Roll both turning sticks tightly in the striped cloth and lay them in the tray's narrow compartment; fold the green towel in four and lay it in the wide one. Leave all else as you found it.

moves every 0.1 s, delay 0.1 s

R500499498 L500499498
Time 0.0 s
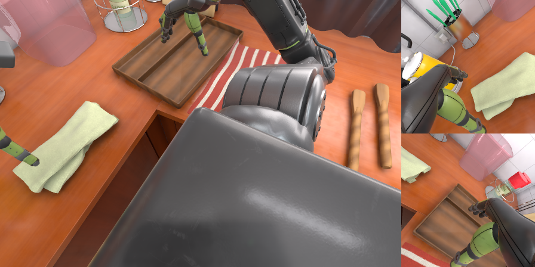C561 R486583356501600500412500547096t515488623i521606624m504606625r487607622l472604602e561585335 L409581284500600500589500454096t515512623i521394624m504394625r487393622l472396602e390541208 E438561

B500500498
B500500493
R501498499 L501499499 B500500486
B499500478
R501499499 B499499471
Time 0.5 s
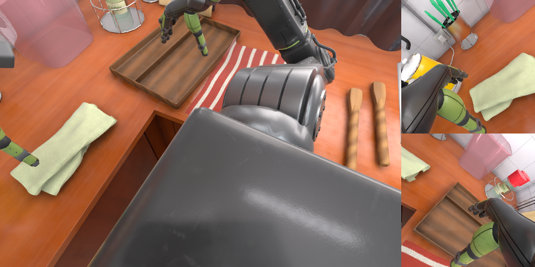C561 R486583356501600500412501547096t515488623i521606624m504606625r487607622l472604602e561585335 L409581284500600500589499454096t515512623i521394624m504394625r487393622l472396602e390541208 E438561

B499499464
B499500458
B499500452
B499499446
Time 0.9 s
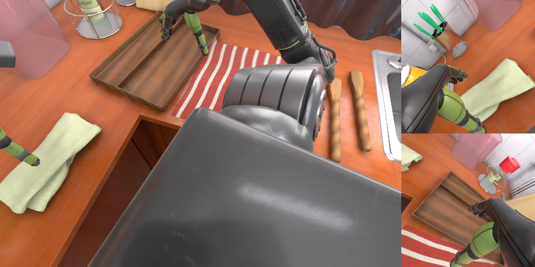C561 R486583356501600500412501547096t515488623i521606624m504606625r487607622l472604602e561585335 L409581284500600499589499454096t515512623i521394624m504394625r487393622l472396602e390541208 E438561

B499499441
B499499436
B499499431
B498499427
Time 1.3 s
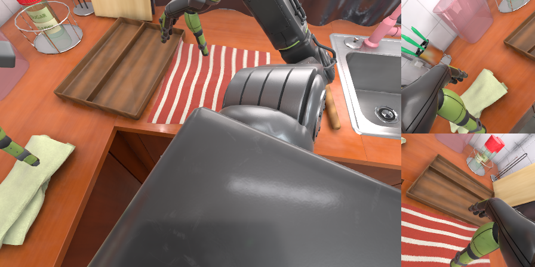C561 R486583356501600500412501547096t515488623i521606624m504606625r487607622l472604602e561585335 L409581284500600499589499454096t515512623i521394624m504394625r487393622l472396602e390541208 E438561

B498500424
B498500421
B498499419
B498499418
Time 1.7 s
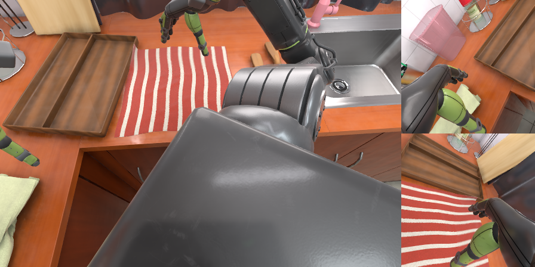C561 R486583356501600500412501547096t515488623i521606624m504606625r487607622l472604602e561585335 L409581284500600499589499454096t515512623i521394624m504394625r487393622l472396602e390541207 E438561

B499499417
B499499416
B498499417
B498499418
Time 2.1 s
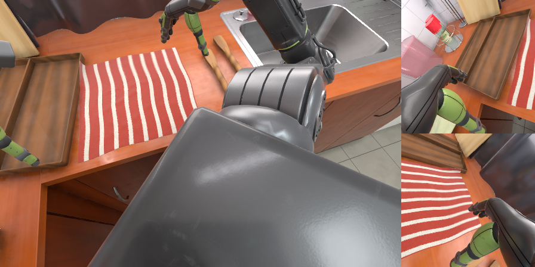C561 R486583356501600500412501547096t515488623i521606624m504606625r487607622l472604602e561585335 L409581284500600499589499454096t515512623i521394624m504394625r487393622l472396602e390541208 E438561

B498499420
B498499422
B498499424
B499499428
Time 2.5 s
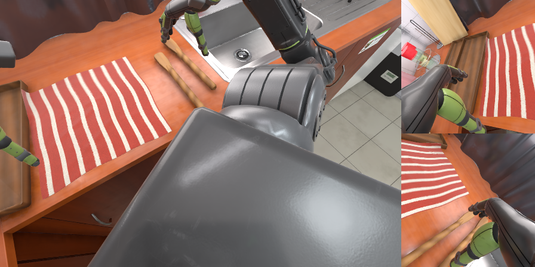C561 R486583356500600500412501547096t515488623i521606624m504606625r487607622l472604602e561585335 L409581284500600499589499454096t515512623i521394624m504394625r487393622l472396602e390541208 E438561

B499499432
B499500437
B498500442
B499499447
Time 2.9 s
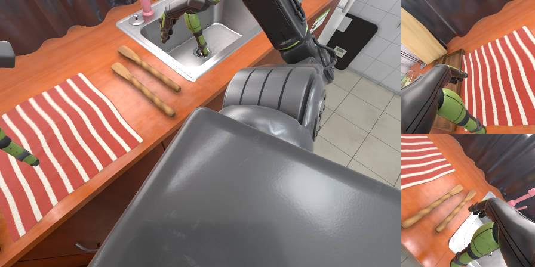C561 R486583356501600500412501547096t515488623i521606624m504606625r487607622l472604602e561585335 L409581284500600499589499454096t515512623i521394624m504394625r487393622l472396602e390541207 E438561

B499499453
B499500459
B499500466
B500499473
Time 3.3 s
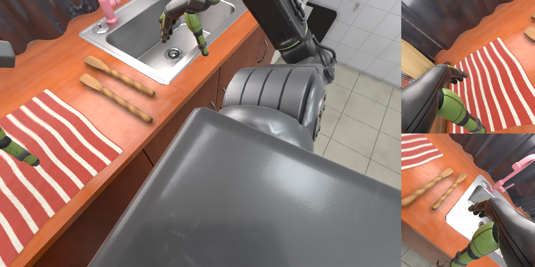C561 R486583356500600500412501547096t515488623i521606624m504606625r487607622l472604602e561585335 L409581284500600499589499454096t515512623i521394624m504394625r487393622l472396602e390541207 E438561

B500499480
B500500487
B500500494
hold
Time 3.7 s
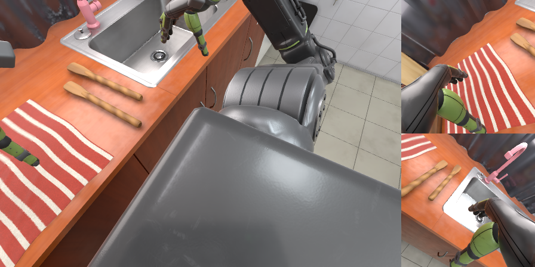C561 R485583356501600500412501547096t515488623i521606624m504606625r487607622l472604602e561585335 L409581284500600499589499454096t515512623i521394624m504394625r487393622l472396602e390541207 E438561

hold
hold
hold
E512498
E537493
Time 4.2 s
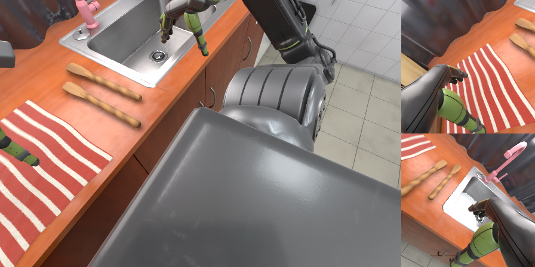C561 R486583356501600500412501547096t515488623i521606624m504606625r487607622l472604602e561585335 L409581284500600499589499454096t515512623i521394624m504394625r487393622l472396602e390541208 E438561

E571487
E603481
E627477
E640475
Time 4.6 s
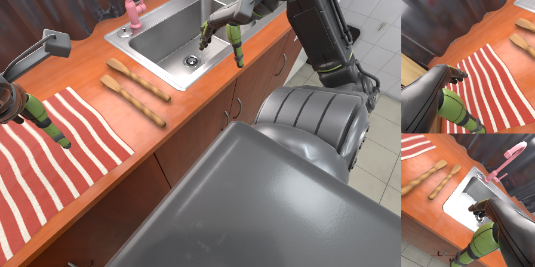C559 R517584354501600500426501567096t515488623i521606624m504606625r487607622l472604602e584586315 L425582303500600499574499433096t515512623i521394624m504394625r487393622l472396602e388542233 E452559

E641475
E628477
E603482
E568488
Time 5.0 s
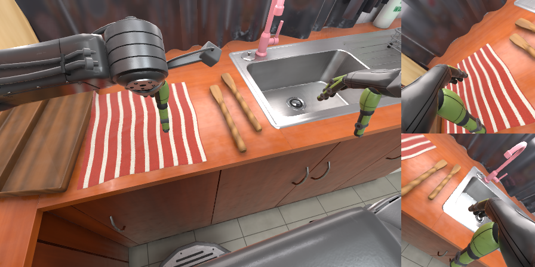C553 R583586319500600499477501597096t515488623i521606624m504606625r487607622l472604602e617588249 L478584328500600499524499403096t515512623i521394624m504394625r487393622l472396602e409544292 E486552

hold
hold
hold
hold
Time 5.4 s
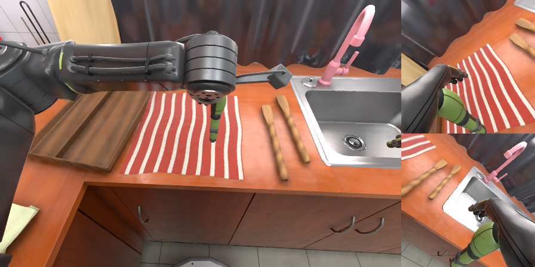C550 R602587296500600499500501600096t515488623i521606624m504606625r487607622l472604602e619589219 L502585329500600499501499400096t515512623i521394624m504394625r487393622l472396602e426545310 E500550

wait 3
R499502499 L499502499
R499509499e499510499 L499509499e501509500
R499516499e500518500 L499517499e501518500
R499519499e501522501 L499520499e501522500
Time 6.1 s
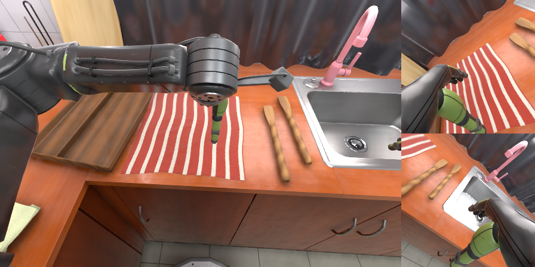C550 R602588295500600499500501600096t515488623i521606624m504606625r487607622l472604602e618590218 L502586329500600499500499400096t515512623i521394624m504394625r487393622l472396602e426546310 E500550

R499516499e501519502 L499516499e501519500
R499510499e501513501 L499510499e501512500
hold
hold
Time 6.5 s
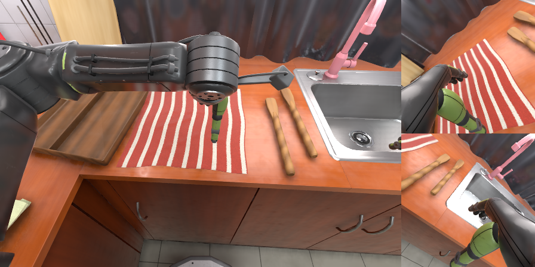C550 R602587295500600499500501600096t515488623i521606624m504606625r487607622l472604602e619589219 L502585329500600499500499400096t515512623i521394624m504394625r487393622l472396602e426545310 E500550

hold
hold
hold
hold
Li498500500m500512501r500507501l500501500
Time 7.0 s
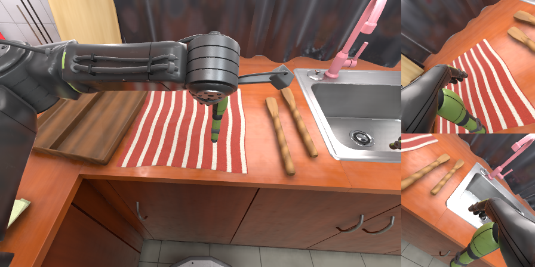C550 R602587295500600499500501600096t515488623i521606624m504606625r487607622l472604602e619589219 L502585329500600499500499400096t515512623i521394624m504394625r487393622l472396602e426545310 E500550

Li496500500m500543488r500533498l502518507
Li495500500m501558464r502561474l505549500
Lm502544455r502555453l507562474
Li498500500m502520465r504531452l505544455
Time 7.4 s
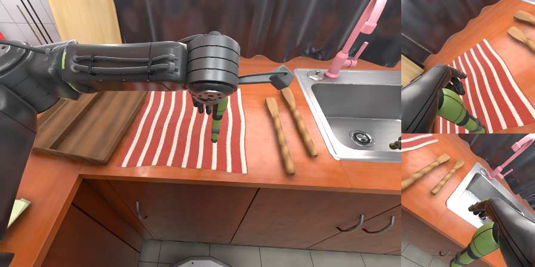C550 R602587295500600499500501600096t515488623i521606624m504606625r487607622l472604602e619589219 L502585329500600499500499400077t515512623i517395624m505446602r486444609l473431608e426545310 E500550

Lm501505485r502507473l503515461
Lm500502493l501501480
Lm500501495r500500494l501500493
Rm500499500 Ll501500496
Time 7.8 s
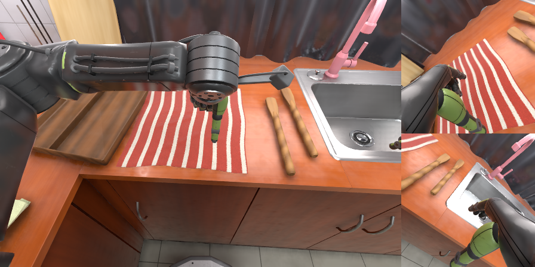C550 R602587295500600499500501600096t515488623i521606624m504606625r487607622l472604602e619589219 L502585329500600499500499400072t515512623i516395624m506456577r490460571l478461562e426545310 E500550

Ri498500500m500488501r500494501l500499500 Lr500500498
Ri496500500m500457488r500467498l502482507 Lr500500499
Ri495500500m502442464r502438474l505451500
Rm502456455r502445453l507438474
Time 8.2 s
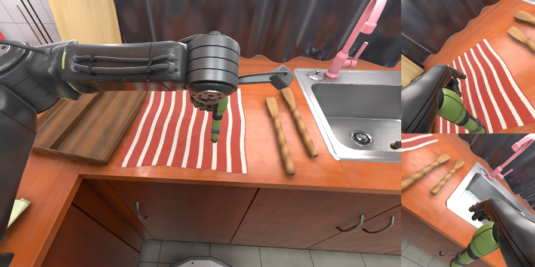C550 R602587295500600499500501600088t515488623i518605624m504576621r487585622l473594607e619589219 L502585329500600499500499400072t515512623i516395624m506457574r490460567l479461560e426545310 E500550

Ri498500500m502480465r503469452l505456455
Rl503484459
Rm500498493l500499479
Rm500500495
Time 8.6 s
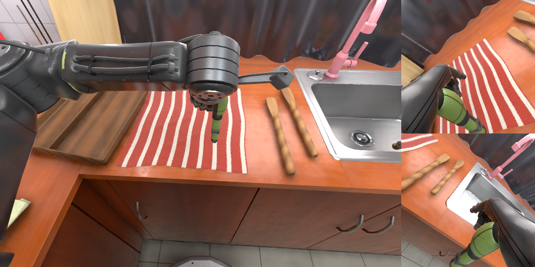C550 R602587295500600499500501600072t515488623i516605624m506544578r490540571l478539564e619589219 L502585329500600499500499400072t515512623i516395624m506457574r490460566l479461559e426545310 E500550

Rr501500498l501500498
R497499500r501500498
R495499502500499501500r500500498
R494499505501497502500r500500498e500502505
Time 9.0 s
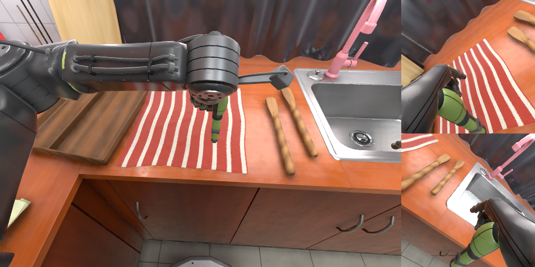C550 R602587295500600499500501600072t515488623i516605624m506544574r490539569l479539560e619589219 L502585329500600499500499400072t515512623i516395624m506457574r490460566l479461559e426545310 E500550

R492498507501497502500e500504508
R489498509501496502500e500504511
R487498511502495503500r500501499e499504513
R484498513502494504500e499504515
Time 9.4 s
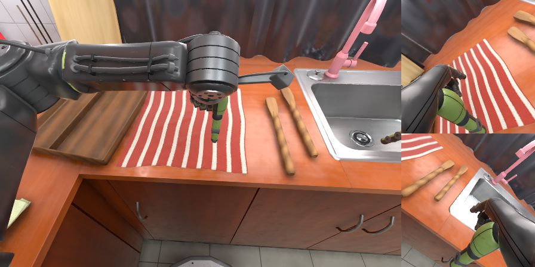C550 R598587299496600501494499600072t515488623i516605624m506544574r490539567l479539560e619590223 L502585329500600499500499400072t515512623i516395624m506457574r490460566l479461559e426545310 E500550

R482497514502493504500e500503517
R480496515502492504500e500502519
R478495516502491504500e500502520
R476494517503491503500e499501523
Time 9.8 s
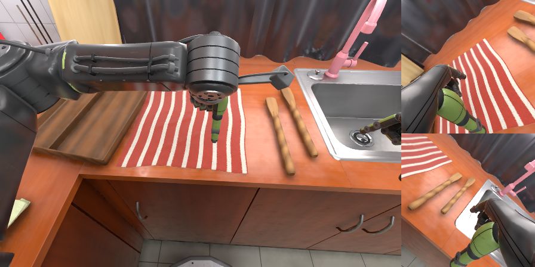C550 R590586306490599502483496599072t515488623i516605624m506544574r490540566l479539560e619591230 L502585329500600499500499400072t515512623i516395624m506457574r490460566l479461559e426545310 E500550

R475493517503491503500e499500524
R474492517502490503500e499497525
R473491516502490503500e499495525
R473490516502490502500e499493525
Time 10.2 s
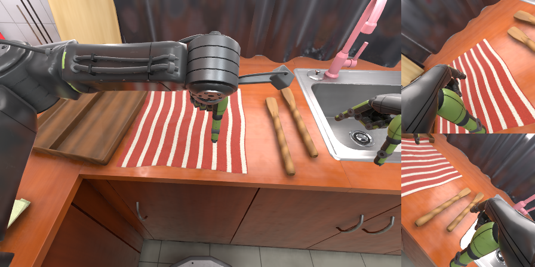C550 R579584314486599503469492595072t515488623i516605624m506544574r490540566l479539560e619590241 L502585329500600499500499400072t515512623i516395624m506457574r490460566l479461559e426545310 E500550

R473490515502490502500e499491525
R473489514501491501500e499489526
R474489512501491500500e499487524
R476489511501491500500e500485521
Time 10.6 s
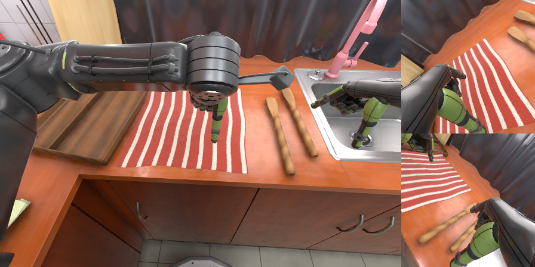C550 R567580321484599502456491589072t515488623i516605624m506544574r490540566l479539560e619585252 L503585329500600499500499400072t515512623i516395624m506457574r490460566l479461559e426545310 E500550

R478490510501492499500e500484519
R480490509501494498500e500482518
R481490509501494498500e501479515
R484492508501495498500e501479512
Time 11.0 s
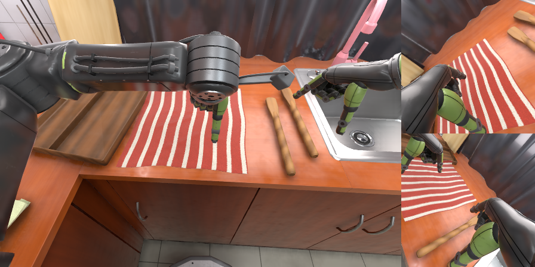C550 R558576326486599501445491583072t515488623i516605624m506544574r490540566l479539560e619577261 L503585329500600499500499400072t515512623i516395624m506457574r490460566l479461559e426545310 E500550

R487492507501496497500e501481510
R490492506500497497500e500480510
R492493506500497497500e501480507
R494494505500498497500e502480504
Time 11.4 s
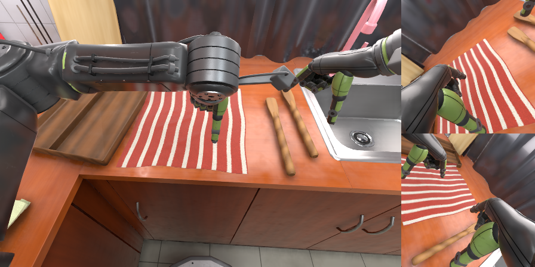C550 R554573329491600500440494580072t515488623i516605624m506544574r490540566l479539560e619568267 L503585329500600499500499400072t515512623i516395624m506457574r490460566l479461559e427545310 E500550

R495494505500499497500e502480503
R497494504500500497500e500482504
R499494504500500497500e500485503
R500495503500500498500e501485500
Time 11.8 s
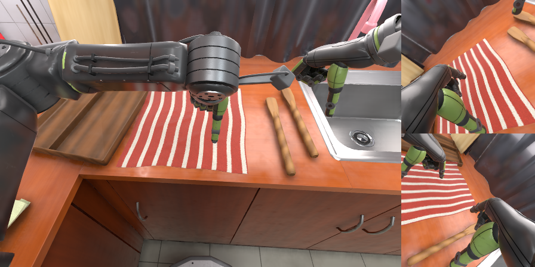C550 R552571332496600500438497579072t515488623i516605624m506544574r490540566l479539560e620559269 L503585329500600499500499400072t515512623i516395624m506457574r490460566l479461559e427545310 E500550

R500496503500501498500e501487500
R501496503500501498500e501489500
R501496502501501498500e501491500
R501496501e501494500
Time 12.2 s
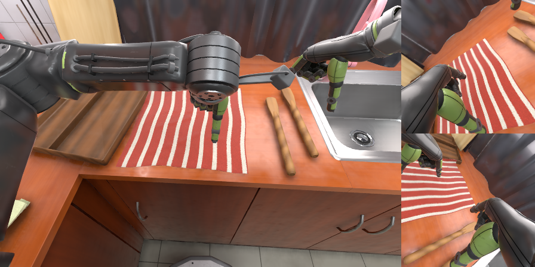C550 R553569334499600500439500579072t515488623i516605624m506544574r490540566l479539560e620554269 L503585329500600499500499400072t515512623i516395624m506457574r490460566l479461559e427545310 E500550

R500498500500501499500e500495499 Le501500500
R500499500e500497500
Re500499500
R499498499
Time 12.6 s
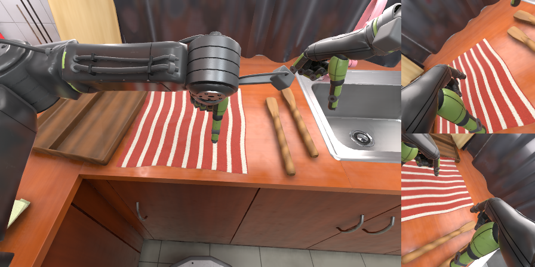C550 R554569334500600500440500580072t515488623i516605624m506544574r490540566l479539560e620551269 L503585329500600499500499400072t515512623i516395624m506457574r490460566l479461559e427545310 E500550

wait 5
R499498498
R498498498
R498498498
hold
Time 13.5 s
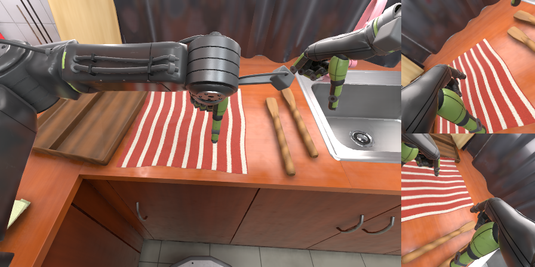C550 R554569334500600500440500580072t515488623i516605624m506544574r490540566l479539560e620551269 L503585329500600499500499400072t515512623i516395624m506457574r490460566l479461559e426545310 E500550

hold
R499504501500495500500t500503501i500497501 L493497499500501500500t500497501i500503501
R500511504500489500500t500512501i500489501 L485496499500502500500t500488501i500511501
R500521509500481500500i500489501 L473493501500505500500i500511501
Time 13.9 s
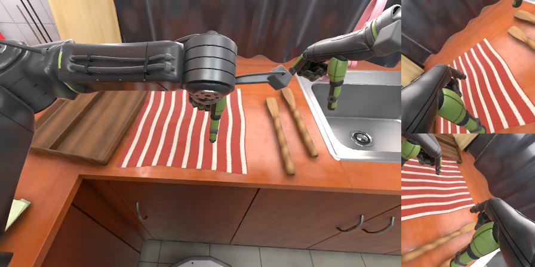C550 R554571334500600500436500577070t515489623i516604624m506544574r490540566l479539560e620552269 L501584329500600499499499400069t515511623i516396624m506457574r490460566l479461559e425545310 E500550

R500529513501473500500t500513500i500487500 L462491502500507500500t500487500i500513500
R499533515501469500500t500511500i500487500 L453489502500508500500t500489500i500513500
R500534515501468499500t500513500i500487500 L449488502500509500500t500487500i500513500
R500534514501469499500t500514500i500487500 L448487502500509500500t500486500i500513500
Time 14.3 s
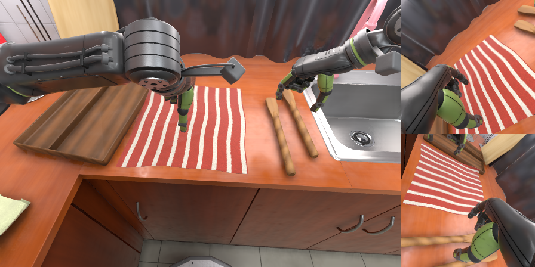C550 R554584340500600500411500545044t515506624i516586625m506544574r490540566l479539560e618557272 L484581330499600500489499401044t515494624i516414625m506457574r490460566l479461559e408545304 E500550

R500532513501471500500t500512500i500489500e483513522 L448487502500509500500t500494500i500505500r500500499
R501524510501477500500t500509500i500495500e485507519 L448487502500510500500t501483498i501517498m500500498r500500498l500500498
R501514506501485499500t500502500i500496500 L447488502500510500500t500498500i500502500m500499500r500499500l500500501
R500506502500493499500t500502500i499498500 L447488502500509500500t500502500i499500500m500500501l500500501e461504457
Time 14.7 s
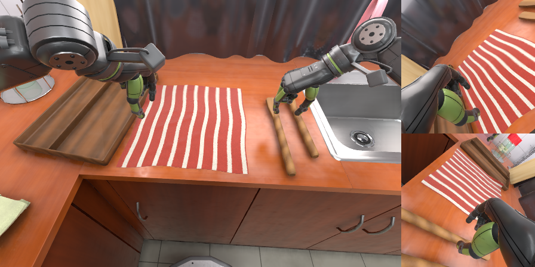C550 R555596346500600500400500508025t515520624i516574625m506544574r490540566l479539560e612563281 L461575331500600500474500403021t516479624i516429625m506457573r490460565l479461558e386547289 E500550

Rt500502500i500496500l500500499 L447487503500509500500t499504501i499494501r500500501l500500501e469502459
Rt501514497i501486497m500500498r500500497l500500498 L448486503500510500500e474501460
Rt500505499i500495499m500499500r500500499l500500499 L449488503500510500500
Rt499498500i499503500m500500501 L453489503500508500500
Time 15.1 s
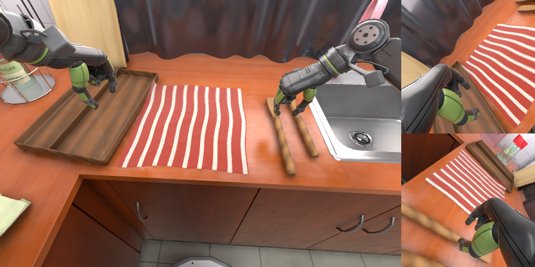C550 R555597346500600500400500504013t516527623i516566624m506544573r490540565l479539559e610563283 L438570333500600500461500408026t515482625i515425625m506457575r490460566l479461560e372548271 E500550

Ri499508502r500500501l500500501 L459490502500507500500
Rt500495501 L471492501500506500500
L483494500
L493497500500501501500
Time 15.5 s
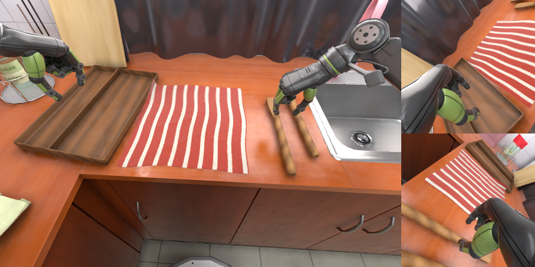C550 R555597346501600500400501504022t515522624i515572626m506544574r490540566l479539559e611563283 L423566334501600500452500412026t515482625i515425625m506457575r490460566l479461560e367549260 E500550

hold
hold
hold
hold
hold
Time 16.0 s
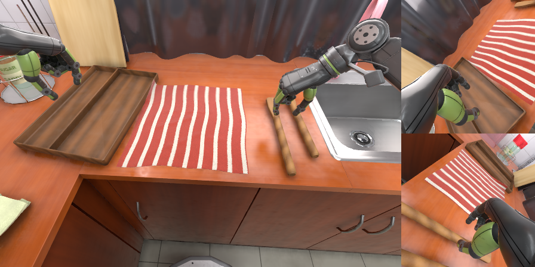C550 R555597346500600500400501504022t515521624i515572626m506544574r490540566l479539559e610563283 L422566334500600500452500412026t515482625i515425625m506457575r490460566l479461560e366549260 E500550

R501499499 L501498498
R502499499
hold
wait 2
R500503497
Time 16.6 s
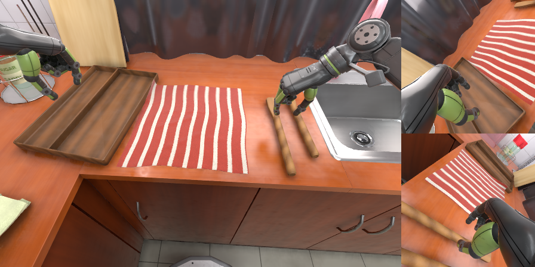C550 R555597346500600500400500504022t515521624i515572626m506544574r490540566l479539559e610563283 L422566334500600500452500412026t515482625i515425625m506457575r490460566l479461560e366549260 E500550

R501508495
R502514493
R503518493501499500500
R502519494
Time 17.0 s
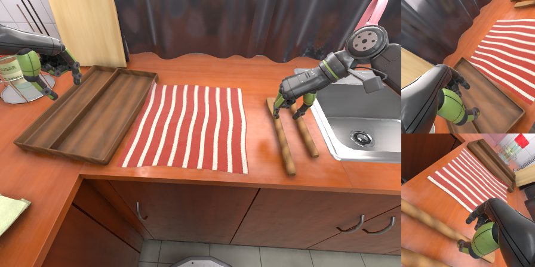C550 R556601345501600500400501504022t515521624i515572626m506544574r490540566l479539559e612565281 L422566334500600500452500412026t515482625i515425625m506457575r490460566l479461560e366549260 E500550

R501517496
R501513498
R500509499
R500505499
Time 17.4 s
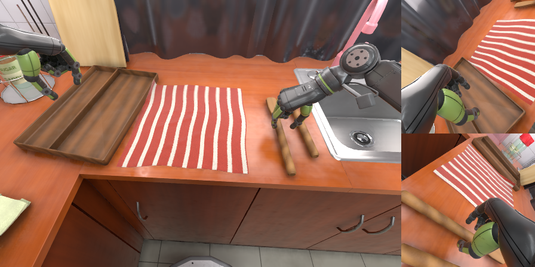C550 R556609343500600501400500503022t515521624i515572626m506544574r490540566l479539559e612568279 L422566334500600500452500412026t515482625i515425625m506457575r490460566l479461560e366549260 E500550

hold
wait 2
R500500499
R500502499
R500504499
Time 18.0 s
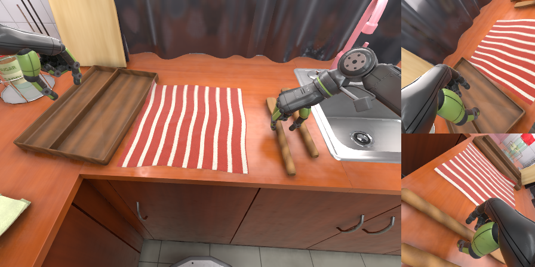C550 R556610343500600501400500503022t515521624i515572626m506544574r490540566l479539559e612568279 L422566334500600500452500412026t515482625i515425625m506457575r490460566l479461560e366549260 E500550

R500505499
R501505499
R501505499
R500505499
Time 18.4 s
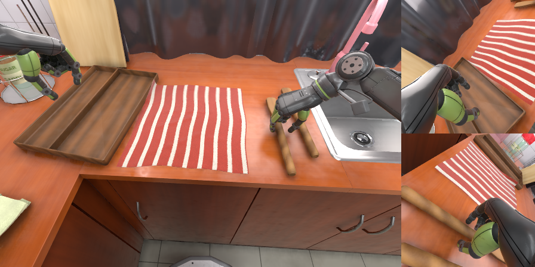C550 R556613343500600501400500503022t515521624i515572626m506544574r490540566l479539559e612569279 L422566334500600500452500412026t515482625i515425625m506457575r490460566l479461560e366549260 E500550

R500505499
R500505499
R501499499
hold
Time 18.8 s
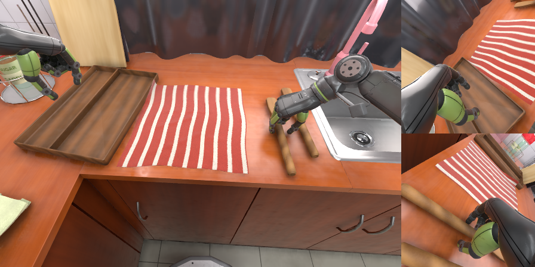C550 R556614344500600501400500503022t515521624i515572625m506544574r490540566l479539559e612570279 L422566334500600500452500412026t515482625i515425625m506457575r490460566l479461560e367549260 E500550

hold
hold
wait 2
R500498498t500505500i500494500
R500498498499500500500
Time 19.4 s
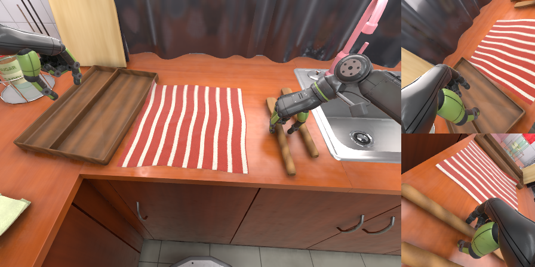C550 R556614343500600501400500503022t515521624i515572626m506544574r490540566l479539559e612570279 L422566334500600500452500412026t515482625i515425625m506457575r490460566l479461560e366549260 E500550

R500498499t500505500i500494500
Rt500504500i500494500
Rt500504500i500494500
Rt499504500i500493500
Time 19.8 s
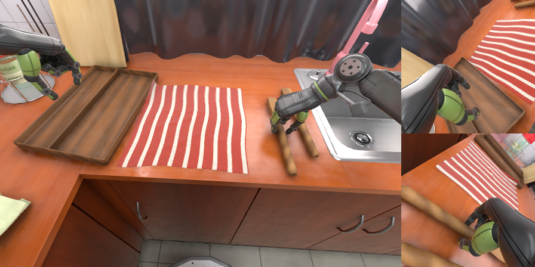C550 R556614343500600500400500503013t515527624i515566626m506544574r490540566l479539559e612570279 L422566334500600500452500412026t515482625i515425625m506457575r490460566l479461560e366549260 E500550

Rt500504500i501493500
Rt500503499i500495498
R500498499t501507498i501492497m500500498r500500498l500501498
R500492499t501512496i502488495m500500497r500500497l501500497
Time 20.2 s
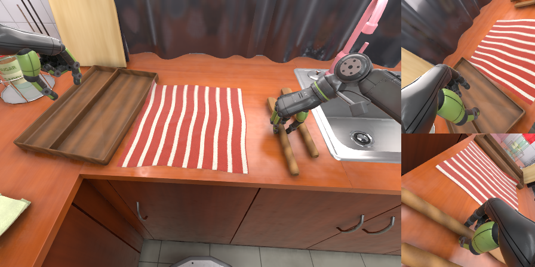C550 R556614343500600500400500503010t515528625i516561627m506544574r490540566l479539559e612570279 L422566334500600500452500412026t515482625i515425625m506457575r490460566l479461560e366549260 E500550

R500484499i502490497l501500497
R499475499500501500500t501513497i502489497m500500497r500500497l501501497
R496469500500503500500m500500497r500500497l500500498
R485471503500510500500i501488496m500500497l500500498
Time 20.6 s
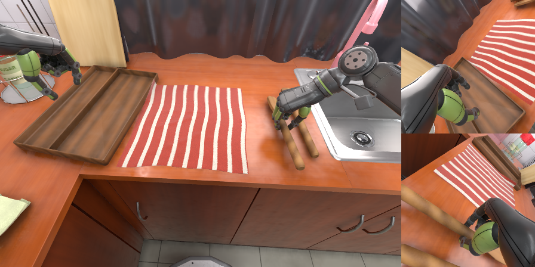C550 R556608343500600500400500504009t515529624i516561626m506544571r491540563l479539556e612568279 L422566334500600500452500412026t515482625i515425625m506457575r490460566l479461560e366549260 E500550

R473478507500517500500m500500497r500500497l500500498
R462488511500525500500
R455495513500530500500m500500497r500501497l500501498e490495513
R451499513501532500500
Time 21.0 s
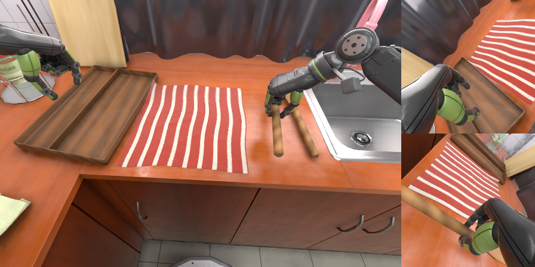C550 R545598347501600499404501528009t515529624i515561626m506544568r491540559l479540553e610565283 L422566334500600500452500412026t515482625i515425625m506457575r490460566l479461560e366549260 E500550

R451500513501532500500t502512497m500500497r499501498l500501498
R451500513501532501500
R451500514501532501500m500500497r499501499l500501499
R451500514501533500500
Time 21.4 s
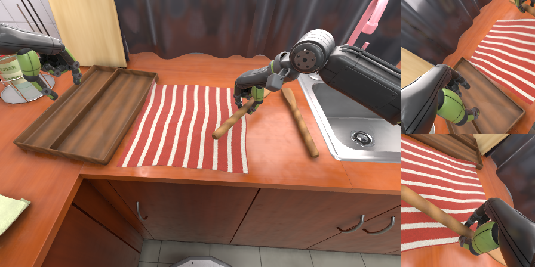C550 R524599353500600499428501569009t516529624i515560626m506544565r490541557l478541551e602563292 L422566334500600500452500412026t515482625i515425625m506457575r490460566l479461560e367549260 E500550

R452500514500533500500
R452500514501532500500t501512497m500501500r500502499
R452501513501532499500
R458503511501529499500e439494519
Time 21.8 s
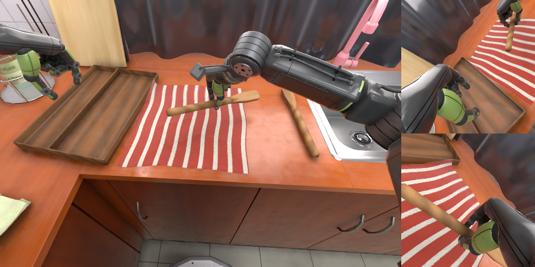C550 R503599359500600499469501595009t516529624i515560626m506545563r490542556l478542551e581562305 L422566334500600500452500412026t515482625i515425625m506457575r490460566l479461560e367549260 E500550

R466506510501524500500
R477511507501517500500
R487516503500510500500
R495519501500505500500
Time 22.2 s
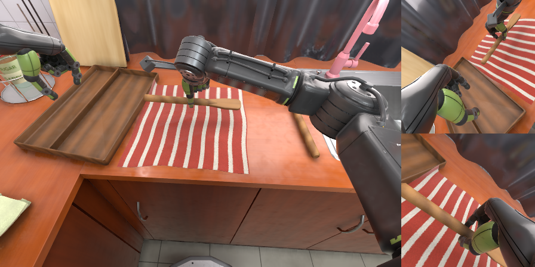C550 R487602364500600500504500600009t516529624i515560626m506545563r490543556l478542551e559562310 L422566334500600500452500412026t515482625i515425625m506457575r490460566l479461560e367549260 E500550

R499520500
R500518499
R500514499
R501507498
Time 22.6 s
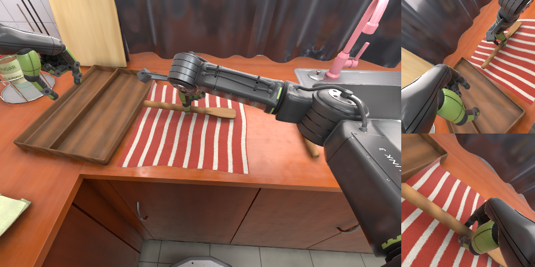C550 R485611364500600500509500600009t516529624i515560626m506545563r490543556l478542551e556566310 L422566334500600500452500412026t515482625i515425625m506457575r490460566l479461560e367549260 E500550

hold
hold
hold
hold
Rt500509498i501491498
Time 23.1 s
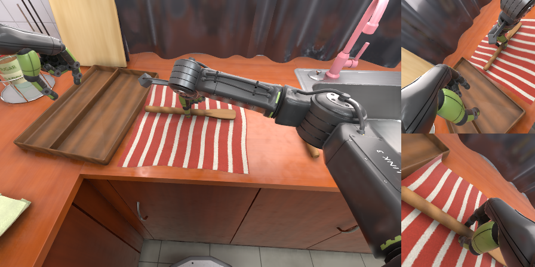C550 R486613364500600500508500600009t516529624i515560626m506545563r490543556l478542551e556568310 L422566334500600500452500412026t515482625i515425625m506457575r490460566l479461560e367549260 E500550

Rt500503499i500497499
Rt500499500i500501500
R501499499t500497500i500503500
Rt500495500i499504500
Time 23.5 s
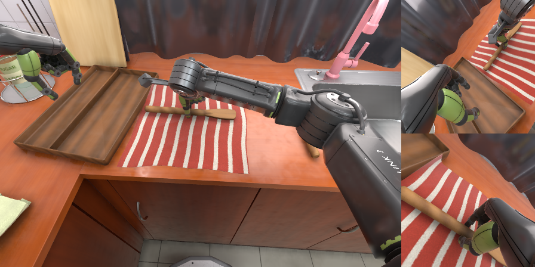C550 R486613364500600500508500600011t515528624i515562626m506545563r490543556l478542551e556568310 L422566334500600500452500412026t515482625i515425625m506457575r490460566l479461560e367549260 E500550

hold
Rt500499500i500504500m500500502r500499502l500499501
Rt500501500m500499505r500498504l500499504
Rt500502500m500498507r500497505l500499503
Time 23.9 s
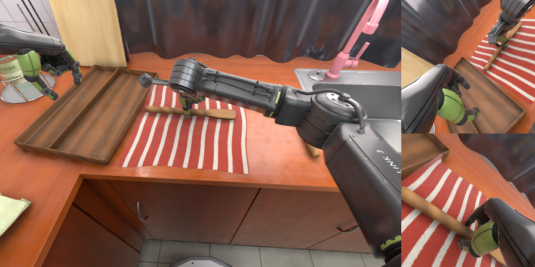C550 R486613364500600500508500600017t515524624i515567626m506545564r490542557l478541552e556568310 L422566334500600500452500412026t515482625i515425625m506457575r490460566l479461560e367549260 E500550

Rm500499504r500499506l501499505
Rm500500502l500500503
Ri500500499m500500502r500500504l500500503
Rl500500502
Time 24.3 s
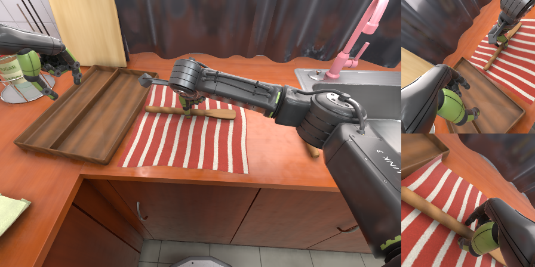C550 R486613364500600500508500600016t515526624i515568626m506544569r490541563l478540557e556568310 L422566334500600500452500412026t515482625i515425625m506457575r490460566l479461560e367549260 E500550

Rm500500502r500500502
Rm500500502
R501498499m500500502r500500501l501500501
R501493499m500500502
R501486499m500500502l501499501
R502478499500501500500
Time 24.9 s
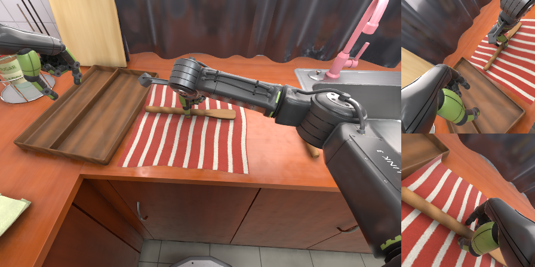C550 R486612364500600500508500600015t515526624i515568625m506543573r490540566l479540559e556567310 L422566334500600500452500412026t515482625i515425625m506457575r490460566l479461560e367549260 E500550

R506473499500503500500t500496500i500504500e501485502
R518476498500508500500e509485501
R533483497500515500500
R544490497500520500500
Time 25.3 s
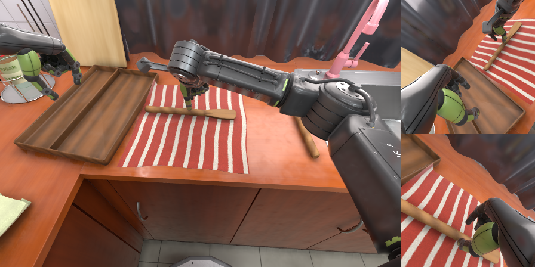C550 R489603364500600500514500599020t515523624i515571625m506543574r490540566l479539559e558562310 L422566334500600500452500412026t515482625i515425625m506457575r490460566l479461560e367549260 E500550

R550495497500524500500
R553498496499525500500
R553498496499525499500e522501495
R553498496500525499500e525493494
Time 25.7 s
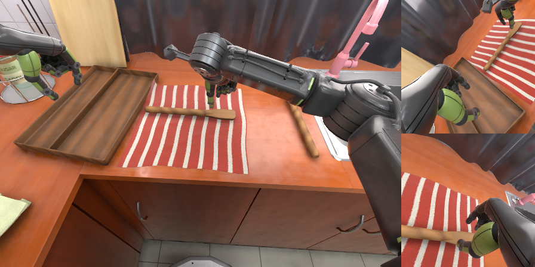C550 R509600363499600500546500589021t515522624i515572625m506543574r490540566l479539559e568562309 L422566334500600500452500412026t515482625i515425625m506457575r490460566l479461560e367549260 E500550

R553498496500526500500e525483494
R554498496500526500500e525477493
R554497496500525500500e523474493
R553497496499525500500e521474491 Le501500501
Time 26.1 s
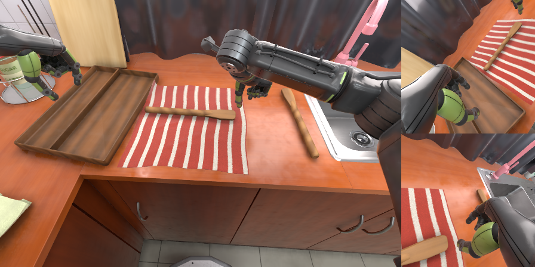C550 R532600362500600500576500564021t515522624i515572625m506543574r490540566l479539559e579557306 L422567334500600500452500412026t515482625i515425625m506457575r490460566l479461560e367549260 E500550

R553497497499525500500e519475490
R553497496500525500500e515476491
R552496496500525500500e514477490
R547498496499523500500e509481492
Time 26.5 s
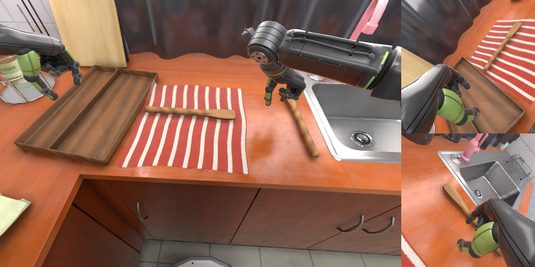C550 R555599361500600500595500531021t515522624i515572625m506543574r490540566l479539559e588545301 L422566334500600500452500412026t515482625i515425625m506457575r490460566l479461560e367549259 E500550

R541498497500519500500e506484494
R529498498500514499500e504493496
R518497498500509499500e501497499
R509499498
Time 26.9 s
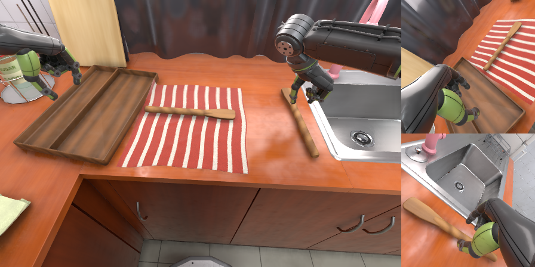C550 R572598360500600500600500503021t515522624i515572625m506543574r490540566l479539559e592539298 L422566334500600500452500412026t515482625i515425625m506457575r490460566l479461560e366549260 E500550

hold
R500499499
hold
hold
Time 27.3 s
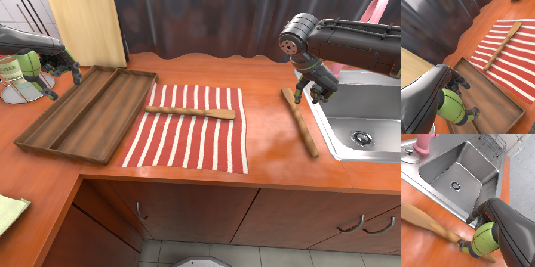C550 R574598360501600500600499499021t515522624i515572625m506543574r490540566l479539559e593538297 L422566334500600500452500412026t515482625i515425625m506457575r490460566l479461560e366549260 E500550

hold
R501504497
R501511495
R501518493
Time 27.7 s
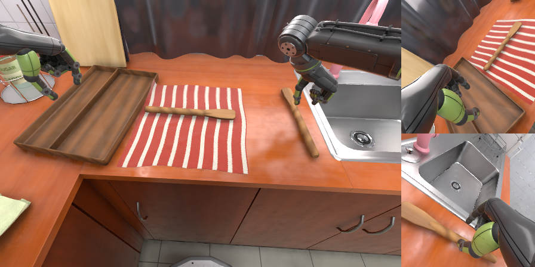C550 R574599359501600500600499499021t515522624i515572625m506543574r490540566l479539559e593539297 L422566334500600500452500412026t515482625i515425625m506457575r490460566l479461560e366549259 E500550

R501522493
R501522495
R501520497
R501516498
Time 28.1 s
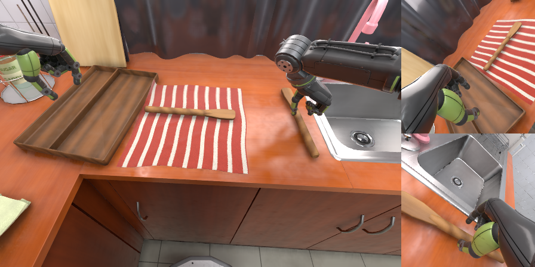C550 R574609357501600500600499500021t515522624i515572625m506543574r490540566l479539559e594543297 L422566334500600500452500412026t515482625i515425625m506457575r490460566l479461560e366549260 E500550

R501512499
R501506499
hold
hold
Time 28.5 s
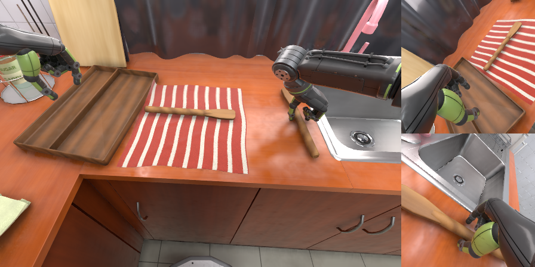C550 R575614357501600500600499499021t515522624i515572625m506543574r490540566l479539559e594546298 L422566334500600500452500412026t515482625i515425625m506457575r490460566l479461560e366549259 E500550

hold
Rt500506500i500496500
hold
Rt500506500
Rt500505500i500496500
Rt500504500
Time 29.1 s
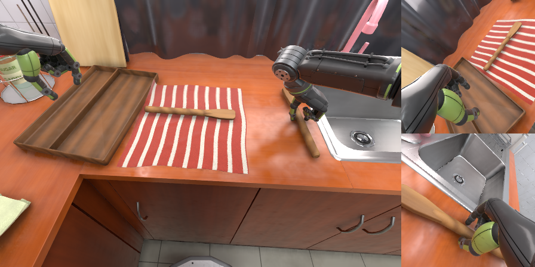C550 R575614357501600500600499500014t515527624i516569625m506543574r490540566l479539559e594546298 L422566334500600500452500412026t515482625i515425625m506457575r490460566l479461560e366549259 E500550

Rt500504500i500496500
Rt500504500i500496500
Rt500505500i500496500
Rt500503499i500498499
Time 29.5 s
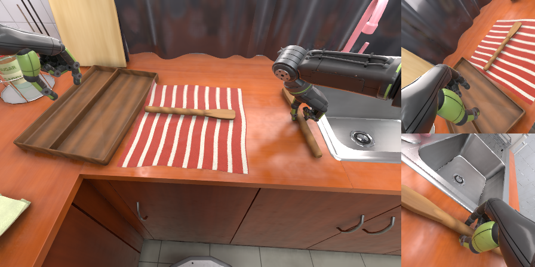C550 R575614357501600500600499500009t515531625i515565626m506543574r490540566l479539559e594546298 L422566334500600500452500412026t515482625i515425625m506457575r490460566l479461560e366549259 E500550

Rt500507497i500494498m500500498r500500498l500500499
Rt500511496i501490497m500500497r500500497l500500497
Rm500500497l501500497
Rt501510497i502489497m500500497r500500497
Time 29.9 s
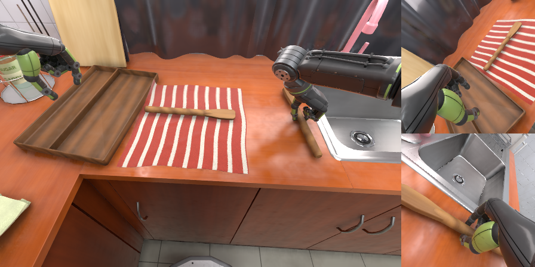C550 R575614357501600500600499500007t515533624i515565625m507544572r490540564l479539558e594546298 L422566334500600500452500412026t515482625i515425625m506457575r490460566l479461560e366549259 E500550

Rm500500497r500500497l501501498
Rm500500497l500500498
Rm500500497r500500497l500500498
Rm500500497l500500498
Rm500500497r500501497l500501498
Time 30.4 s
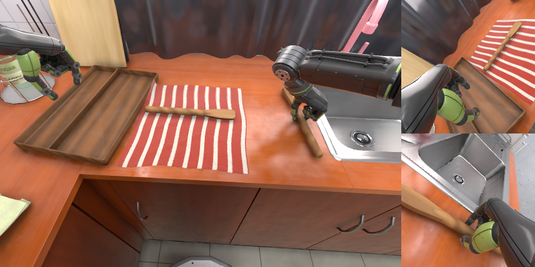C550 R575614357501600500600499500007t515533624i516565625m507544568r490540561l479539555e594546298 L422566334500600500452500412026t515482625i515425625m506457575r490460566l479461560e366549259 E500550

hold
R500495499m500500497r500501498l500501498
R500489499
R500481499
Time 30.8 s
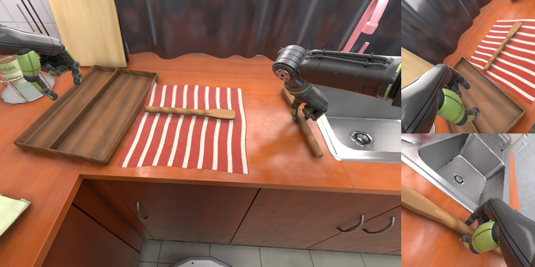C550 R574613357501600500600499500007t515533624i516565625m507544565r490541558l479540552e594546298 L422566334500600500452500412026t515482625i515425625m506457575r490460566l479461560e366549259 E500550

R500473499500499500500m500501499r499501499l500501499e500486498
R493470499500496501500e498484499
R483473498500491500500e496486500
R469481498500485500500r500502499e491490504
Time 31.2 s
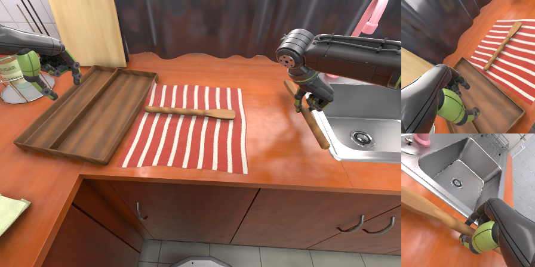C550 R573603357500600500600500502007t515533624i516565625m507544563r490542556l478541551e594541297 L422566334500600500452500412026t515482625i515425625m506457575r490460566l479461560e366549259 E500550

R456490498500478500500e486492507
R448497498500474500500e483495509
R446500498500473500500e481497510
R446500498500473500500e480497510
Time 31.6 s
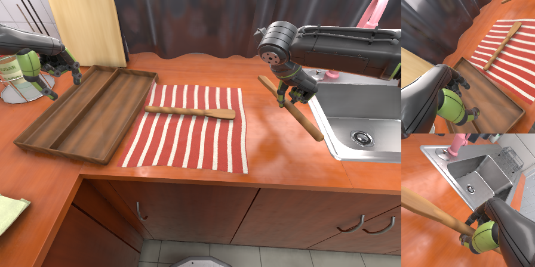C550 R555598356500600500595500532007t515533624i516565625m507545563r490543556l478542551e589537299 L422566334500600500452500412026t515482625i515425625m506457575r490460566l479461560e366549260 E500550

R447500498500473500500e479498510
R447500498500473501500e478497509
R447500498500473501500
R447499498500473501500
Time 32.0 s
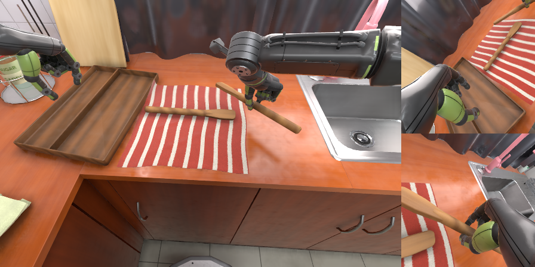C550 R532599356501600499574500567007t515533624i516565625m507545563r490543556l478542551e580536304 L422566334500600500452500412026t515482625i515425625m506457575r490460566l479461560e367549259 E500550

R447499498500473501500
R448500498501474501500e476501507
R448500498501474501500e475500506
R454501498501476500500e478501505
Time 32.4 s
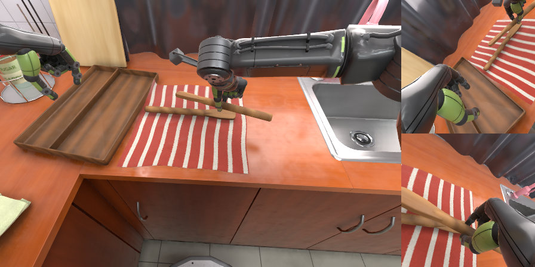C550 R508599355500600499541500591007t515533624i516565625m507545563r490543556l478542551e570536307 L422566334500600500452500412026t515482625i515425625m506457575r490460566l479461560e367549260 E500550

R464504498500481500500
R475509499500487501500
R485514499500492501500
R493517499501495501500
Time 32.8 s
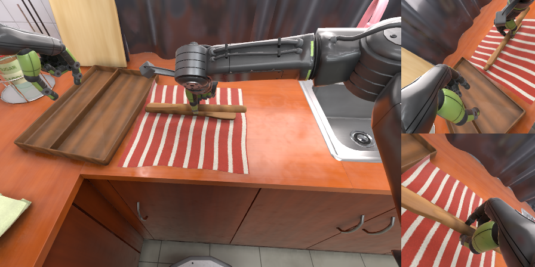C550 R491602355501600499513501599007t515533624i516565625m507545563r490543556l478542551e561538309 L422566334500600500452500412026t515482625i515425625m506457575r490460566l479461560e367549260 E500550

R498519499
R501518499
R501516499
R501510499
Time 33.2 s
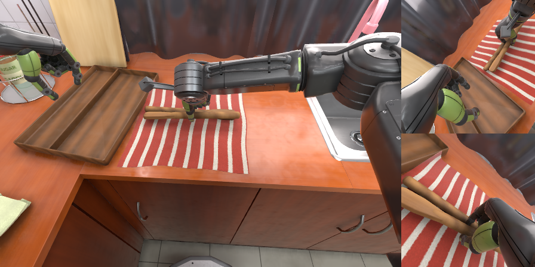C550 R489610355500600500508500600007t515533624i516565625m507545563r490543556l478542551e560543310 L422566334500600500452500412026t515482625i515425625m506457575r490460566l479461560e367549260 E500550

hold
hold
hold
hold
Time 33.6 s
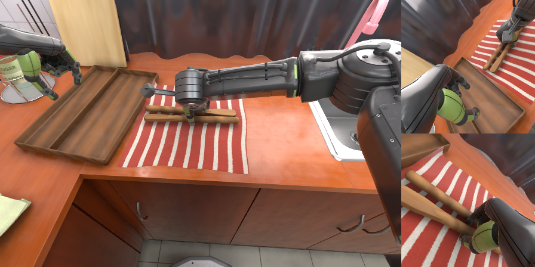C550 R489613355500600500508500600007t515533624i516565625m507545563r490543556l478542551e560545310 L422566334500600500452500412026t515482625i515425625m506457575r490460566l479461560e367549260 E500550

hold
R502499500
hold
hold
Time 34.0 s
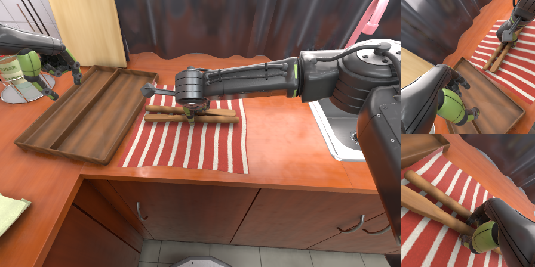C550 R489613355500600500508500600007t515533624i516565625m507545563r490543556l478542551e560545310 L422566334500600500452500412026t515482625i515425625m506457575r490460566l479461560e367549260 E500550

hold
hold
Rt501505499i501495499
Rt500501500i500499500
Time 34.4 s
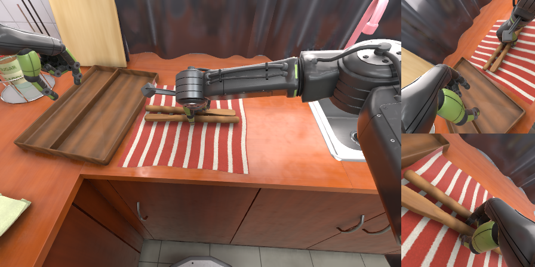C550 R489613355500600500508500600007t515533624i516565625m507545563r490543556l478542551e560545310 L422566334500600500452500412026t515482625i515425625m506457575r490460566l479461560e367549260 E500550

Rt500498500i500502500
Rt500498500i500503500
hold
R501499499
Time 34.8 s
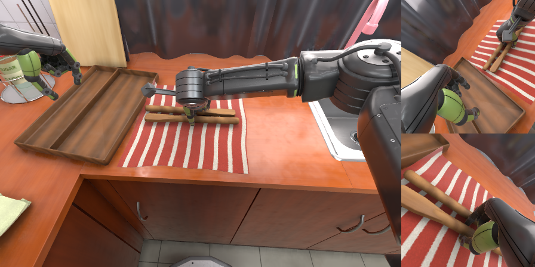C550 R489613355500600500508500600011t515530624i516567625m507545563r490543556l478542551e560545310 L422566334500600500452500412026t515482625i515425625m506457575r490460566l479461560e367549260 E500550

hold
hold
R501493499 L504501503
R501485499t500493500i500506500m500500501r500499501l500500501e499490499 L507504509500499500500
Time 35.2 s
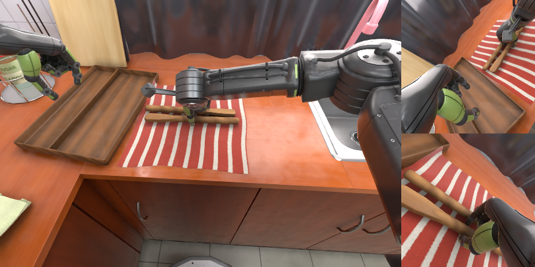C550 R489613355500600500508500600011t515530624i516568625m507545563r490543556l478542551e560545310 L422566334500600500452500412026t515482625i515425625m506457575r490460566l479461560e367549260 E500550

R503477502t500489500i500507500m500499506r500498504l500499504e501485498 L513509518500498500500
R507473506500499500500m500498507r500499503l500499503 L518512526500497500500
R518477516500497500500t500494500m500499507r500498506l501498505 L523516533500496500500
R529485527500496500500i499501500m499500506r500499504l500500503 L525518537501495500500
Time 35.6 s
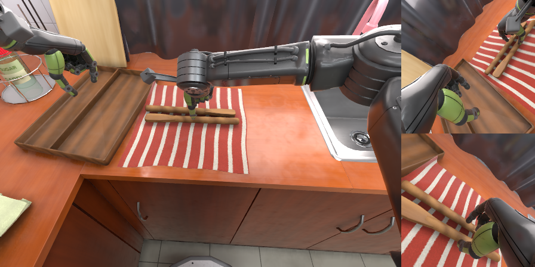C550 R491603358500600500507500600024t515520624i516574625m507543569r490542559l478541554e562540310 L428571344500600499455500411026t515482625i515425625m506457575r490460566l479461560e370549267 E500550

R536491534500495500500r500500504l500500503 L526519538501495500500
R538494537500494500500r500500502l500500502 L526519538501495500500
R538494538500494501500m500500501r500500502e517504496 L525519539501495500500
R537494537500495501500r500500502e512504497 L524519539501495501500
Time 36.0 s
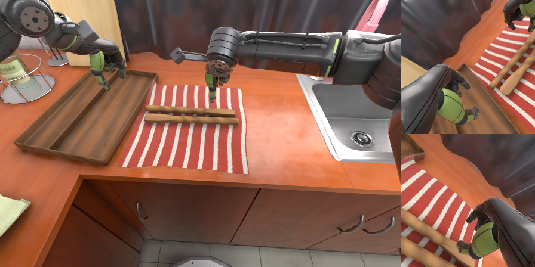C550 R506600373500600499499501600026t515519624i515575625m506543573r490541564l478540558e571540307 L439580360500600499461499408026t515482625i515425625m506457575r490460566l479461560e379552282 E500550

R535494534501495500500r500500502l501500501e507505499 L525519538501495500500
R531495529501496500500 L526519538501495500500
R523496521501497500500r500499501 L525519539501495500500
R514498512l500499501 L525518539501495500500
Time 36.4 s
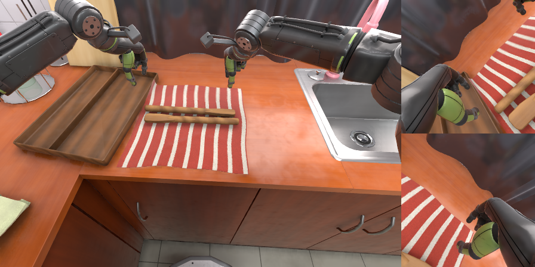C550 R520598387500600499493501600026t515519624i515575625m506543574r490541566l479540559e575542306 L449589378500600499468499405026t515482625i515425625m506457575r490460566l479461560e393554295 E500550

R506498505501499500500 L522517535501496500500
L519515529501497500500
L513510520502497500500
L508505511
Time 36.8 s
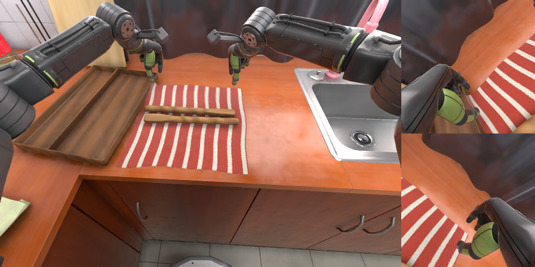C550 R522598390500600500491500600026t515519624i515575625m506543574r490540566l478539560e575543306 L458597392500600499473499404026t515482625i515425625m506457575r490460566l479461560e409557304 E500550

L503501505501499500500
hold
hold
hold
hold
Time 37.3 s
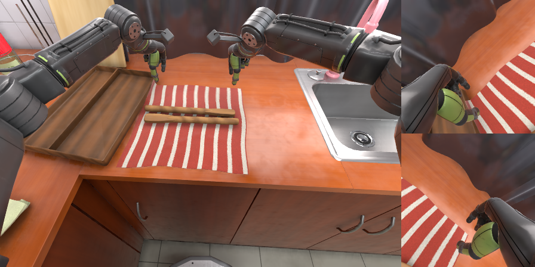C550 R522598390500600500491500600026t515519624i515575625m506543574r490540566l478539560e575543306 L459598395500600500475500403026t515482625i515425625m506457575r490460566l479461560e414557306 E500550

hold
R499499498 L499498498
hold
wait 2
R500505497 L500504497
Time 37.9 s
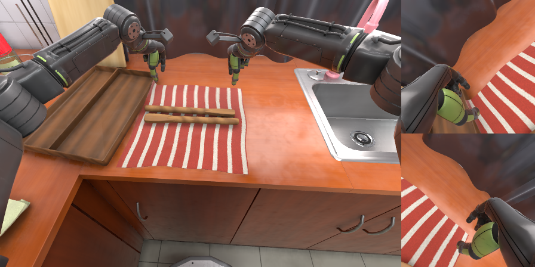C550 R522598389500600500491500600026t515519624i515575625m506543574r490540566l478539560e575543306 L459598395500600500475500403026t515482625i515425625m506457575r490460566l479461560e414557306 E500550

R500511496 L499511496
R500518496500499500500 L498518495500499500500
R500522497 L498521495
R500522497 L499521496
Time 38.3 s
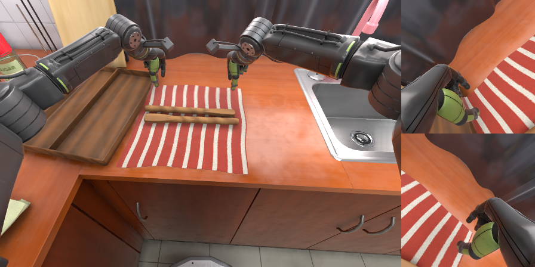C550 R521604389500600500490500600026t515519624i515575625m506543574r490540566l478539560e575545306 L459604393500600500475500403026t515482625i515425625m506457575r490460566l479461560e412560305 E500550

R501520498 L500520497
R501516499 L501517498
R501513499 L500512499
R500506498 L500506499
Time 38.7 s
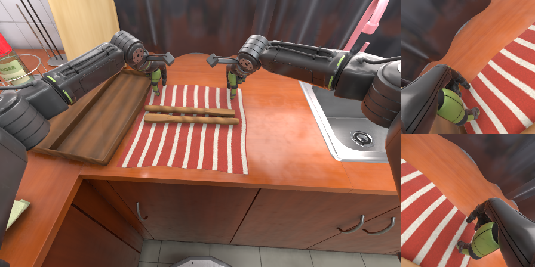C550 R522613388500600500490500600026t515519624i515575625m506543574r490540566l478539560e575550307 L459612393500600500475500403026t515482625i515425625m506457575r490460566l479461560e412565304 E500550

hold
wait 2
R500500499 L500499498
R500501499 L500500499
R500502499 L500502499
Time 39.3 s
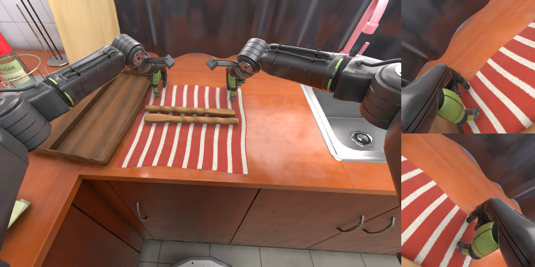C550 R522614388500600500490500600026t515519624i515575625m506543574r490540566l478539560e575551307 L458614393500600500475500403026t515482625i515425625m506457575r490460566l479461560e412566304 E500550

R500503499 L501503499
hold
R500503499 L500504499t501500500
hold
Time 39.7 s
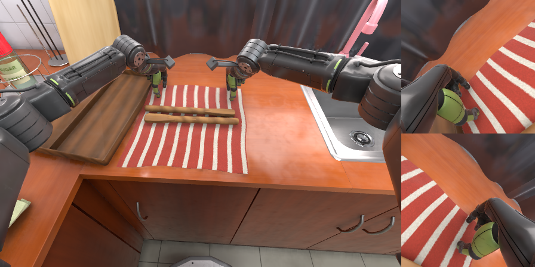C550 R522614389500600500490500600026t515519624i515575625m506543574r490540566l478539560e575552307 L459614393500600500475500403026t514482625i515425625m506457575r490460566l479461560e412566305 E500550

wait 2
Ri501500500
Rt501499501
Lt502499500
R500504499
Rt501505500i500496500 L500503498t501494500i499505500
Rt500506500 Lt501495500i500505500
R501503498499500500500i499496500 Lt500495500i500505500
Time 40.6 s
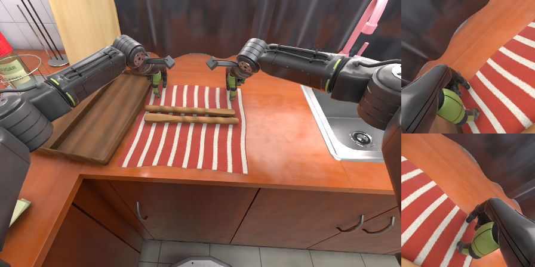C550 R521614389500600500490500600026t515518625i516574625m506543574r490540566l478539560e575552308 L459614394500600500475500403026t515481624i515425625m506457575r490460566l479461560e412566305 E500550

Rt500506499i499496500 Lt500495500i500506500
Rt501506499i500496500 L500504499
Rt501506500i500495500 Lt500495500i500506500
R501503499i500495500 Lt500494500i500506500
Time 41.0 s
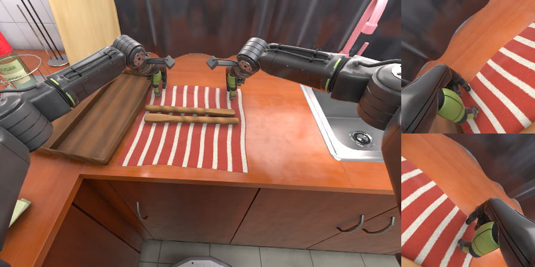C550 R521614389500600499490501599018t515524624i515571625m506543574r490540566l478539560e575552308 L459614393500600500475500403019t514478625i515431626m506457574r490460566l479461560e412566305 E500550

Rt500504500i500495500 L499503499t501494500i501506500
Rt500505500i500494500 Lt501494500i501507500
Rt500506500i500494500 L499504499t501494500i501507500
R501504499i500494500 Lt500494500i500507500
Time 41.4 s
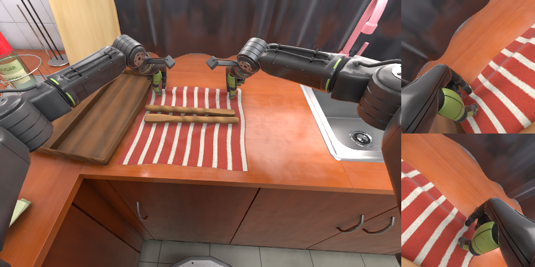C550 R521614389500600500490500600013t515527625i515567626m506543574r490540566l478539560e575552308 L459614394500600500475500403012t515473625i516437626m506457574r490460566l479461560e412566305 E500550

Rt500506500i501493500 Lt500493499i500507499
R501504498t500507499i501493499 L499504498t500492499i501508499
Rt500507499i501492499 Lt500493499i501507499
Rt500506499i501493499 L499503499
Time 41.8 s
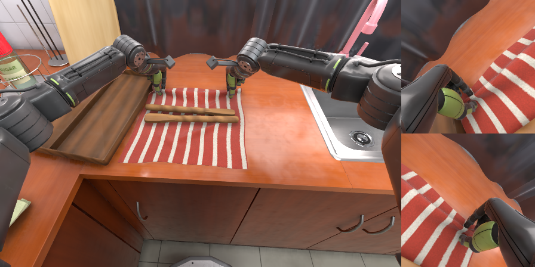C550 R521614389500600500490500599004t515533625i516560626m506543574r490540566l478539560e575552308 L459614394500600500475500403002t515468625i516445626m506457575r490460566l479461560e412566305 E500550

R501503499t500505500 Lt500495500i500504499
Rt500505500i500496500 Lt500495500i500504499
Rt500505500i500496500 Lt500494499
Rt500507500i500496500 L499504500t500498499
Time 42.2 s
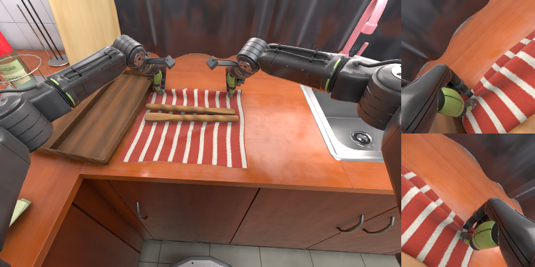C550 R521614389500600499490501600000t515537625i517554625m506543574r490540566l478539560e575552308 L459614393500600500475500403000t515464625i517449625m506457575r490460566l479461560e412566305 E500550

Rt500507499i501494498 Lt500494498i500503499
Rt500507498 L499503499t501487496i502509497m500500498r500500498l500500498
Rt501514495i502488496m500500499r500501498l500500498 Lt502480494i503515494m500500497r500500497
Rt501522492i503482493m500500497r500500497l501500497 Lt502479493i503517493m500500497r500500497l501500497
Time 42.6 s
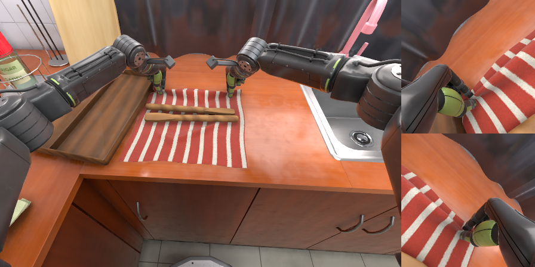C550 R521614389500600499490501600000t515537626i517552626m506543574r490540566l478539560e574552308 L459614394500600500475500403000t515464625i517449625m506457574r490460566l479461559e412566305 E500550

Rt502525491i504480491r500500497 L499504499m500500497r500500497
R501503499m500500497r500500497l501501497 Lt502479492m500500497r500500497l501499497
Rm500500497r500500497 Li503518492m500500497r500500497
Rm500500497r500500497l501501498 Lm500500497r500500497l500500498
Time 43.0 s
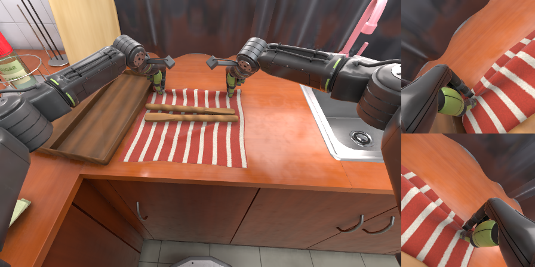C550 R521614389500600499490501599000t515539626i516552626m506543571r490540563l479539556e574552308 L459614393500600500475500403000t515463625i517450625m506457570r490460562l479461556e412566305 E500550

Ri504479491m500500497r500500497l500500498 Lm500500497r500500497l500500498
Rm500500497l500500498 Lm500500497l500500498
Rm500500497r500501497l500500498 Lm500500497r500499498l500499498
Rm500500497l500501498 Lm500500497
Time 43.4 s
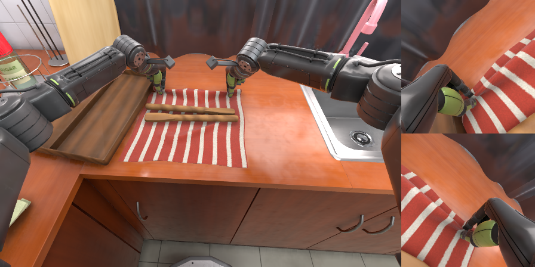C550 R521614389500600499490501599000t515539625i516553626m506543567r490540560l479540554e574552308 L459614393500600500475500403000t515463625i517449625m506457566r491460559l479460553e412566305 E500550

R501499497m500501498 L499500497m500499498r499499499l500499499
R501494494m500501498r499501498 L499495494r499499499l500499499
R500486489l500501499 L499487489500500501500m500499499
R499479482501501500500m500501499 L499478484m500499499r500499499
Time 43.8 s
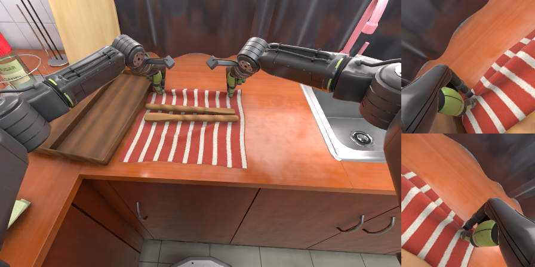C550 R521613387500600499490501600000t515539625i516553626m506544564r490541557l479541552e576551306 L458614392500600500475500403000t515463625i517449625m506456563r490459557l478459552e411566304 E500550

R498476477503501500500r500502499 L498475479502501500500r500499499
R498477473504500500500 L498477474504501499500r500498499
R498479470505500500500 L498479470505500498500
R497481468506500500500e519488489 L497482468506500498500
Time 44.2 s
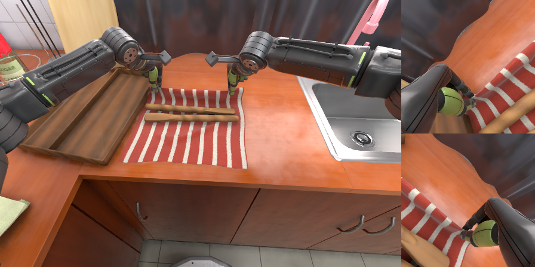C550 R521604379500600503491497600000t515539625i516553626m506545563r490543556l478542551e583545303 L458604384500600503475503403000t515463625i517449625m506455563r490458556l478458551e402563300 E500550

R497486466507500501500e518490489 L497486466507500498500
R498492465507500501500 L497491465507500498500
R498500465507500500500 L497499465506500498500
R497506467507500500500 L498506467506500498500e478505479
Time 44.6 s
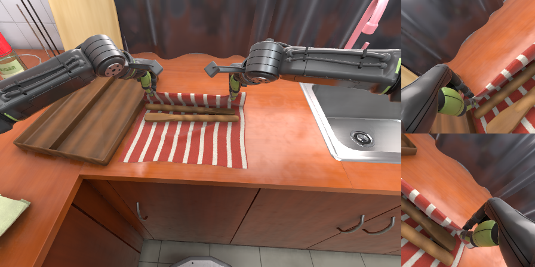C550 R520598365499599514491486599000t515539626i516552626m506545563r490543556l478542551e591542299 L457598370503599514475514404000t515463625i517449625m506455563r490457556l478458551e390564292 E500550

R498512470507500500500 L498512470506500498500
R498513473506500500500 L498513474506501498500
R499514477506500501500 L498513477506501498500
R499514480506499501500e502511499 L498513480506500499500
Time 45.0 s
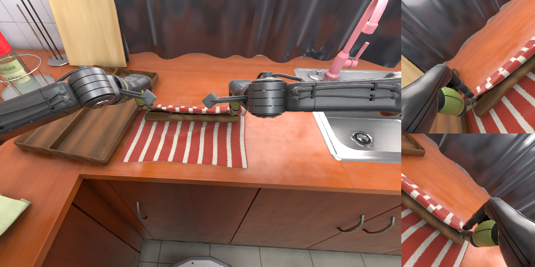C550 R519602352499597525491475596000t515539626i516552626m506545563r490543556l478542551e595546297 L456602358506597524475524406000t515463625i517449625m506455563r490457556l478458551e381567283 E500550

R499512484505499500500 L499512483505500499500
R500510487504500500500 L500510486504500499500
R500506492503500500500 L500506492503500499500
hold
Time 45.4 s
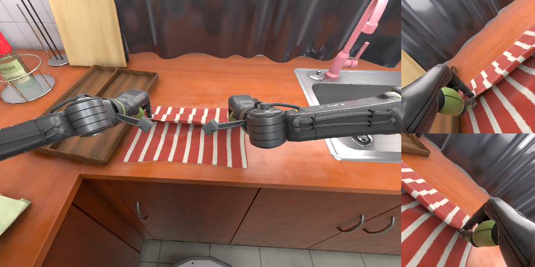C550 R518607346497594533491467594000t515539626i516552626m506545563r490543556l478542551e596550297 L455607351507595532476532408000t515463625i517449625m506455563r490457556l478458551e378571277 E500550

L500499499
R500499499
hold
hold
hold
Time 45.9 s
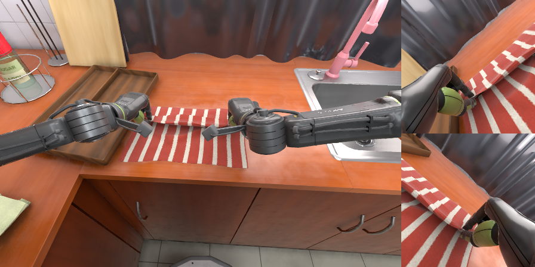C550 R518608345498594534491466594000t515539626i516552626m506545563r490543556l478542551e596551297 L455608350508594533476534409000t515463625i517449625m506455563r490457556l478458551e377571276 E500550

Rt502521492i504481492 Lt502480493i503517493m500500501
Rt501511495i502491496m500499504r500499502l501499503 Lt501489496i501507497m500501504r500501502l501501502
Rt500498498i500504499m500499508r500498507 Lt500501499i499494500m500500507r500502506l501502505
Rt500492499i499511500m500501508r500498506l501498507 Lt500507499i498488500m500501510
Rt500491500i499512500m500500507l500499504 Lt500508500i498487500r500501504l500501504
Rm500499504r500500502 Lm500501504r500500502
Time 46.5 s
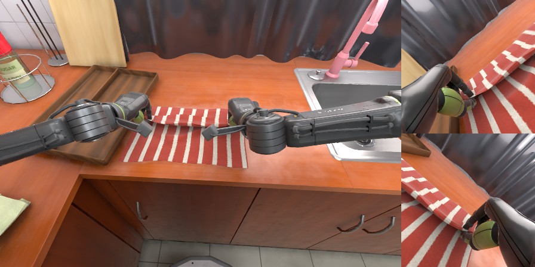C550 R518608345498594534491466594000t515537624i516556625m506544570r490541561l479540555e596551297 L455608350508594533476534409000t515464624i516445625m506456570r490459561l479460555e377571276 E500550

Rt500497500i499503500m500499503r500500502l500500502 Li499497500m500500502r500500502l500500502
Rr500500502 Lr500500502l500500502
R501498497r500500502 L500497498i500501500r500500502
R500494494i500499500l500500501 L500494494r500500502l500500502
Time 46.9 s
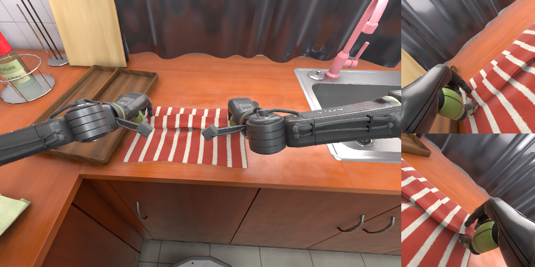C550 R518608345498594534491466594009t515530624i515564625m506544574r490541564l478539558e596551297 L455608350508594533476534409009t515470624i515436625m506456574r490459564l478461558e377571276 E500550

R500488489r500499501 L500488489t500499500
R499482483499500500500r500499501 L499482483499501500500r500501501
R498481478496498500500t500490500i500510500 L497480477496502502500t500509500i500490500r500501501
R497484472491495498500t500488500i500512500e504481496 L495484471491504504500t500512500i500488500
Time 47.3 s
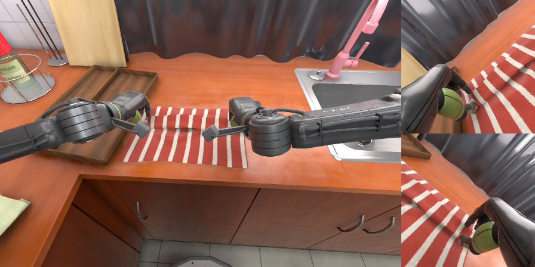C550 R518604341497594533491467594009t515530624i515563625m506544574r490540565l478539559e597549296 L455604346508594532476533409008t515470624i515437625m506456575r490459566l478461560e375569274 E500550

R497489469485492497500e506479494 L494489468486506505500
R497493469482490497500e505482493 L492494468482508506500
R498497472482490497500 L492497471482508506500
R499498480486493498500 L495498479487506505500
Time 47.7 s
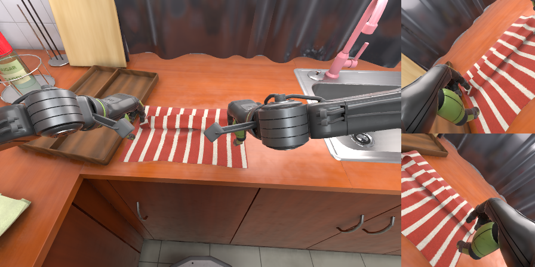C550 R517599328498599514480486597026t515519624i515575626m506544575r490540566l478539559e599541294 L452599333503599513466514407026t515481624i515425625m506456575r490460566l478461560e372562271 E500550

R499498488492496499500 L497498487492504503500
R500498494497498499500 L499498494
R500499498 L500499498
hold
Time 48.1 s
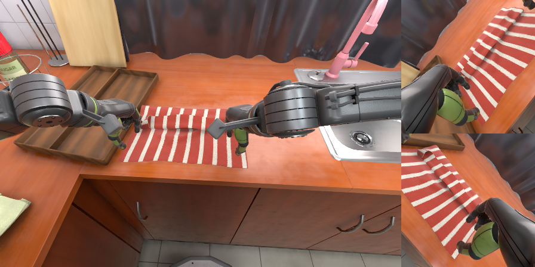C550 R516599321500600500472500596027t515518624i515575626m506544575r490540566l478539559e600539293 L450599326499600500460500408026t515482624i515425625m506456575r490460566l478461560e372560270 E500550

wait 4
L501499499
hold
hold
R501505500 L501505500
R501511502 L501512502
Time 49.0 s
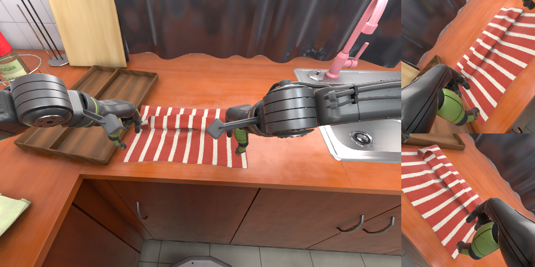C550 R516599321501600500472500596027t515518624i515575626m506544575r490540566l478539559e599539293 L450599326499600500460499408026t515482624i515425625m506456575r490460566l478461560e372560271 E500550

R501518504 L501518503
R501522504 L501521503
R501523502 L501522502e501506500
R500520500 L501520500
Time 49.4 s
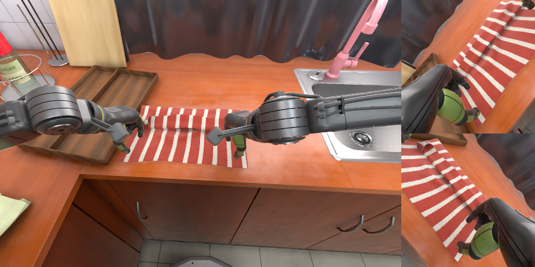C550 R516607323501600500472500596027t515518624i515575626m506544575r490540566l478539559e599544294 L450607327499600499460499408026t515482624i515425625m506456575r490460566l478461560e372563271 E500550

R500517499 L500516499
R501513498e500506501 L500512498
R501507499 L501506499
R501505498499500500500
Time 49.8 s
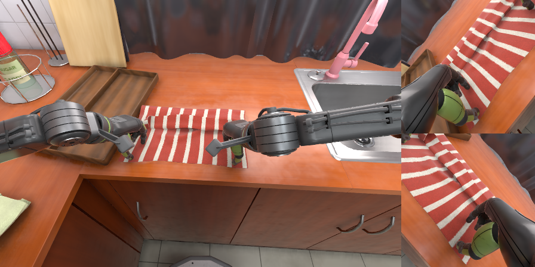C550 R516613323500600501472500596027t515518624i515575625m506544575r490540566l478539559e599548295 L450614328499600500460500408027t515482624i515425625m506456575r490460566l478461560e372565270 E500550

hold
Lt501500500
hold
R501503499 L500503499i500499500
Ri500499500 Lt502499500
R501502499 L500502499
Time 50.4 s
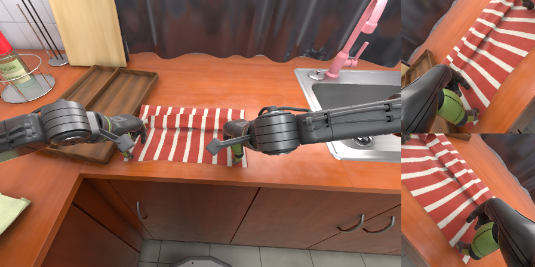C550 R516613324500600500472500596027t515518624i515575625m506544575r490540566l478539559e598548295 L450613328499600500460500408027t514482624i515425625m506456575r490460566l478461560e372565271 E500550

Rt500505500i500495500 Lt501495500i500504500
hold
Li500504500
Rt500504500i500495500 Lt500496500i500505500
Rt500504500i500495500 Lt500496500
Ri500495500 Li500505500
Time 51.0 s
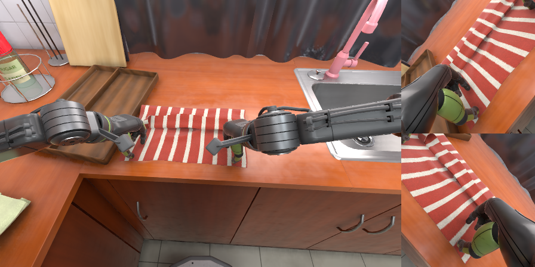C550 R516613324500600500472500596022t515521624i515572625m506544574r490540566l478539559e598548295 L450613328499600500460500408022t515479624i515428625m506456575r490460566l478461560e372565271 E500550

Rt500504500i500494500 Lt500496500i500505500
Rt500504500i500494500 Lt500496500i500506500
Rt500504500i500493500 L500502498t500496500i500506500
Rt500504500i500492499 L500502498t500496500i500507500
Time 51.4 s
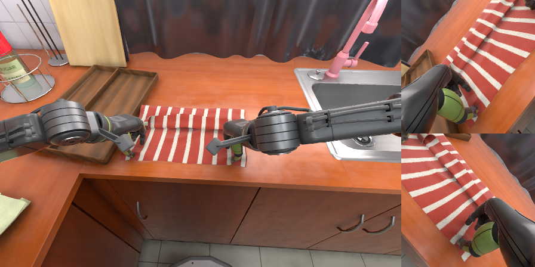C550 R516613324500600500472500596016t515525624i515569626m506544574r490540566l478539559e598548295 L450613328499600500460500408018t515476624i515431626m506456575r490460566l478461560e372565271 E500550

Rt500504500i501491499 Lt500496500i500508499
Rt500504500i501491499 Lt500496500i501509499
Rt500505500i501493500 Lt500496500i501509499
Ri501493500 Lt501495500
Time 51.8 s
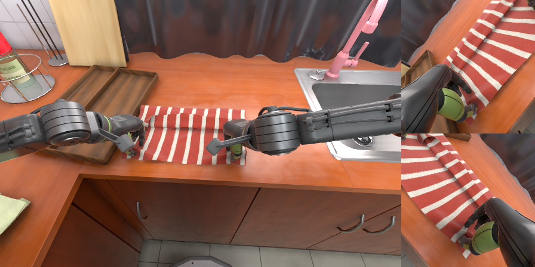C550 R516613324500600500472500596009t515529624i515562626m506544574r490540566l478539559e598547295 L450613328500600501460500408010t514472624i515437626m506456575r490460566l478461560e372565271 E500550

Rt500505500i501493500 Li501506500
Rt500505500i501491499 Lt501495500i501506500
R502502497t500505500i501491498 Lt500495500i501507500
R502502497t500505500i501490498 Lt500495500i500502499
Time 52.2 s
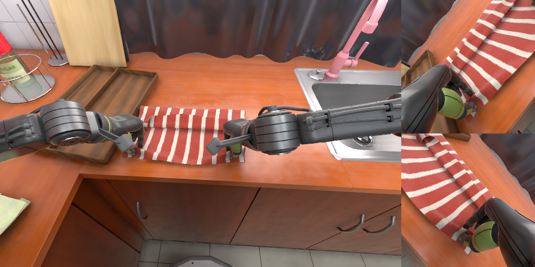C550 R516613324500600501472499596001t515534625i516557627m506544574r490540566l478539559e598547295 L450613328500600500460500408003t515467624i516443627m506456575r490460566l478461560e372565271 E500550

R501502498t500505500 Lt500495500i500501499
Rt500505500 Lt500495500i500498499
Rt501504499 Lt500495500i500497500
Rt501511496i502488496m500500498r500500499l501500499 Lt500497500i500499500
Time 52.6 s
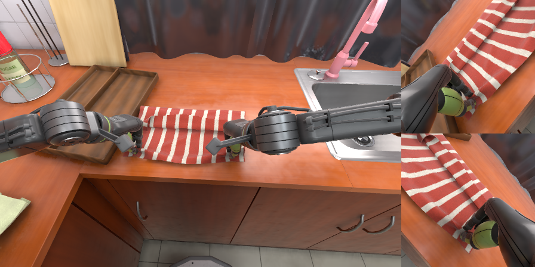C550 R516613324500600500472500596000t515538625i516552626m506544574r490540566l478539559e598547295 L450613328499600500460500408000t515463625i517447626m506456575r490460566l478461560e372565271 E500550

Rt502517493i503482492m500500497r500500497l501500497 Lt500492497i501510497m500500499r500500499l501500499
Rt502520492i504480491m500500497 Lt501485495i502517494m500500497r500500497l501500497
R501502499m500500497r500500497 Lt502480492i504521491
Rm500500497r500500497l501500498 Lm500500497r500500497
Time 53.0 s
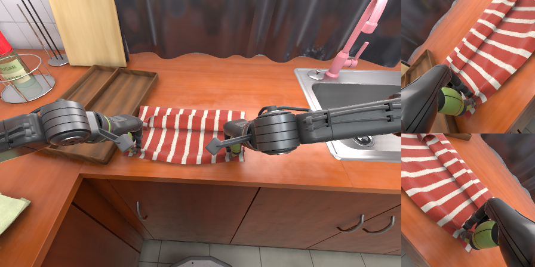C550 R516613324500600500472500596000t515538624i517552626m506544571r490540563l479540557e598547295 L450613328499600500460500408000t515463625i516448626m506456573r490460564l479461558e372565271 E500550

Rt502519493m500500497l501501498 Lm500500497r500500497l501500498
Rm500500497r500500497l500500498 Lm500500497l501500498
Rm500500497r500500497l500500498 Lm500500497r500500497l500500498
Rm500500497l500500498 Lm500500497r500500497l500500498
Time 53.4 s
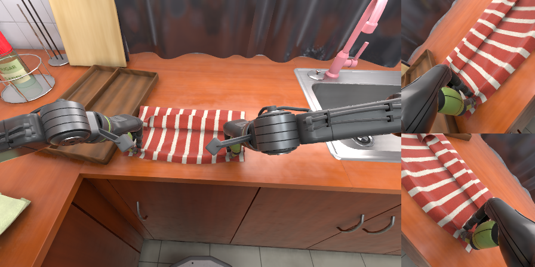C550 R516613324500600500472500596000t515539624i517552626m506544568r490540560l479540554e598548295 L450613328499600500460500408000t515462625i516448626m506456569r490460561l479460555e372565271 E500550

Rm500500497r500501498l500501498 Lm500500497l500500498
Rm500500497 Lm500500497r500499497l500499498
R501500501l500501499 L500500501m500500497l500499498
R502495503500502500500m500501498r499501499l500501499 L500495504500499500500m500500497
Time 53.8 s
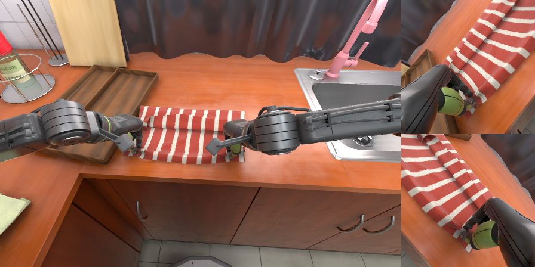C550 R516613324500600500472500596000t515539624i517552626m506544564r490541558l479541552e598548295 L450613328499600500460500408000t515462625i516448626m506456565r490460558l479460553e372565271 E500550

R502487507500504500500 L501487508500498500500m500499498r499499499l500499499
R502479511500506500500r500501499 L502478513500497500500l500499499
R502473513500506500500r500501499 L502473516500496500500r500498499
R502471517499505500500 L503471520499497500500
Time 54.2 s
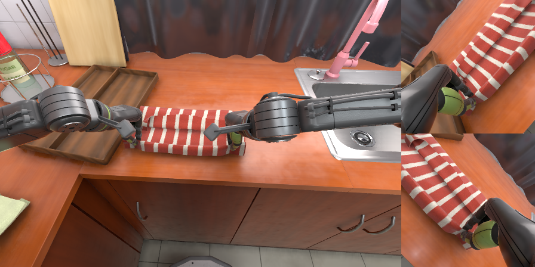C550 R516607327500600499478501598000t515539624i517552626m506545562r490542557l478542551e598545295 L451607332499600499463499407000t515462625i516448626m506455563r490459557l478459551e374564273 E500550

R502470523498503500500r500502499e496482500 L503471524498498501500
R502470529497501500500e493482501 L503470529497499501500
R503471533497500499500 L503472534496500502500r499499500
R504475536496500499500 L504476537496500502500
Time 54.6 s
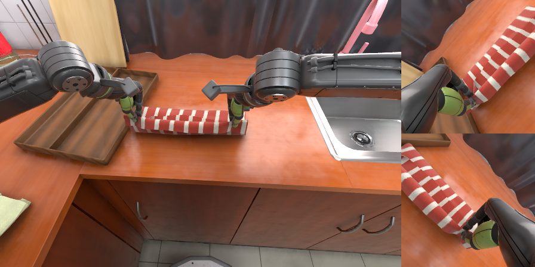C550 R517595339501600495482505598000t515539624i517552626m506545562r490543556l478542551e596538295 L451595344499600495466495406000t515462625i516448626m506455563r490457556l478458551e379560281 E500550

R504480539495500499500 L505480539495500502500
R504486541495500499500 L505486540495500502500
R503493540495500500500 L504493540495500502500e530490525
R503504536495500500500e479504513 L503504537496500502500
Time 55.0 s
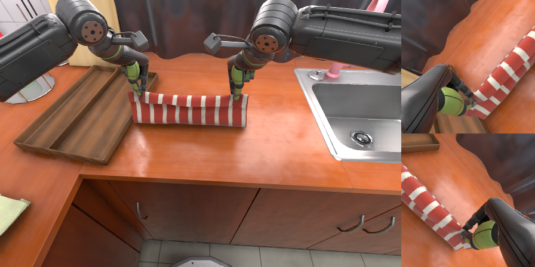C550 R519588356503599487482513598000t515539624i517552626m506545562r490543556l478542551e590535298 L453588361496599487466486407000t515462625i516448626m506455563r490457556l478458551e391555293 E500550

R503513532496500499500 L503513532497499502500
R503519527497500499500 L503520527497499502500
R503523522498500499500 L502523522498500501500
R502523516 L502523515
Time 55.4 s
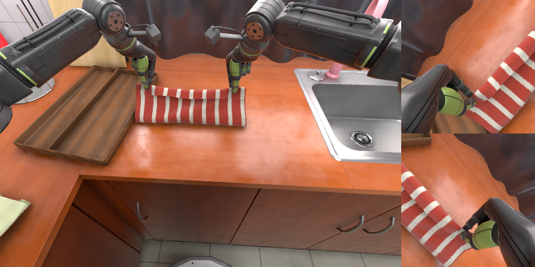C550 R520595369504598480482520596000t515539624i517552626m506545562r490543556l478542551e582539303 L454595374494598480467479408000t515462625i516448626m506455563r490457556l478458551e403555301 E500550

R502523510500501500500 L501524510500500501500
R501523506 L500524507
R501522505 L501523505
R501519504 L501519504
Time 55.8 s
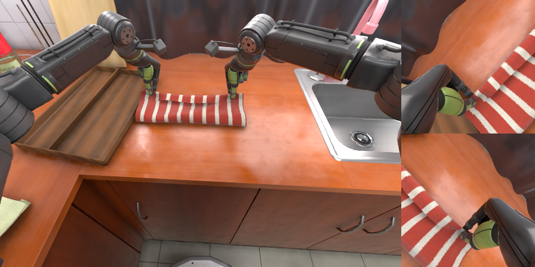C550 R520605374504598479483521596000t515539624i517552626m506545562r490543556l478542551e578545305 L455606379493598479467478408000t515462625i516448626m506455563r490457556l478458551e408559304 E500550

R501513503 L501513502
R500505501 L501505500
hold
hold
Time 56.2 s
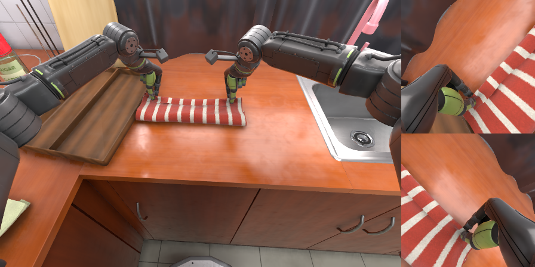C550 R520610375504598479483521596000t515539624i517552626m506545562r490543556l478542551e577549306 L455611380493598480467478408000t515462625i516448626m506455563r490457556l478458551e409562304 E500550

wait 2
Rt502518493i503482492m500500501r499500500 Lt502482493i504519492
Rt502509496i502491496m500499504r500498503l501499502 Lt501490496i502509496m500501504r500501502l501501502
Rt500498499i499505499m500500507r500498507l500499503 Lt500502499i499496499m500502508r500501505l501502505
Rt499492500i497511500m500499510r500498506l501498507 Lt500507500i499489500m500501507r500502505
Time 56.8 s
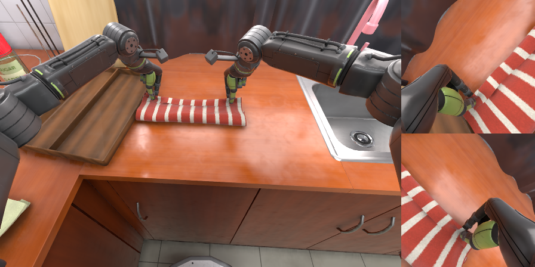C550 R520610375504598480483521596000t515538624i518552626m506544565r490542557l479541552e577549306 L455610380493598480467478408000t515462624i516447626m506456565r490457557l478459552e409562304 E500550

Rt500491501i498512500m500499508l500499504 Lt500509500i499488499m500499505
Rm500499504r500500502 Li499491500m500499503r500500502l500500502
Rt500497500i499503500m500500501r500500502l500500502 Lt500503500i499497500r500500502l500500502
Rr500500502l501499502 Lm500500502r500500502
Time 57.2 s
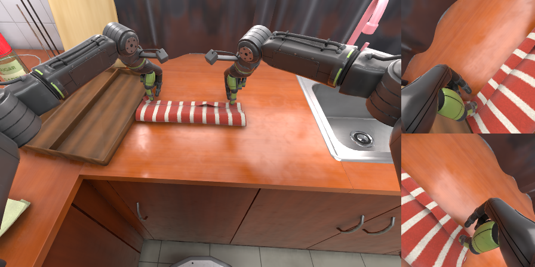C550 R520610375504598480483521596009t515530625i516564625m506543574r490541563l478540557e577549306 L455610380493598480467478408009t515470624i516436625m506456572r490459562l479461557e409562304 E500550

R500496499r500500502l500500502e497497501 L500496499r500500502l500500502
R501490500r500500502l500500501e497494501 L500490501t500499500m500501501r500500502
R500483502e495491501 L500482502
R498474502r500499501 L500474502r500501501l501500501
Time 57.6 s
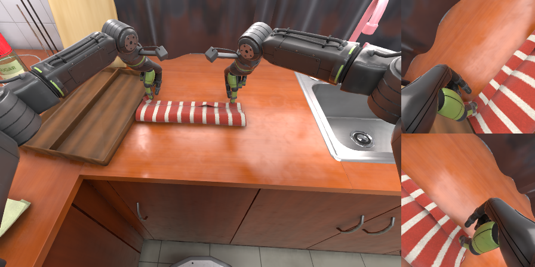C550 R520608375504598479483521596009t515530624i515564625m506544574r490541565l478539559e577548306 L455608381493598480467478408009t515470624i515436625m506456574r490459565l478461559e410562304 E500550

R490472498502502500500t500490500i500510500 L499468497501502499500t500504500i500496500r500501501
R475477490505506500500t500478500i500522500 L496463487503504498500
R462487481507509500500t500476500i500524500 L492462475504506498500t500504500e473486488
R453493476508510500500 L488461466505508497500
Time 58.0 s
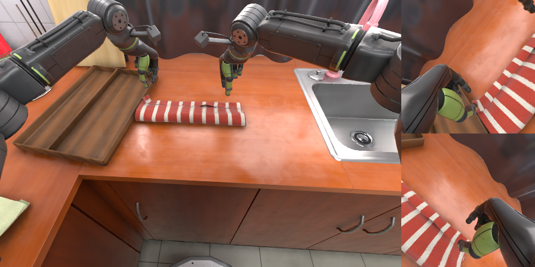C550 R513598374502599484489516598030t515516624i515578626m506544574r490540566l478539559e574542306 L453594378494598483463482409013t515473624i515433625m506457574r490460566l479461560e407556303 E500550

R451496474509511500500 L487461460505510496500
R454497476508510500500e469490505 L488460459505510496500
R463499480507508501500 L488460459504510496500
R475498487505506501500 L489460459504511496500
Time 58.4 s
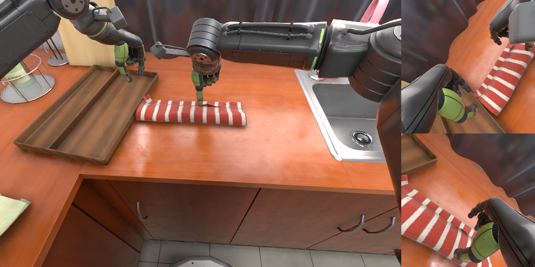C550 R493597364501600497503503600047t515504624i515589625m506544574r490540566l478539559e564538308 L449577362497600492449492414014t515474624i515433625m506457574r490460566l479461560e392552294 E500550

R487499491502504500500 L490461459505511496500
R495498496 L490460459505510496500
L489460459504510496500
L489461459504510496500
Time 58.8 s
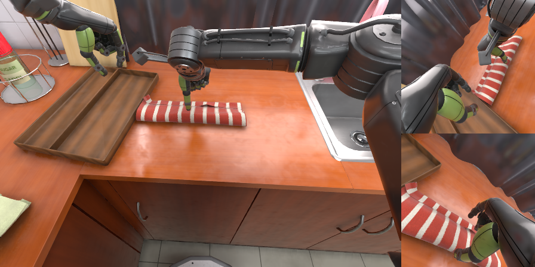C550 R487596362501600500508500600047t515504624i515589625m506544574r490540566l478539559e557537309 L444560345503600500437502423014t515474624i515433625m506457574r490460566l479461560e380549283 E500550

L489462460505510496500
L489464464505510496500
L491470469503508497500
L495478478502506498500
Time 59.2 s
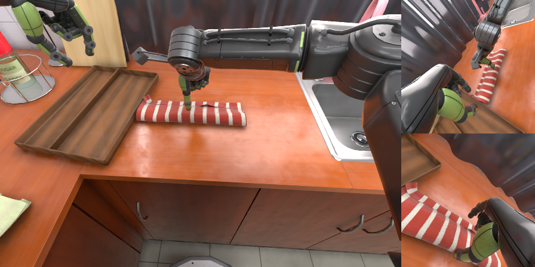C550 R487596362500600500508500600047t515504624i515589625m506544574r490540566l478539559e557537309 L439545330509599508427512433014t515474624i515433625m506457574r490460566l479461560e373546273 E500550

L498487488
L500494495
hold
L501499499500501500500
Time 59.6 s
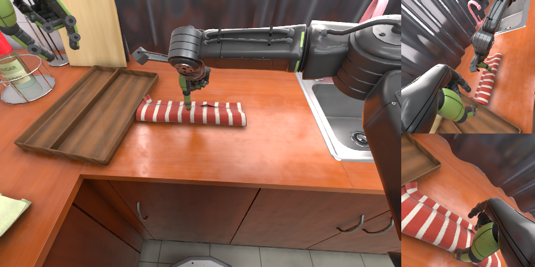C550 R487597362500600500508500600047t515504624i515589625m506544574r490540566l478539559e557537309 L438540325510599508424513436014t515474624i515433625m506457574r490460566l479461560e372545270 E500550

R501499498
hold
Ri500501500
Rt500497501i501504501m500500508r500499503
Rt500492500i503510500m499508528r500498517l501497511
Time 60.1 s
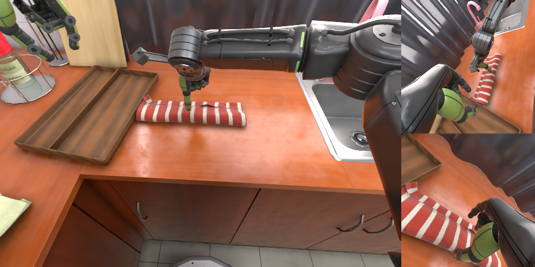C550 R487597362500600500508500600048t515504624i515589625m506544574r490540566l478539559e558537309 L437540325510599508424513437014t515474624i515433625m506457574r490460566l479461560e372545270 E500550

Rt500487499i505513499m498534546r497518545l500505533
Rt501487498i505511498m498557541r496557552l496534547
Ri502506499m499554522r497562536l491563532
Rt500496499i501503499m499529504r500549510
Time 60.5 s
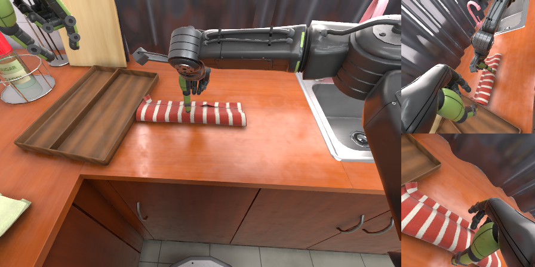C550 R487597362500600500508500600081t515492624i520603625m505573621r488556612l478544594e558537309 L438540325510599508424513437014t515474624i515433625m506457574r490460566l479461560e372545270 E500550

Rm500512500r501518498l498530496
Rm500504500r501509498l501510496
Rm500503500l501505498
Rl500504498
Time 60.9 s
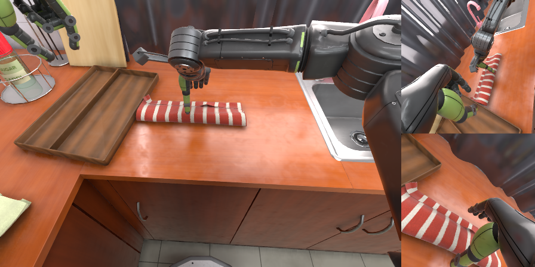C550 R487597362500600500508500600096t515488623i520602625m504605626r487604622l472600605e558537309 L438540325510599508424513437014t515474624i515433625m506457574r490460566l479461560e372545270 E500550

Rl500503498
Rl500502499
hold
hold
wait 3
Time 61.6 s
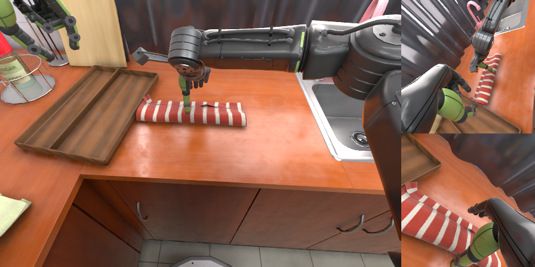C550 R487597362500600500508500600096t515488623i520601626m504606625r488607621l472604602e558537309 L438540325510599508424513437014t515474624i515433625m506457574r490460566l479461560e372545270 E500550

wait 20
Rt500502501i501502500m500499500r500499500l500499500
R501503499t500511502i501493500m500488500r500488500l500491504
R501507498t500510502l500492504
R500510498i500496500m500495500r500495500
R500512498t500499500m500501500r500498500
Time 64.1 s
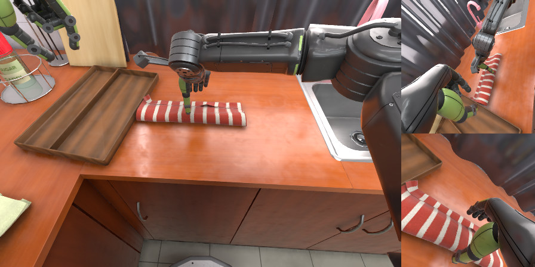C550 R487599361500600500508500600083t515497625i521595626m504596625r488596622l472597606e558538309 L438540325510599508424513437014t515474624i515433625m506457574r490460566l479461560e372545270 E500550

R500514498t500504500i500499500m500499500
R501514498t500502500
R501513498t500504500m500499500
R501514498t500499500m500499500e497506501
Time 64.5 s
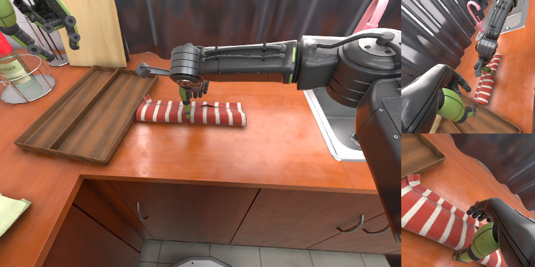C550 R487605361500600500508500600080t515500625i521594626m504595625r488596622l472596606e557541310 L438540325510599508424513437014t515474624i515433625m506457574r490460566l479461560e372545270 E500550

R501515499501499500500t500504500i500498500m500498500e497506501
R501514499t500498500i500501500m500500499e498507501
R500512499t500505500i500498500m500499500
R501510499t500498499i500501499l500499501
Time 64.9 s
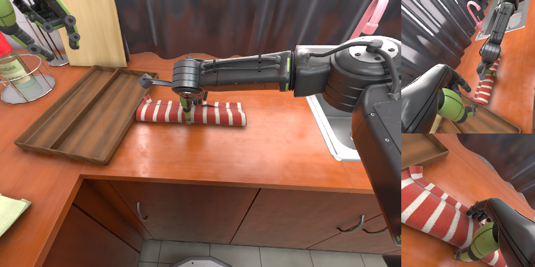C550 R487612361500600500507500600078t515501625i521594626m504594625r488595622l472596606e556544310 L438540325510599508424513437014t515474624i515433625m506457574r490460566l479461560e372545270 E500550

R501505499
R501501499i500502500
Rt500498500m500501500l500501500
hold
hold
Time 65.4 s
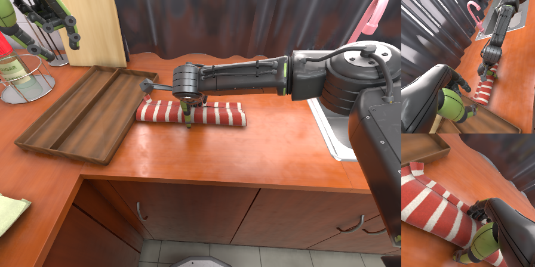C550 R487614361500600501507499600080t515499624i521595625m504594625r488595622l472596607e556546311 L438540325510599508424513437014t515474624i515433625m506457574r490460566l479461560e372545270 E500550

hold
Rt500505500i500495500m500495500r500495500l500495502
hold
Rt500505500m500495500r500495500l500495502
Rt500505500i500495500m500495500r500495500l500495501
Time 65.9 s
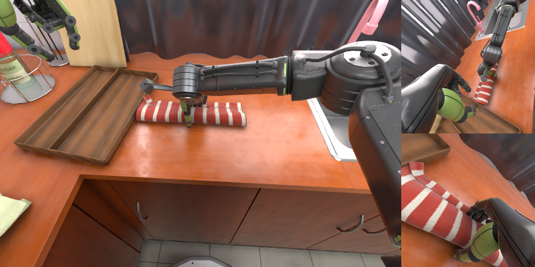C550 R487614361501600501507499600073t515503624i521591625m504591625r488591622l472591609e556546311 L438540325510599508424513437014t515474624i515433625m506457574r490460566l479461560e372545270 E500550

Rt500505500i500495500m500495500r500495500
Rt500505500i500495500m500495500r500495500l500497500
Rt500505500i500495500m500495501r500495500l500497499
Rt500504500i500495500m500495501r500495500l500496500
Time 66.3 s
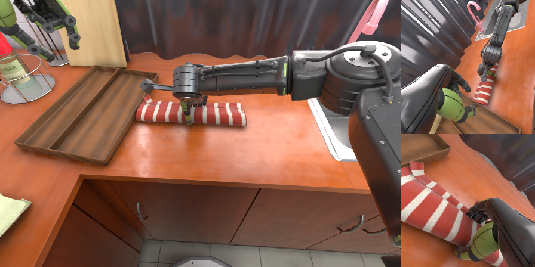C550 R487614361501600501507499600063t515508624i521586625m504586625r488585622l472585610e556546311 L438540325510599508424513437014t515474624i515433625m506457574r490460566l479461560e372545270 E500550

Rt500505500i500495500m500495500r500495500l500496500
Ri500495500m500495500r500495500l500495500
Rt500504500i500495500m500495500r500495500
Rt500504500i500495500m500495500r500495500l500496500
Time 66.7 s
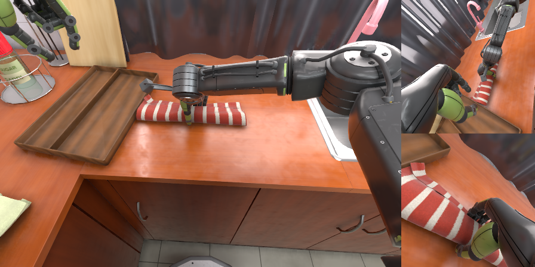C550 R487614361501600501507499600054t515512624i521580625m504581625r488579622l472579609e556546311 L438540325510599508424513437014t515474624i515433625m506457574r490460566l479461560e372545270 E500550

Rt500505500i500495500m500495500r500495500l500495500
Ri500495500m500495500r500495500l500495500
Rt500501500i500495500m500495500r500495500l500495500
Ri500495500m500495500r500494500l500495500
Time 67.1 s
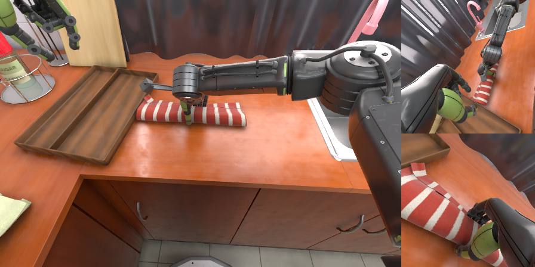C550 R487614361501600501507499600052t515511625i521578626m504577625r488576622l472574609e556546311 L438540325510599508424513437014t515474624i515433625m506457574r490460566l479461560e372545270 E500550

Ri500494500m500495500l500495500
Rt499502500i500494500m500495500r500494500l500495500
Rt499502500i500493500m500495500r500494499l500495500
Rt499502500i500493500m500494500r500493499l501494500
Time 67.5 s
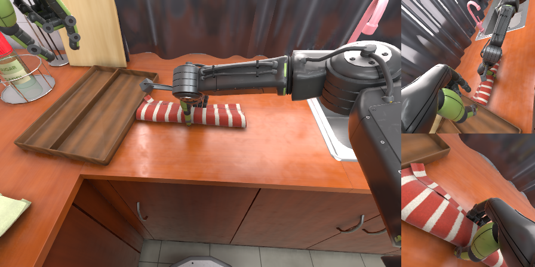C550 R487614361501600501507499600052t516507625i521574626m504574626r488572622l472568609e556546311 L438540325510599508424513437014t515474624i515433625m506457574r490460566l479461560e372545270 E500550

Rt499502500i500492500m500494500r500493499l501494500
Rt499502500i500492499m500494499l500494500
R501500498i500491499m500494499r500494500l500494500
Rt499503500i500496499m500494499r500494500l500494500
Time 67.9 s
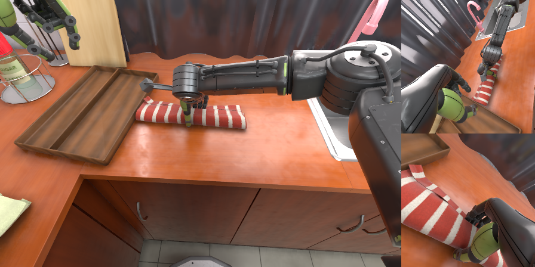C550 R487614361500600501507499600052t516502624i521569626m504569626r487567622l472561610e556546311 L438540325510599508424513437014t515474624i515433625m506457574r490460566l479461560e372545270 E500550

Rm500494500r500494500l500494500
Rt499504500r500493499l501493499
Rm500494499r500492499l501493499
Rt498509501i500495499m500497499r501495499l501503499
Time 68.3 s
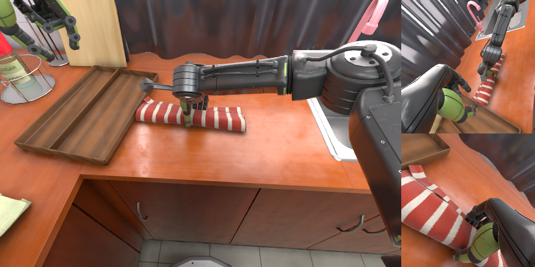C550 R487614361501600501507499600052t517500624i521567626m504565626r487563623l472555610e556546311 L438540325510599508424513437014t515474624i515433625m506457574r490460566l479461560e372545270 E500550

Rt498519500i500491498m501496498r501495498l501507500
Rt498528499i499487496m501494497
Rt499530498i499487496m501493497r501494498
R501499499r501495498
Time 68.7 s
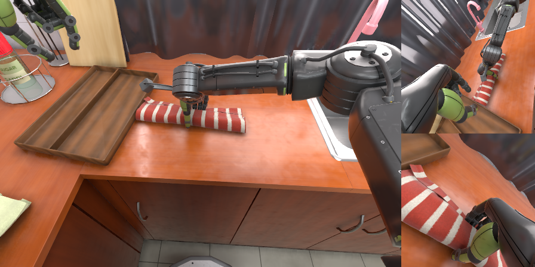C550 R487614361501600500507499600050t518500624i521566626m504565626r487563622l473561610e556546311 L438540325510599508424513437014t515474624i515433625m506457574r490460566l479461560e372545270 E500550

Rt499528498i500487496m500493498l500498500
Rt500520496i500487497m500491499r500498499l500491499
Rt500518496r500499500l500491499
Rt500519496i499486497m500492499l500491499
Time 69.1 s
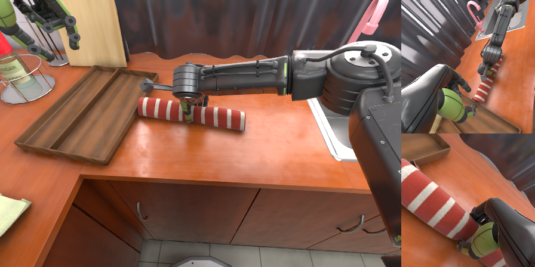C550 R487614361500600500507500600022t517519624i521557624m504555623r488557620l472558610e556546311 L438540325510599508424513437014t515474624i515433625m506457574r490460566l479461560e372545270 E500550

Rt500521495i499485496m500492499l501493500
Ri499484496m500491498
R501497499t500518496i500485496m500491498
R501492498t501522495i499484495m501489497
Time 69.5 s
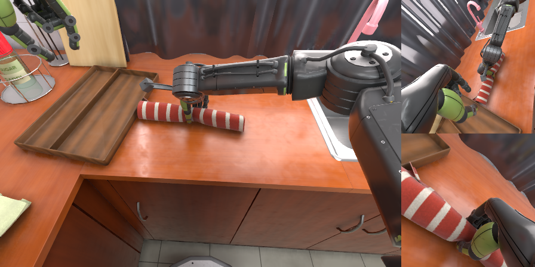C550 R487614361500600501507499600022t516518624i520555626m504554626r488557621l472550610e556546311 L438540325510599508424513437014t515474624i515433625m506457574r490460566l479461560e372545270 E500550

R501487498t501526494i499482493m501488496
R501481499500500501500t502528494i498482493m501487495
R501476499499498501500i499481493
R501472499500495500500t502530493i499481492r500499500
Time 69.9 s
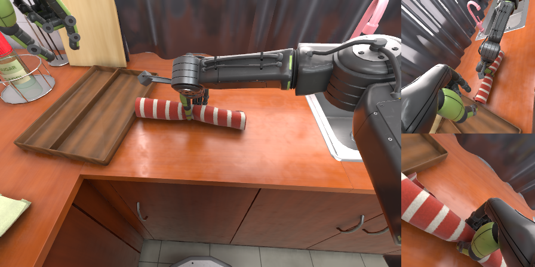C550 R487608361500600500507500600021t515517624i517553626m503552628r488557621l473549609e557543310 L438540325510599508424513437014t515474624i515433625m506457574r490460566l479461560e372545270 E500550

R501469499500492500500t502532492
R501463498500487500500e511482495
R502458499500483500500e514480494 Le500499498
R501456499500482501500t502535492e513483494
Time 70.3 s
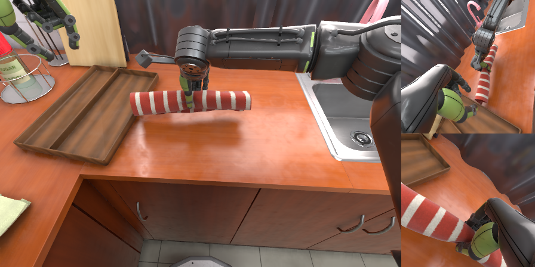C550 R487594361500600500492500600020t515514625i522549625m503550627r488556621l473549609e561537309 L438540325510599508424513437014t515474624i515433625m506457574r490460566l479461560e372545270 E500550

R501461499500484501500
R501473499500488500500l500498499
R501484499500493500500 L501499499
R501493499
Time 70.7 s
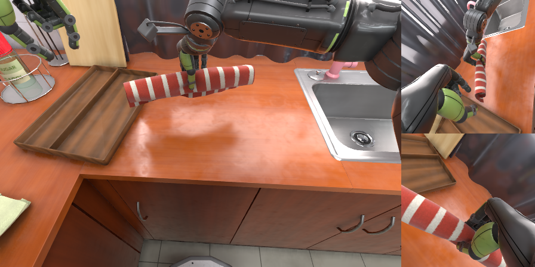C550 R487580361500600500471500596013t515518625i522548625m504544624r488556621l472550610e566531307 L437540325510599508424513437014t515474624i515433625m506457574r490460566l479461560e372545270 E500550

R501497499
hold
hold
hold
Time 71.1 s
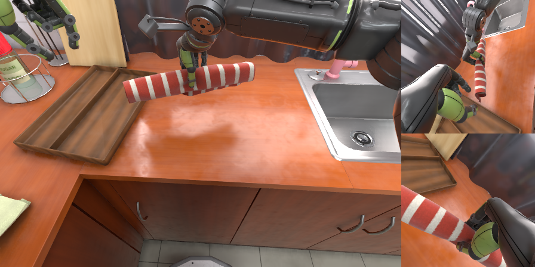C550 R487579361500600500470500595013t515518625i522548625m504544624r488556621l472550609e566531306 L438540325510599508424513437014t515474624i515433625m506457574r490460566l479461560e372544270 E500550

hold
R502499499
hold
hold
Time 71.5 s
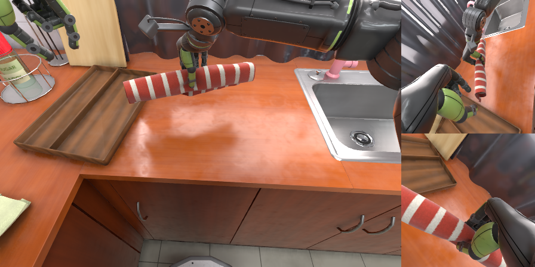C550 R487579361500600500470500595013t515518625i522548625m504544624r488556621l472550609e566531306 L438540325510599508424513437014t515474624i515433625m506457574r490460566l479461560e372544270 E500550

hold
hold
hold
hold
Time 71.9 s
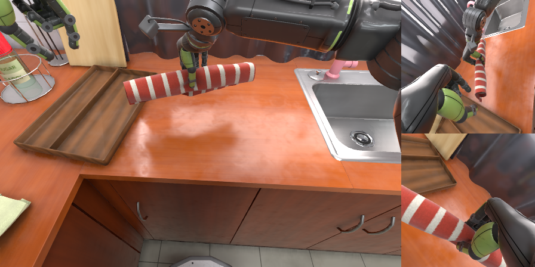C550 R487579361500600500470500595013t515518625i522548625m504544624r488556621l472550609e566531306 L438540325510599508424513437014t515474624i515433625m506457574r490460566l479461560e372544270 E500550

hold
hold
hold
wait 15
B500500502
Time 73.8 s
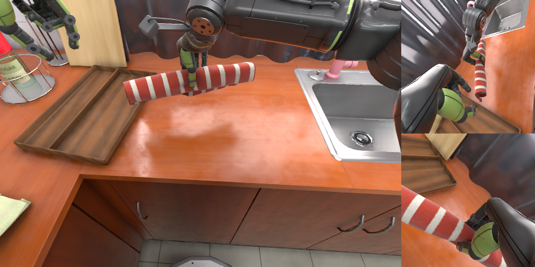C550 R487579361500600500470500595013t515518625i522548625m504543624r488556621l472550609e566531306 L438540325510599508424513437014t515474624i515433625m506457574r490460566l479461560e372544270 E500550

B500500509
R501498498 B500500518
B500499528
B500499537
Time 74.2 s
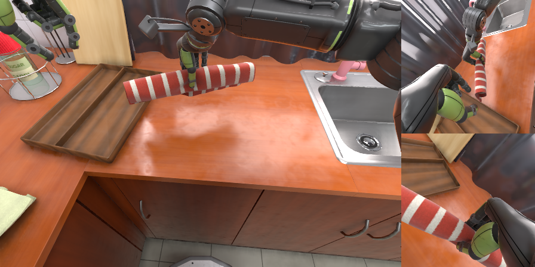C550 R487579361500600500470500595013t515518625i522548625m504543624r488556621l472550609e567531306 L437540325510599508424513437014t515474624i515433625m506457574r490460566l479461560e372544271 E500550

B500499546
B500500553
B500499560
B500499566
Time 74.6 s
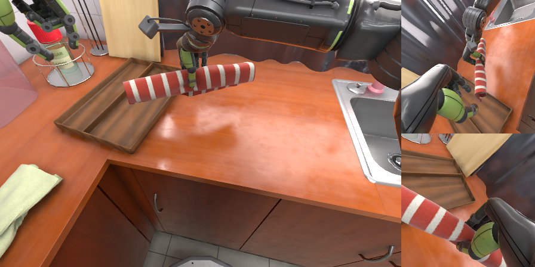C550 R487579361500600500470500595013t515518625i522548625m504543624r488556621l472550609e568531305 L437540325510599508424513437014t515474624i515433625m506457574r490460566l479461560e373544272 E500550

B500499572
B500499576
B500499578
B500499580
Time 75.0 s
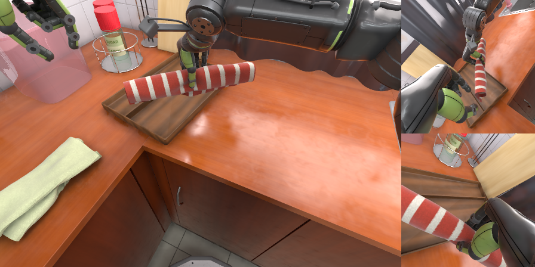C550 R487579361500600500470500595013t515518625i522548625m504543624r488556621l472550609e569531304 L437540325510599508424513437014t515474624i515433625m506457574r490460566l479461560e373545273 E500550

B500499581
B500499580
B500499578
B500499575
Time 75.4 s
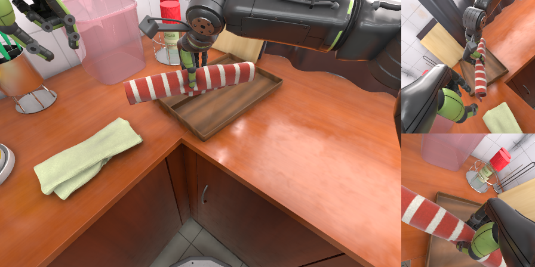C550 R487579361500600500470500595012t515518625i522548625m504543624r488556621l472550609e569531304 L438540325510599508424513437014t515474624i515433625m506457574r490460566l479461560e373544273 E500550

B500499571
B500499565
B500499559
B500499552
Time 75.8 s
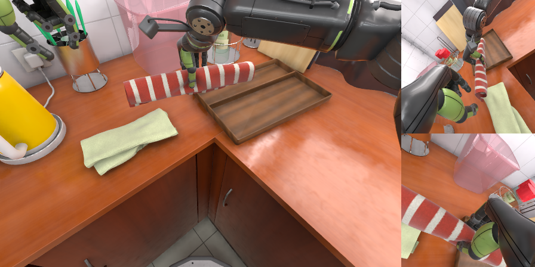C550 R487579361500600500470500595012t515519624i522548625m504543623r488556621l472550609e568531305 L438540325511599508424513437014t515474624i515433625m506457574r490460566l479461560e373544272 E500550

B500499545
B500499536
B500500527
B500500518
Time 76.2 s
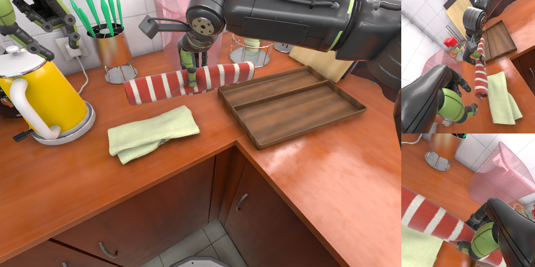C550 R487579361500600500470500595012t515519624i522548625m504543623r488556621l472550609e567531306 L438540325510599508424513437014t515474624i515433625m506457574r490460566l479461560e372544271 E500550

hold
hold
hold
hold
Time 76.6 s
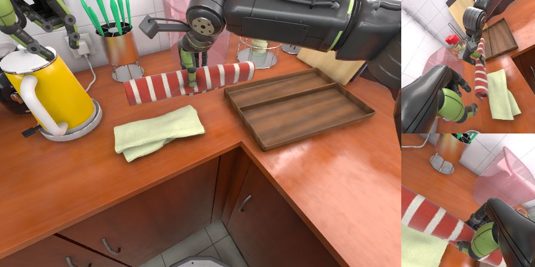C550 R487579361500600500470500595012t515519624i522548625m504542623r488556621l472550609e566531306 L438540325510599508424513437014t515474624i515433625m506457574r490460566l479461560e372544270 E500550

hold
hold
hold
hold
hold
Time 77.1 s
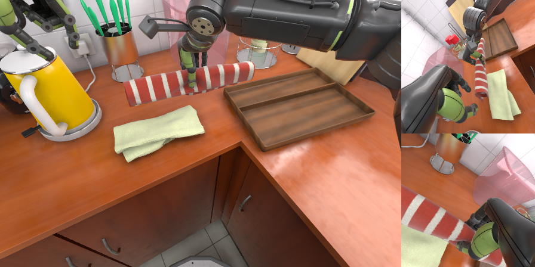C550 R487579361500600500470500595011t515519624i522548625m504542623r488556621l472550610e566531306 L438540325510599508424513437014t515474624i515433625m506457574r490460566l479461560e372544270 E500550

hold
hold
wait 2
R502498499
R508499500
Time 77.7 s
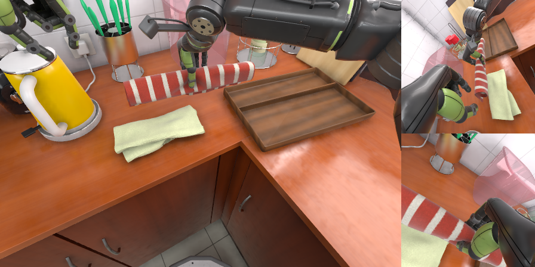C550 R487579361500600500470500595011t516519624i522548625m504542623r488556621l472550610e566531306 L438540325510599508424513437014t515474624i515433625m506457574r490460566l479461560e372544270 E500550

R515500501
R528501503501500501500
R539502505502499501500
R548503507502499501500e537505488
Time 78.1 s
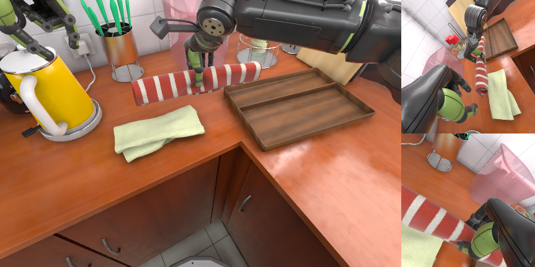C550 R494580362499600500470500595011t516519624i522548625m504542623r488556621l472550610e572532305 L438540325510599508424513437014t515474624i515433625m506457574r490460566l479461560e372544270 E500550

R552503507502500500500
R554503507503500500500
R554504508503499501500
R554504508
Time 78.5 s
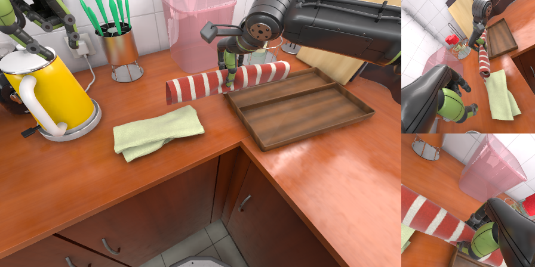C550 R515582366499600504469496595011t516519624i522548625m504542623r488556621l472550610e589535299 L437540325510599508424513437014t515474624i515433625m506457574r490460566l479461560e372544270 E500550

R554504508502500501500e531509479
R554503508503500501500e528506478
R554503508
R554503507502500500500
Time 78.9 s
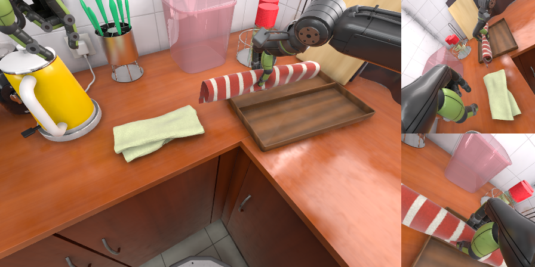C550 R538584370497600508469492595011t516520624i522548625m504542623r488556621l472550610e603539289 L437540325510599508424513437014t515474624i515433625m506457574r490460566l479461560e371545270 E500550

R553503508503499501500
R552505508503499501500
R550505509
R540510510502500500500e507508492
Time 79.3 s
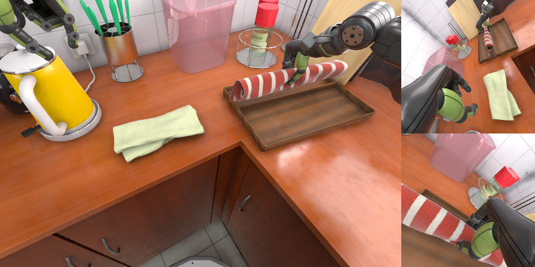C550 R561586374496599511468488594011t516520624i522548625m504542623r488556621l472550610e612545281 L437540325510599508424513437014t515474624i515433625m506457574r490460566l479461560e371544270 E500550

R527514512503500501500e502506498
R512519515503500501500
R500522517503500500500
R493519518503500500500
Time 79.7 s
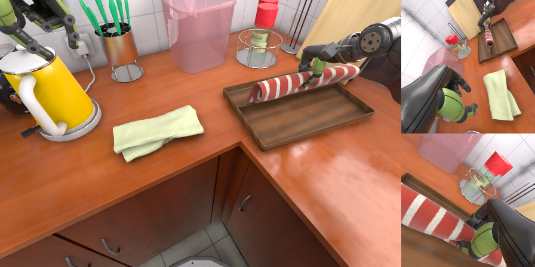C550 R574593380495599514468485593011t516520624i522548625m504542623r488556621l472550610e613548280 L437540325510599508424513437014t515474624i515433625m506457574r490460566l479461560e371544270 E500550

R492514519503500500500
R492509521
R492506521502501501500
R493505518503501501500
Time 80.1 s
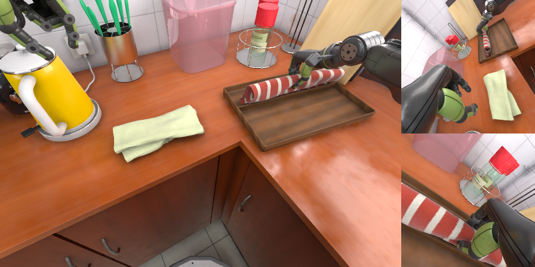C550 R571601389494598517468482593011t516520624i522548625m504542623r488556621l472550610e607552287 L437540325510599508424513437014t515474624i515433625m506457574r490460566l479461560e371544270 E500550

R495506515504500501500
R496506511
R497506507503500500500
R498502504502500500500
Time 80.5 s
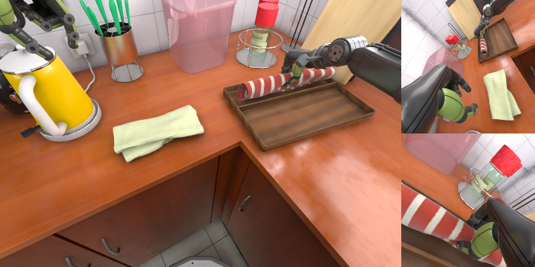C550 R569604397493597521468478592011t516520624i522548625m504542623r488556621l472550610e602556292 L437540325510599508424513437014t515474624i515433625m506457574r490460566l479461560e371544270 E500550

hold
hold
R500499498
hold
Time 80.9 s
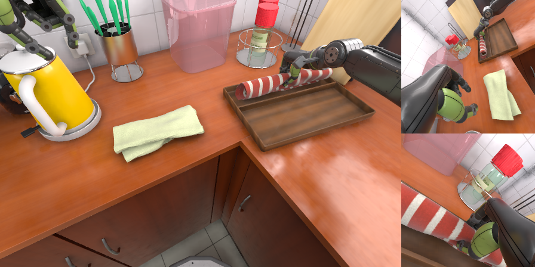C550 R568605398492597523468476592010t516520624i522548625m504542623r488556621l472550610e601556292 L437540325510599508424513437014t515474624i515433625m506457574r490460566l479461560e371544270 E500550

hold
R499498499
hold
hold
hold
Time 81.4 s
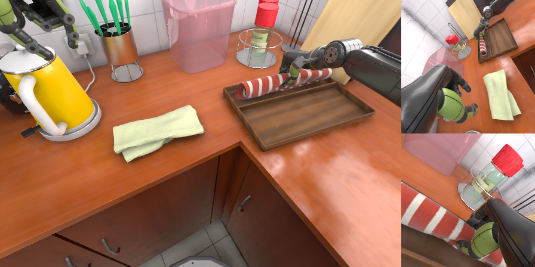C550 R568605398492597523468476592010t516520624i522548625m504542623r488556621l472550610e601556292 L437540325510599508424513437014t515474624i515433625m506457574r490460566l479461560e371544270 E500550

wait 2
R499499499
R499501499
R499503500
R499504501
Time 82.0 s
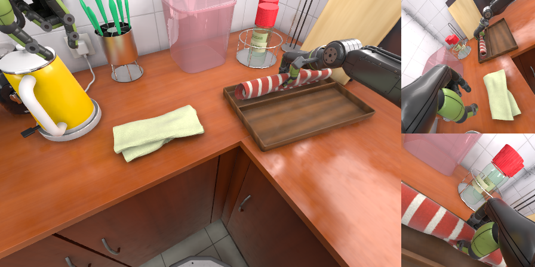C550 R568606398492597523468476592010t516520624i522548625m504542623r488556621l472550610e601557293 L437540325510599508424513437014t515474624i515433625m506457574r490460566l479461560e371544270 E500550

R499504501
R500504501
R500504501
R500498498
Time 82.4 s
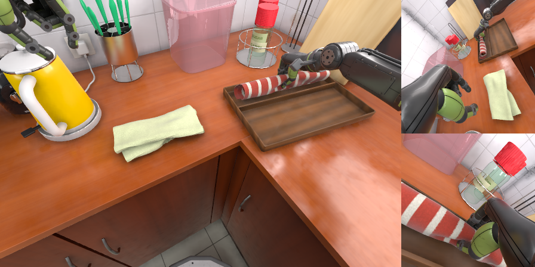C550 R567607399492597523468476592010t516520624i522548625m504542623r488556621l472550610e600558294 L437540325510599508424513437014t515474624i515433625m506457574r490460566l479461560e371544270 E500550

hold
hold
hold
hold
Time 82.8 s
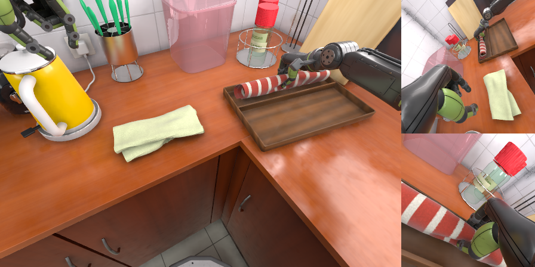C550 R567607399492597523468476592009t516521624i522548625m504542623r488556621l472550610e600558293 L437540325510599508424513437014t515474624i515433625m506457574r490460566l479461560e371544270 E500550

hold
hold
hold
R501499497
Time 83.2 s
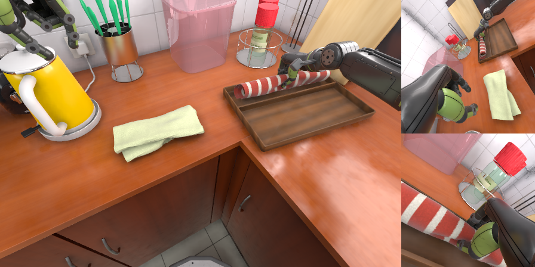C550 R567607399493597523468476592009t516521624i522548625m504542623r488556621l472550610e600558293 L437540325510599508424513437014t515474624i515433625m506457574r490460566l479461560e371544270 E500550

R501499496t501523495i498493497m500505501r499503501l499503500
R501499496t500509498i500511501m499515502r499511501l498515501
R501499496t499497500i500522501m499533504r500515501l499523501
R501498496t499491501i500524500m500527502r500517500l501524499
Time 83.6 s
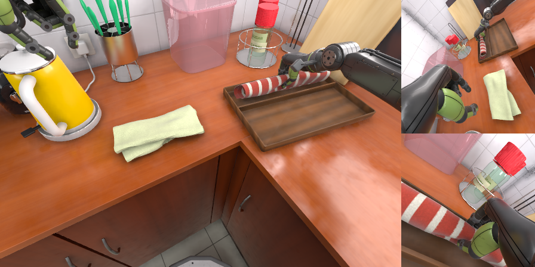C550 R568607398493597523468476592010t516525624i521553626m504547623r487560621l471555610e601558293 L437540325510599508424513437014t515474624i515433625m506457574r490460566l479461560e371544270 E500550

R501498496t499487501i499519498m501516500
R501498496t500494500i499511498m501508499r500507500l502508499
R501498496t500499500i500504499
R501498496l500501500
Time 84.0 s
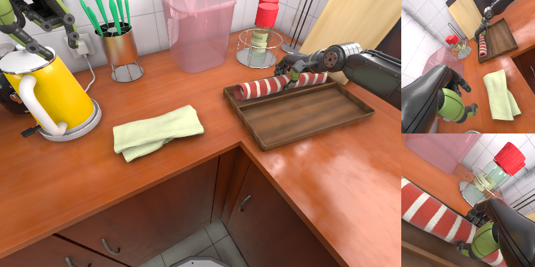C550 R568607397493597523468476592045t515515624i521576625m504574625r487576622l472579609e602557291 L437540325510599508424513437014t515474624i515433625m506457574r490460566l479461560e371544270 E500550

R501499495
R501499495
R501498496
R501498496
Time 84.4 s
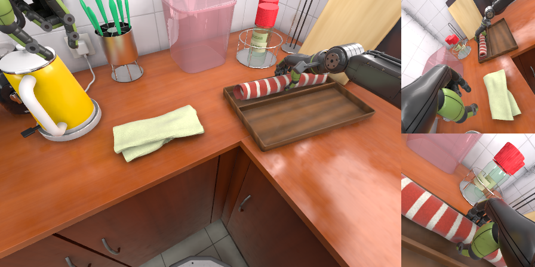C550 R569607395493597523468476592047t515516624i521578625m504577625r488577622l473580609e604557290 L437540325510599508424513437014t515474624i515433625m506457574r490460566l479461560e371544270 E500550

R501498496
R501498496
R501498496
R501496496
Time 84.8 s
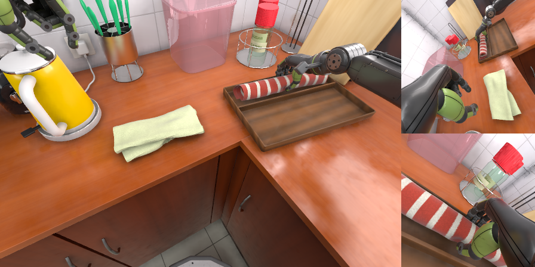C550 R569607394493597523468476592047t515516624i521578625m504577625r488577622l473580609e605557289 L437540325510599508424513437014t515474624i515433625m506457574r490460566l479461560e371544270 E500550

R501492497
R500484497
R500475498
R500469499
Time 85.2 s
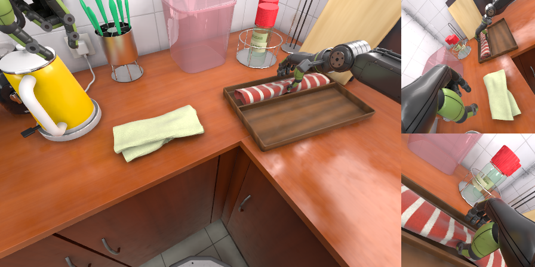C550 R569603393493597523468476592047t515516624i521578625m504577625r488577622l473580609e606555288 L437540325510599508424513437014t515474624i515433625m506457574r490460566l479461560e371544270 E500550

R500469498
R500475498
R500483499
R500491499e499495500
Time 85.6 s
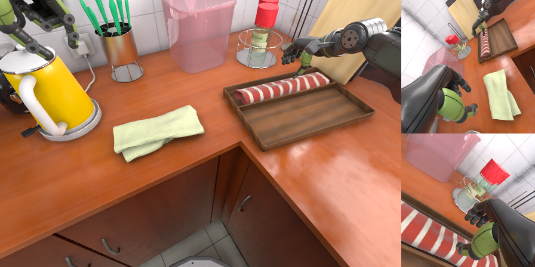C550 R570591393493597523468476592047t515516624i521578625m504577625r488577622l473580609e606551288 L437540325510599508424513437014t515474624i515433625m506457574r490460566l479461560e371544270 E500550

Re499496501
R500499499
hold
hold
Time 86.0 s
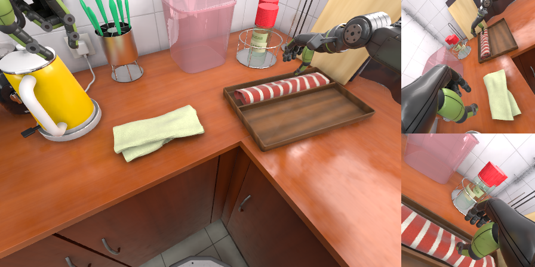C550 R570589393493597523468476592047t515516624i521578625m504577625r488577622l473580609e606550288 L437540325510599508424513437014t515474624i515433625m506457574r490460566l479461560e371544270 E500550

Rt500497500i500504501m500496498r500499500
Rt500489501i498513502m500480487r500486494l501493499
Rt500479500i496519501m501472472r501469478l504474492
Rt500476499i495522498m502473458r502467458l507460471
Rt500482498i496515497m502486464r503480455l505468456
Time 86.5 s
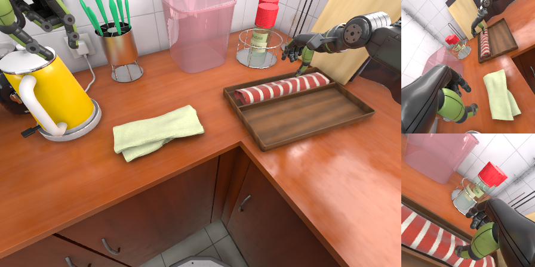C550 R569589393493597523468476592054t515506625i519591627m504558611r487561614l474570608e606550288 L437540325510599508424513437014t515474624i515433625m506457574r490460566l479461560e371544270 E500550

Rm501495479r502492471l502486462
Rm500499492r500498489l500499481
Rr500500497
R499499498t500505501i500495501r500501496l500501497
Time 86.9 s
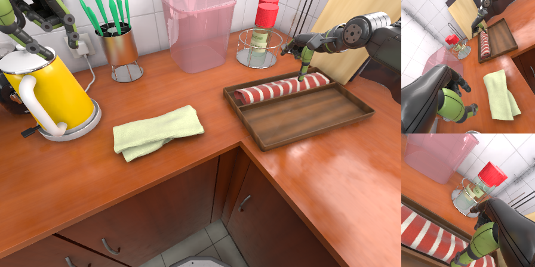C550 R569589393493597523468476592071t515488623i515605624m506544576r490540570l478538563e606550288 L437540325510599508424513437014t515474624i515433625m506457574r490460566l479461560e371544270 E500550

R495499496500499500500t500516501i500488501 L501502499500499500500
R489499492499497500500t500516501i500488501 L501507499500498500500
R478500486499495499500t500513500i500491499 L502514500499496501500
R468500481498493498500t500512500i500491499 L502519501499494501500
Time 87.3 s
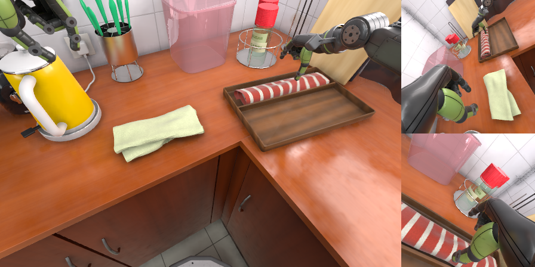C550 R567590392492597522466477591052t515501624i515593626m506543575r490541567l478539560e606550288 L438541325510599508425513435014t515474624i515433625m506457574r490460566l479461560e371545269 E500550

R463501478497492498500t500514500i500489500 L503523501499493501500
R460501476497491498500t500513500i500487500e498495501 L503525501499493501500
R459502475497490498500t500511500i500488500e496493503 L504525502498492501500
R459501475497490498500t500509500i500488500 L504525502498492501500
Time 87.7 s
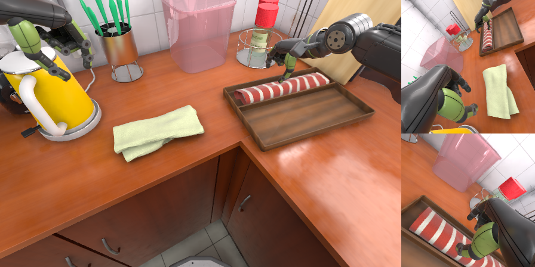C550 R552590383493598518455481587031t515516624i515580625m506543575r490541567l478539560e606548288 L439551326508599507431511428014t515474624i515433625m506457574r490460566l479461560e369548267 E500550

R460502475497491498500t500499500i500498500l501500499 L504525501499493501500
R460500476497491498500t501507498i501491498m500500498r500500498l501500498 L504525501499493501500
R459501476497490498500t500501500i500498500m500500499r500500499l501500500 L504526502499492501500
R460501476497490499500t501510498i501490498m500500498r500500498l500500499 L503525502499492501500
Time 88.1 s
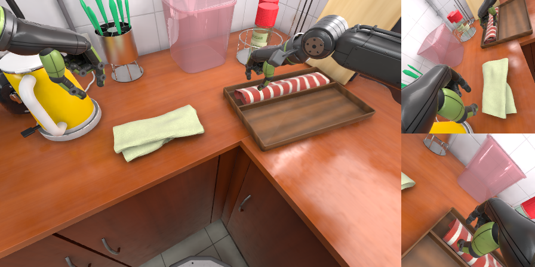C550 R534591372494599513443486581020t515522624i516571625m506543574r490541566l479539559e603546291 L440563327505600505440507420014t515474624i515433625m506457574r490460566l479461560e369551266 E500550

R460502475497491499500t499500501i499500501m500500501r500500501l500500501e486495511 L504525501499492501500
R460502475497491498500t500505499i500495499m500500501r499500500l500500499 L504525501499492501500
R460501476498491498500t499497501i499504501r500500501l500500501 L504525502499493501500
R460501475497491498500i500502501 L504526502498493501500
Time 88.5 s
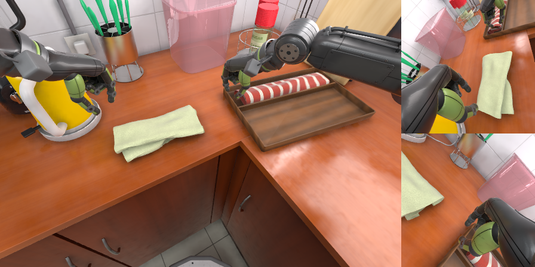C550 R516592361495600508431491572012t515528624i516566625m506543574r490540566l479539559e597545295 L442575329503600504450505413014t515474624i515433625m506457574r490460566l479461560e369554265 E500550

R460501475497491498500i499503501 L504525502498492501500
R460501476497490498500e475496514 L505524501499492501500
R462502477498491498500e475495513 L505524501499493501500e503505506
R466501479498492499500e476496511 L504521501499494501500
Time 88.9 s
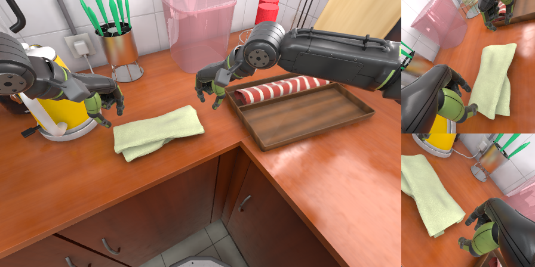C550 R499593351498600503422496562015t515526624i515568626m506543574r490540566l479539560e588544301 L443586330501600501460502408014t515474624i515433625m506457574r490460566l479461560e370557267 E500550

R476500484498494499500e482499508 L503515501500495501500
R486500490499497499500 L502509500500497501500
R494499495 L502503500
R499499497500499501500
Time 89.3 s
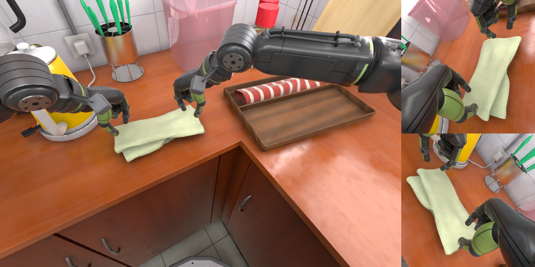C550 R487594344500600500417500555015t515526624i515568626m506543574r490540566l479539560e580542305 L444594330500600500467500406014t515474624i515433625m506457574r490460566l479461560e371559269 E500550

L501499499500500500500
R501499499500500500500
hold
hold
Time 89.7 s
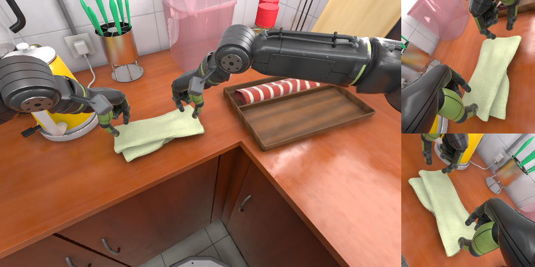C550 R487594344500600500416500554015t515526624i515568626m506543574r490540566l479539560e580543305 L444594331500600500467500405014t515474624i515433625m506457574r490460566l479461560e371559269 E500550

hold
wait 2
R502499499
R503498500
hold
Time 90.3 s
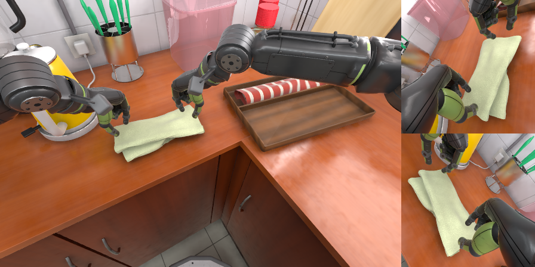C550 R487594344500600500416500554015t515526624i515568626m506543574r490540566l479539560e580542305 L444594331500600500467500405014t515474624i515433625m506457574r490460566l479461560e371559269 E500550

R501499499
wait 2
R502505498 L502505498
R502512497 L502512498
R503520497 L502519498
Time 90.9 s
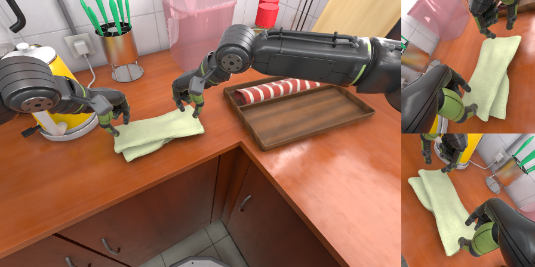C550 R487595344500600500416500554015t515526624i515568626m506543574r490540566l479539560e580543305 L444595330500600500467500405014t515474624i515433625m506457574r490460566l479461560e371559269 E500550

R503524497500501500500 L502523498500501500500
R502524498 L502523498
R501521499 L501521498
R501517499e498506501 L501517499
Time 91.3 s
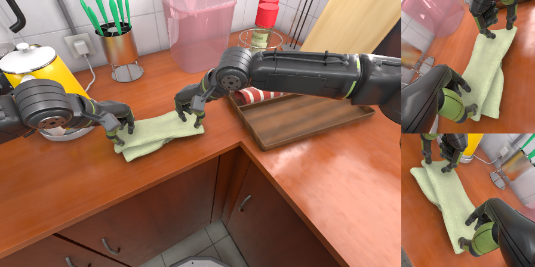C550 R488605343500600500417500555015t515526624i515568626m506543574r490540566l479539560e581548305 L445605330500600500466500406014t515474624i515433625m506457574r490460566l479461560e371563268 E500550

R501514499 L501513499
R501507499 L501507499e500500500
hold
hold
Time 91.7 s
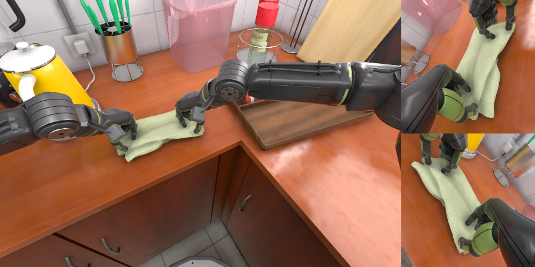C550 R487610343499600500417499555015t515526624i515568625m506543574r490540566l479539560e580550306 L445610330500600500466500406014t515473624i515432625m506457574r490460566l479461560e371564268 E500550

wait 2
Lt499502500i499499500
hold
Lt499502501
Rt500505500i500495500 Lt500497501i500504501
L500501499i500504500
Rt500505500i500495500 Lt500495500i501506500
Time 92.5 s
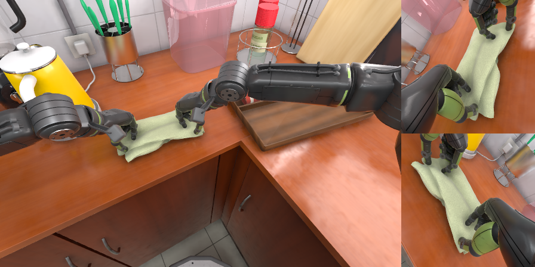C550 R487610343499600500417499555014t515527624i515567625m506543574r490540566l479539560e580550306 L445610330500600500466500406014t515473625i515433626m506457574r490460566l479461560e371564268 E500550

Rt500504500i501494500 L500500499t500494500i501508500
Rt500504500i501493500 Lt500494500i501506500
Rt500504500i501492500 Lt500495500i501507500
Rt500505500i501491499 Lt499494499i501508499
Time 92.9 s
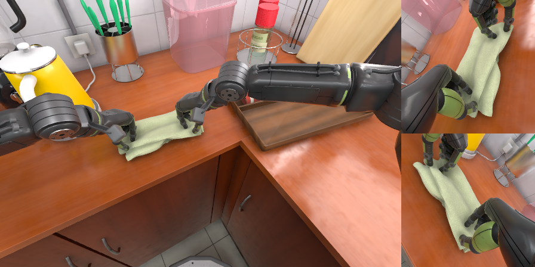C550 R487610343499600501417499555007t515532625i516564626m506543574r490540566l479539560e580550306 L445611330500600500466500406005t516468625i516439626m506457574r490460566l479461560e371564268 E500550

Rt500505500i500496499 L501501499t499493499i501508499
Rt500506500 Li501509499
Rt500507499 L501500499t500494500i501508499
R502500499t500507499 Lt500494498i501508497
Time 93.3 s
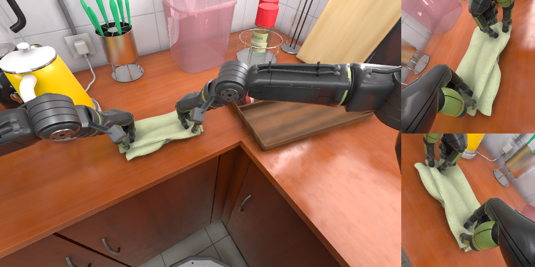C550 R487610343499600501417499555002t515535625i516561626m506543574r490540566l479539560e580550306 L445611330500600500466500406000t515465625i516443627m506457574r490460566l479461560e371564268 E500550

Rt500508499 Lt501486496i502516495m500500498r500500498l500500498
R502501499 Lt502479493i504521492m500500497r500500497
Rt500508499 Lt502478492i504520492m500500497l501500497
Lm500500497r500500497
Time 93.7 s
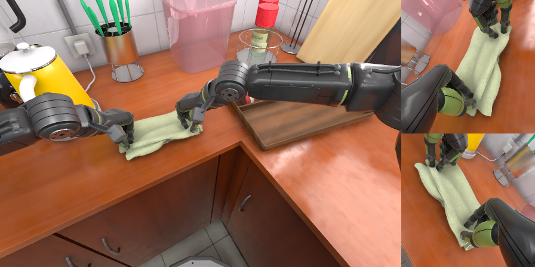C550 R487610343499600500417499555000t515539625i515561626m506543574r490540566l479539560e580550306 L445610330500600500467500406000t515464625i516448626m506457572r490460564l479461558e371564268 E500550

Rt500505499i501495499 Lm500500497r500500497l501499498
Rt501509496i502488496m500500499r500500499l500500499 Lm500500497l500500498
Rt501516494i503481494m500500497r500500497l500500497 Lm500500497r500500497l500500498
Rt502519492i504478492l501500497 Lm500500497l500500498
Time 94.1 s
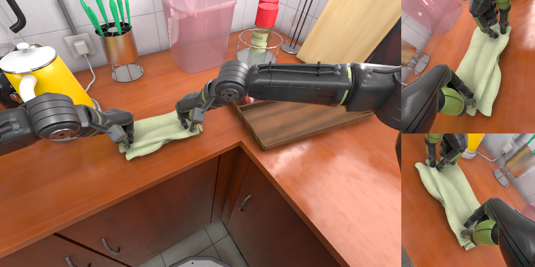C550 R487610343499600500417499555000t515541625i516561626m506543574r490540566l479539560e580550306 L445610330500600500467500406000t515464625i516448626m506457568r490460561l479460555e371564268 E500550

Ri503480493m500500497r500500497 Lm500500497r500499497l500499498
Rm500500497r500500497l501501498 Lm500500497l500499498
Rm500500497l500500498 Lm500499498r500499498l500499498
Rm500500497r500500497l500500498 Lr500499498
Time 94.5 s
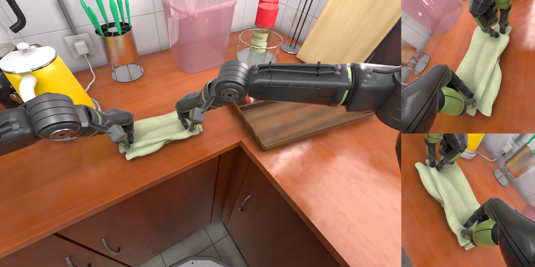C550 R487610343499600500417499555000t516542625i516558626m506544570r490540562l479540556e580550306 L445610330500600500467500406000t515464625i516448626m506457565r490459558l478459553e371564268 E500550

R502500500m500500497r500500497l500500498 L500499499m500499499l500499499
R502494500m500500497l500501498 L500494498m500499499r500499499l500499499
R502487499m500500497r500501497l500501498 L501487498r499498499
R502478499m500500497l500501498 L501478499
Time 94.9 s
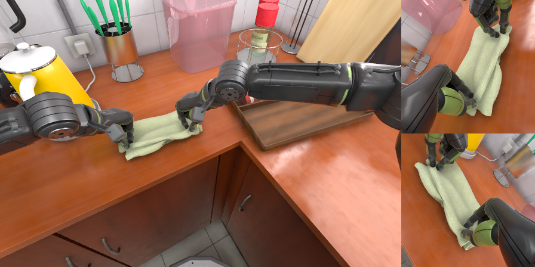C550 R487609343500600500417499555000t516542625i516558626m506544567r491540559l479540554e580550306 L445609330500600500467500406000t515463625i516448626m506455563r490458556l478458551e371564268 E500550

R502471499 L501471499
R501465499m500501498r499501499l500501499 L501465499
R501461499l500501499e499480498 L501461499
R501455499r499501499e498476497 L501455499
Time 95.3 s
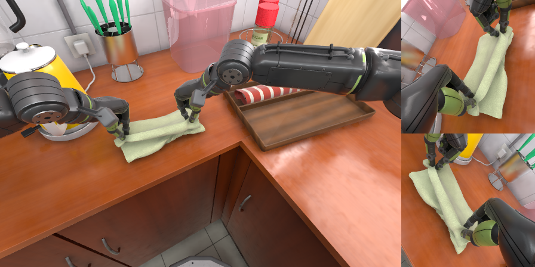C550 R488598343500600500417500555000t516542625i516558626m506544564r490541557l478541552e581544305 L445598330500600500467500406000t515463625i516448626m506455563r489457555l478458551e371560269 E500550

R501451498r500502499e497477497 L502451499
R504449497500501500500e499477495 L504450498
R508450494499502500500e502476493 L507451498500502501500
R515454489499504500500 L514454496499504501500
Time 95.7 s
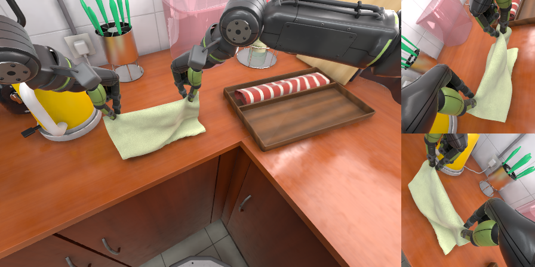C550 R488578343500600501417500556000t516542625i516558626m506545563r490543556l478542551e581534303 L445578330500600500467500406000t515463625i517448626m506455563r489457555l478458551e373553273 E500550

R522457486500506500500 L520456495500506500500
R528462482500508500500 L526462493500508500500
R532466478500510500500 L529466492500510501500
R534468477500510499500 L531469491500511500500
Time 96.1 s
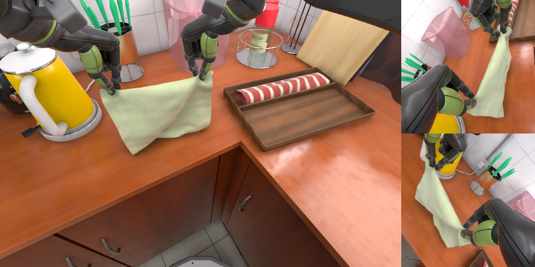C550 R497560337500600500422500563000t515542625i516558626m506545563r490543556l478542551e587525297 L453560328500600500458500409000t515463625i517448626m506455563r489457555l478458551e379546282 E500550

R534470477500510499500e523485476 L531470491500510500500e522480518
R532471478499510500500e521486475 L529471492500510500500
R529474480499509500500 L527474493500509500500
R522480485500507500500 L520481494500507500500
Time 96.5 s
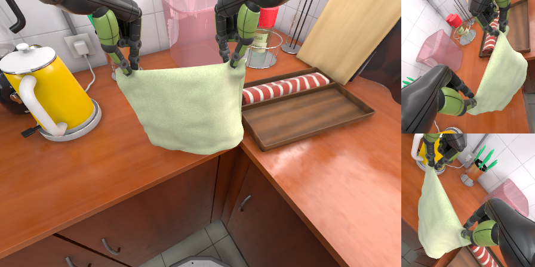C550 R511546328500600500433500574000t515542625i516558626m506545563r490543556l478542551e597519286 L466547325500600500444500417000t515463625i517448626m506455563r489457555l478458551e389537290 E500550

R514487491500504499500 L512487496500504500500
R506493495 L504494498
L500498499
hold
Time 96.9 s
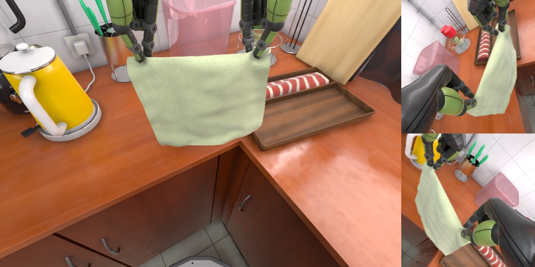C550 R518540324500600500438500579000t515542625i516558626m506545563r490543556l478542551e601517281 L472541324499600500439499421000t516463625i517448626m506455563r489457555l478458551e394533294 E500550

hold
hold
hold
hold
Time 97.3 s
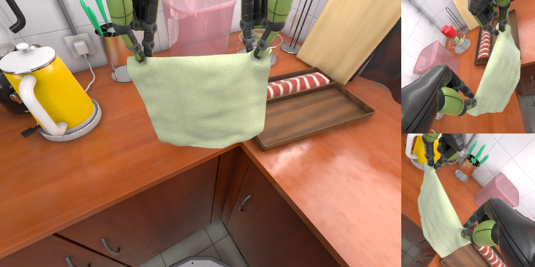C550 R518540324501600500438500579000t515542625i516558626m506545563r490543556l478542551e601517281 L472541324500600500439499421000t516463625i517448626m506455563r489457555l478458551e394533293 E500550

hold
hold
hold
hold
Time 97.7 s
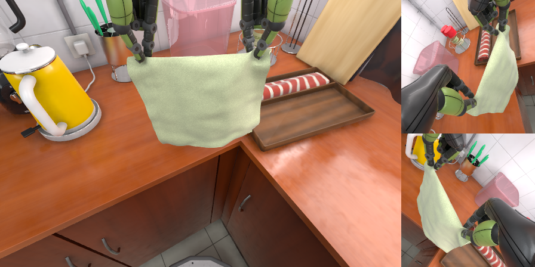C550 R518540324501600500438500579000t515542625i516558626m506545563r490543556l478542551e601517281 L472541324500600500439499421000t516463625i517448626m506455563r489457555l478458551e394533293 E500550

hold
hold
R500499499
B500500498
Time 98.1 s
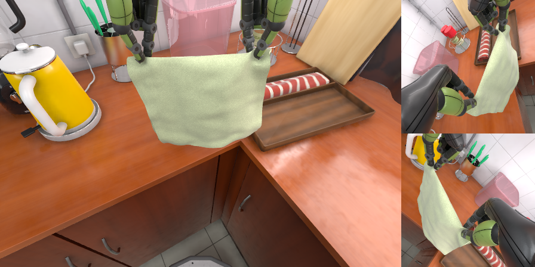C550 R518540324501600500438500579000t515542625i516558626m506545563r490543556l478542551e601517281 L472541324500600500439499421000t516463625i517448626m506455563r489457555l478458551e394533293 E500550

B500500492
B500500483
B500500473
B500501464
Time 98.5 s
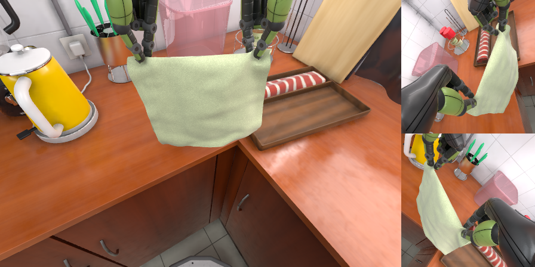C550 R518541324501600500438500579000t515542625i516558626m506545563r490543556l478542551e601517281 L472541324500600500439500421000t516463625i517448626m506455563r489457555l478458551e394533293 E500550

B500501456
B499501448
B499500440
B500501434
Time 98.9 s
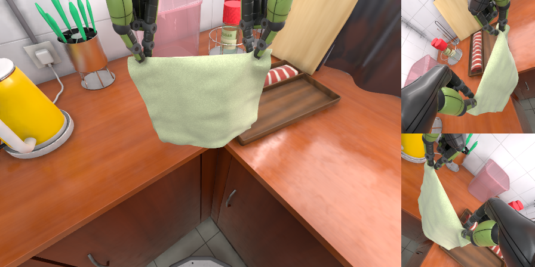C550 R518541324501600500438500579000t514542625i516558626m506545563r490543556l478542551e601517281 L472541324500600500439499421000t516463625i517448626m506455563r489457555l478458551e394533293 E500550

B500501429
B500501425
Rt503518493 B500501423
B499501421
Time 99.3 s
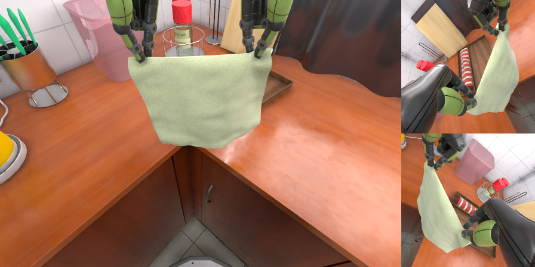C550 R518541324501600500438500579000t514542625i516558626m506545563r490543556l478542551e601517281 L472541324500600500439499421000t516463625i517448626m506455563r489457555l478458551e394533293 E500550

B499501420
B500501420
B500501422
B500501425
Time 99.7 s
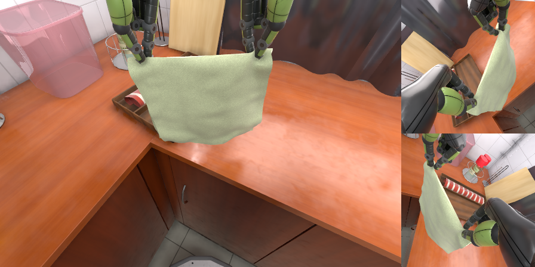C550 R518540324501600500438500579000t513543624i516558626m506545563r490543556l478542551e601517281 L472541324500600500439499421000t516463625i517448626m506455563r489457555l478458551e394533294 E500550

B500501429
B499500434
B499500440
B500501447
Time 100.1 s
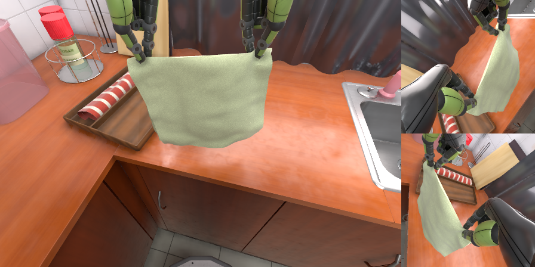C550 R518541324501600500438500579000t513543624i516558626m506545563r490543556l478542551e601517281 L472541324500600499439499421000t517463625i517448626m506455563r489457555l478458551e394533293 E500550

B500501454
B500500463
B500500472
B500500482
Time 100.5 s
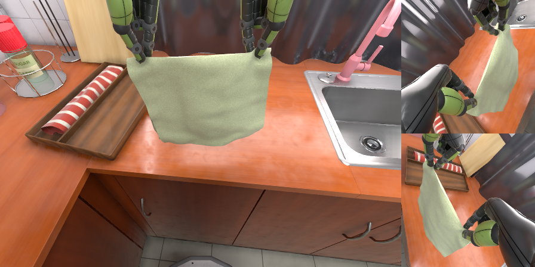C550 R518540324501600500438500579000t513543624i516558626m506545563r490543556l478542551e601517281 L472541324500600500439499421000t517463625i517448626m506455563r489457555l478458551e394533293 E500550

B500500491
hold
hold
hold
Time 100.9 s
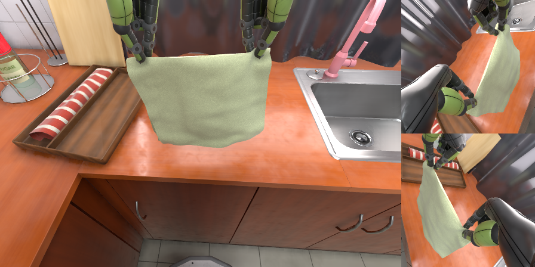C550 R518541324501600500438500579000t512543624i516558626m506545563r490543556l478542551e601517281 L472541324500600500439499421000t517463625i517448626m506455563r489457555l478458551e394533293 E500550

hold
hold
hold
hold
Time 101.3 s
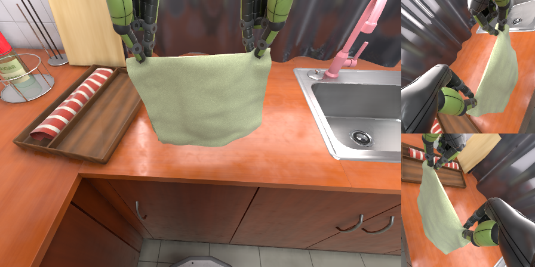C550 R518541324501600500438500579000t512543624i516558626m506545563r490543556l478542551e601517281 L472541324500600500439499421000t517463625i517448626m506455563r489457555l478458551e394533293 E500550

hold
hold
hold
hold
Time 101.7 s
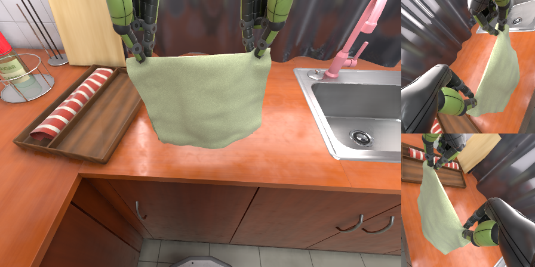C550 R518540324501600500438500579000t512543624i516558626m506545563r490543556l478542551e601517281 L472541324500600500439499421000t517463625i517448626m506455563r489457555l478458551e394533293 E500550

hold
R500505498 L500505498
R500513498 L500513498
R501524498 L500524498
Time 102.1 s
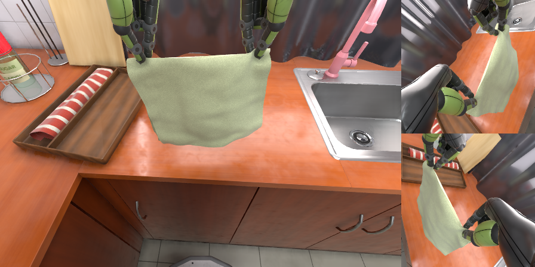C550 R518541324501600500438500579000t512543624i516557626m506545563r490543556l478542551e601518281 L472542324500600500439500421000t517463625i517448626m506455563r489457555l478458551e394534293 E500550

R501533500 L500532500500501499500
R501537508 L500536507
R501537516 L500537516
R501535523e500515508 L500535523
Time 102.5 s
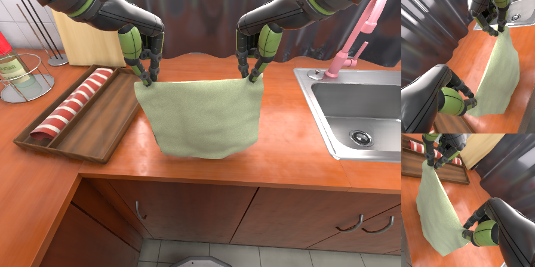C550 R518555325501600500438500579000t512543624i516557626m506545563r490543556l478542551e604524283 L472555325500600500438500421000t517463625i517448626m506455563r489457555l478458551e391542293 E500550

R501533527500501500500e497513509 L500532526
R500531528499501499500e494513512 L500531528499500501500
R500530529498500498500 L500531529498500502500
R500529530497500497500 L500529530498500503500
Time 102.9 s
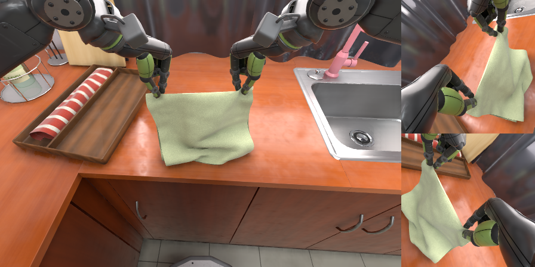C550 R518570336501600499439502579000t512543624i516557626m506545563r490543556l478542551e603530287 L472570336499600498438498421000t517463625i517448626m506455563r489457555l478458551e391550294 E500550

R500529531497500497500 L500529531497500503500
R500529531497500497500 L500529531497500503500
R500529531497500497500 L500530530497500503500
R500529531497500497500 L501530530497500503500e518506511
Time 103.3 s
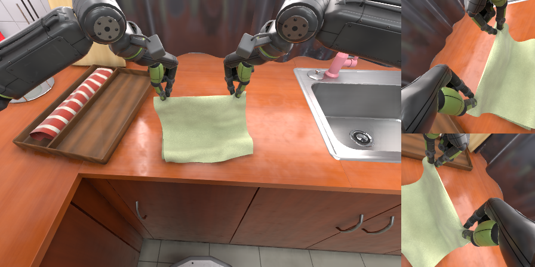C550 R518583349505600493438509578000t513543624i516557626m506545563r490543556l478542551e596536294 L472583349495600493439492422000t517463625i517448626m506455563r489457555l478458551e396556298 E500550

R500528530497501497500 L501528531496500503500e520506511
R501526528497501496500 L500525529497500503500
R501522526496500496500 L500523525497500504500
R500518523496500497500 L500518523496500504500
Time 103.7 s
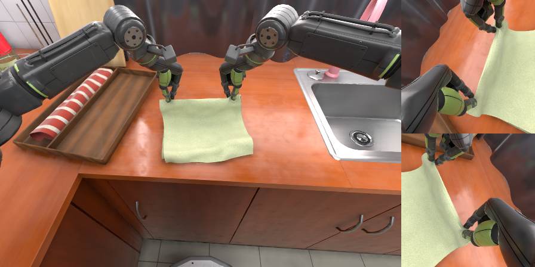C550 R518596362510599487439516578000t513543624i516557626m506545563r490543556l478542551e587542301 L473596362491599487439484422000t517463625i517448626m506455563r489457555l478458551e405559302 E500550

R500514522496500496500e473508512 L500515522496500504500
R500513521496500496500e470506512 L500514521496500504500
R500513521496500496500 L500513521496500504500
R500511517497500496500 L500511517496500504500
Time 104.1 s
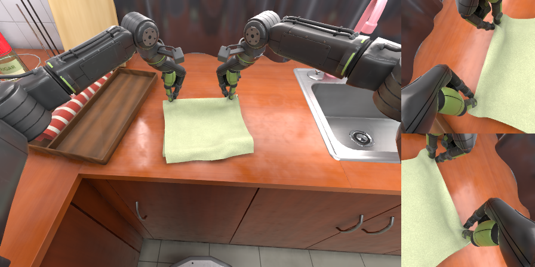C550 R518604371515597480440525576000t513542624i516557626m506545563r490543556l478542551e576546306 L473604371485597480440475424000t517463625i517449626m506455563r489457555l478458551e416560306 E500550

R500507512498500497500 L500507512498500503500
R501503506 L499503506499500502500
hold
R501498498500500500500
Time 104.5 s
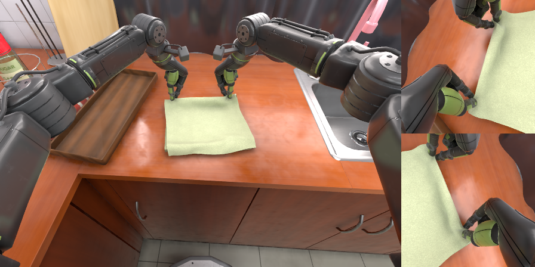C550 R518608377519595476441531575000t513542624i516557626m506545563r490543556l478542551e567549309 L473608377481595475441469425000t517463625i517449626m506455563r489457555l478458551e425560309 E500550

hold
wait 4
Rt504516494i503484494r500500501 Lt500481493i503517493m500500501r500500501
Rt503505497i501493497m500500502r500500503l500500502 Lt499491496i501506497m500501504l500500502
Rt503491499i500504499m500499507r500496506l501497505 Lt499504498i499490500m500502508r500501505l501503505
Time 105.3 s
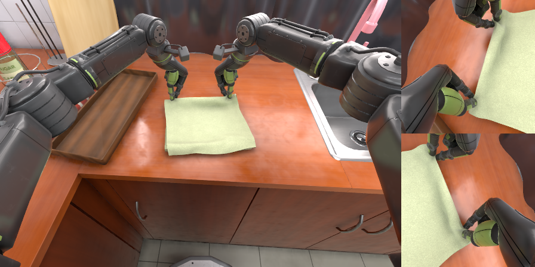C550 R518608377519595476441531575000t513542625i516557626m506545563r490543556l478542551e567549309 L473608377481595475441469425000t517463625i517448626m506455563r489457556l478458551e425560309 E500550

Rt502486500i499509500m500499510r500497508l501497507 Lt498510499i498485500m500500506r500502506l501503507
Rt502485500i499510500 Lt498511500i499486499m500499505l501502506
Rt500490500m500500505r500500504l500500504 Lt499508501i499492500m500499503
Rt500497500i499502500r500500502l500500502 Lt499502501i499498500r500500502
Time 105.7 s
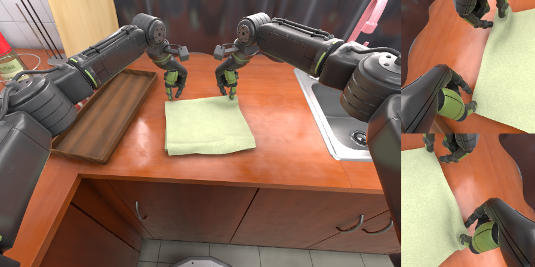C550 R518608377519595476441531575009t515530624i515565625m507544572r490540564l479539557e567549309 L472608377481595475441469425010t515471624i516435626m506456570r490459562l478461557e425560309 E500550

Lm500500502r500500502l500500501
R499496498i500499500r500500501 L501496498501500500500t500499500i500501500
R499491496501500501500 L500491496502500499500m500501501r500500502
R499484494503500502500t500489500i500510500 L499484493503500498500t500510500i500491500m500501501
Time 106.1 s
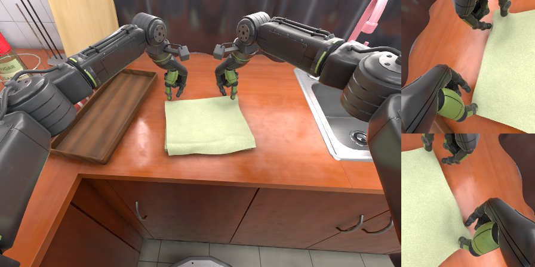C550 R518607377519595476441531575014t515527624i515567625m507544574r490540566l479539559e567549309 L473607377481595476441469425014t515473625i515433626m507456573r490459564l478461559e425560309 E500550

R500477492504499503500 L499477490504500497500t500511500i500490500r500501501
R499476492505497504500t500491500i500509500 L500476482505503495500r500501501
R497481493507493506500 L502481469506507493500e466501489
R495487494507489508500 L504487458507511492500
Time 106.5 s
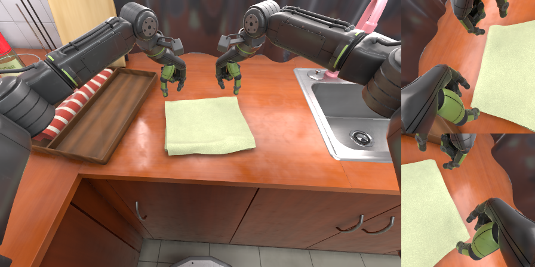C550 R517599375514598483437522575029t515517624i515577625m507544574r490540566l479539559e573545307 L473598371486598484437478425028t515483625i515424626m507456574r490460566l478461559e416558307 E500550

R494490495508487509500e515503495 L505491451507514492500
R491493495508485508500e512505495 L508493449507516492500
R487495494508482506500 L513496449505518492500
R480499493508480504500 L521499453503522494500
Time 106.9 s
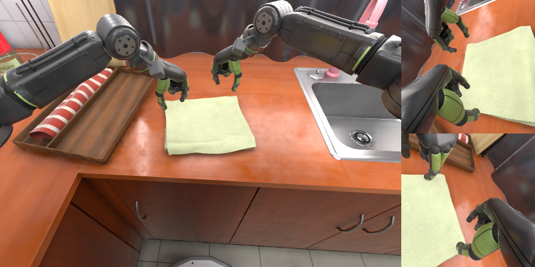C550 R513594374505600497421505561030t515516624i515577625m507544574r490540566l479539559e581546304 L476594352496600497421495439029t515483625i515423626m507456574r490460566l478461559e399562299 E500550

R473503493507478501500 L529503459502526497500
R469505493507477499500 L533505465500527498500
R470506494506479498500 L531506470499524499500
R476505494505483498500 L525505476500519500500
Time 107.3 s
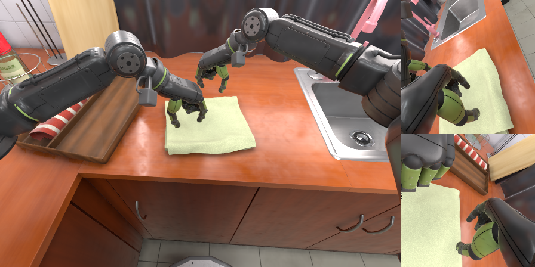C550 R502596372503600509405500532030t515516624i515577625m507544574r490540566l479539559e577550306 L489596335500600500404500472029t515483625i515423626m507456574r490460566l478461559e399566298 E500550

R484502495504489499500 L517502483500513500500e511500506
R491500496502494500500 L510501489500508500500
hold
hold
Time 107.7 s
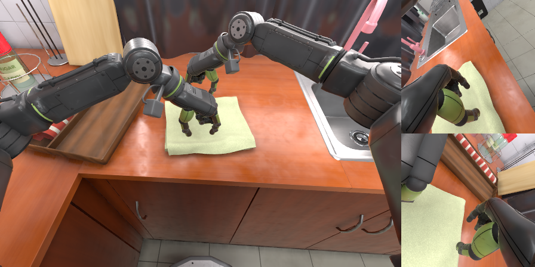C550 R495598370502599514402500517030t515516624i515577625m507544574r490540566l479539559e571553308 L495598329500600501401500489029t515483625i515423626m507456574r490460566l478461559e404567301 E500550

hold
R502504498500497500500
R504510497500493500500
R505517497500492500500 L501499499
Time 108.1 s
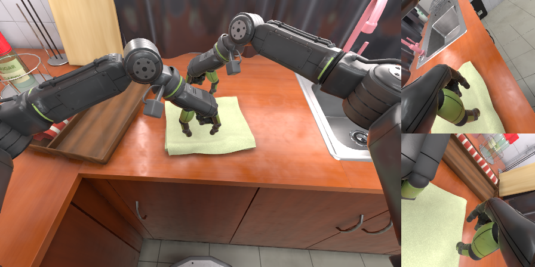C550 R496599370502599514401500514030t515516624i515577625m507544574r490540566l479539559e571554308 L495598329500600500401500489029t515483625i515423626m507456574r490460566l478461559e404567301 E500550

R504521497500492500500
R502521498500494500500
R501519498e497509500
R500516498e498506500
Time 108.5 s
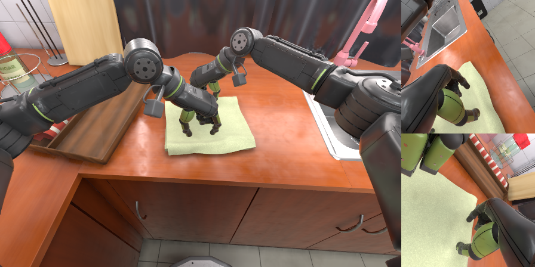C550 R497608370500599514400500504030t515516624i515577625m507544574r490540566l479539559e570559308 L495598329500600500401500489029t515483625i515423626m507456574r490460566l478461559e404567301 E500550

R500512499
R501507499
L500498499
hold
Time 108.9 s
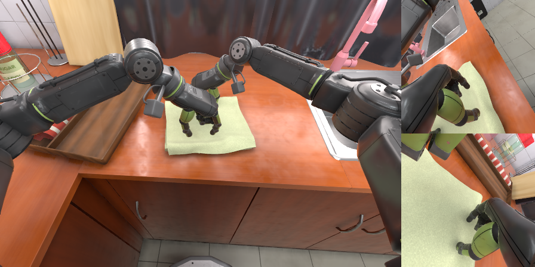C550 R497613370500599514400500504029t515516624i515577625m507544574r490540566l479539559e570562308 L495598329500600500401500489029t515483625i515423626m507456574r490460566l478461559e404567301 E500550

hold
hold
R500501499
hold
R501502499
Rt500506500i500495500
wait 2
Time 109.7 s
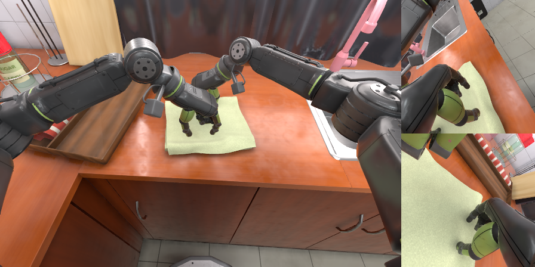C550 R497613370500599514400500504027t515518624i515576625m507544574r490540566l479539559e570562308 L495598329500600500401500489029t515483625i515423626m507456574r490460566l478461559e404567301 E500550

Rt500505500i500495500
Ri500495500
R500502499t500504500i500495500
Rt500505500i500494500
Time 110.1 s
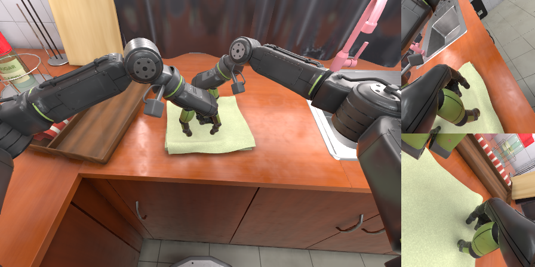C550 R497613370500599514400500504021t514521624i515572626m507544574r490540566l479539559e570562308 L495598329500600500401500489029t515483625i515423626m507456574r490460566l478461559e404567301 E500550

Ri500494500
Rt501505500i500494500
Rt501505500i501493500
Rt501505500i501493500
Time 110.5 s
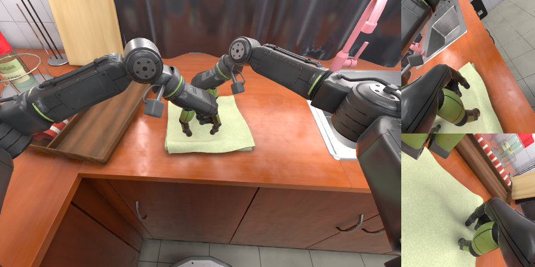C550 R497613370500599514400500504015t514525625i515567626m507544574r490540566l479539559e570562308 L495598329500600500401500489029t515483625i515423626m507456574r490460566l478461559e404567301 E500550

R501503498500500499500t501506500i501492500
Rt501506500i501492500
Rt501506499i501492499
R502502499t500507500i501491499
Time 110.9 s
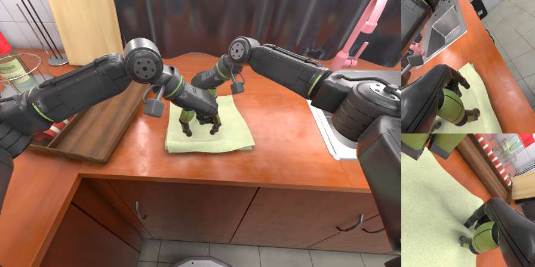C550 R497613370501599514400500504007t515530625i516559627m507544574r490540566l479539559e570562308 L495598329500600500401500489029t515483625i515423626m507456574r490460566l478461559e404567301 E500550

Ri501491499
Rt500506500
Ri501495499
Rt501512497i502489497m500500499r500500499
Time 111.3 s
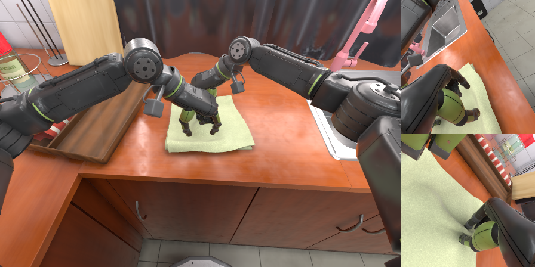C550 R497613370501599514400500504003t515532626i516555626m507544574r490540566l479539559e570562308 L495598329500600500401500489029t515483625i515423626m507456574r490460566l478461559e404567301 E500550

Rt502518494i503483494m500500497r500500497l501500497
Rt502523492i504478491
Rm500500497r500500497
Rm500500497r500500497l501500497
Rm500500497r500500497
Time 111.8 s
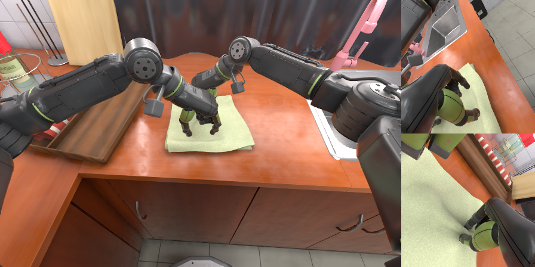C550 R497613370501599514400500504000t515533625i516553626m507544571r490540563l479539557e570561308 L495598329500600500401500489029t515483625i515423626m507456574r490460566l478461559e404567301 E500550

Rm500500497r500500497
Rm500500497r500500497l500500498
R500502501m500500497 L502499502500499500500
R500501504m500500497r500501498l500501498 L503499506500498500500
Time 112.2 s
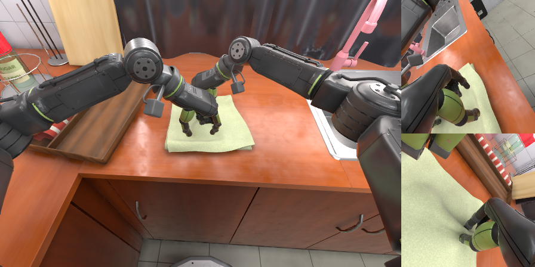C550 R497613370501599514400500504000t515533625i516553626m507544567r491540559l479539553e570561308 L495598329500600500401500489029t515483625i515423626m507456574r490460566l478461559e404567301 E500550

R500501507m500500497 L505499510500497500500
R500500510r499501498l500501499 L506500512500496500500
R499499511m500501498r499501499l500501499 L506499512500496500500
R500498511 L506499512500496500500
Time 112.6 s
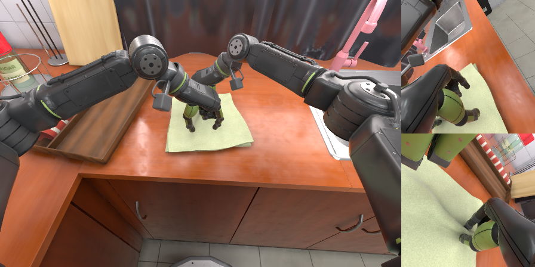C550 R496613374501599514400500504000t515533625i516553626m507544564r490541557l479540552e566562309 L498598334500600500401500484029t515483625i515423626m507456574r490460566l478461559e407567302 E500550

R500498511r500501499l500501499 L506499513500495500500
R499498510r500501499 L506499512500496500500
R499497507501500501500 L506499509501497500500
R499497505r500502499 L504499506501497500500
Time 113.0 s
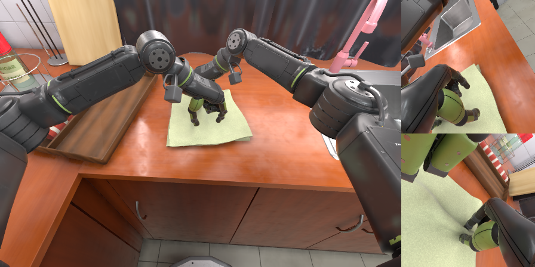C550 R496612378501599514400500504001t515533625i516553626m507545563r490542556l478541551e559561310 L500598339500600500402500478029t515483625i515423626m507456574r490460566l478461559e411566304 E500550

L502499503
hold
hold
R501499499
hold
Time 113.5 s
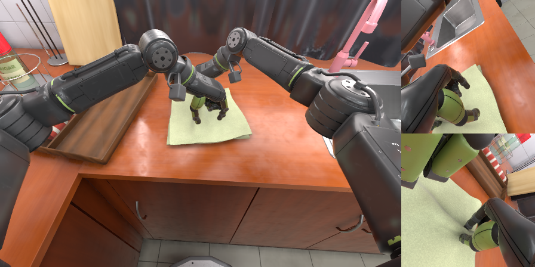C550 R496612380500599514400500504001t515533625i516553626m507545563r490543556l478541551e558561310 L501598341500600500403500476029t515483625i515423626m507456574r490460566l478461559e412566304 E500550

hold
L501504500
L501511501
L501517501
L500520501
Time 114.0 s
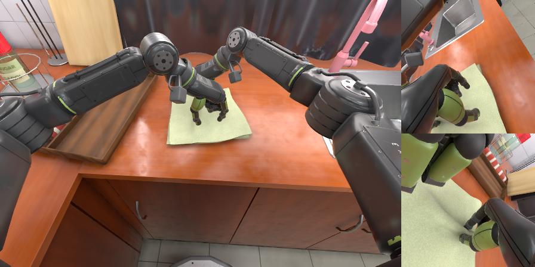C550 R496612380500599514400500504001t515533625i516553626m507545563r490543556l478541551e558561310 L501600341500600500403500476029t515483625i515423626m507456574r490460566l478461559e412568304 E500550

L500520500
L500520500
L500516499
L500512499
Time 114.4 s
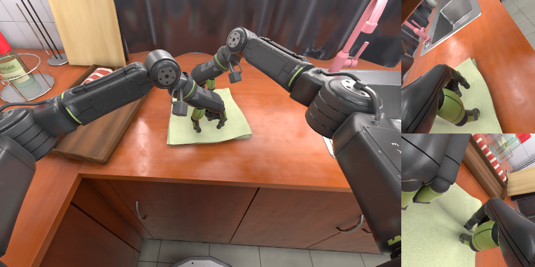C550 R496612380500599514400500504001t515533625i516553626m507545563r490543556l478541551e558561310 L501609342500600500403500476029t515483625i515423626m507456574r490460566l478461559e412572303 E500550

L500506499
hold
hold
hold
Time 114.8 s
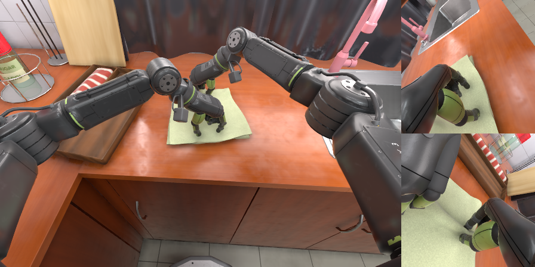C550 R496612380500599514400500504001t515533625i516553626m507545563r490543556l478541551e558561310 L501612342500600500403500476029t515483625i515423626m507456574r490460566l478461559e412574303 E500550

L500501499i500499500
Lt501501500
L500502499
Lt501495500i500505500
Lt500495500
Li500505500
Lt500495500i500506500
Lt500495500i500506500
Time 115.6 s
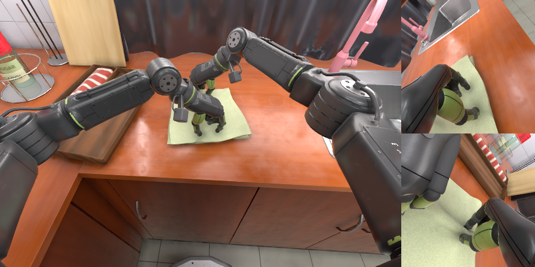C550 R496612380500599514400500504001t515533625i516553626m507545563r490543556l478541551e558561310 L501613342500600500403500476025t515481625i515426626m507456574r490460566l478461559e412574303 E500550

Lt500495500i500506500
Lt500495500i500507500
Lt500494500i500507500
Lt500494500i500507500
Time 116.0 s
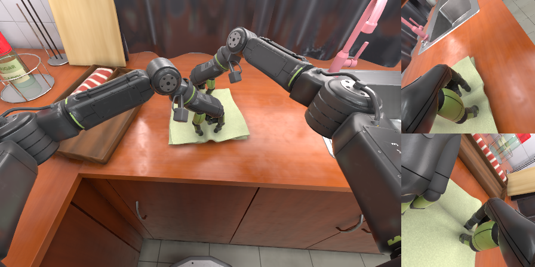C550 R496612380500599514400500504001t515533625i516553626m507545563r490543556l478541551e558561310 L501612342500600500403500476018t515477625i515432626m507457574r490460566l478461559e412574303 E500550

Lt500494499i501508499
Lt500494499i501508499
Lt500494500i501508500
Li501506500
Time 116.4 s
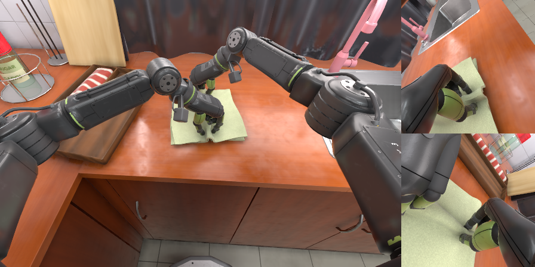C550 R496612380500599514400500504001t515533625i516553626m507545563r490543556l478541551e558561310 L501613342500600500403500476009t515471624i515439626m507457574r490460566l478461559e412574303 E500550

Lt501496500i501507500
Lt500493500i501509499
Li501509498
Lt500492499
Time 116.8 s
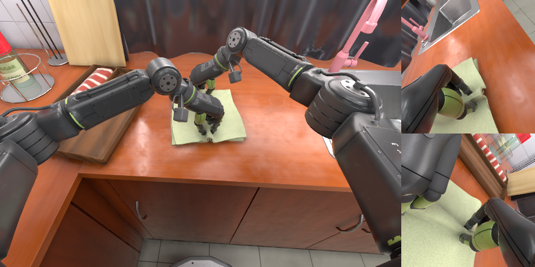C550 R496612380500599514400500504001t515533625i516553626m507545563r490543556l478541551e558561310 L501612342500600501403500476004t515469625i516444627m507457574r490460566l478461559e412574303 E500550

L500502498t501491498i502509498l501500500
Lt501484495i502515495m500500498r500500498l501500498
Lt502478493i504521492m500500497r500500497
Lt502478492i504522491m500500497l501500497
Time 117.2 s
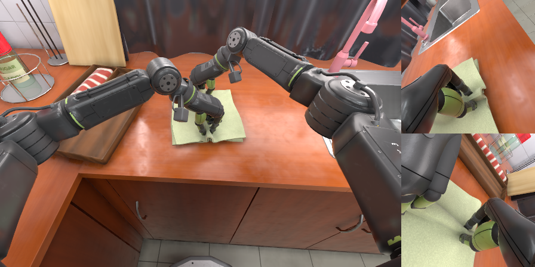C550 R496612380500599514400500504001t515533625i516553626m507545563r490543556l478541551e558561310 L501612342500600500403500476001t515467625i516446626m507456573r490460565l479461558e412574303 E500550

L500501498m500500497r500500497
Lm500500497r500500497l501499498
Lm500500497l500500498
Lm500500497r500500497l500500498
Lm500500497l500500498
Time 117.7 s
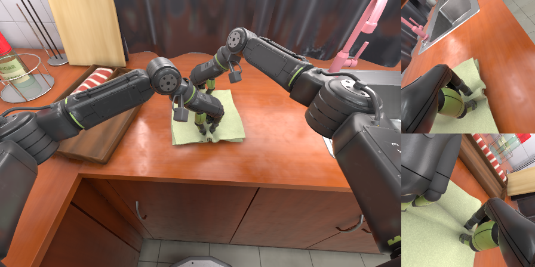C550 R496612380500599514400500504001t515533625i516553626m507545563r490543556l478541551e558561310 L501612342500600501403500476000t515467625i517447626m507456568r490460561l479460555e412574303 E500550

Lm500500497r500499497l500499498
Lm500500497l500499498
R500496498 L500498497r500499498
R500491497 L500493496m500499498r500499498l500499499
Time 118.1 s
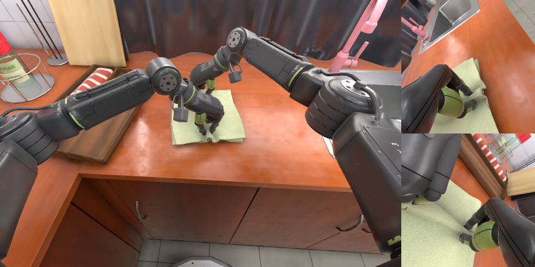C550 R496612380500599514400500504001t515533625i516553626m507545563r490543556l478541551e558561310 L501612342500600501403500476000t515467625i517447626m507456565r490459558l478460552e412574303 E500550

R501484495 L501485495l500499499
R501477494 L501476493m500499499r500499499
R502473492500501500500 L501470491r500498499
R502471489500502500500 L501468489
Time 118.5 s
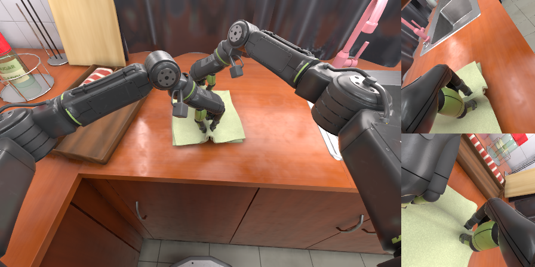C550 R496606378500599514400500504001t515533625i516553626m507545563r490543556l478541551e560558310 L501607341500600500403500476001t515467625i517447626m507455563r490458556l478459551e412571303 E500550

R503469486500503500500e517483498 L501467485500501500500
R504467482499505500500e520480496 L500466482e501492502
R505465480499506500500e521480494 L500465480499502500500e498482502
R505465479500506500500e519481494 L500465478
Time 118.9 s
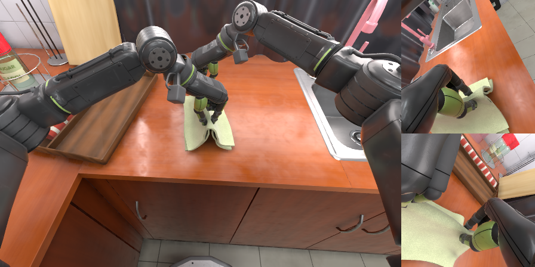C550 R497593373501599514400500509001t515533625i516553626m507545563r490543556l478541551e568551309 L501592335500600501403500477001t515467625i517447626m507455563r490457556l478459551e411566304 E500550

R505466479500506500500e518482493 L500465479
R505468480499506500500e516482492 L500468480500501500500
R504473485500505500500 L500474485500502500500
R503483490500503500500 L499484489
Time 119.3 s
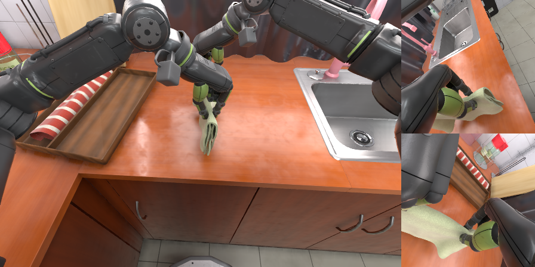C550 R500578365502599514402500518001t514533625i516553626m507545563r490543556l478541551e577543306 L501578327500600500402500479001t515467625i517447626m507455563r490457556l478459551e410557305 E500550

R501490494 L499490494
hold
hold
hold
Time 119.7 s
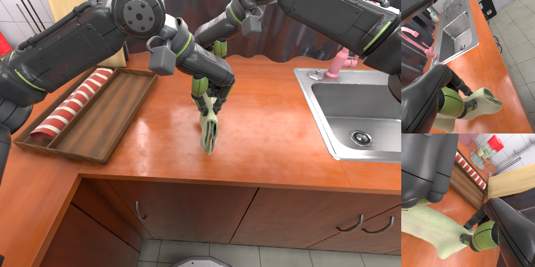C550 R500574362503599514402500521001t514533625i516553626m507545563r490543556l478541551e579540304 L501573324500600500402500480001t515467625i517447626m507455563r490457556l478459551e410554305 E500550

hold
hold
hold
R499498498
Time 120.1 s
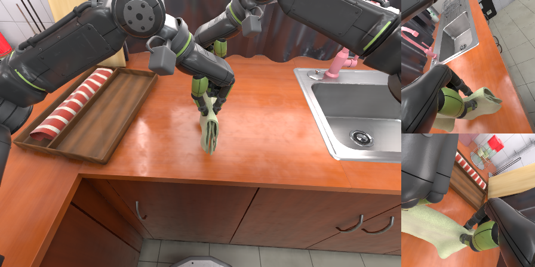C550 R500574362503599514402500521001t514533625i516553626m507545563r490543556l478541551e579540304 L501573324500600500402500480001t515467625i517447626m507455563r490457556l478459551e410554305 E500550

hold
hold
R500499499
hold
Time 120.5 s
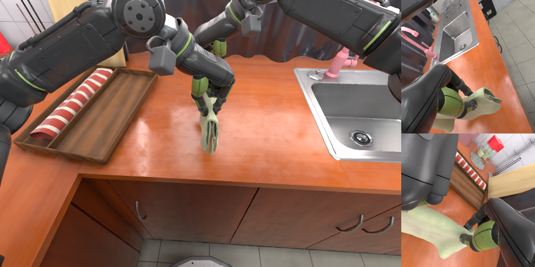C550 R500574362503599514402500521001t514533625i516553626m507545563r490543556l478541551e579540304 L501573324500600500402500480001t515467625i517447626m507455563r490457556l478459551e410554305 E500550

hold
hold
hold
hold
B501501505
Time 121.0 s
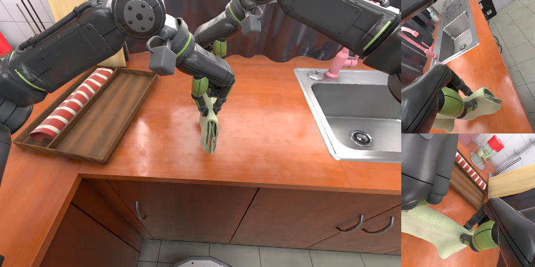C550 R500574362503599514402500521001t514533625i516553626m507545563r490543556l478541551e579540304 L501573324500600500402500480001t515467625i517447626m507455563r490457556l478459551e410554305 E500550

B502502518
B503504533
L498499499 B503507547
B504509558
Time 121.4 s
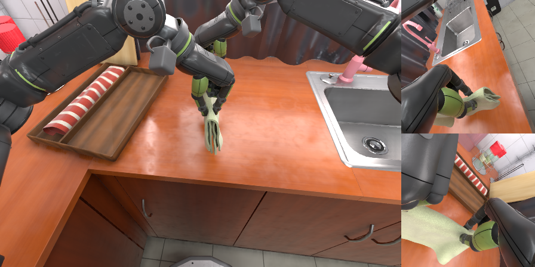C550 R500574362502599514402499521001t514533625i516553626m507545563r490543556l478541551e580540303 L501573324500600500402500480001t515467625i517447626m507455563r490457556l478459551e411554306 E500550

B505509566
B506510571
B506510572
B506509569
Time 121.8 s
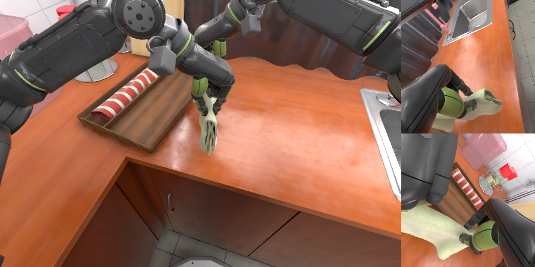C550 R500574362503599514402500521001t515533625i516553626m507545563r490543556l478541551e582540302 L501573324500600500402500480001t514467625i517447626m507455563r490457556l478459551e413554307 E500550

B505508563
B504508554
B503506542
B502504528
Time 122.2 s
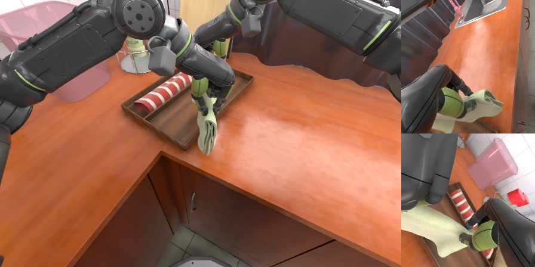C550 R500574362503599514402500521001t516533625i516553626m507545563r490543556l478541551e581540303 L501573324500600500402500480001t514467625i517447626m507455563r490457556l478459551e412554306 E500550

B501502513
hold
hold
hold
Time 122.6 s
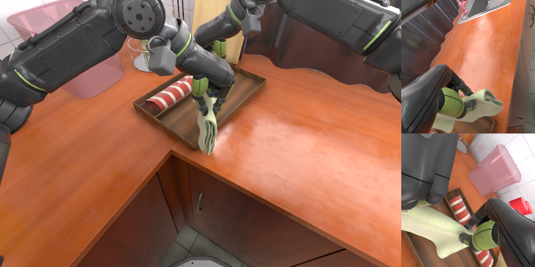C550 R500574362503599514402500521001t516533625i516553626m507545563r490543556l478541551e579540304 L501573324500600500402500480001t513467625i517447626m507455563r490457556l478459551e410554305 E500550

hold
hold
hold
hold
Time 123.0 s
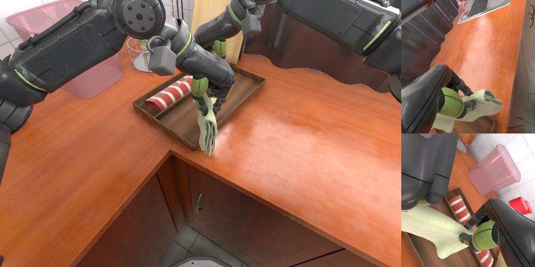C550 R500574362503599514402500521001t516534625i516553626m507545563r490543556l478541551e579540304 L501573324500600500402500480001t513467625i517447626m507455563r490457556l478459551e410554305 E500550

hold
hold
hold
hold
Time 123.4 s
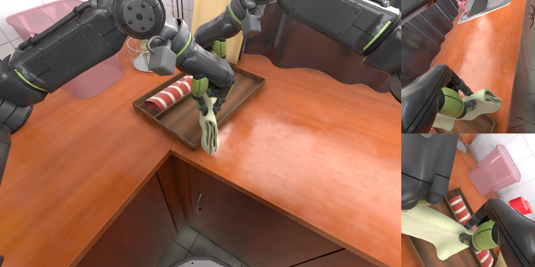C550 R500574362503599514402500521001t516534625i516553626m507545563r490543556l478541551e579540304 L501573324500600500402500480001t513467625i517447626m507455563r490457556l478459551e410554305 E500550

hold
hold
hold
hold
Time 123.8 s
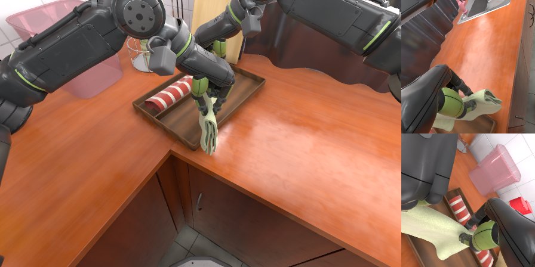C550 R500574362503599514402500521001t516534625i516553626m507545563r490543556l478541551e579540304 L501573324500600500402500480001t513467625i517447626m507455563r490457556l478459551e410554305 E500550

hold
R506499501500504500500 L500499503501504500500
R513499505499510500500 L501500509501510500500
R523500510499517501500 L502501517502517500500
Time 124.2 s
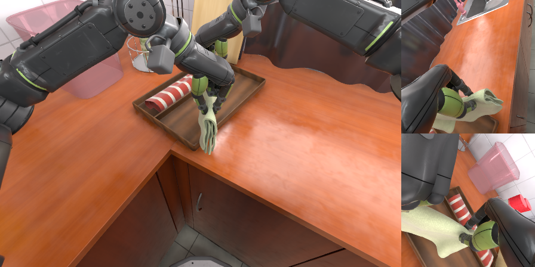C550 R502574363504599514403500526001t516533625i516553626m507545563r490543556l478541551e580540304 L501573325500600501401500484001t514467625i517447626m507455563r490457556l478459551e411555305 E500550

R532501514499523501500 L503501523503523499500
R538501516498527501500 L503501527504527499500
R538501516498528501500 L502502528504528500500
R534506517499527500500e510494493 L499506528505527499500
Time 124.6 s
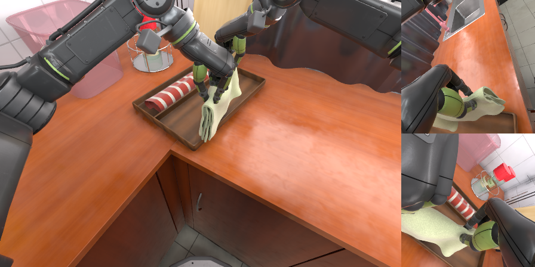C550 R516575369506599509418500558000t514534625i516553626m507545563r490543556l478541551e586539301 L502575336502600504402501520001t515467625i517447626m507455563r490457556l478459551e418557308 E500550

R526511517500524499500e504494496 L496511528505524497500
R510519515501516497500e494502504 L490520523505516495500
R495525514502507495500e485508510 L485526517504508493500
R484528514502502495500e479511513 L481529515502503492500
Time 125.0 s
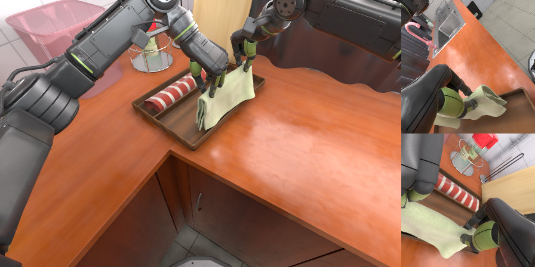C550 R524582376511599507439501579000t513534625i516553626m507545563r490543556l478541551e588537299 L500582347509599509412504548001t516467625i517447626m507455563r490457556l478459551e426559310 E500550

R480527514501501496500e475512514 L480528515501502493500
R480526515e473513514 L479525515500501494500
R480525516500500498500e470514513 L479524516499501495500
R481522515e469512512 L481522516498501496500
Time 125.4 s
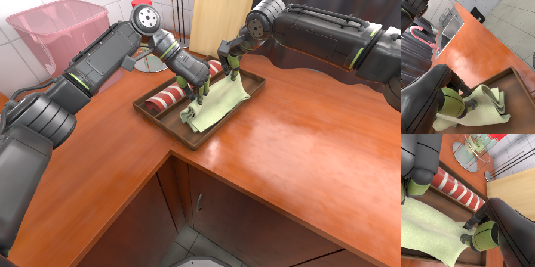C550 R517594383516599507440504580000t512534625i516553626m507545563r490543556l478541551e579542305 L492594355520598509414513550000t516466625i517447626m507455563r490457556l478459551e422567307 E500550

R483519514 L483519514498501497500
R485517512500500500500 L484517512499500498500
R486515511 L486515511499500498500
R488513509 L488513509499500498500
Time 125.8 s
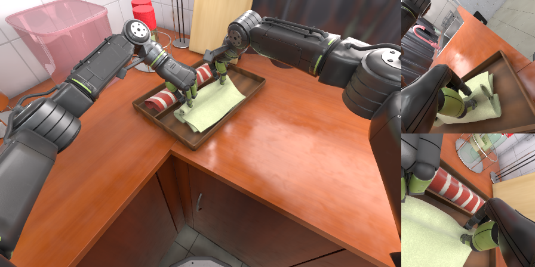C550 R510603390516598506440505580000t512534625i516553626m507545563r490543556l478541551e567547309 L484603361525597506415518550000t516466625i517447626m507455563r490457556l478459551e423570307 E500550

R491510506500500499500 L491510506
R495504502 L495505502500501500500
R499500499
L501498498500500500500
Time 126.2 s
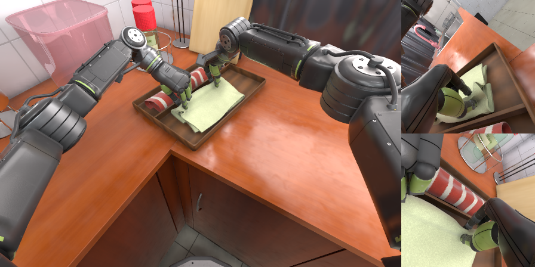C550 R506606392517598506440506580000t512534625i516553626m507545563r490543556l478541551e559551310 L481607364526596505416520551000t516466625i517446626m507455563r490457556l478459551e426570307 E500550

hold
hold
R503495497 L502494497
R505489494501500500500 L505489494501500501500
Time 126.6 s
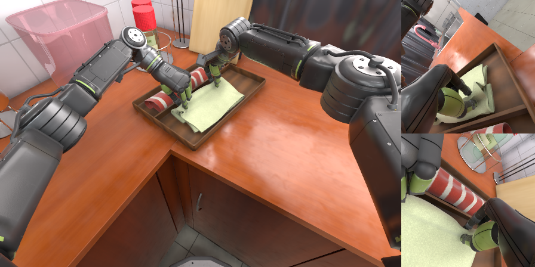C550 R507606392517598506440506580000t512534625i516553626m507545563r490543556l478541551e559551310 L482606364526596505416520550000t516466625i517446626m507455563r490457556l478459551e426570307 E500550

R509481491501500501500 L509482490502499503500
R513476488 L513477487502499504500
R514475486501500501500 L515475486502499503500
R514476486 L515476486502499503500e498489502
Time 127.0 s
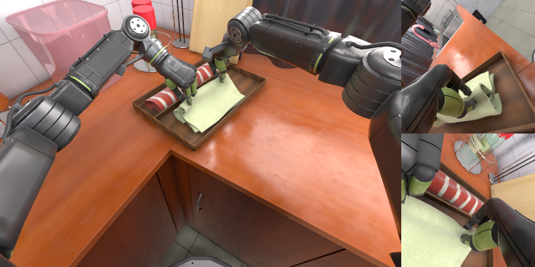C550 R511598389516598507440504580000t512534625i516553626m507545563r490543556l478541551e567547309 L486598360522597507415515550000t516466625i517447626m507455563r490457556l478459551e423569307 E500550

R514479486 L514479486502500503500
R514482487500500500500 L514482486501500502500
R514485486 L514484486501499502500
R515484486500500501500e518489491 L515484486501500502500
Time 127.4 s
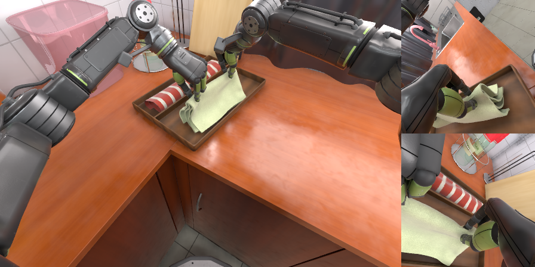C550 R517590384516598509440503580000t512534625i516553626m507545563r490543556l478541551e576542306 L492590355518598510414511550000t516466625i517447626m507455563r490457556l478459551e422565308 E500550

R515485485e518492491 L515485485501500502500
R515486486e517495491 L515486485501500502500
R512488488500500500500 L512488488
R508491491 L508492491501500501500
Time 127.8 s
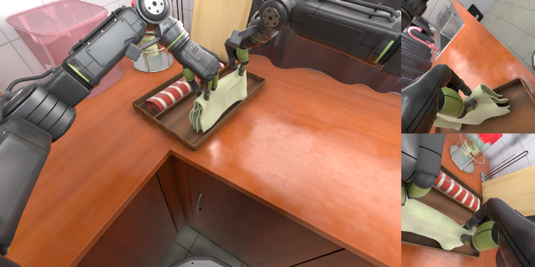C550 R523585378515598509440502580000t512534625i516553626m507545563r490543556l478541551e585539301 L498584349515598512413507550000t516466625i517447626m507455563r490457556l478459551e423563308 E500550

R503495495 L503495495
L500498498
hold
hold
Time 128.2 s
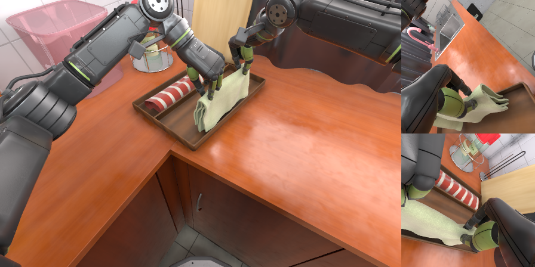C550 R525583377515598509440502580000t512534625i516553626m507545563r490543556l478541551e587538300 L500583348514598512413506550000t516466625i517447626m507455563r490457556l478459551e424562309 E500550

R500499499
hold
L499498498
hold
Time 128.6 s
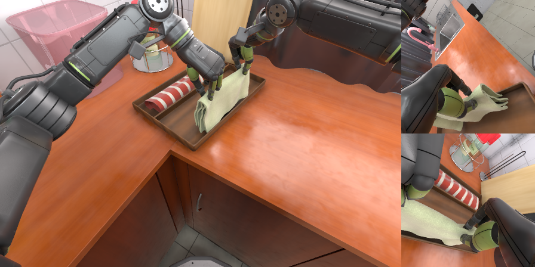C550 R525583377515598509440502580000t512534625i516553626m507545563r490543556l478541551e587538300 L500583348514598512413506550000t516466625i517447626m507455563r490457556l478459551e424562309 E500550

hold
hold
hold
L499499498
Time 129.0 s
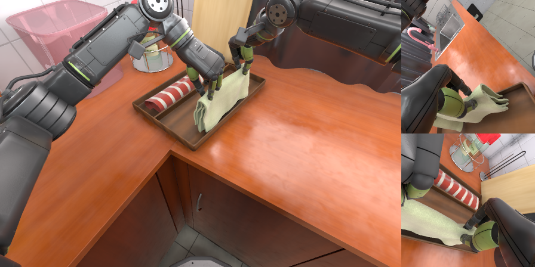C550 R525583377515598509440502580000t512534625i516553626m507545563r490543556l478541551e587538300 L500583348514598512413506550000t516466625i517447626m507455563r490457556l478459551e424562309 E500550

hold
hold
hold
L499499499
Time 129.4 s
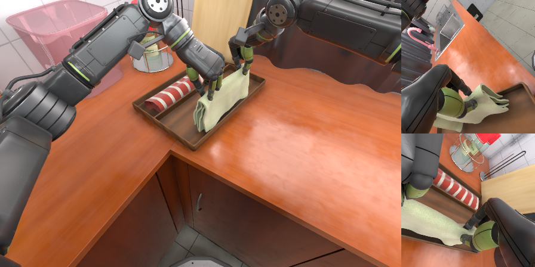C550 R525583377515598509440502580000t512534625i516553626m507545563r490543556l478541551e587538300 L500583347514598512413506550000t516466625i517447626m507455563r490457556l478459551e424562309 E500550

hold
hold
R496498502501499500500 L495498502500499501500
R491497506 L491496506501499502500
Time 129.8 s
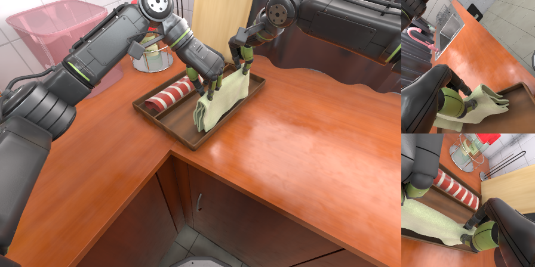C550 R525583377515598509440502580000t512534625i516553626m507545563r490543556l478541551e587538300 L499583348514598512413506549000t516466625i517447626m507455563r490457556l478459551e424562309 E500550

R483495513502500501500 L484494512502499503500
R477494518503500502500 L477494518503499504500
R475496519503499502500 L475494520503499504500
R476498519503499502500 L476496518502500504500
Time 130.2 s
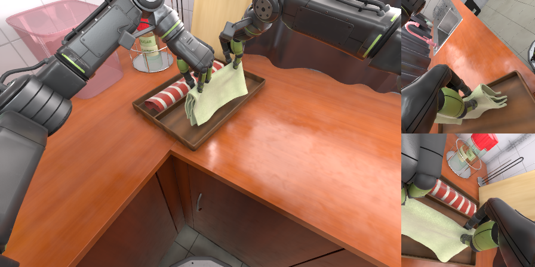C550 R517582383513598512439498579000t512534625i516553626m507545563r490543556l478541551e580538303 L492581355509598515412500548000t516466625i517447626m507455563r490457556l478459551e423559309 E500550

R478501517503500501500 L478499517502500503500
R480503516503500501500 L480501516502499503500
R480504516503500502500 L480502516
R481505516502500502500 L480503516501500502500
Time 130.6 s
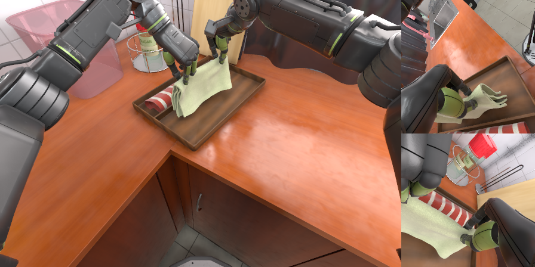C550 R507583392511598515439494579000t512534625i516553626m507545563r490543556l478541551e569540307 L482581363504598518412496547000t516466625i517447626m507455563r490457556l478459551e424556309 E500550

R484504513502499501500 L484503513501500502500
R489503509 L489502508
R497504502503500501500 L497502500501500502500
R504506495503500502500e511502499 L506504494502500503500
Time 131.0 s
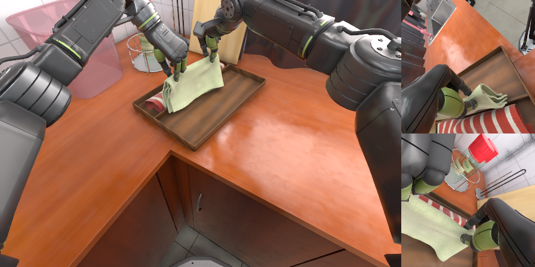C550 R501585397509598517438492578000t512534625i516553626m507545563r490543556l478541551e559543309 L476583368503598518412494547000t516466625i517447626m507455563r490457556l478459551e426553309 E500550

R511510491503500502500 L512508489502499503500e495506498
R513512489503499503500 L514511486502499502500e495508500
R514514487503499503500 L515513485501499502500e497511499
R516515486 L516515485501499502500e498510499
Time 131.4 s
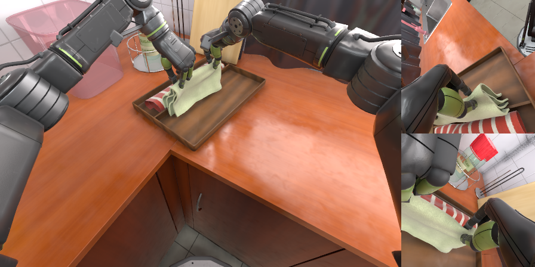C550 R505590394505598522438486577000t512534625i516553626m507545563r490543556l478541551e567544308 L481587364499598521412489546000t516467625i517447626m507455563r490457556l478459551e423556309 E500550

R517516484502500501500 L515516485
R517514484 L514516485501500501500
R516515484 L514517486
R516516485 L514517486
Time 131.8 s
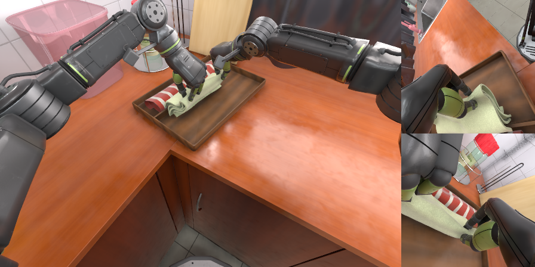C550 R512597388504597524438483577000t512534625i516553626m507545563r490543556l478541551e579547305 L487595358496597522412486546001t516467625i517447626m507455563r490457556l478459551e422561308 E500550

R516516486 L513517487
R515514486500499501500 L513517487
R515512487 L513515487
R514510487500500500500 L513512487
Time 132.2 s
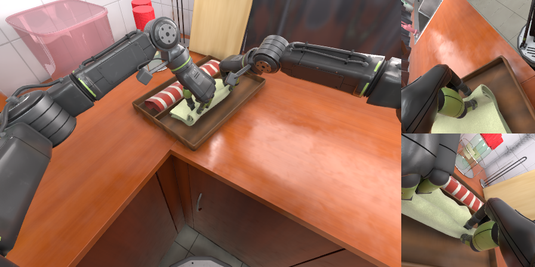C550 R518604382503597524438483577000t512534625i516553626m507545563r490543556l478541551e588550301 L493603353496597522412486546001t516467625i517447626m507455563r490457556l478459551e422566308 E500550

R511508489 L511509488
R509506491 L508507491
R505503494 L504503494
R501500497 L501501497
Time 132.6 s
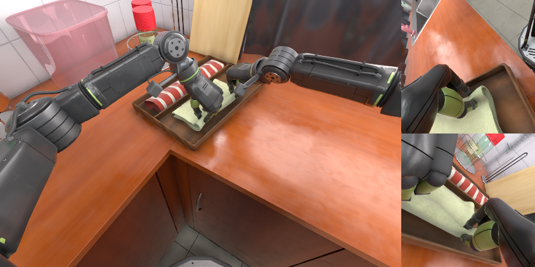C550 R523607378503597524438483577000t512534625i516553626m507545563r490543556l478541551e593552298 L498607349496597522412486546001t516467625i517447626m507455563r490457556l478459551e423569307 E500550

hold
hold
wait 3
R499498500
hold
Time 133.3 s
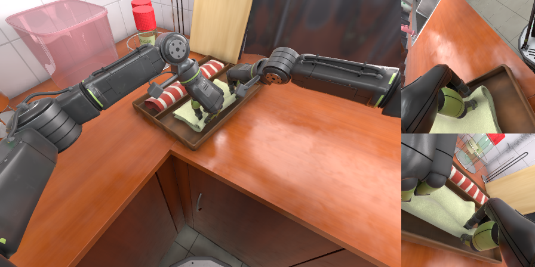C550 R523607378503597524438483577000t512534625i516553626m507545563r490543556l478541551e594552298 L498607349496597522412486546001t516467625i517447626m507455563r490457556l478459551e423570307 E500550

hold
hold
R499498499500500499500t504518494i503482493m500500501r500500501l500500501 L499498499t501482494i503518493m500500501r500500501
R499498499499500499500t503504498i501498499m500499504r500499502l501499503 L498497499499500499500t499495497i500502498m500501504r500502503l501501503
R499497500498500499500t502487500i498518500m500499506r500499505l501498507e495495503 L498497499499500498500t499512500i499480501m500501506r500501505l501502507
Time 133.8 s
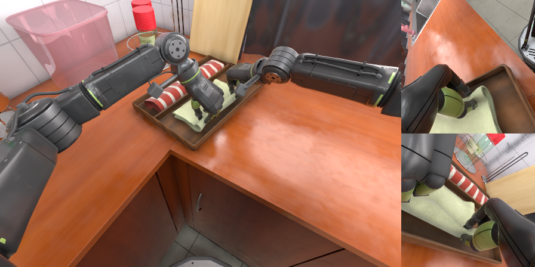C550 R523607378504597524438483577000t513534625i518553626m507545563r490543556l478541551e593552298 L498607349496597522412486546001t516467625i516447626m507455563r490457556l478459551e423570307 E500550

R498497500498501499500t500481500i495527500m500498508r500498505l500499505e495495503 L498497500499501498500t499518500i499475500m500502508r500502505l500501505
R497497499499501499500t501480500i496527498m500499508l500499503e495497503 Lt499520500i499474498m500499505r500501504l500501503
R498498499498500498500t500489499i498514498r500500502l500500502 L499497499500500499500t500511499i500487498m500499504r500500502l500500502
R499497499t500496499i500503499r500500502 L499497499499500498500i500496499m500500503r500500502
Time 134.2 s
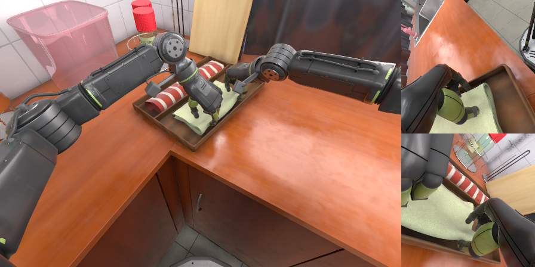C550 R523607379505597522439486578028t515517625i515577626m507543572r490541561l478540557e592551299 L498607349499598520412489547027t515482625i515424626m507457571r490459562l478460557e423570307 E500550

R499496499499500499500t500498500l500500502 L499496499r500500502
R498497499499501499500r500500502 L499497499499500499500l500500501
R498497500498501499500i500499500r500500502 L499497500500500498500i500501500r500500502
R498497500498500498500l501500501 L498497500500501498500
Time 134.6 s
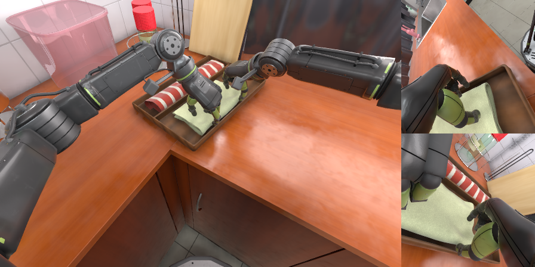C550 R523606379507598519439489578033t515514624i515580625m507543574r490541563l478539559e590549300 L497605349501598519412492547033t515486624i515420625m507457574r490459564l478460558e423570307 E500550

R498496500r500499501 L498497499499501499500l501500501
R499497499499500499500r500499501 L499497499499500499500r500501501
R499496499498501499500t500494500i500506500 L500497500499500498500t500506500i500494500
R499494499t500490500i500511500 L499495500t500510500i500489500
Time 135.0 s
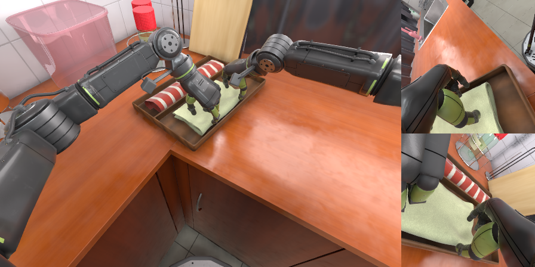C550 R522605379509598517438493578033t515514625i515580625m507543574r490541565l479539560e589548300 L497605350503598518412494548033t515487624i515420625m507457574r490459566l479461559e422570307 E500550

R499492500499500499500 L499492499
R500489499i500505500 L499489499
R499487498 L499487498
R499486498 L499486498
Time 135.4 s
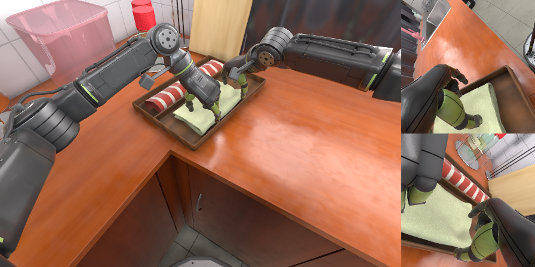C550 R522602379511598515439495579047t515504625i515590625m507543574r490540566l479539560e588547301 L497602350504598517412496548048t515496624i515410625m507457574r490460566l479461560e422569307 E500550

R500485499 L499485499
R500480499 L500481499
R499476499 L500476499
R499472499e497486499 L500472498e503483503
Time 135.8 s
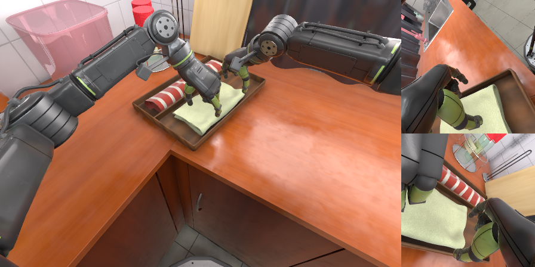C550 R522595379511598515439495579048t515504624i515590625m507543574r490540566l479539560e588544301 L497595350504598517412496548049t515497624i515410625m507457574r490460566l479461560e423566308 E500550

R499470498 L499471499e503481503
R499475498 L499475499
R499482499 L499482499
R500491499 L499491499
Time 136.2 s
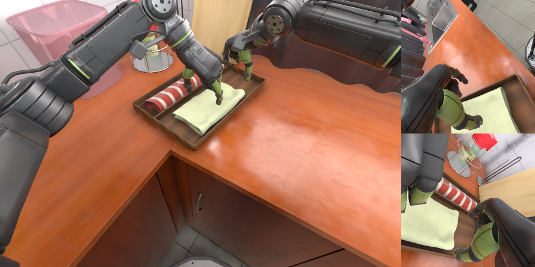C550 R522584379511598515439495579048t515504624i515590625m507543574r490540566l479539560e587538300 L497584350505598518412496548049t515497624i515410625m507457574r490460566l479461560e424559309 E500550

R500496499
hold
hold
R500496495500499500500 L495496498499495499500
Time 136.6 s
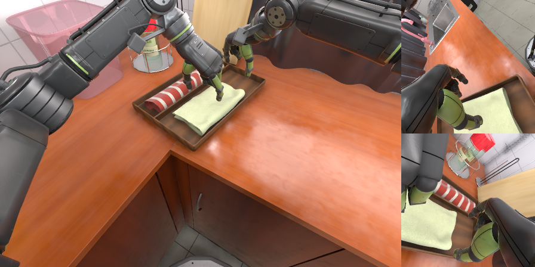C550 R522582379511598515439495579048t515504624i515590625m507543574r490540566l479539560e587537300 L497582350504598517412496548049t515497624i515410625m507457574r490460566l479461560e424558309 E500550

R501493490499497501500 L489493499498490499500
R502489484498495501500 L480490500498484499500
R503487480497494501500 L475487500497478499500
R503485478496493502500 L472486500496475499500
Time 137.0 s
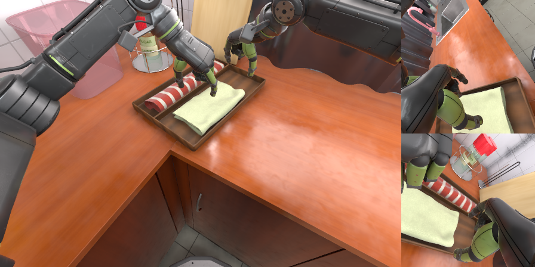C550 R523579374509599513435496576048t515504624i515590625m507543574r490540566l479539560e590537298 L491579350503599515405498530049t515497624i515410625m507457574r490460566l479461560e418558308 E500550

R503485478496493502500 L473485501496475498500
R504486479496493502500 L473485501496476498500
R504486479496493502500 L473486501496476499500e474490488
R503485478496493502500e508496493 L473486501496475499500e476490489
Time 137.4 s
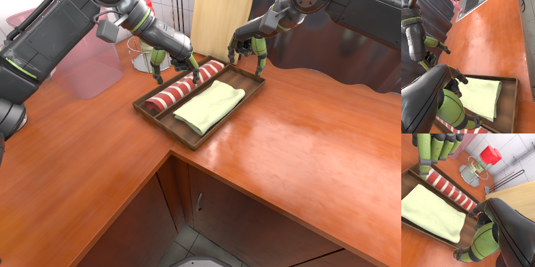C550 R525573365505600508427498569048t515504624i515590625m507543574r490540566l479539560e595536295 L479573351500600510400501493049t515497624i515410625m507457574r490460566l479461560e406557303 E500550

R504485478496493502500 L472485500496475499500
R504485478496493502500 L472485501496475499500
R504488479496494502500 L474487501496476499500
R503489484497495501500 L480489500497482499500
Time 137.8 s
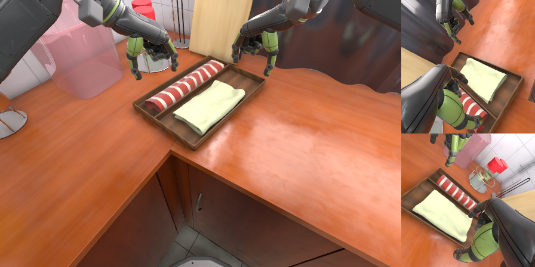C550 R526567356501600503421499561048t515504624i515590625m507543574r490540566l479539560e600535291 L467567351499600503410501456049t515497624i515410625m507457574r490460566l479461560e396553298 E500550

R502492489498496501500 L486492500498488499500
R500496494 L493495500498493500500
R500498497
L500499499
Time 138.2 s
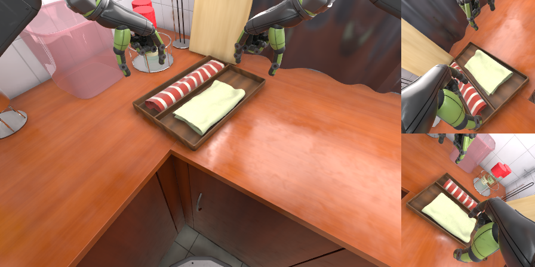C550 R527564352500600501418500557048t515504624i515590625m507543574r490540566l479539560e602535290 L462564352500600500418500442049t515497624i515410625m507457574r490460566l479461560e392551295 E500550

hold
hold
R500499499
hold
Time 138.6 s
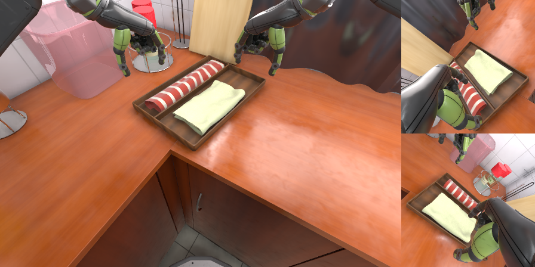C550 R527564352500600500418500557048t515504624i515590625m507543574r490540566l479539560e601535289 L462564352500600500418500442049t515497624i515410625m507457574r490460566l479461560e392551295 E500550

hold
hold
hold
hold
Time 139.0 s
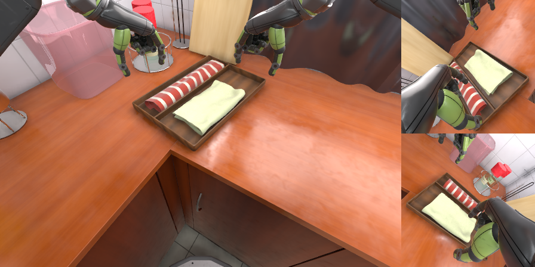C550 R527564352500600500418500557048t515504624i515590625m507543574r490540566l479539560e601535290 L462564352500600500418500442049t515497624i515410625m507457574r490460566l479461560e392551295 E500550

done
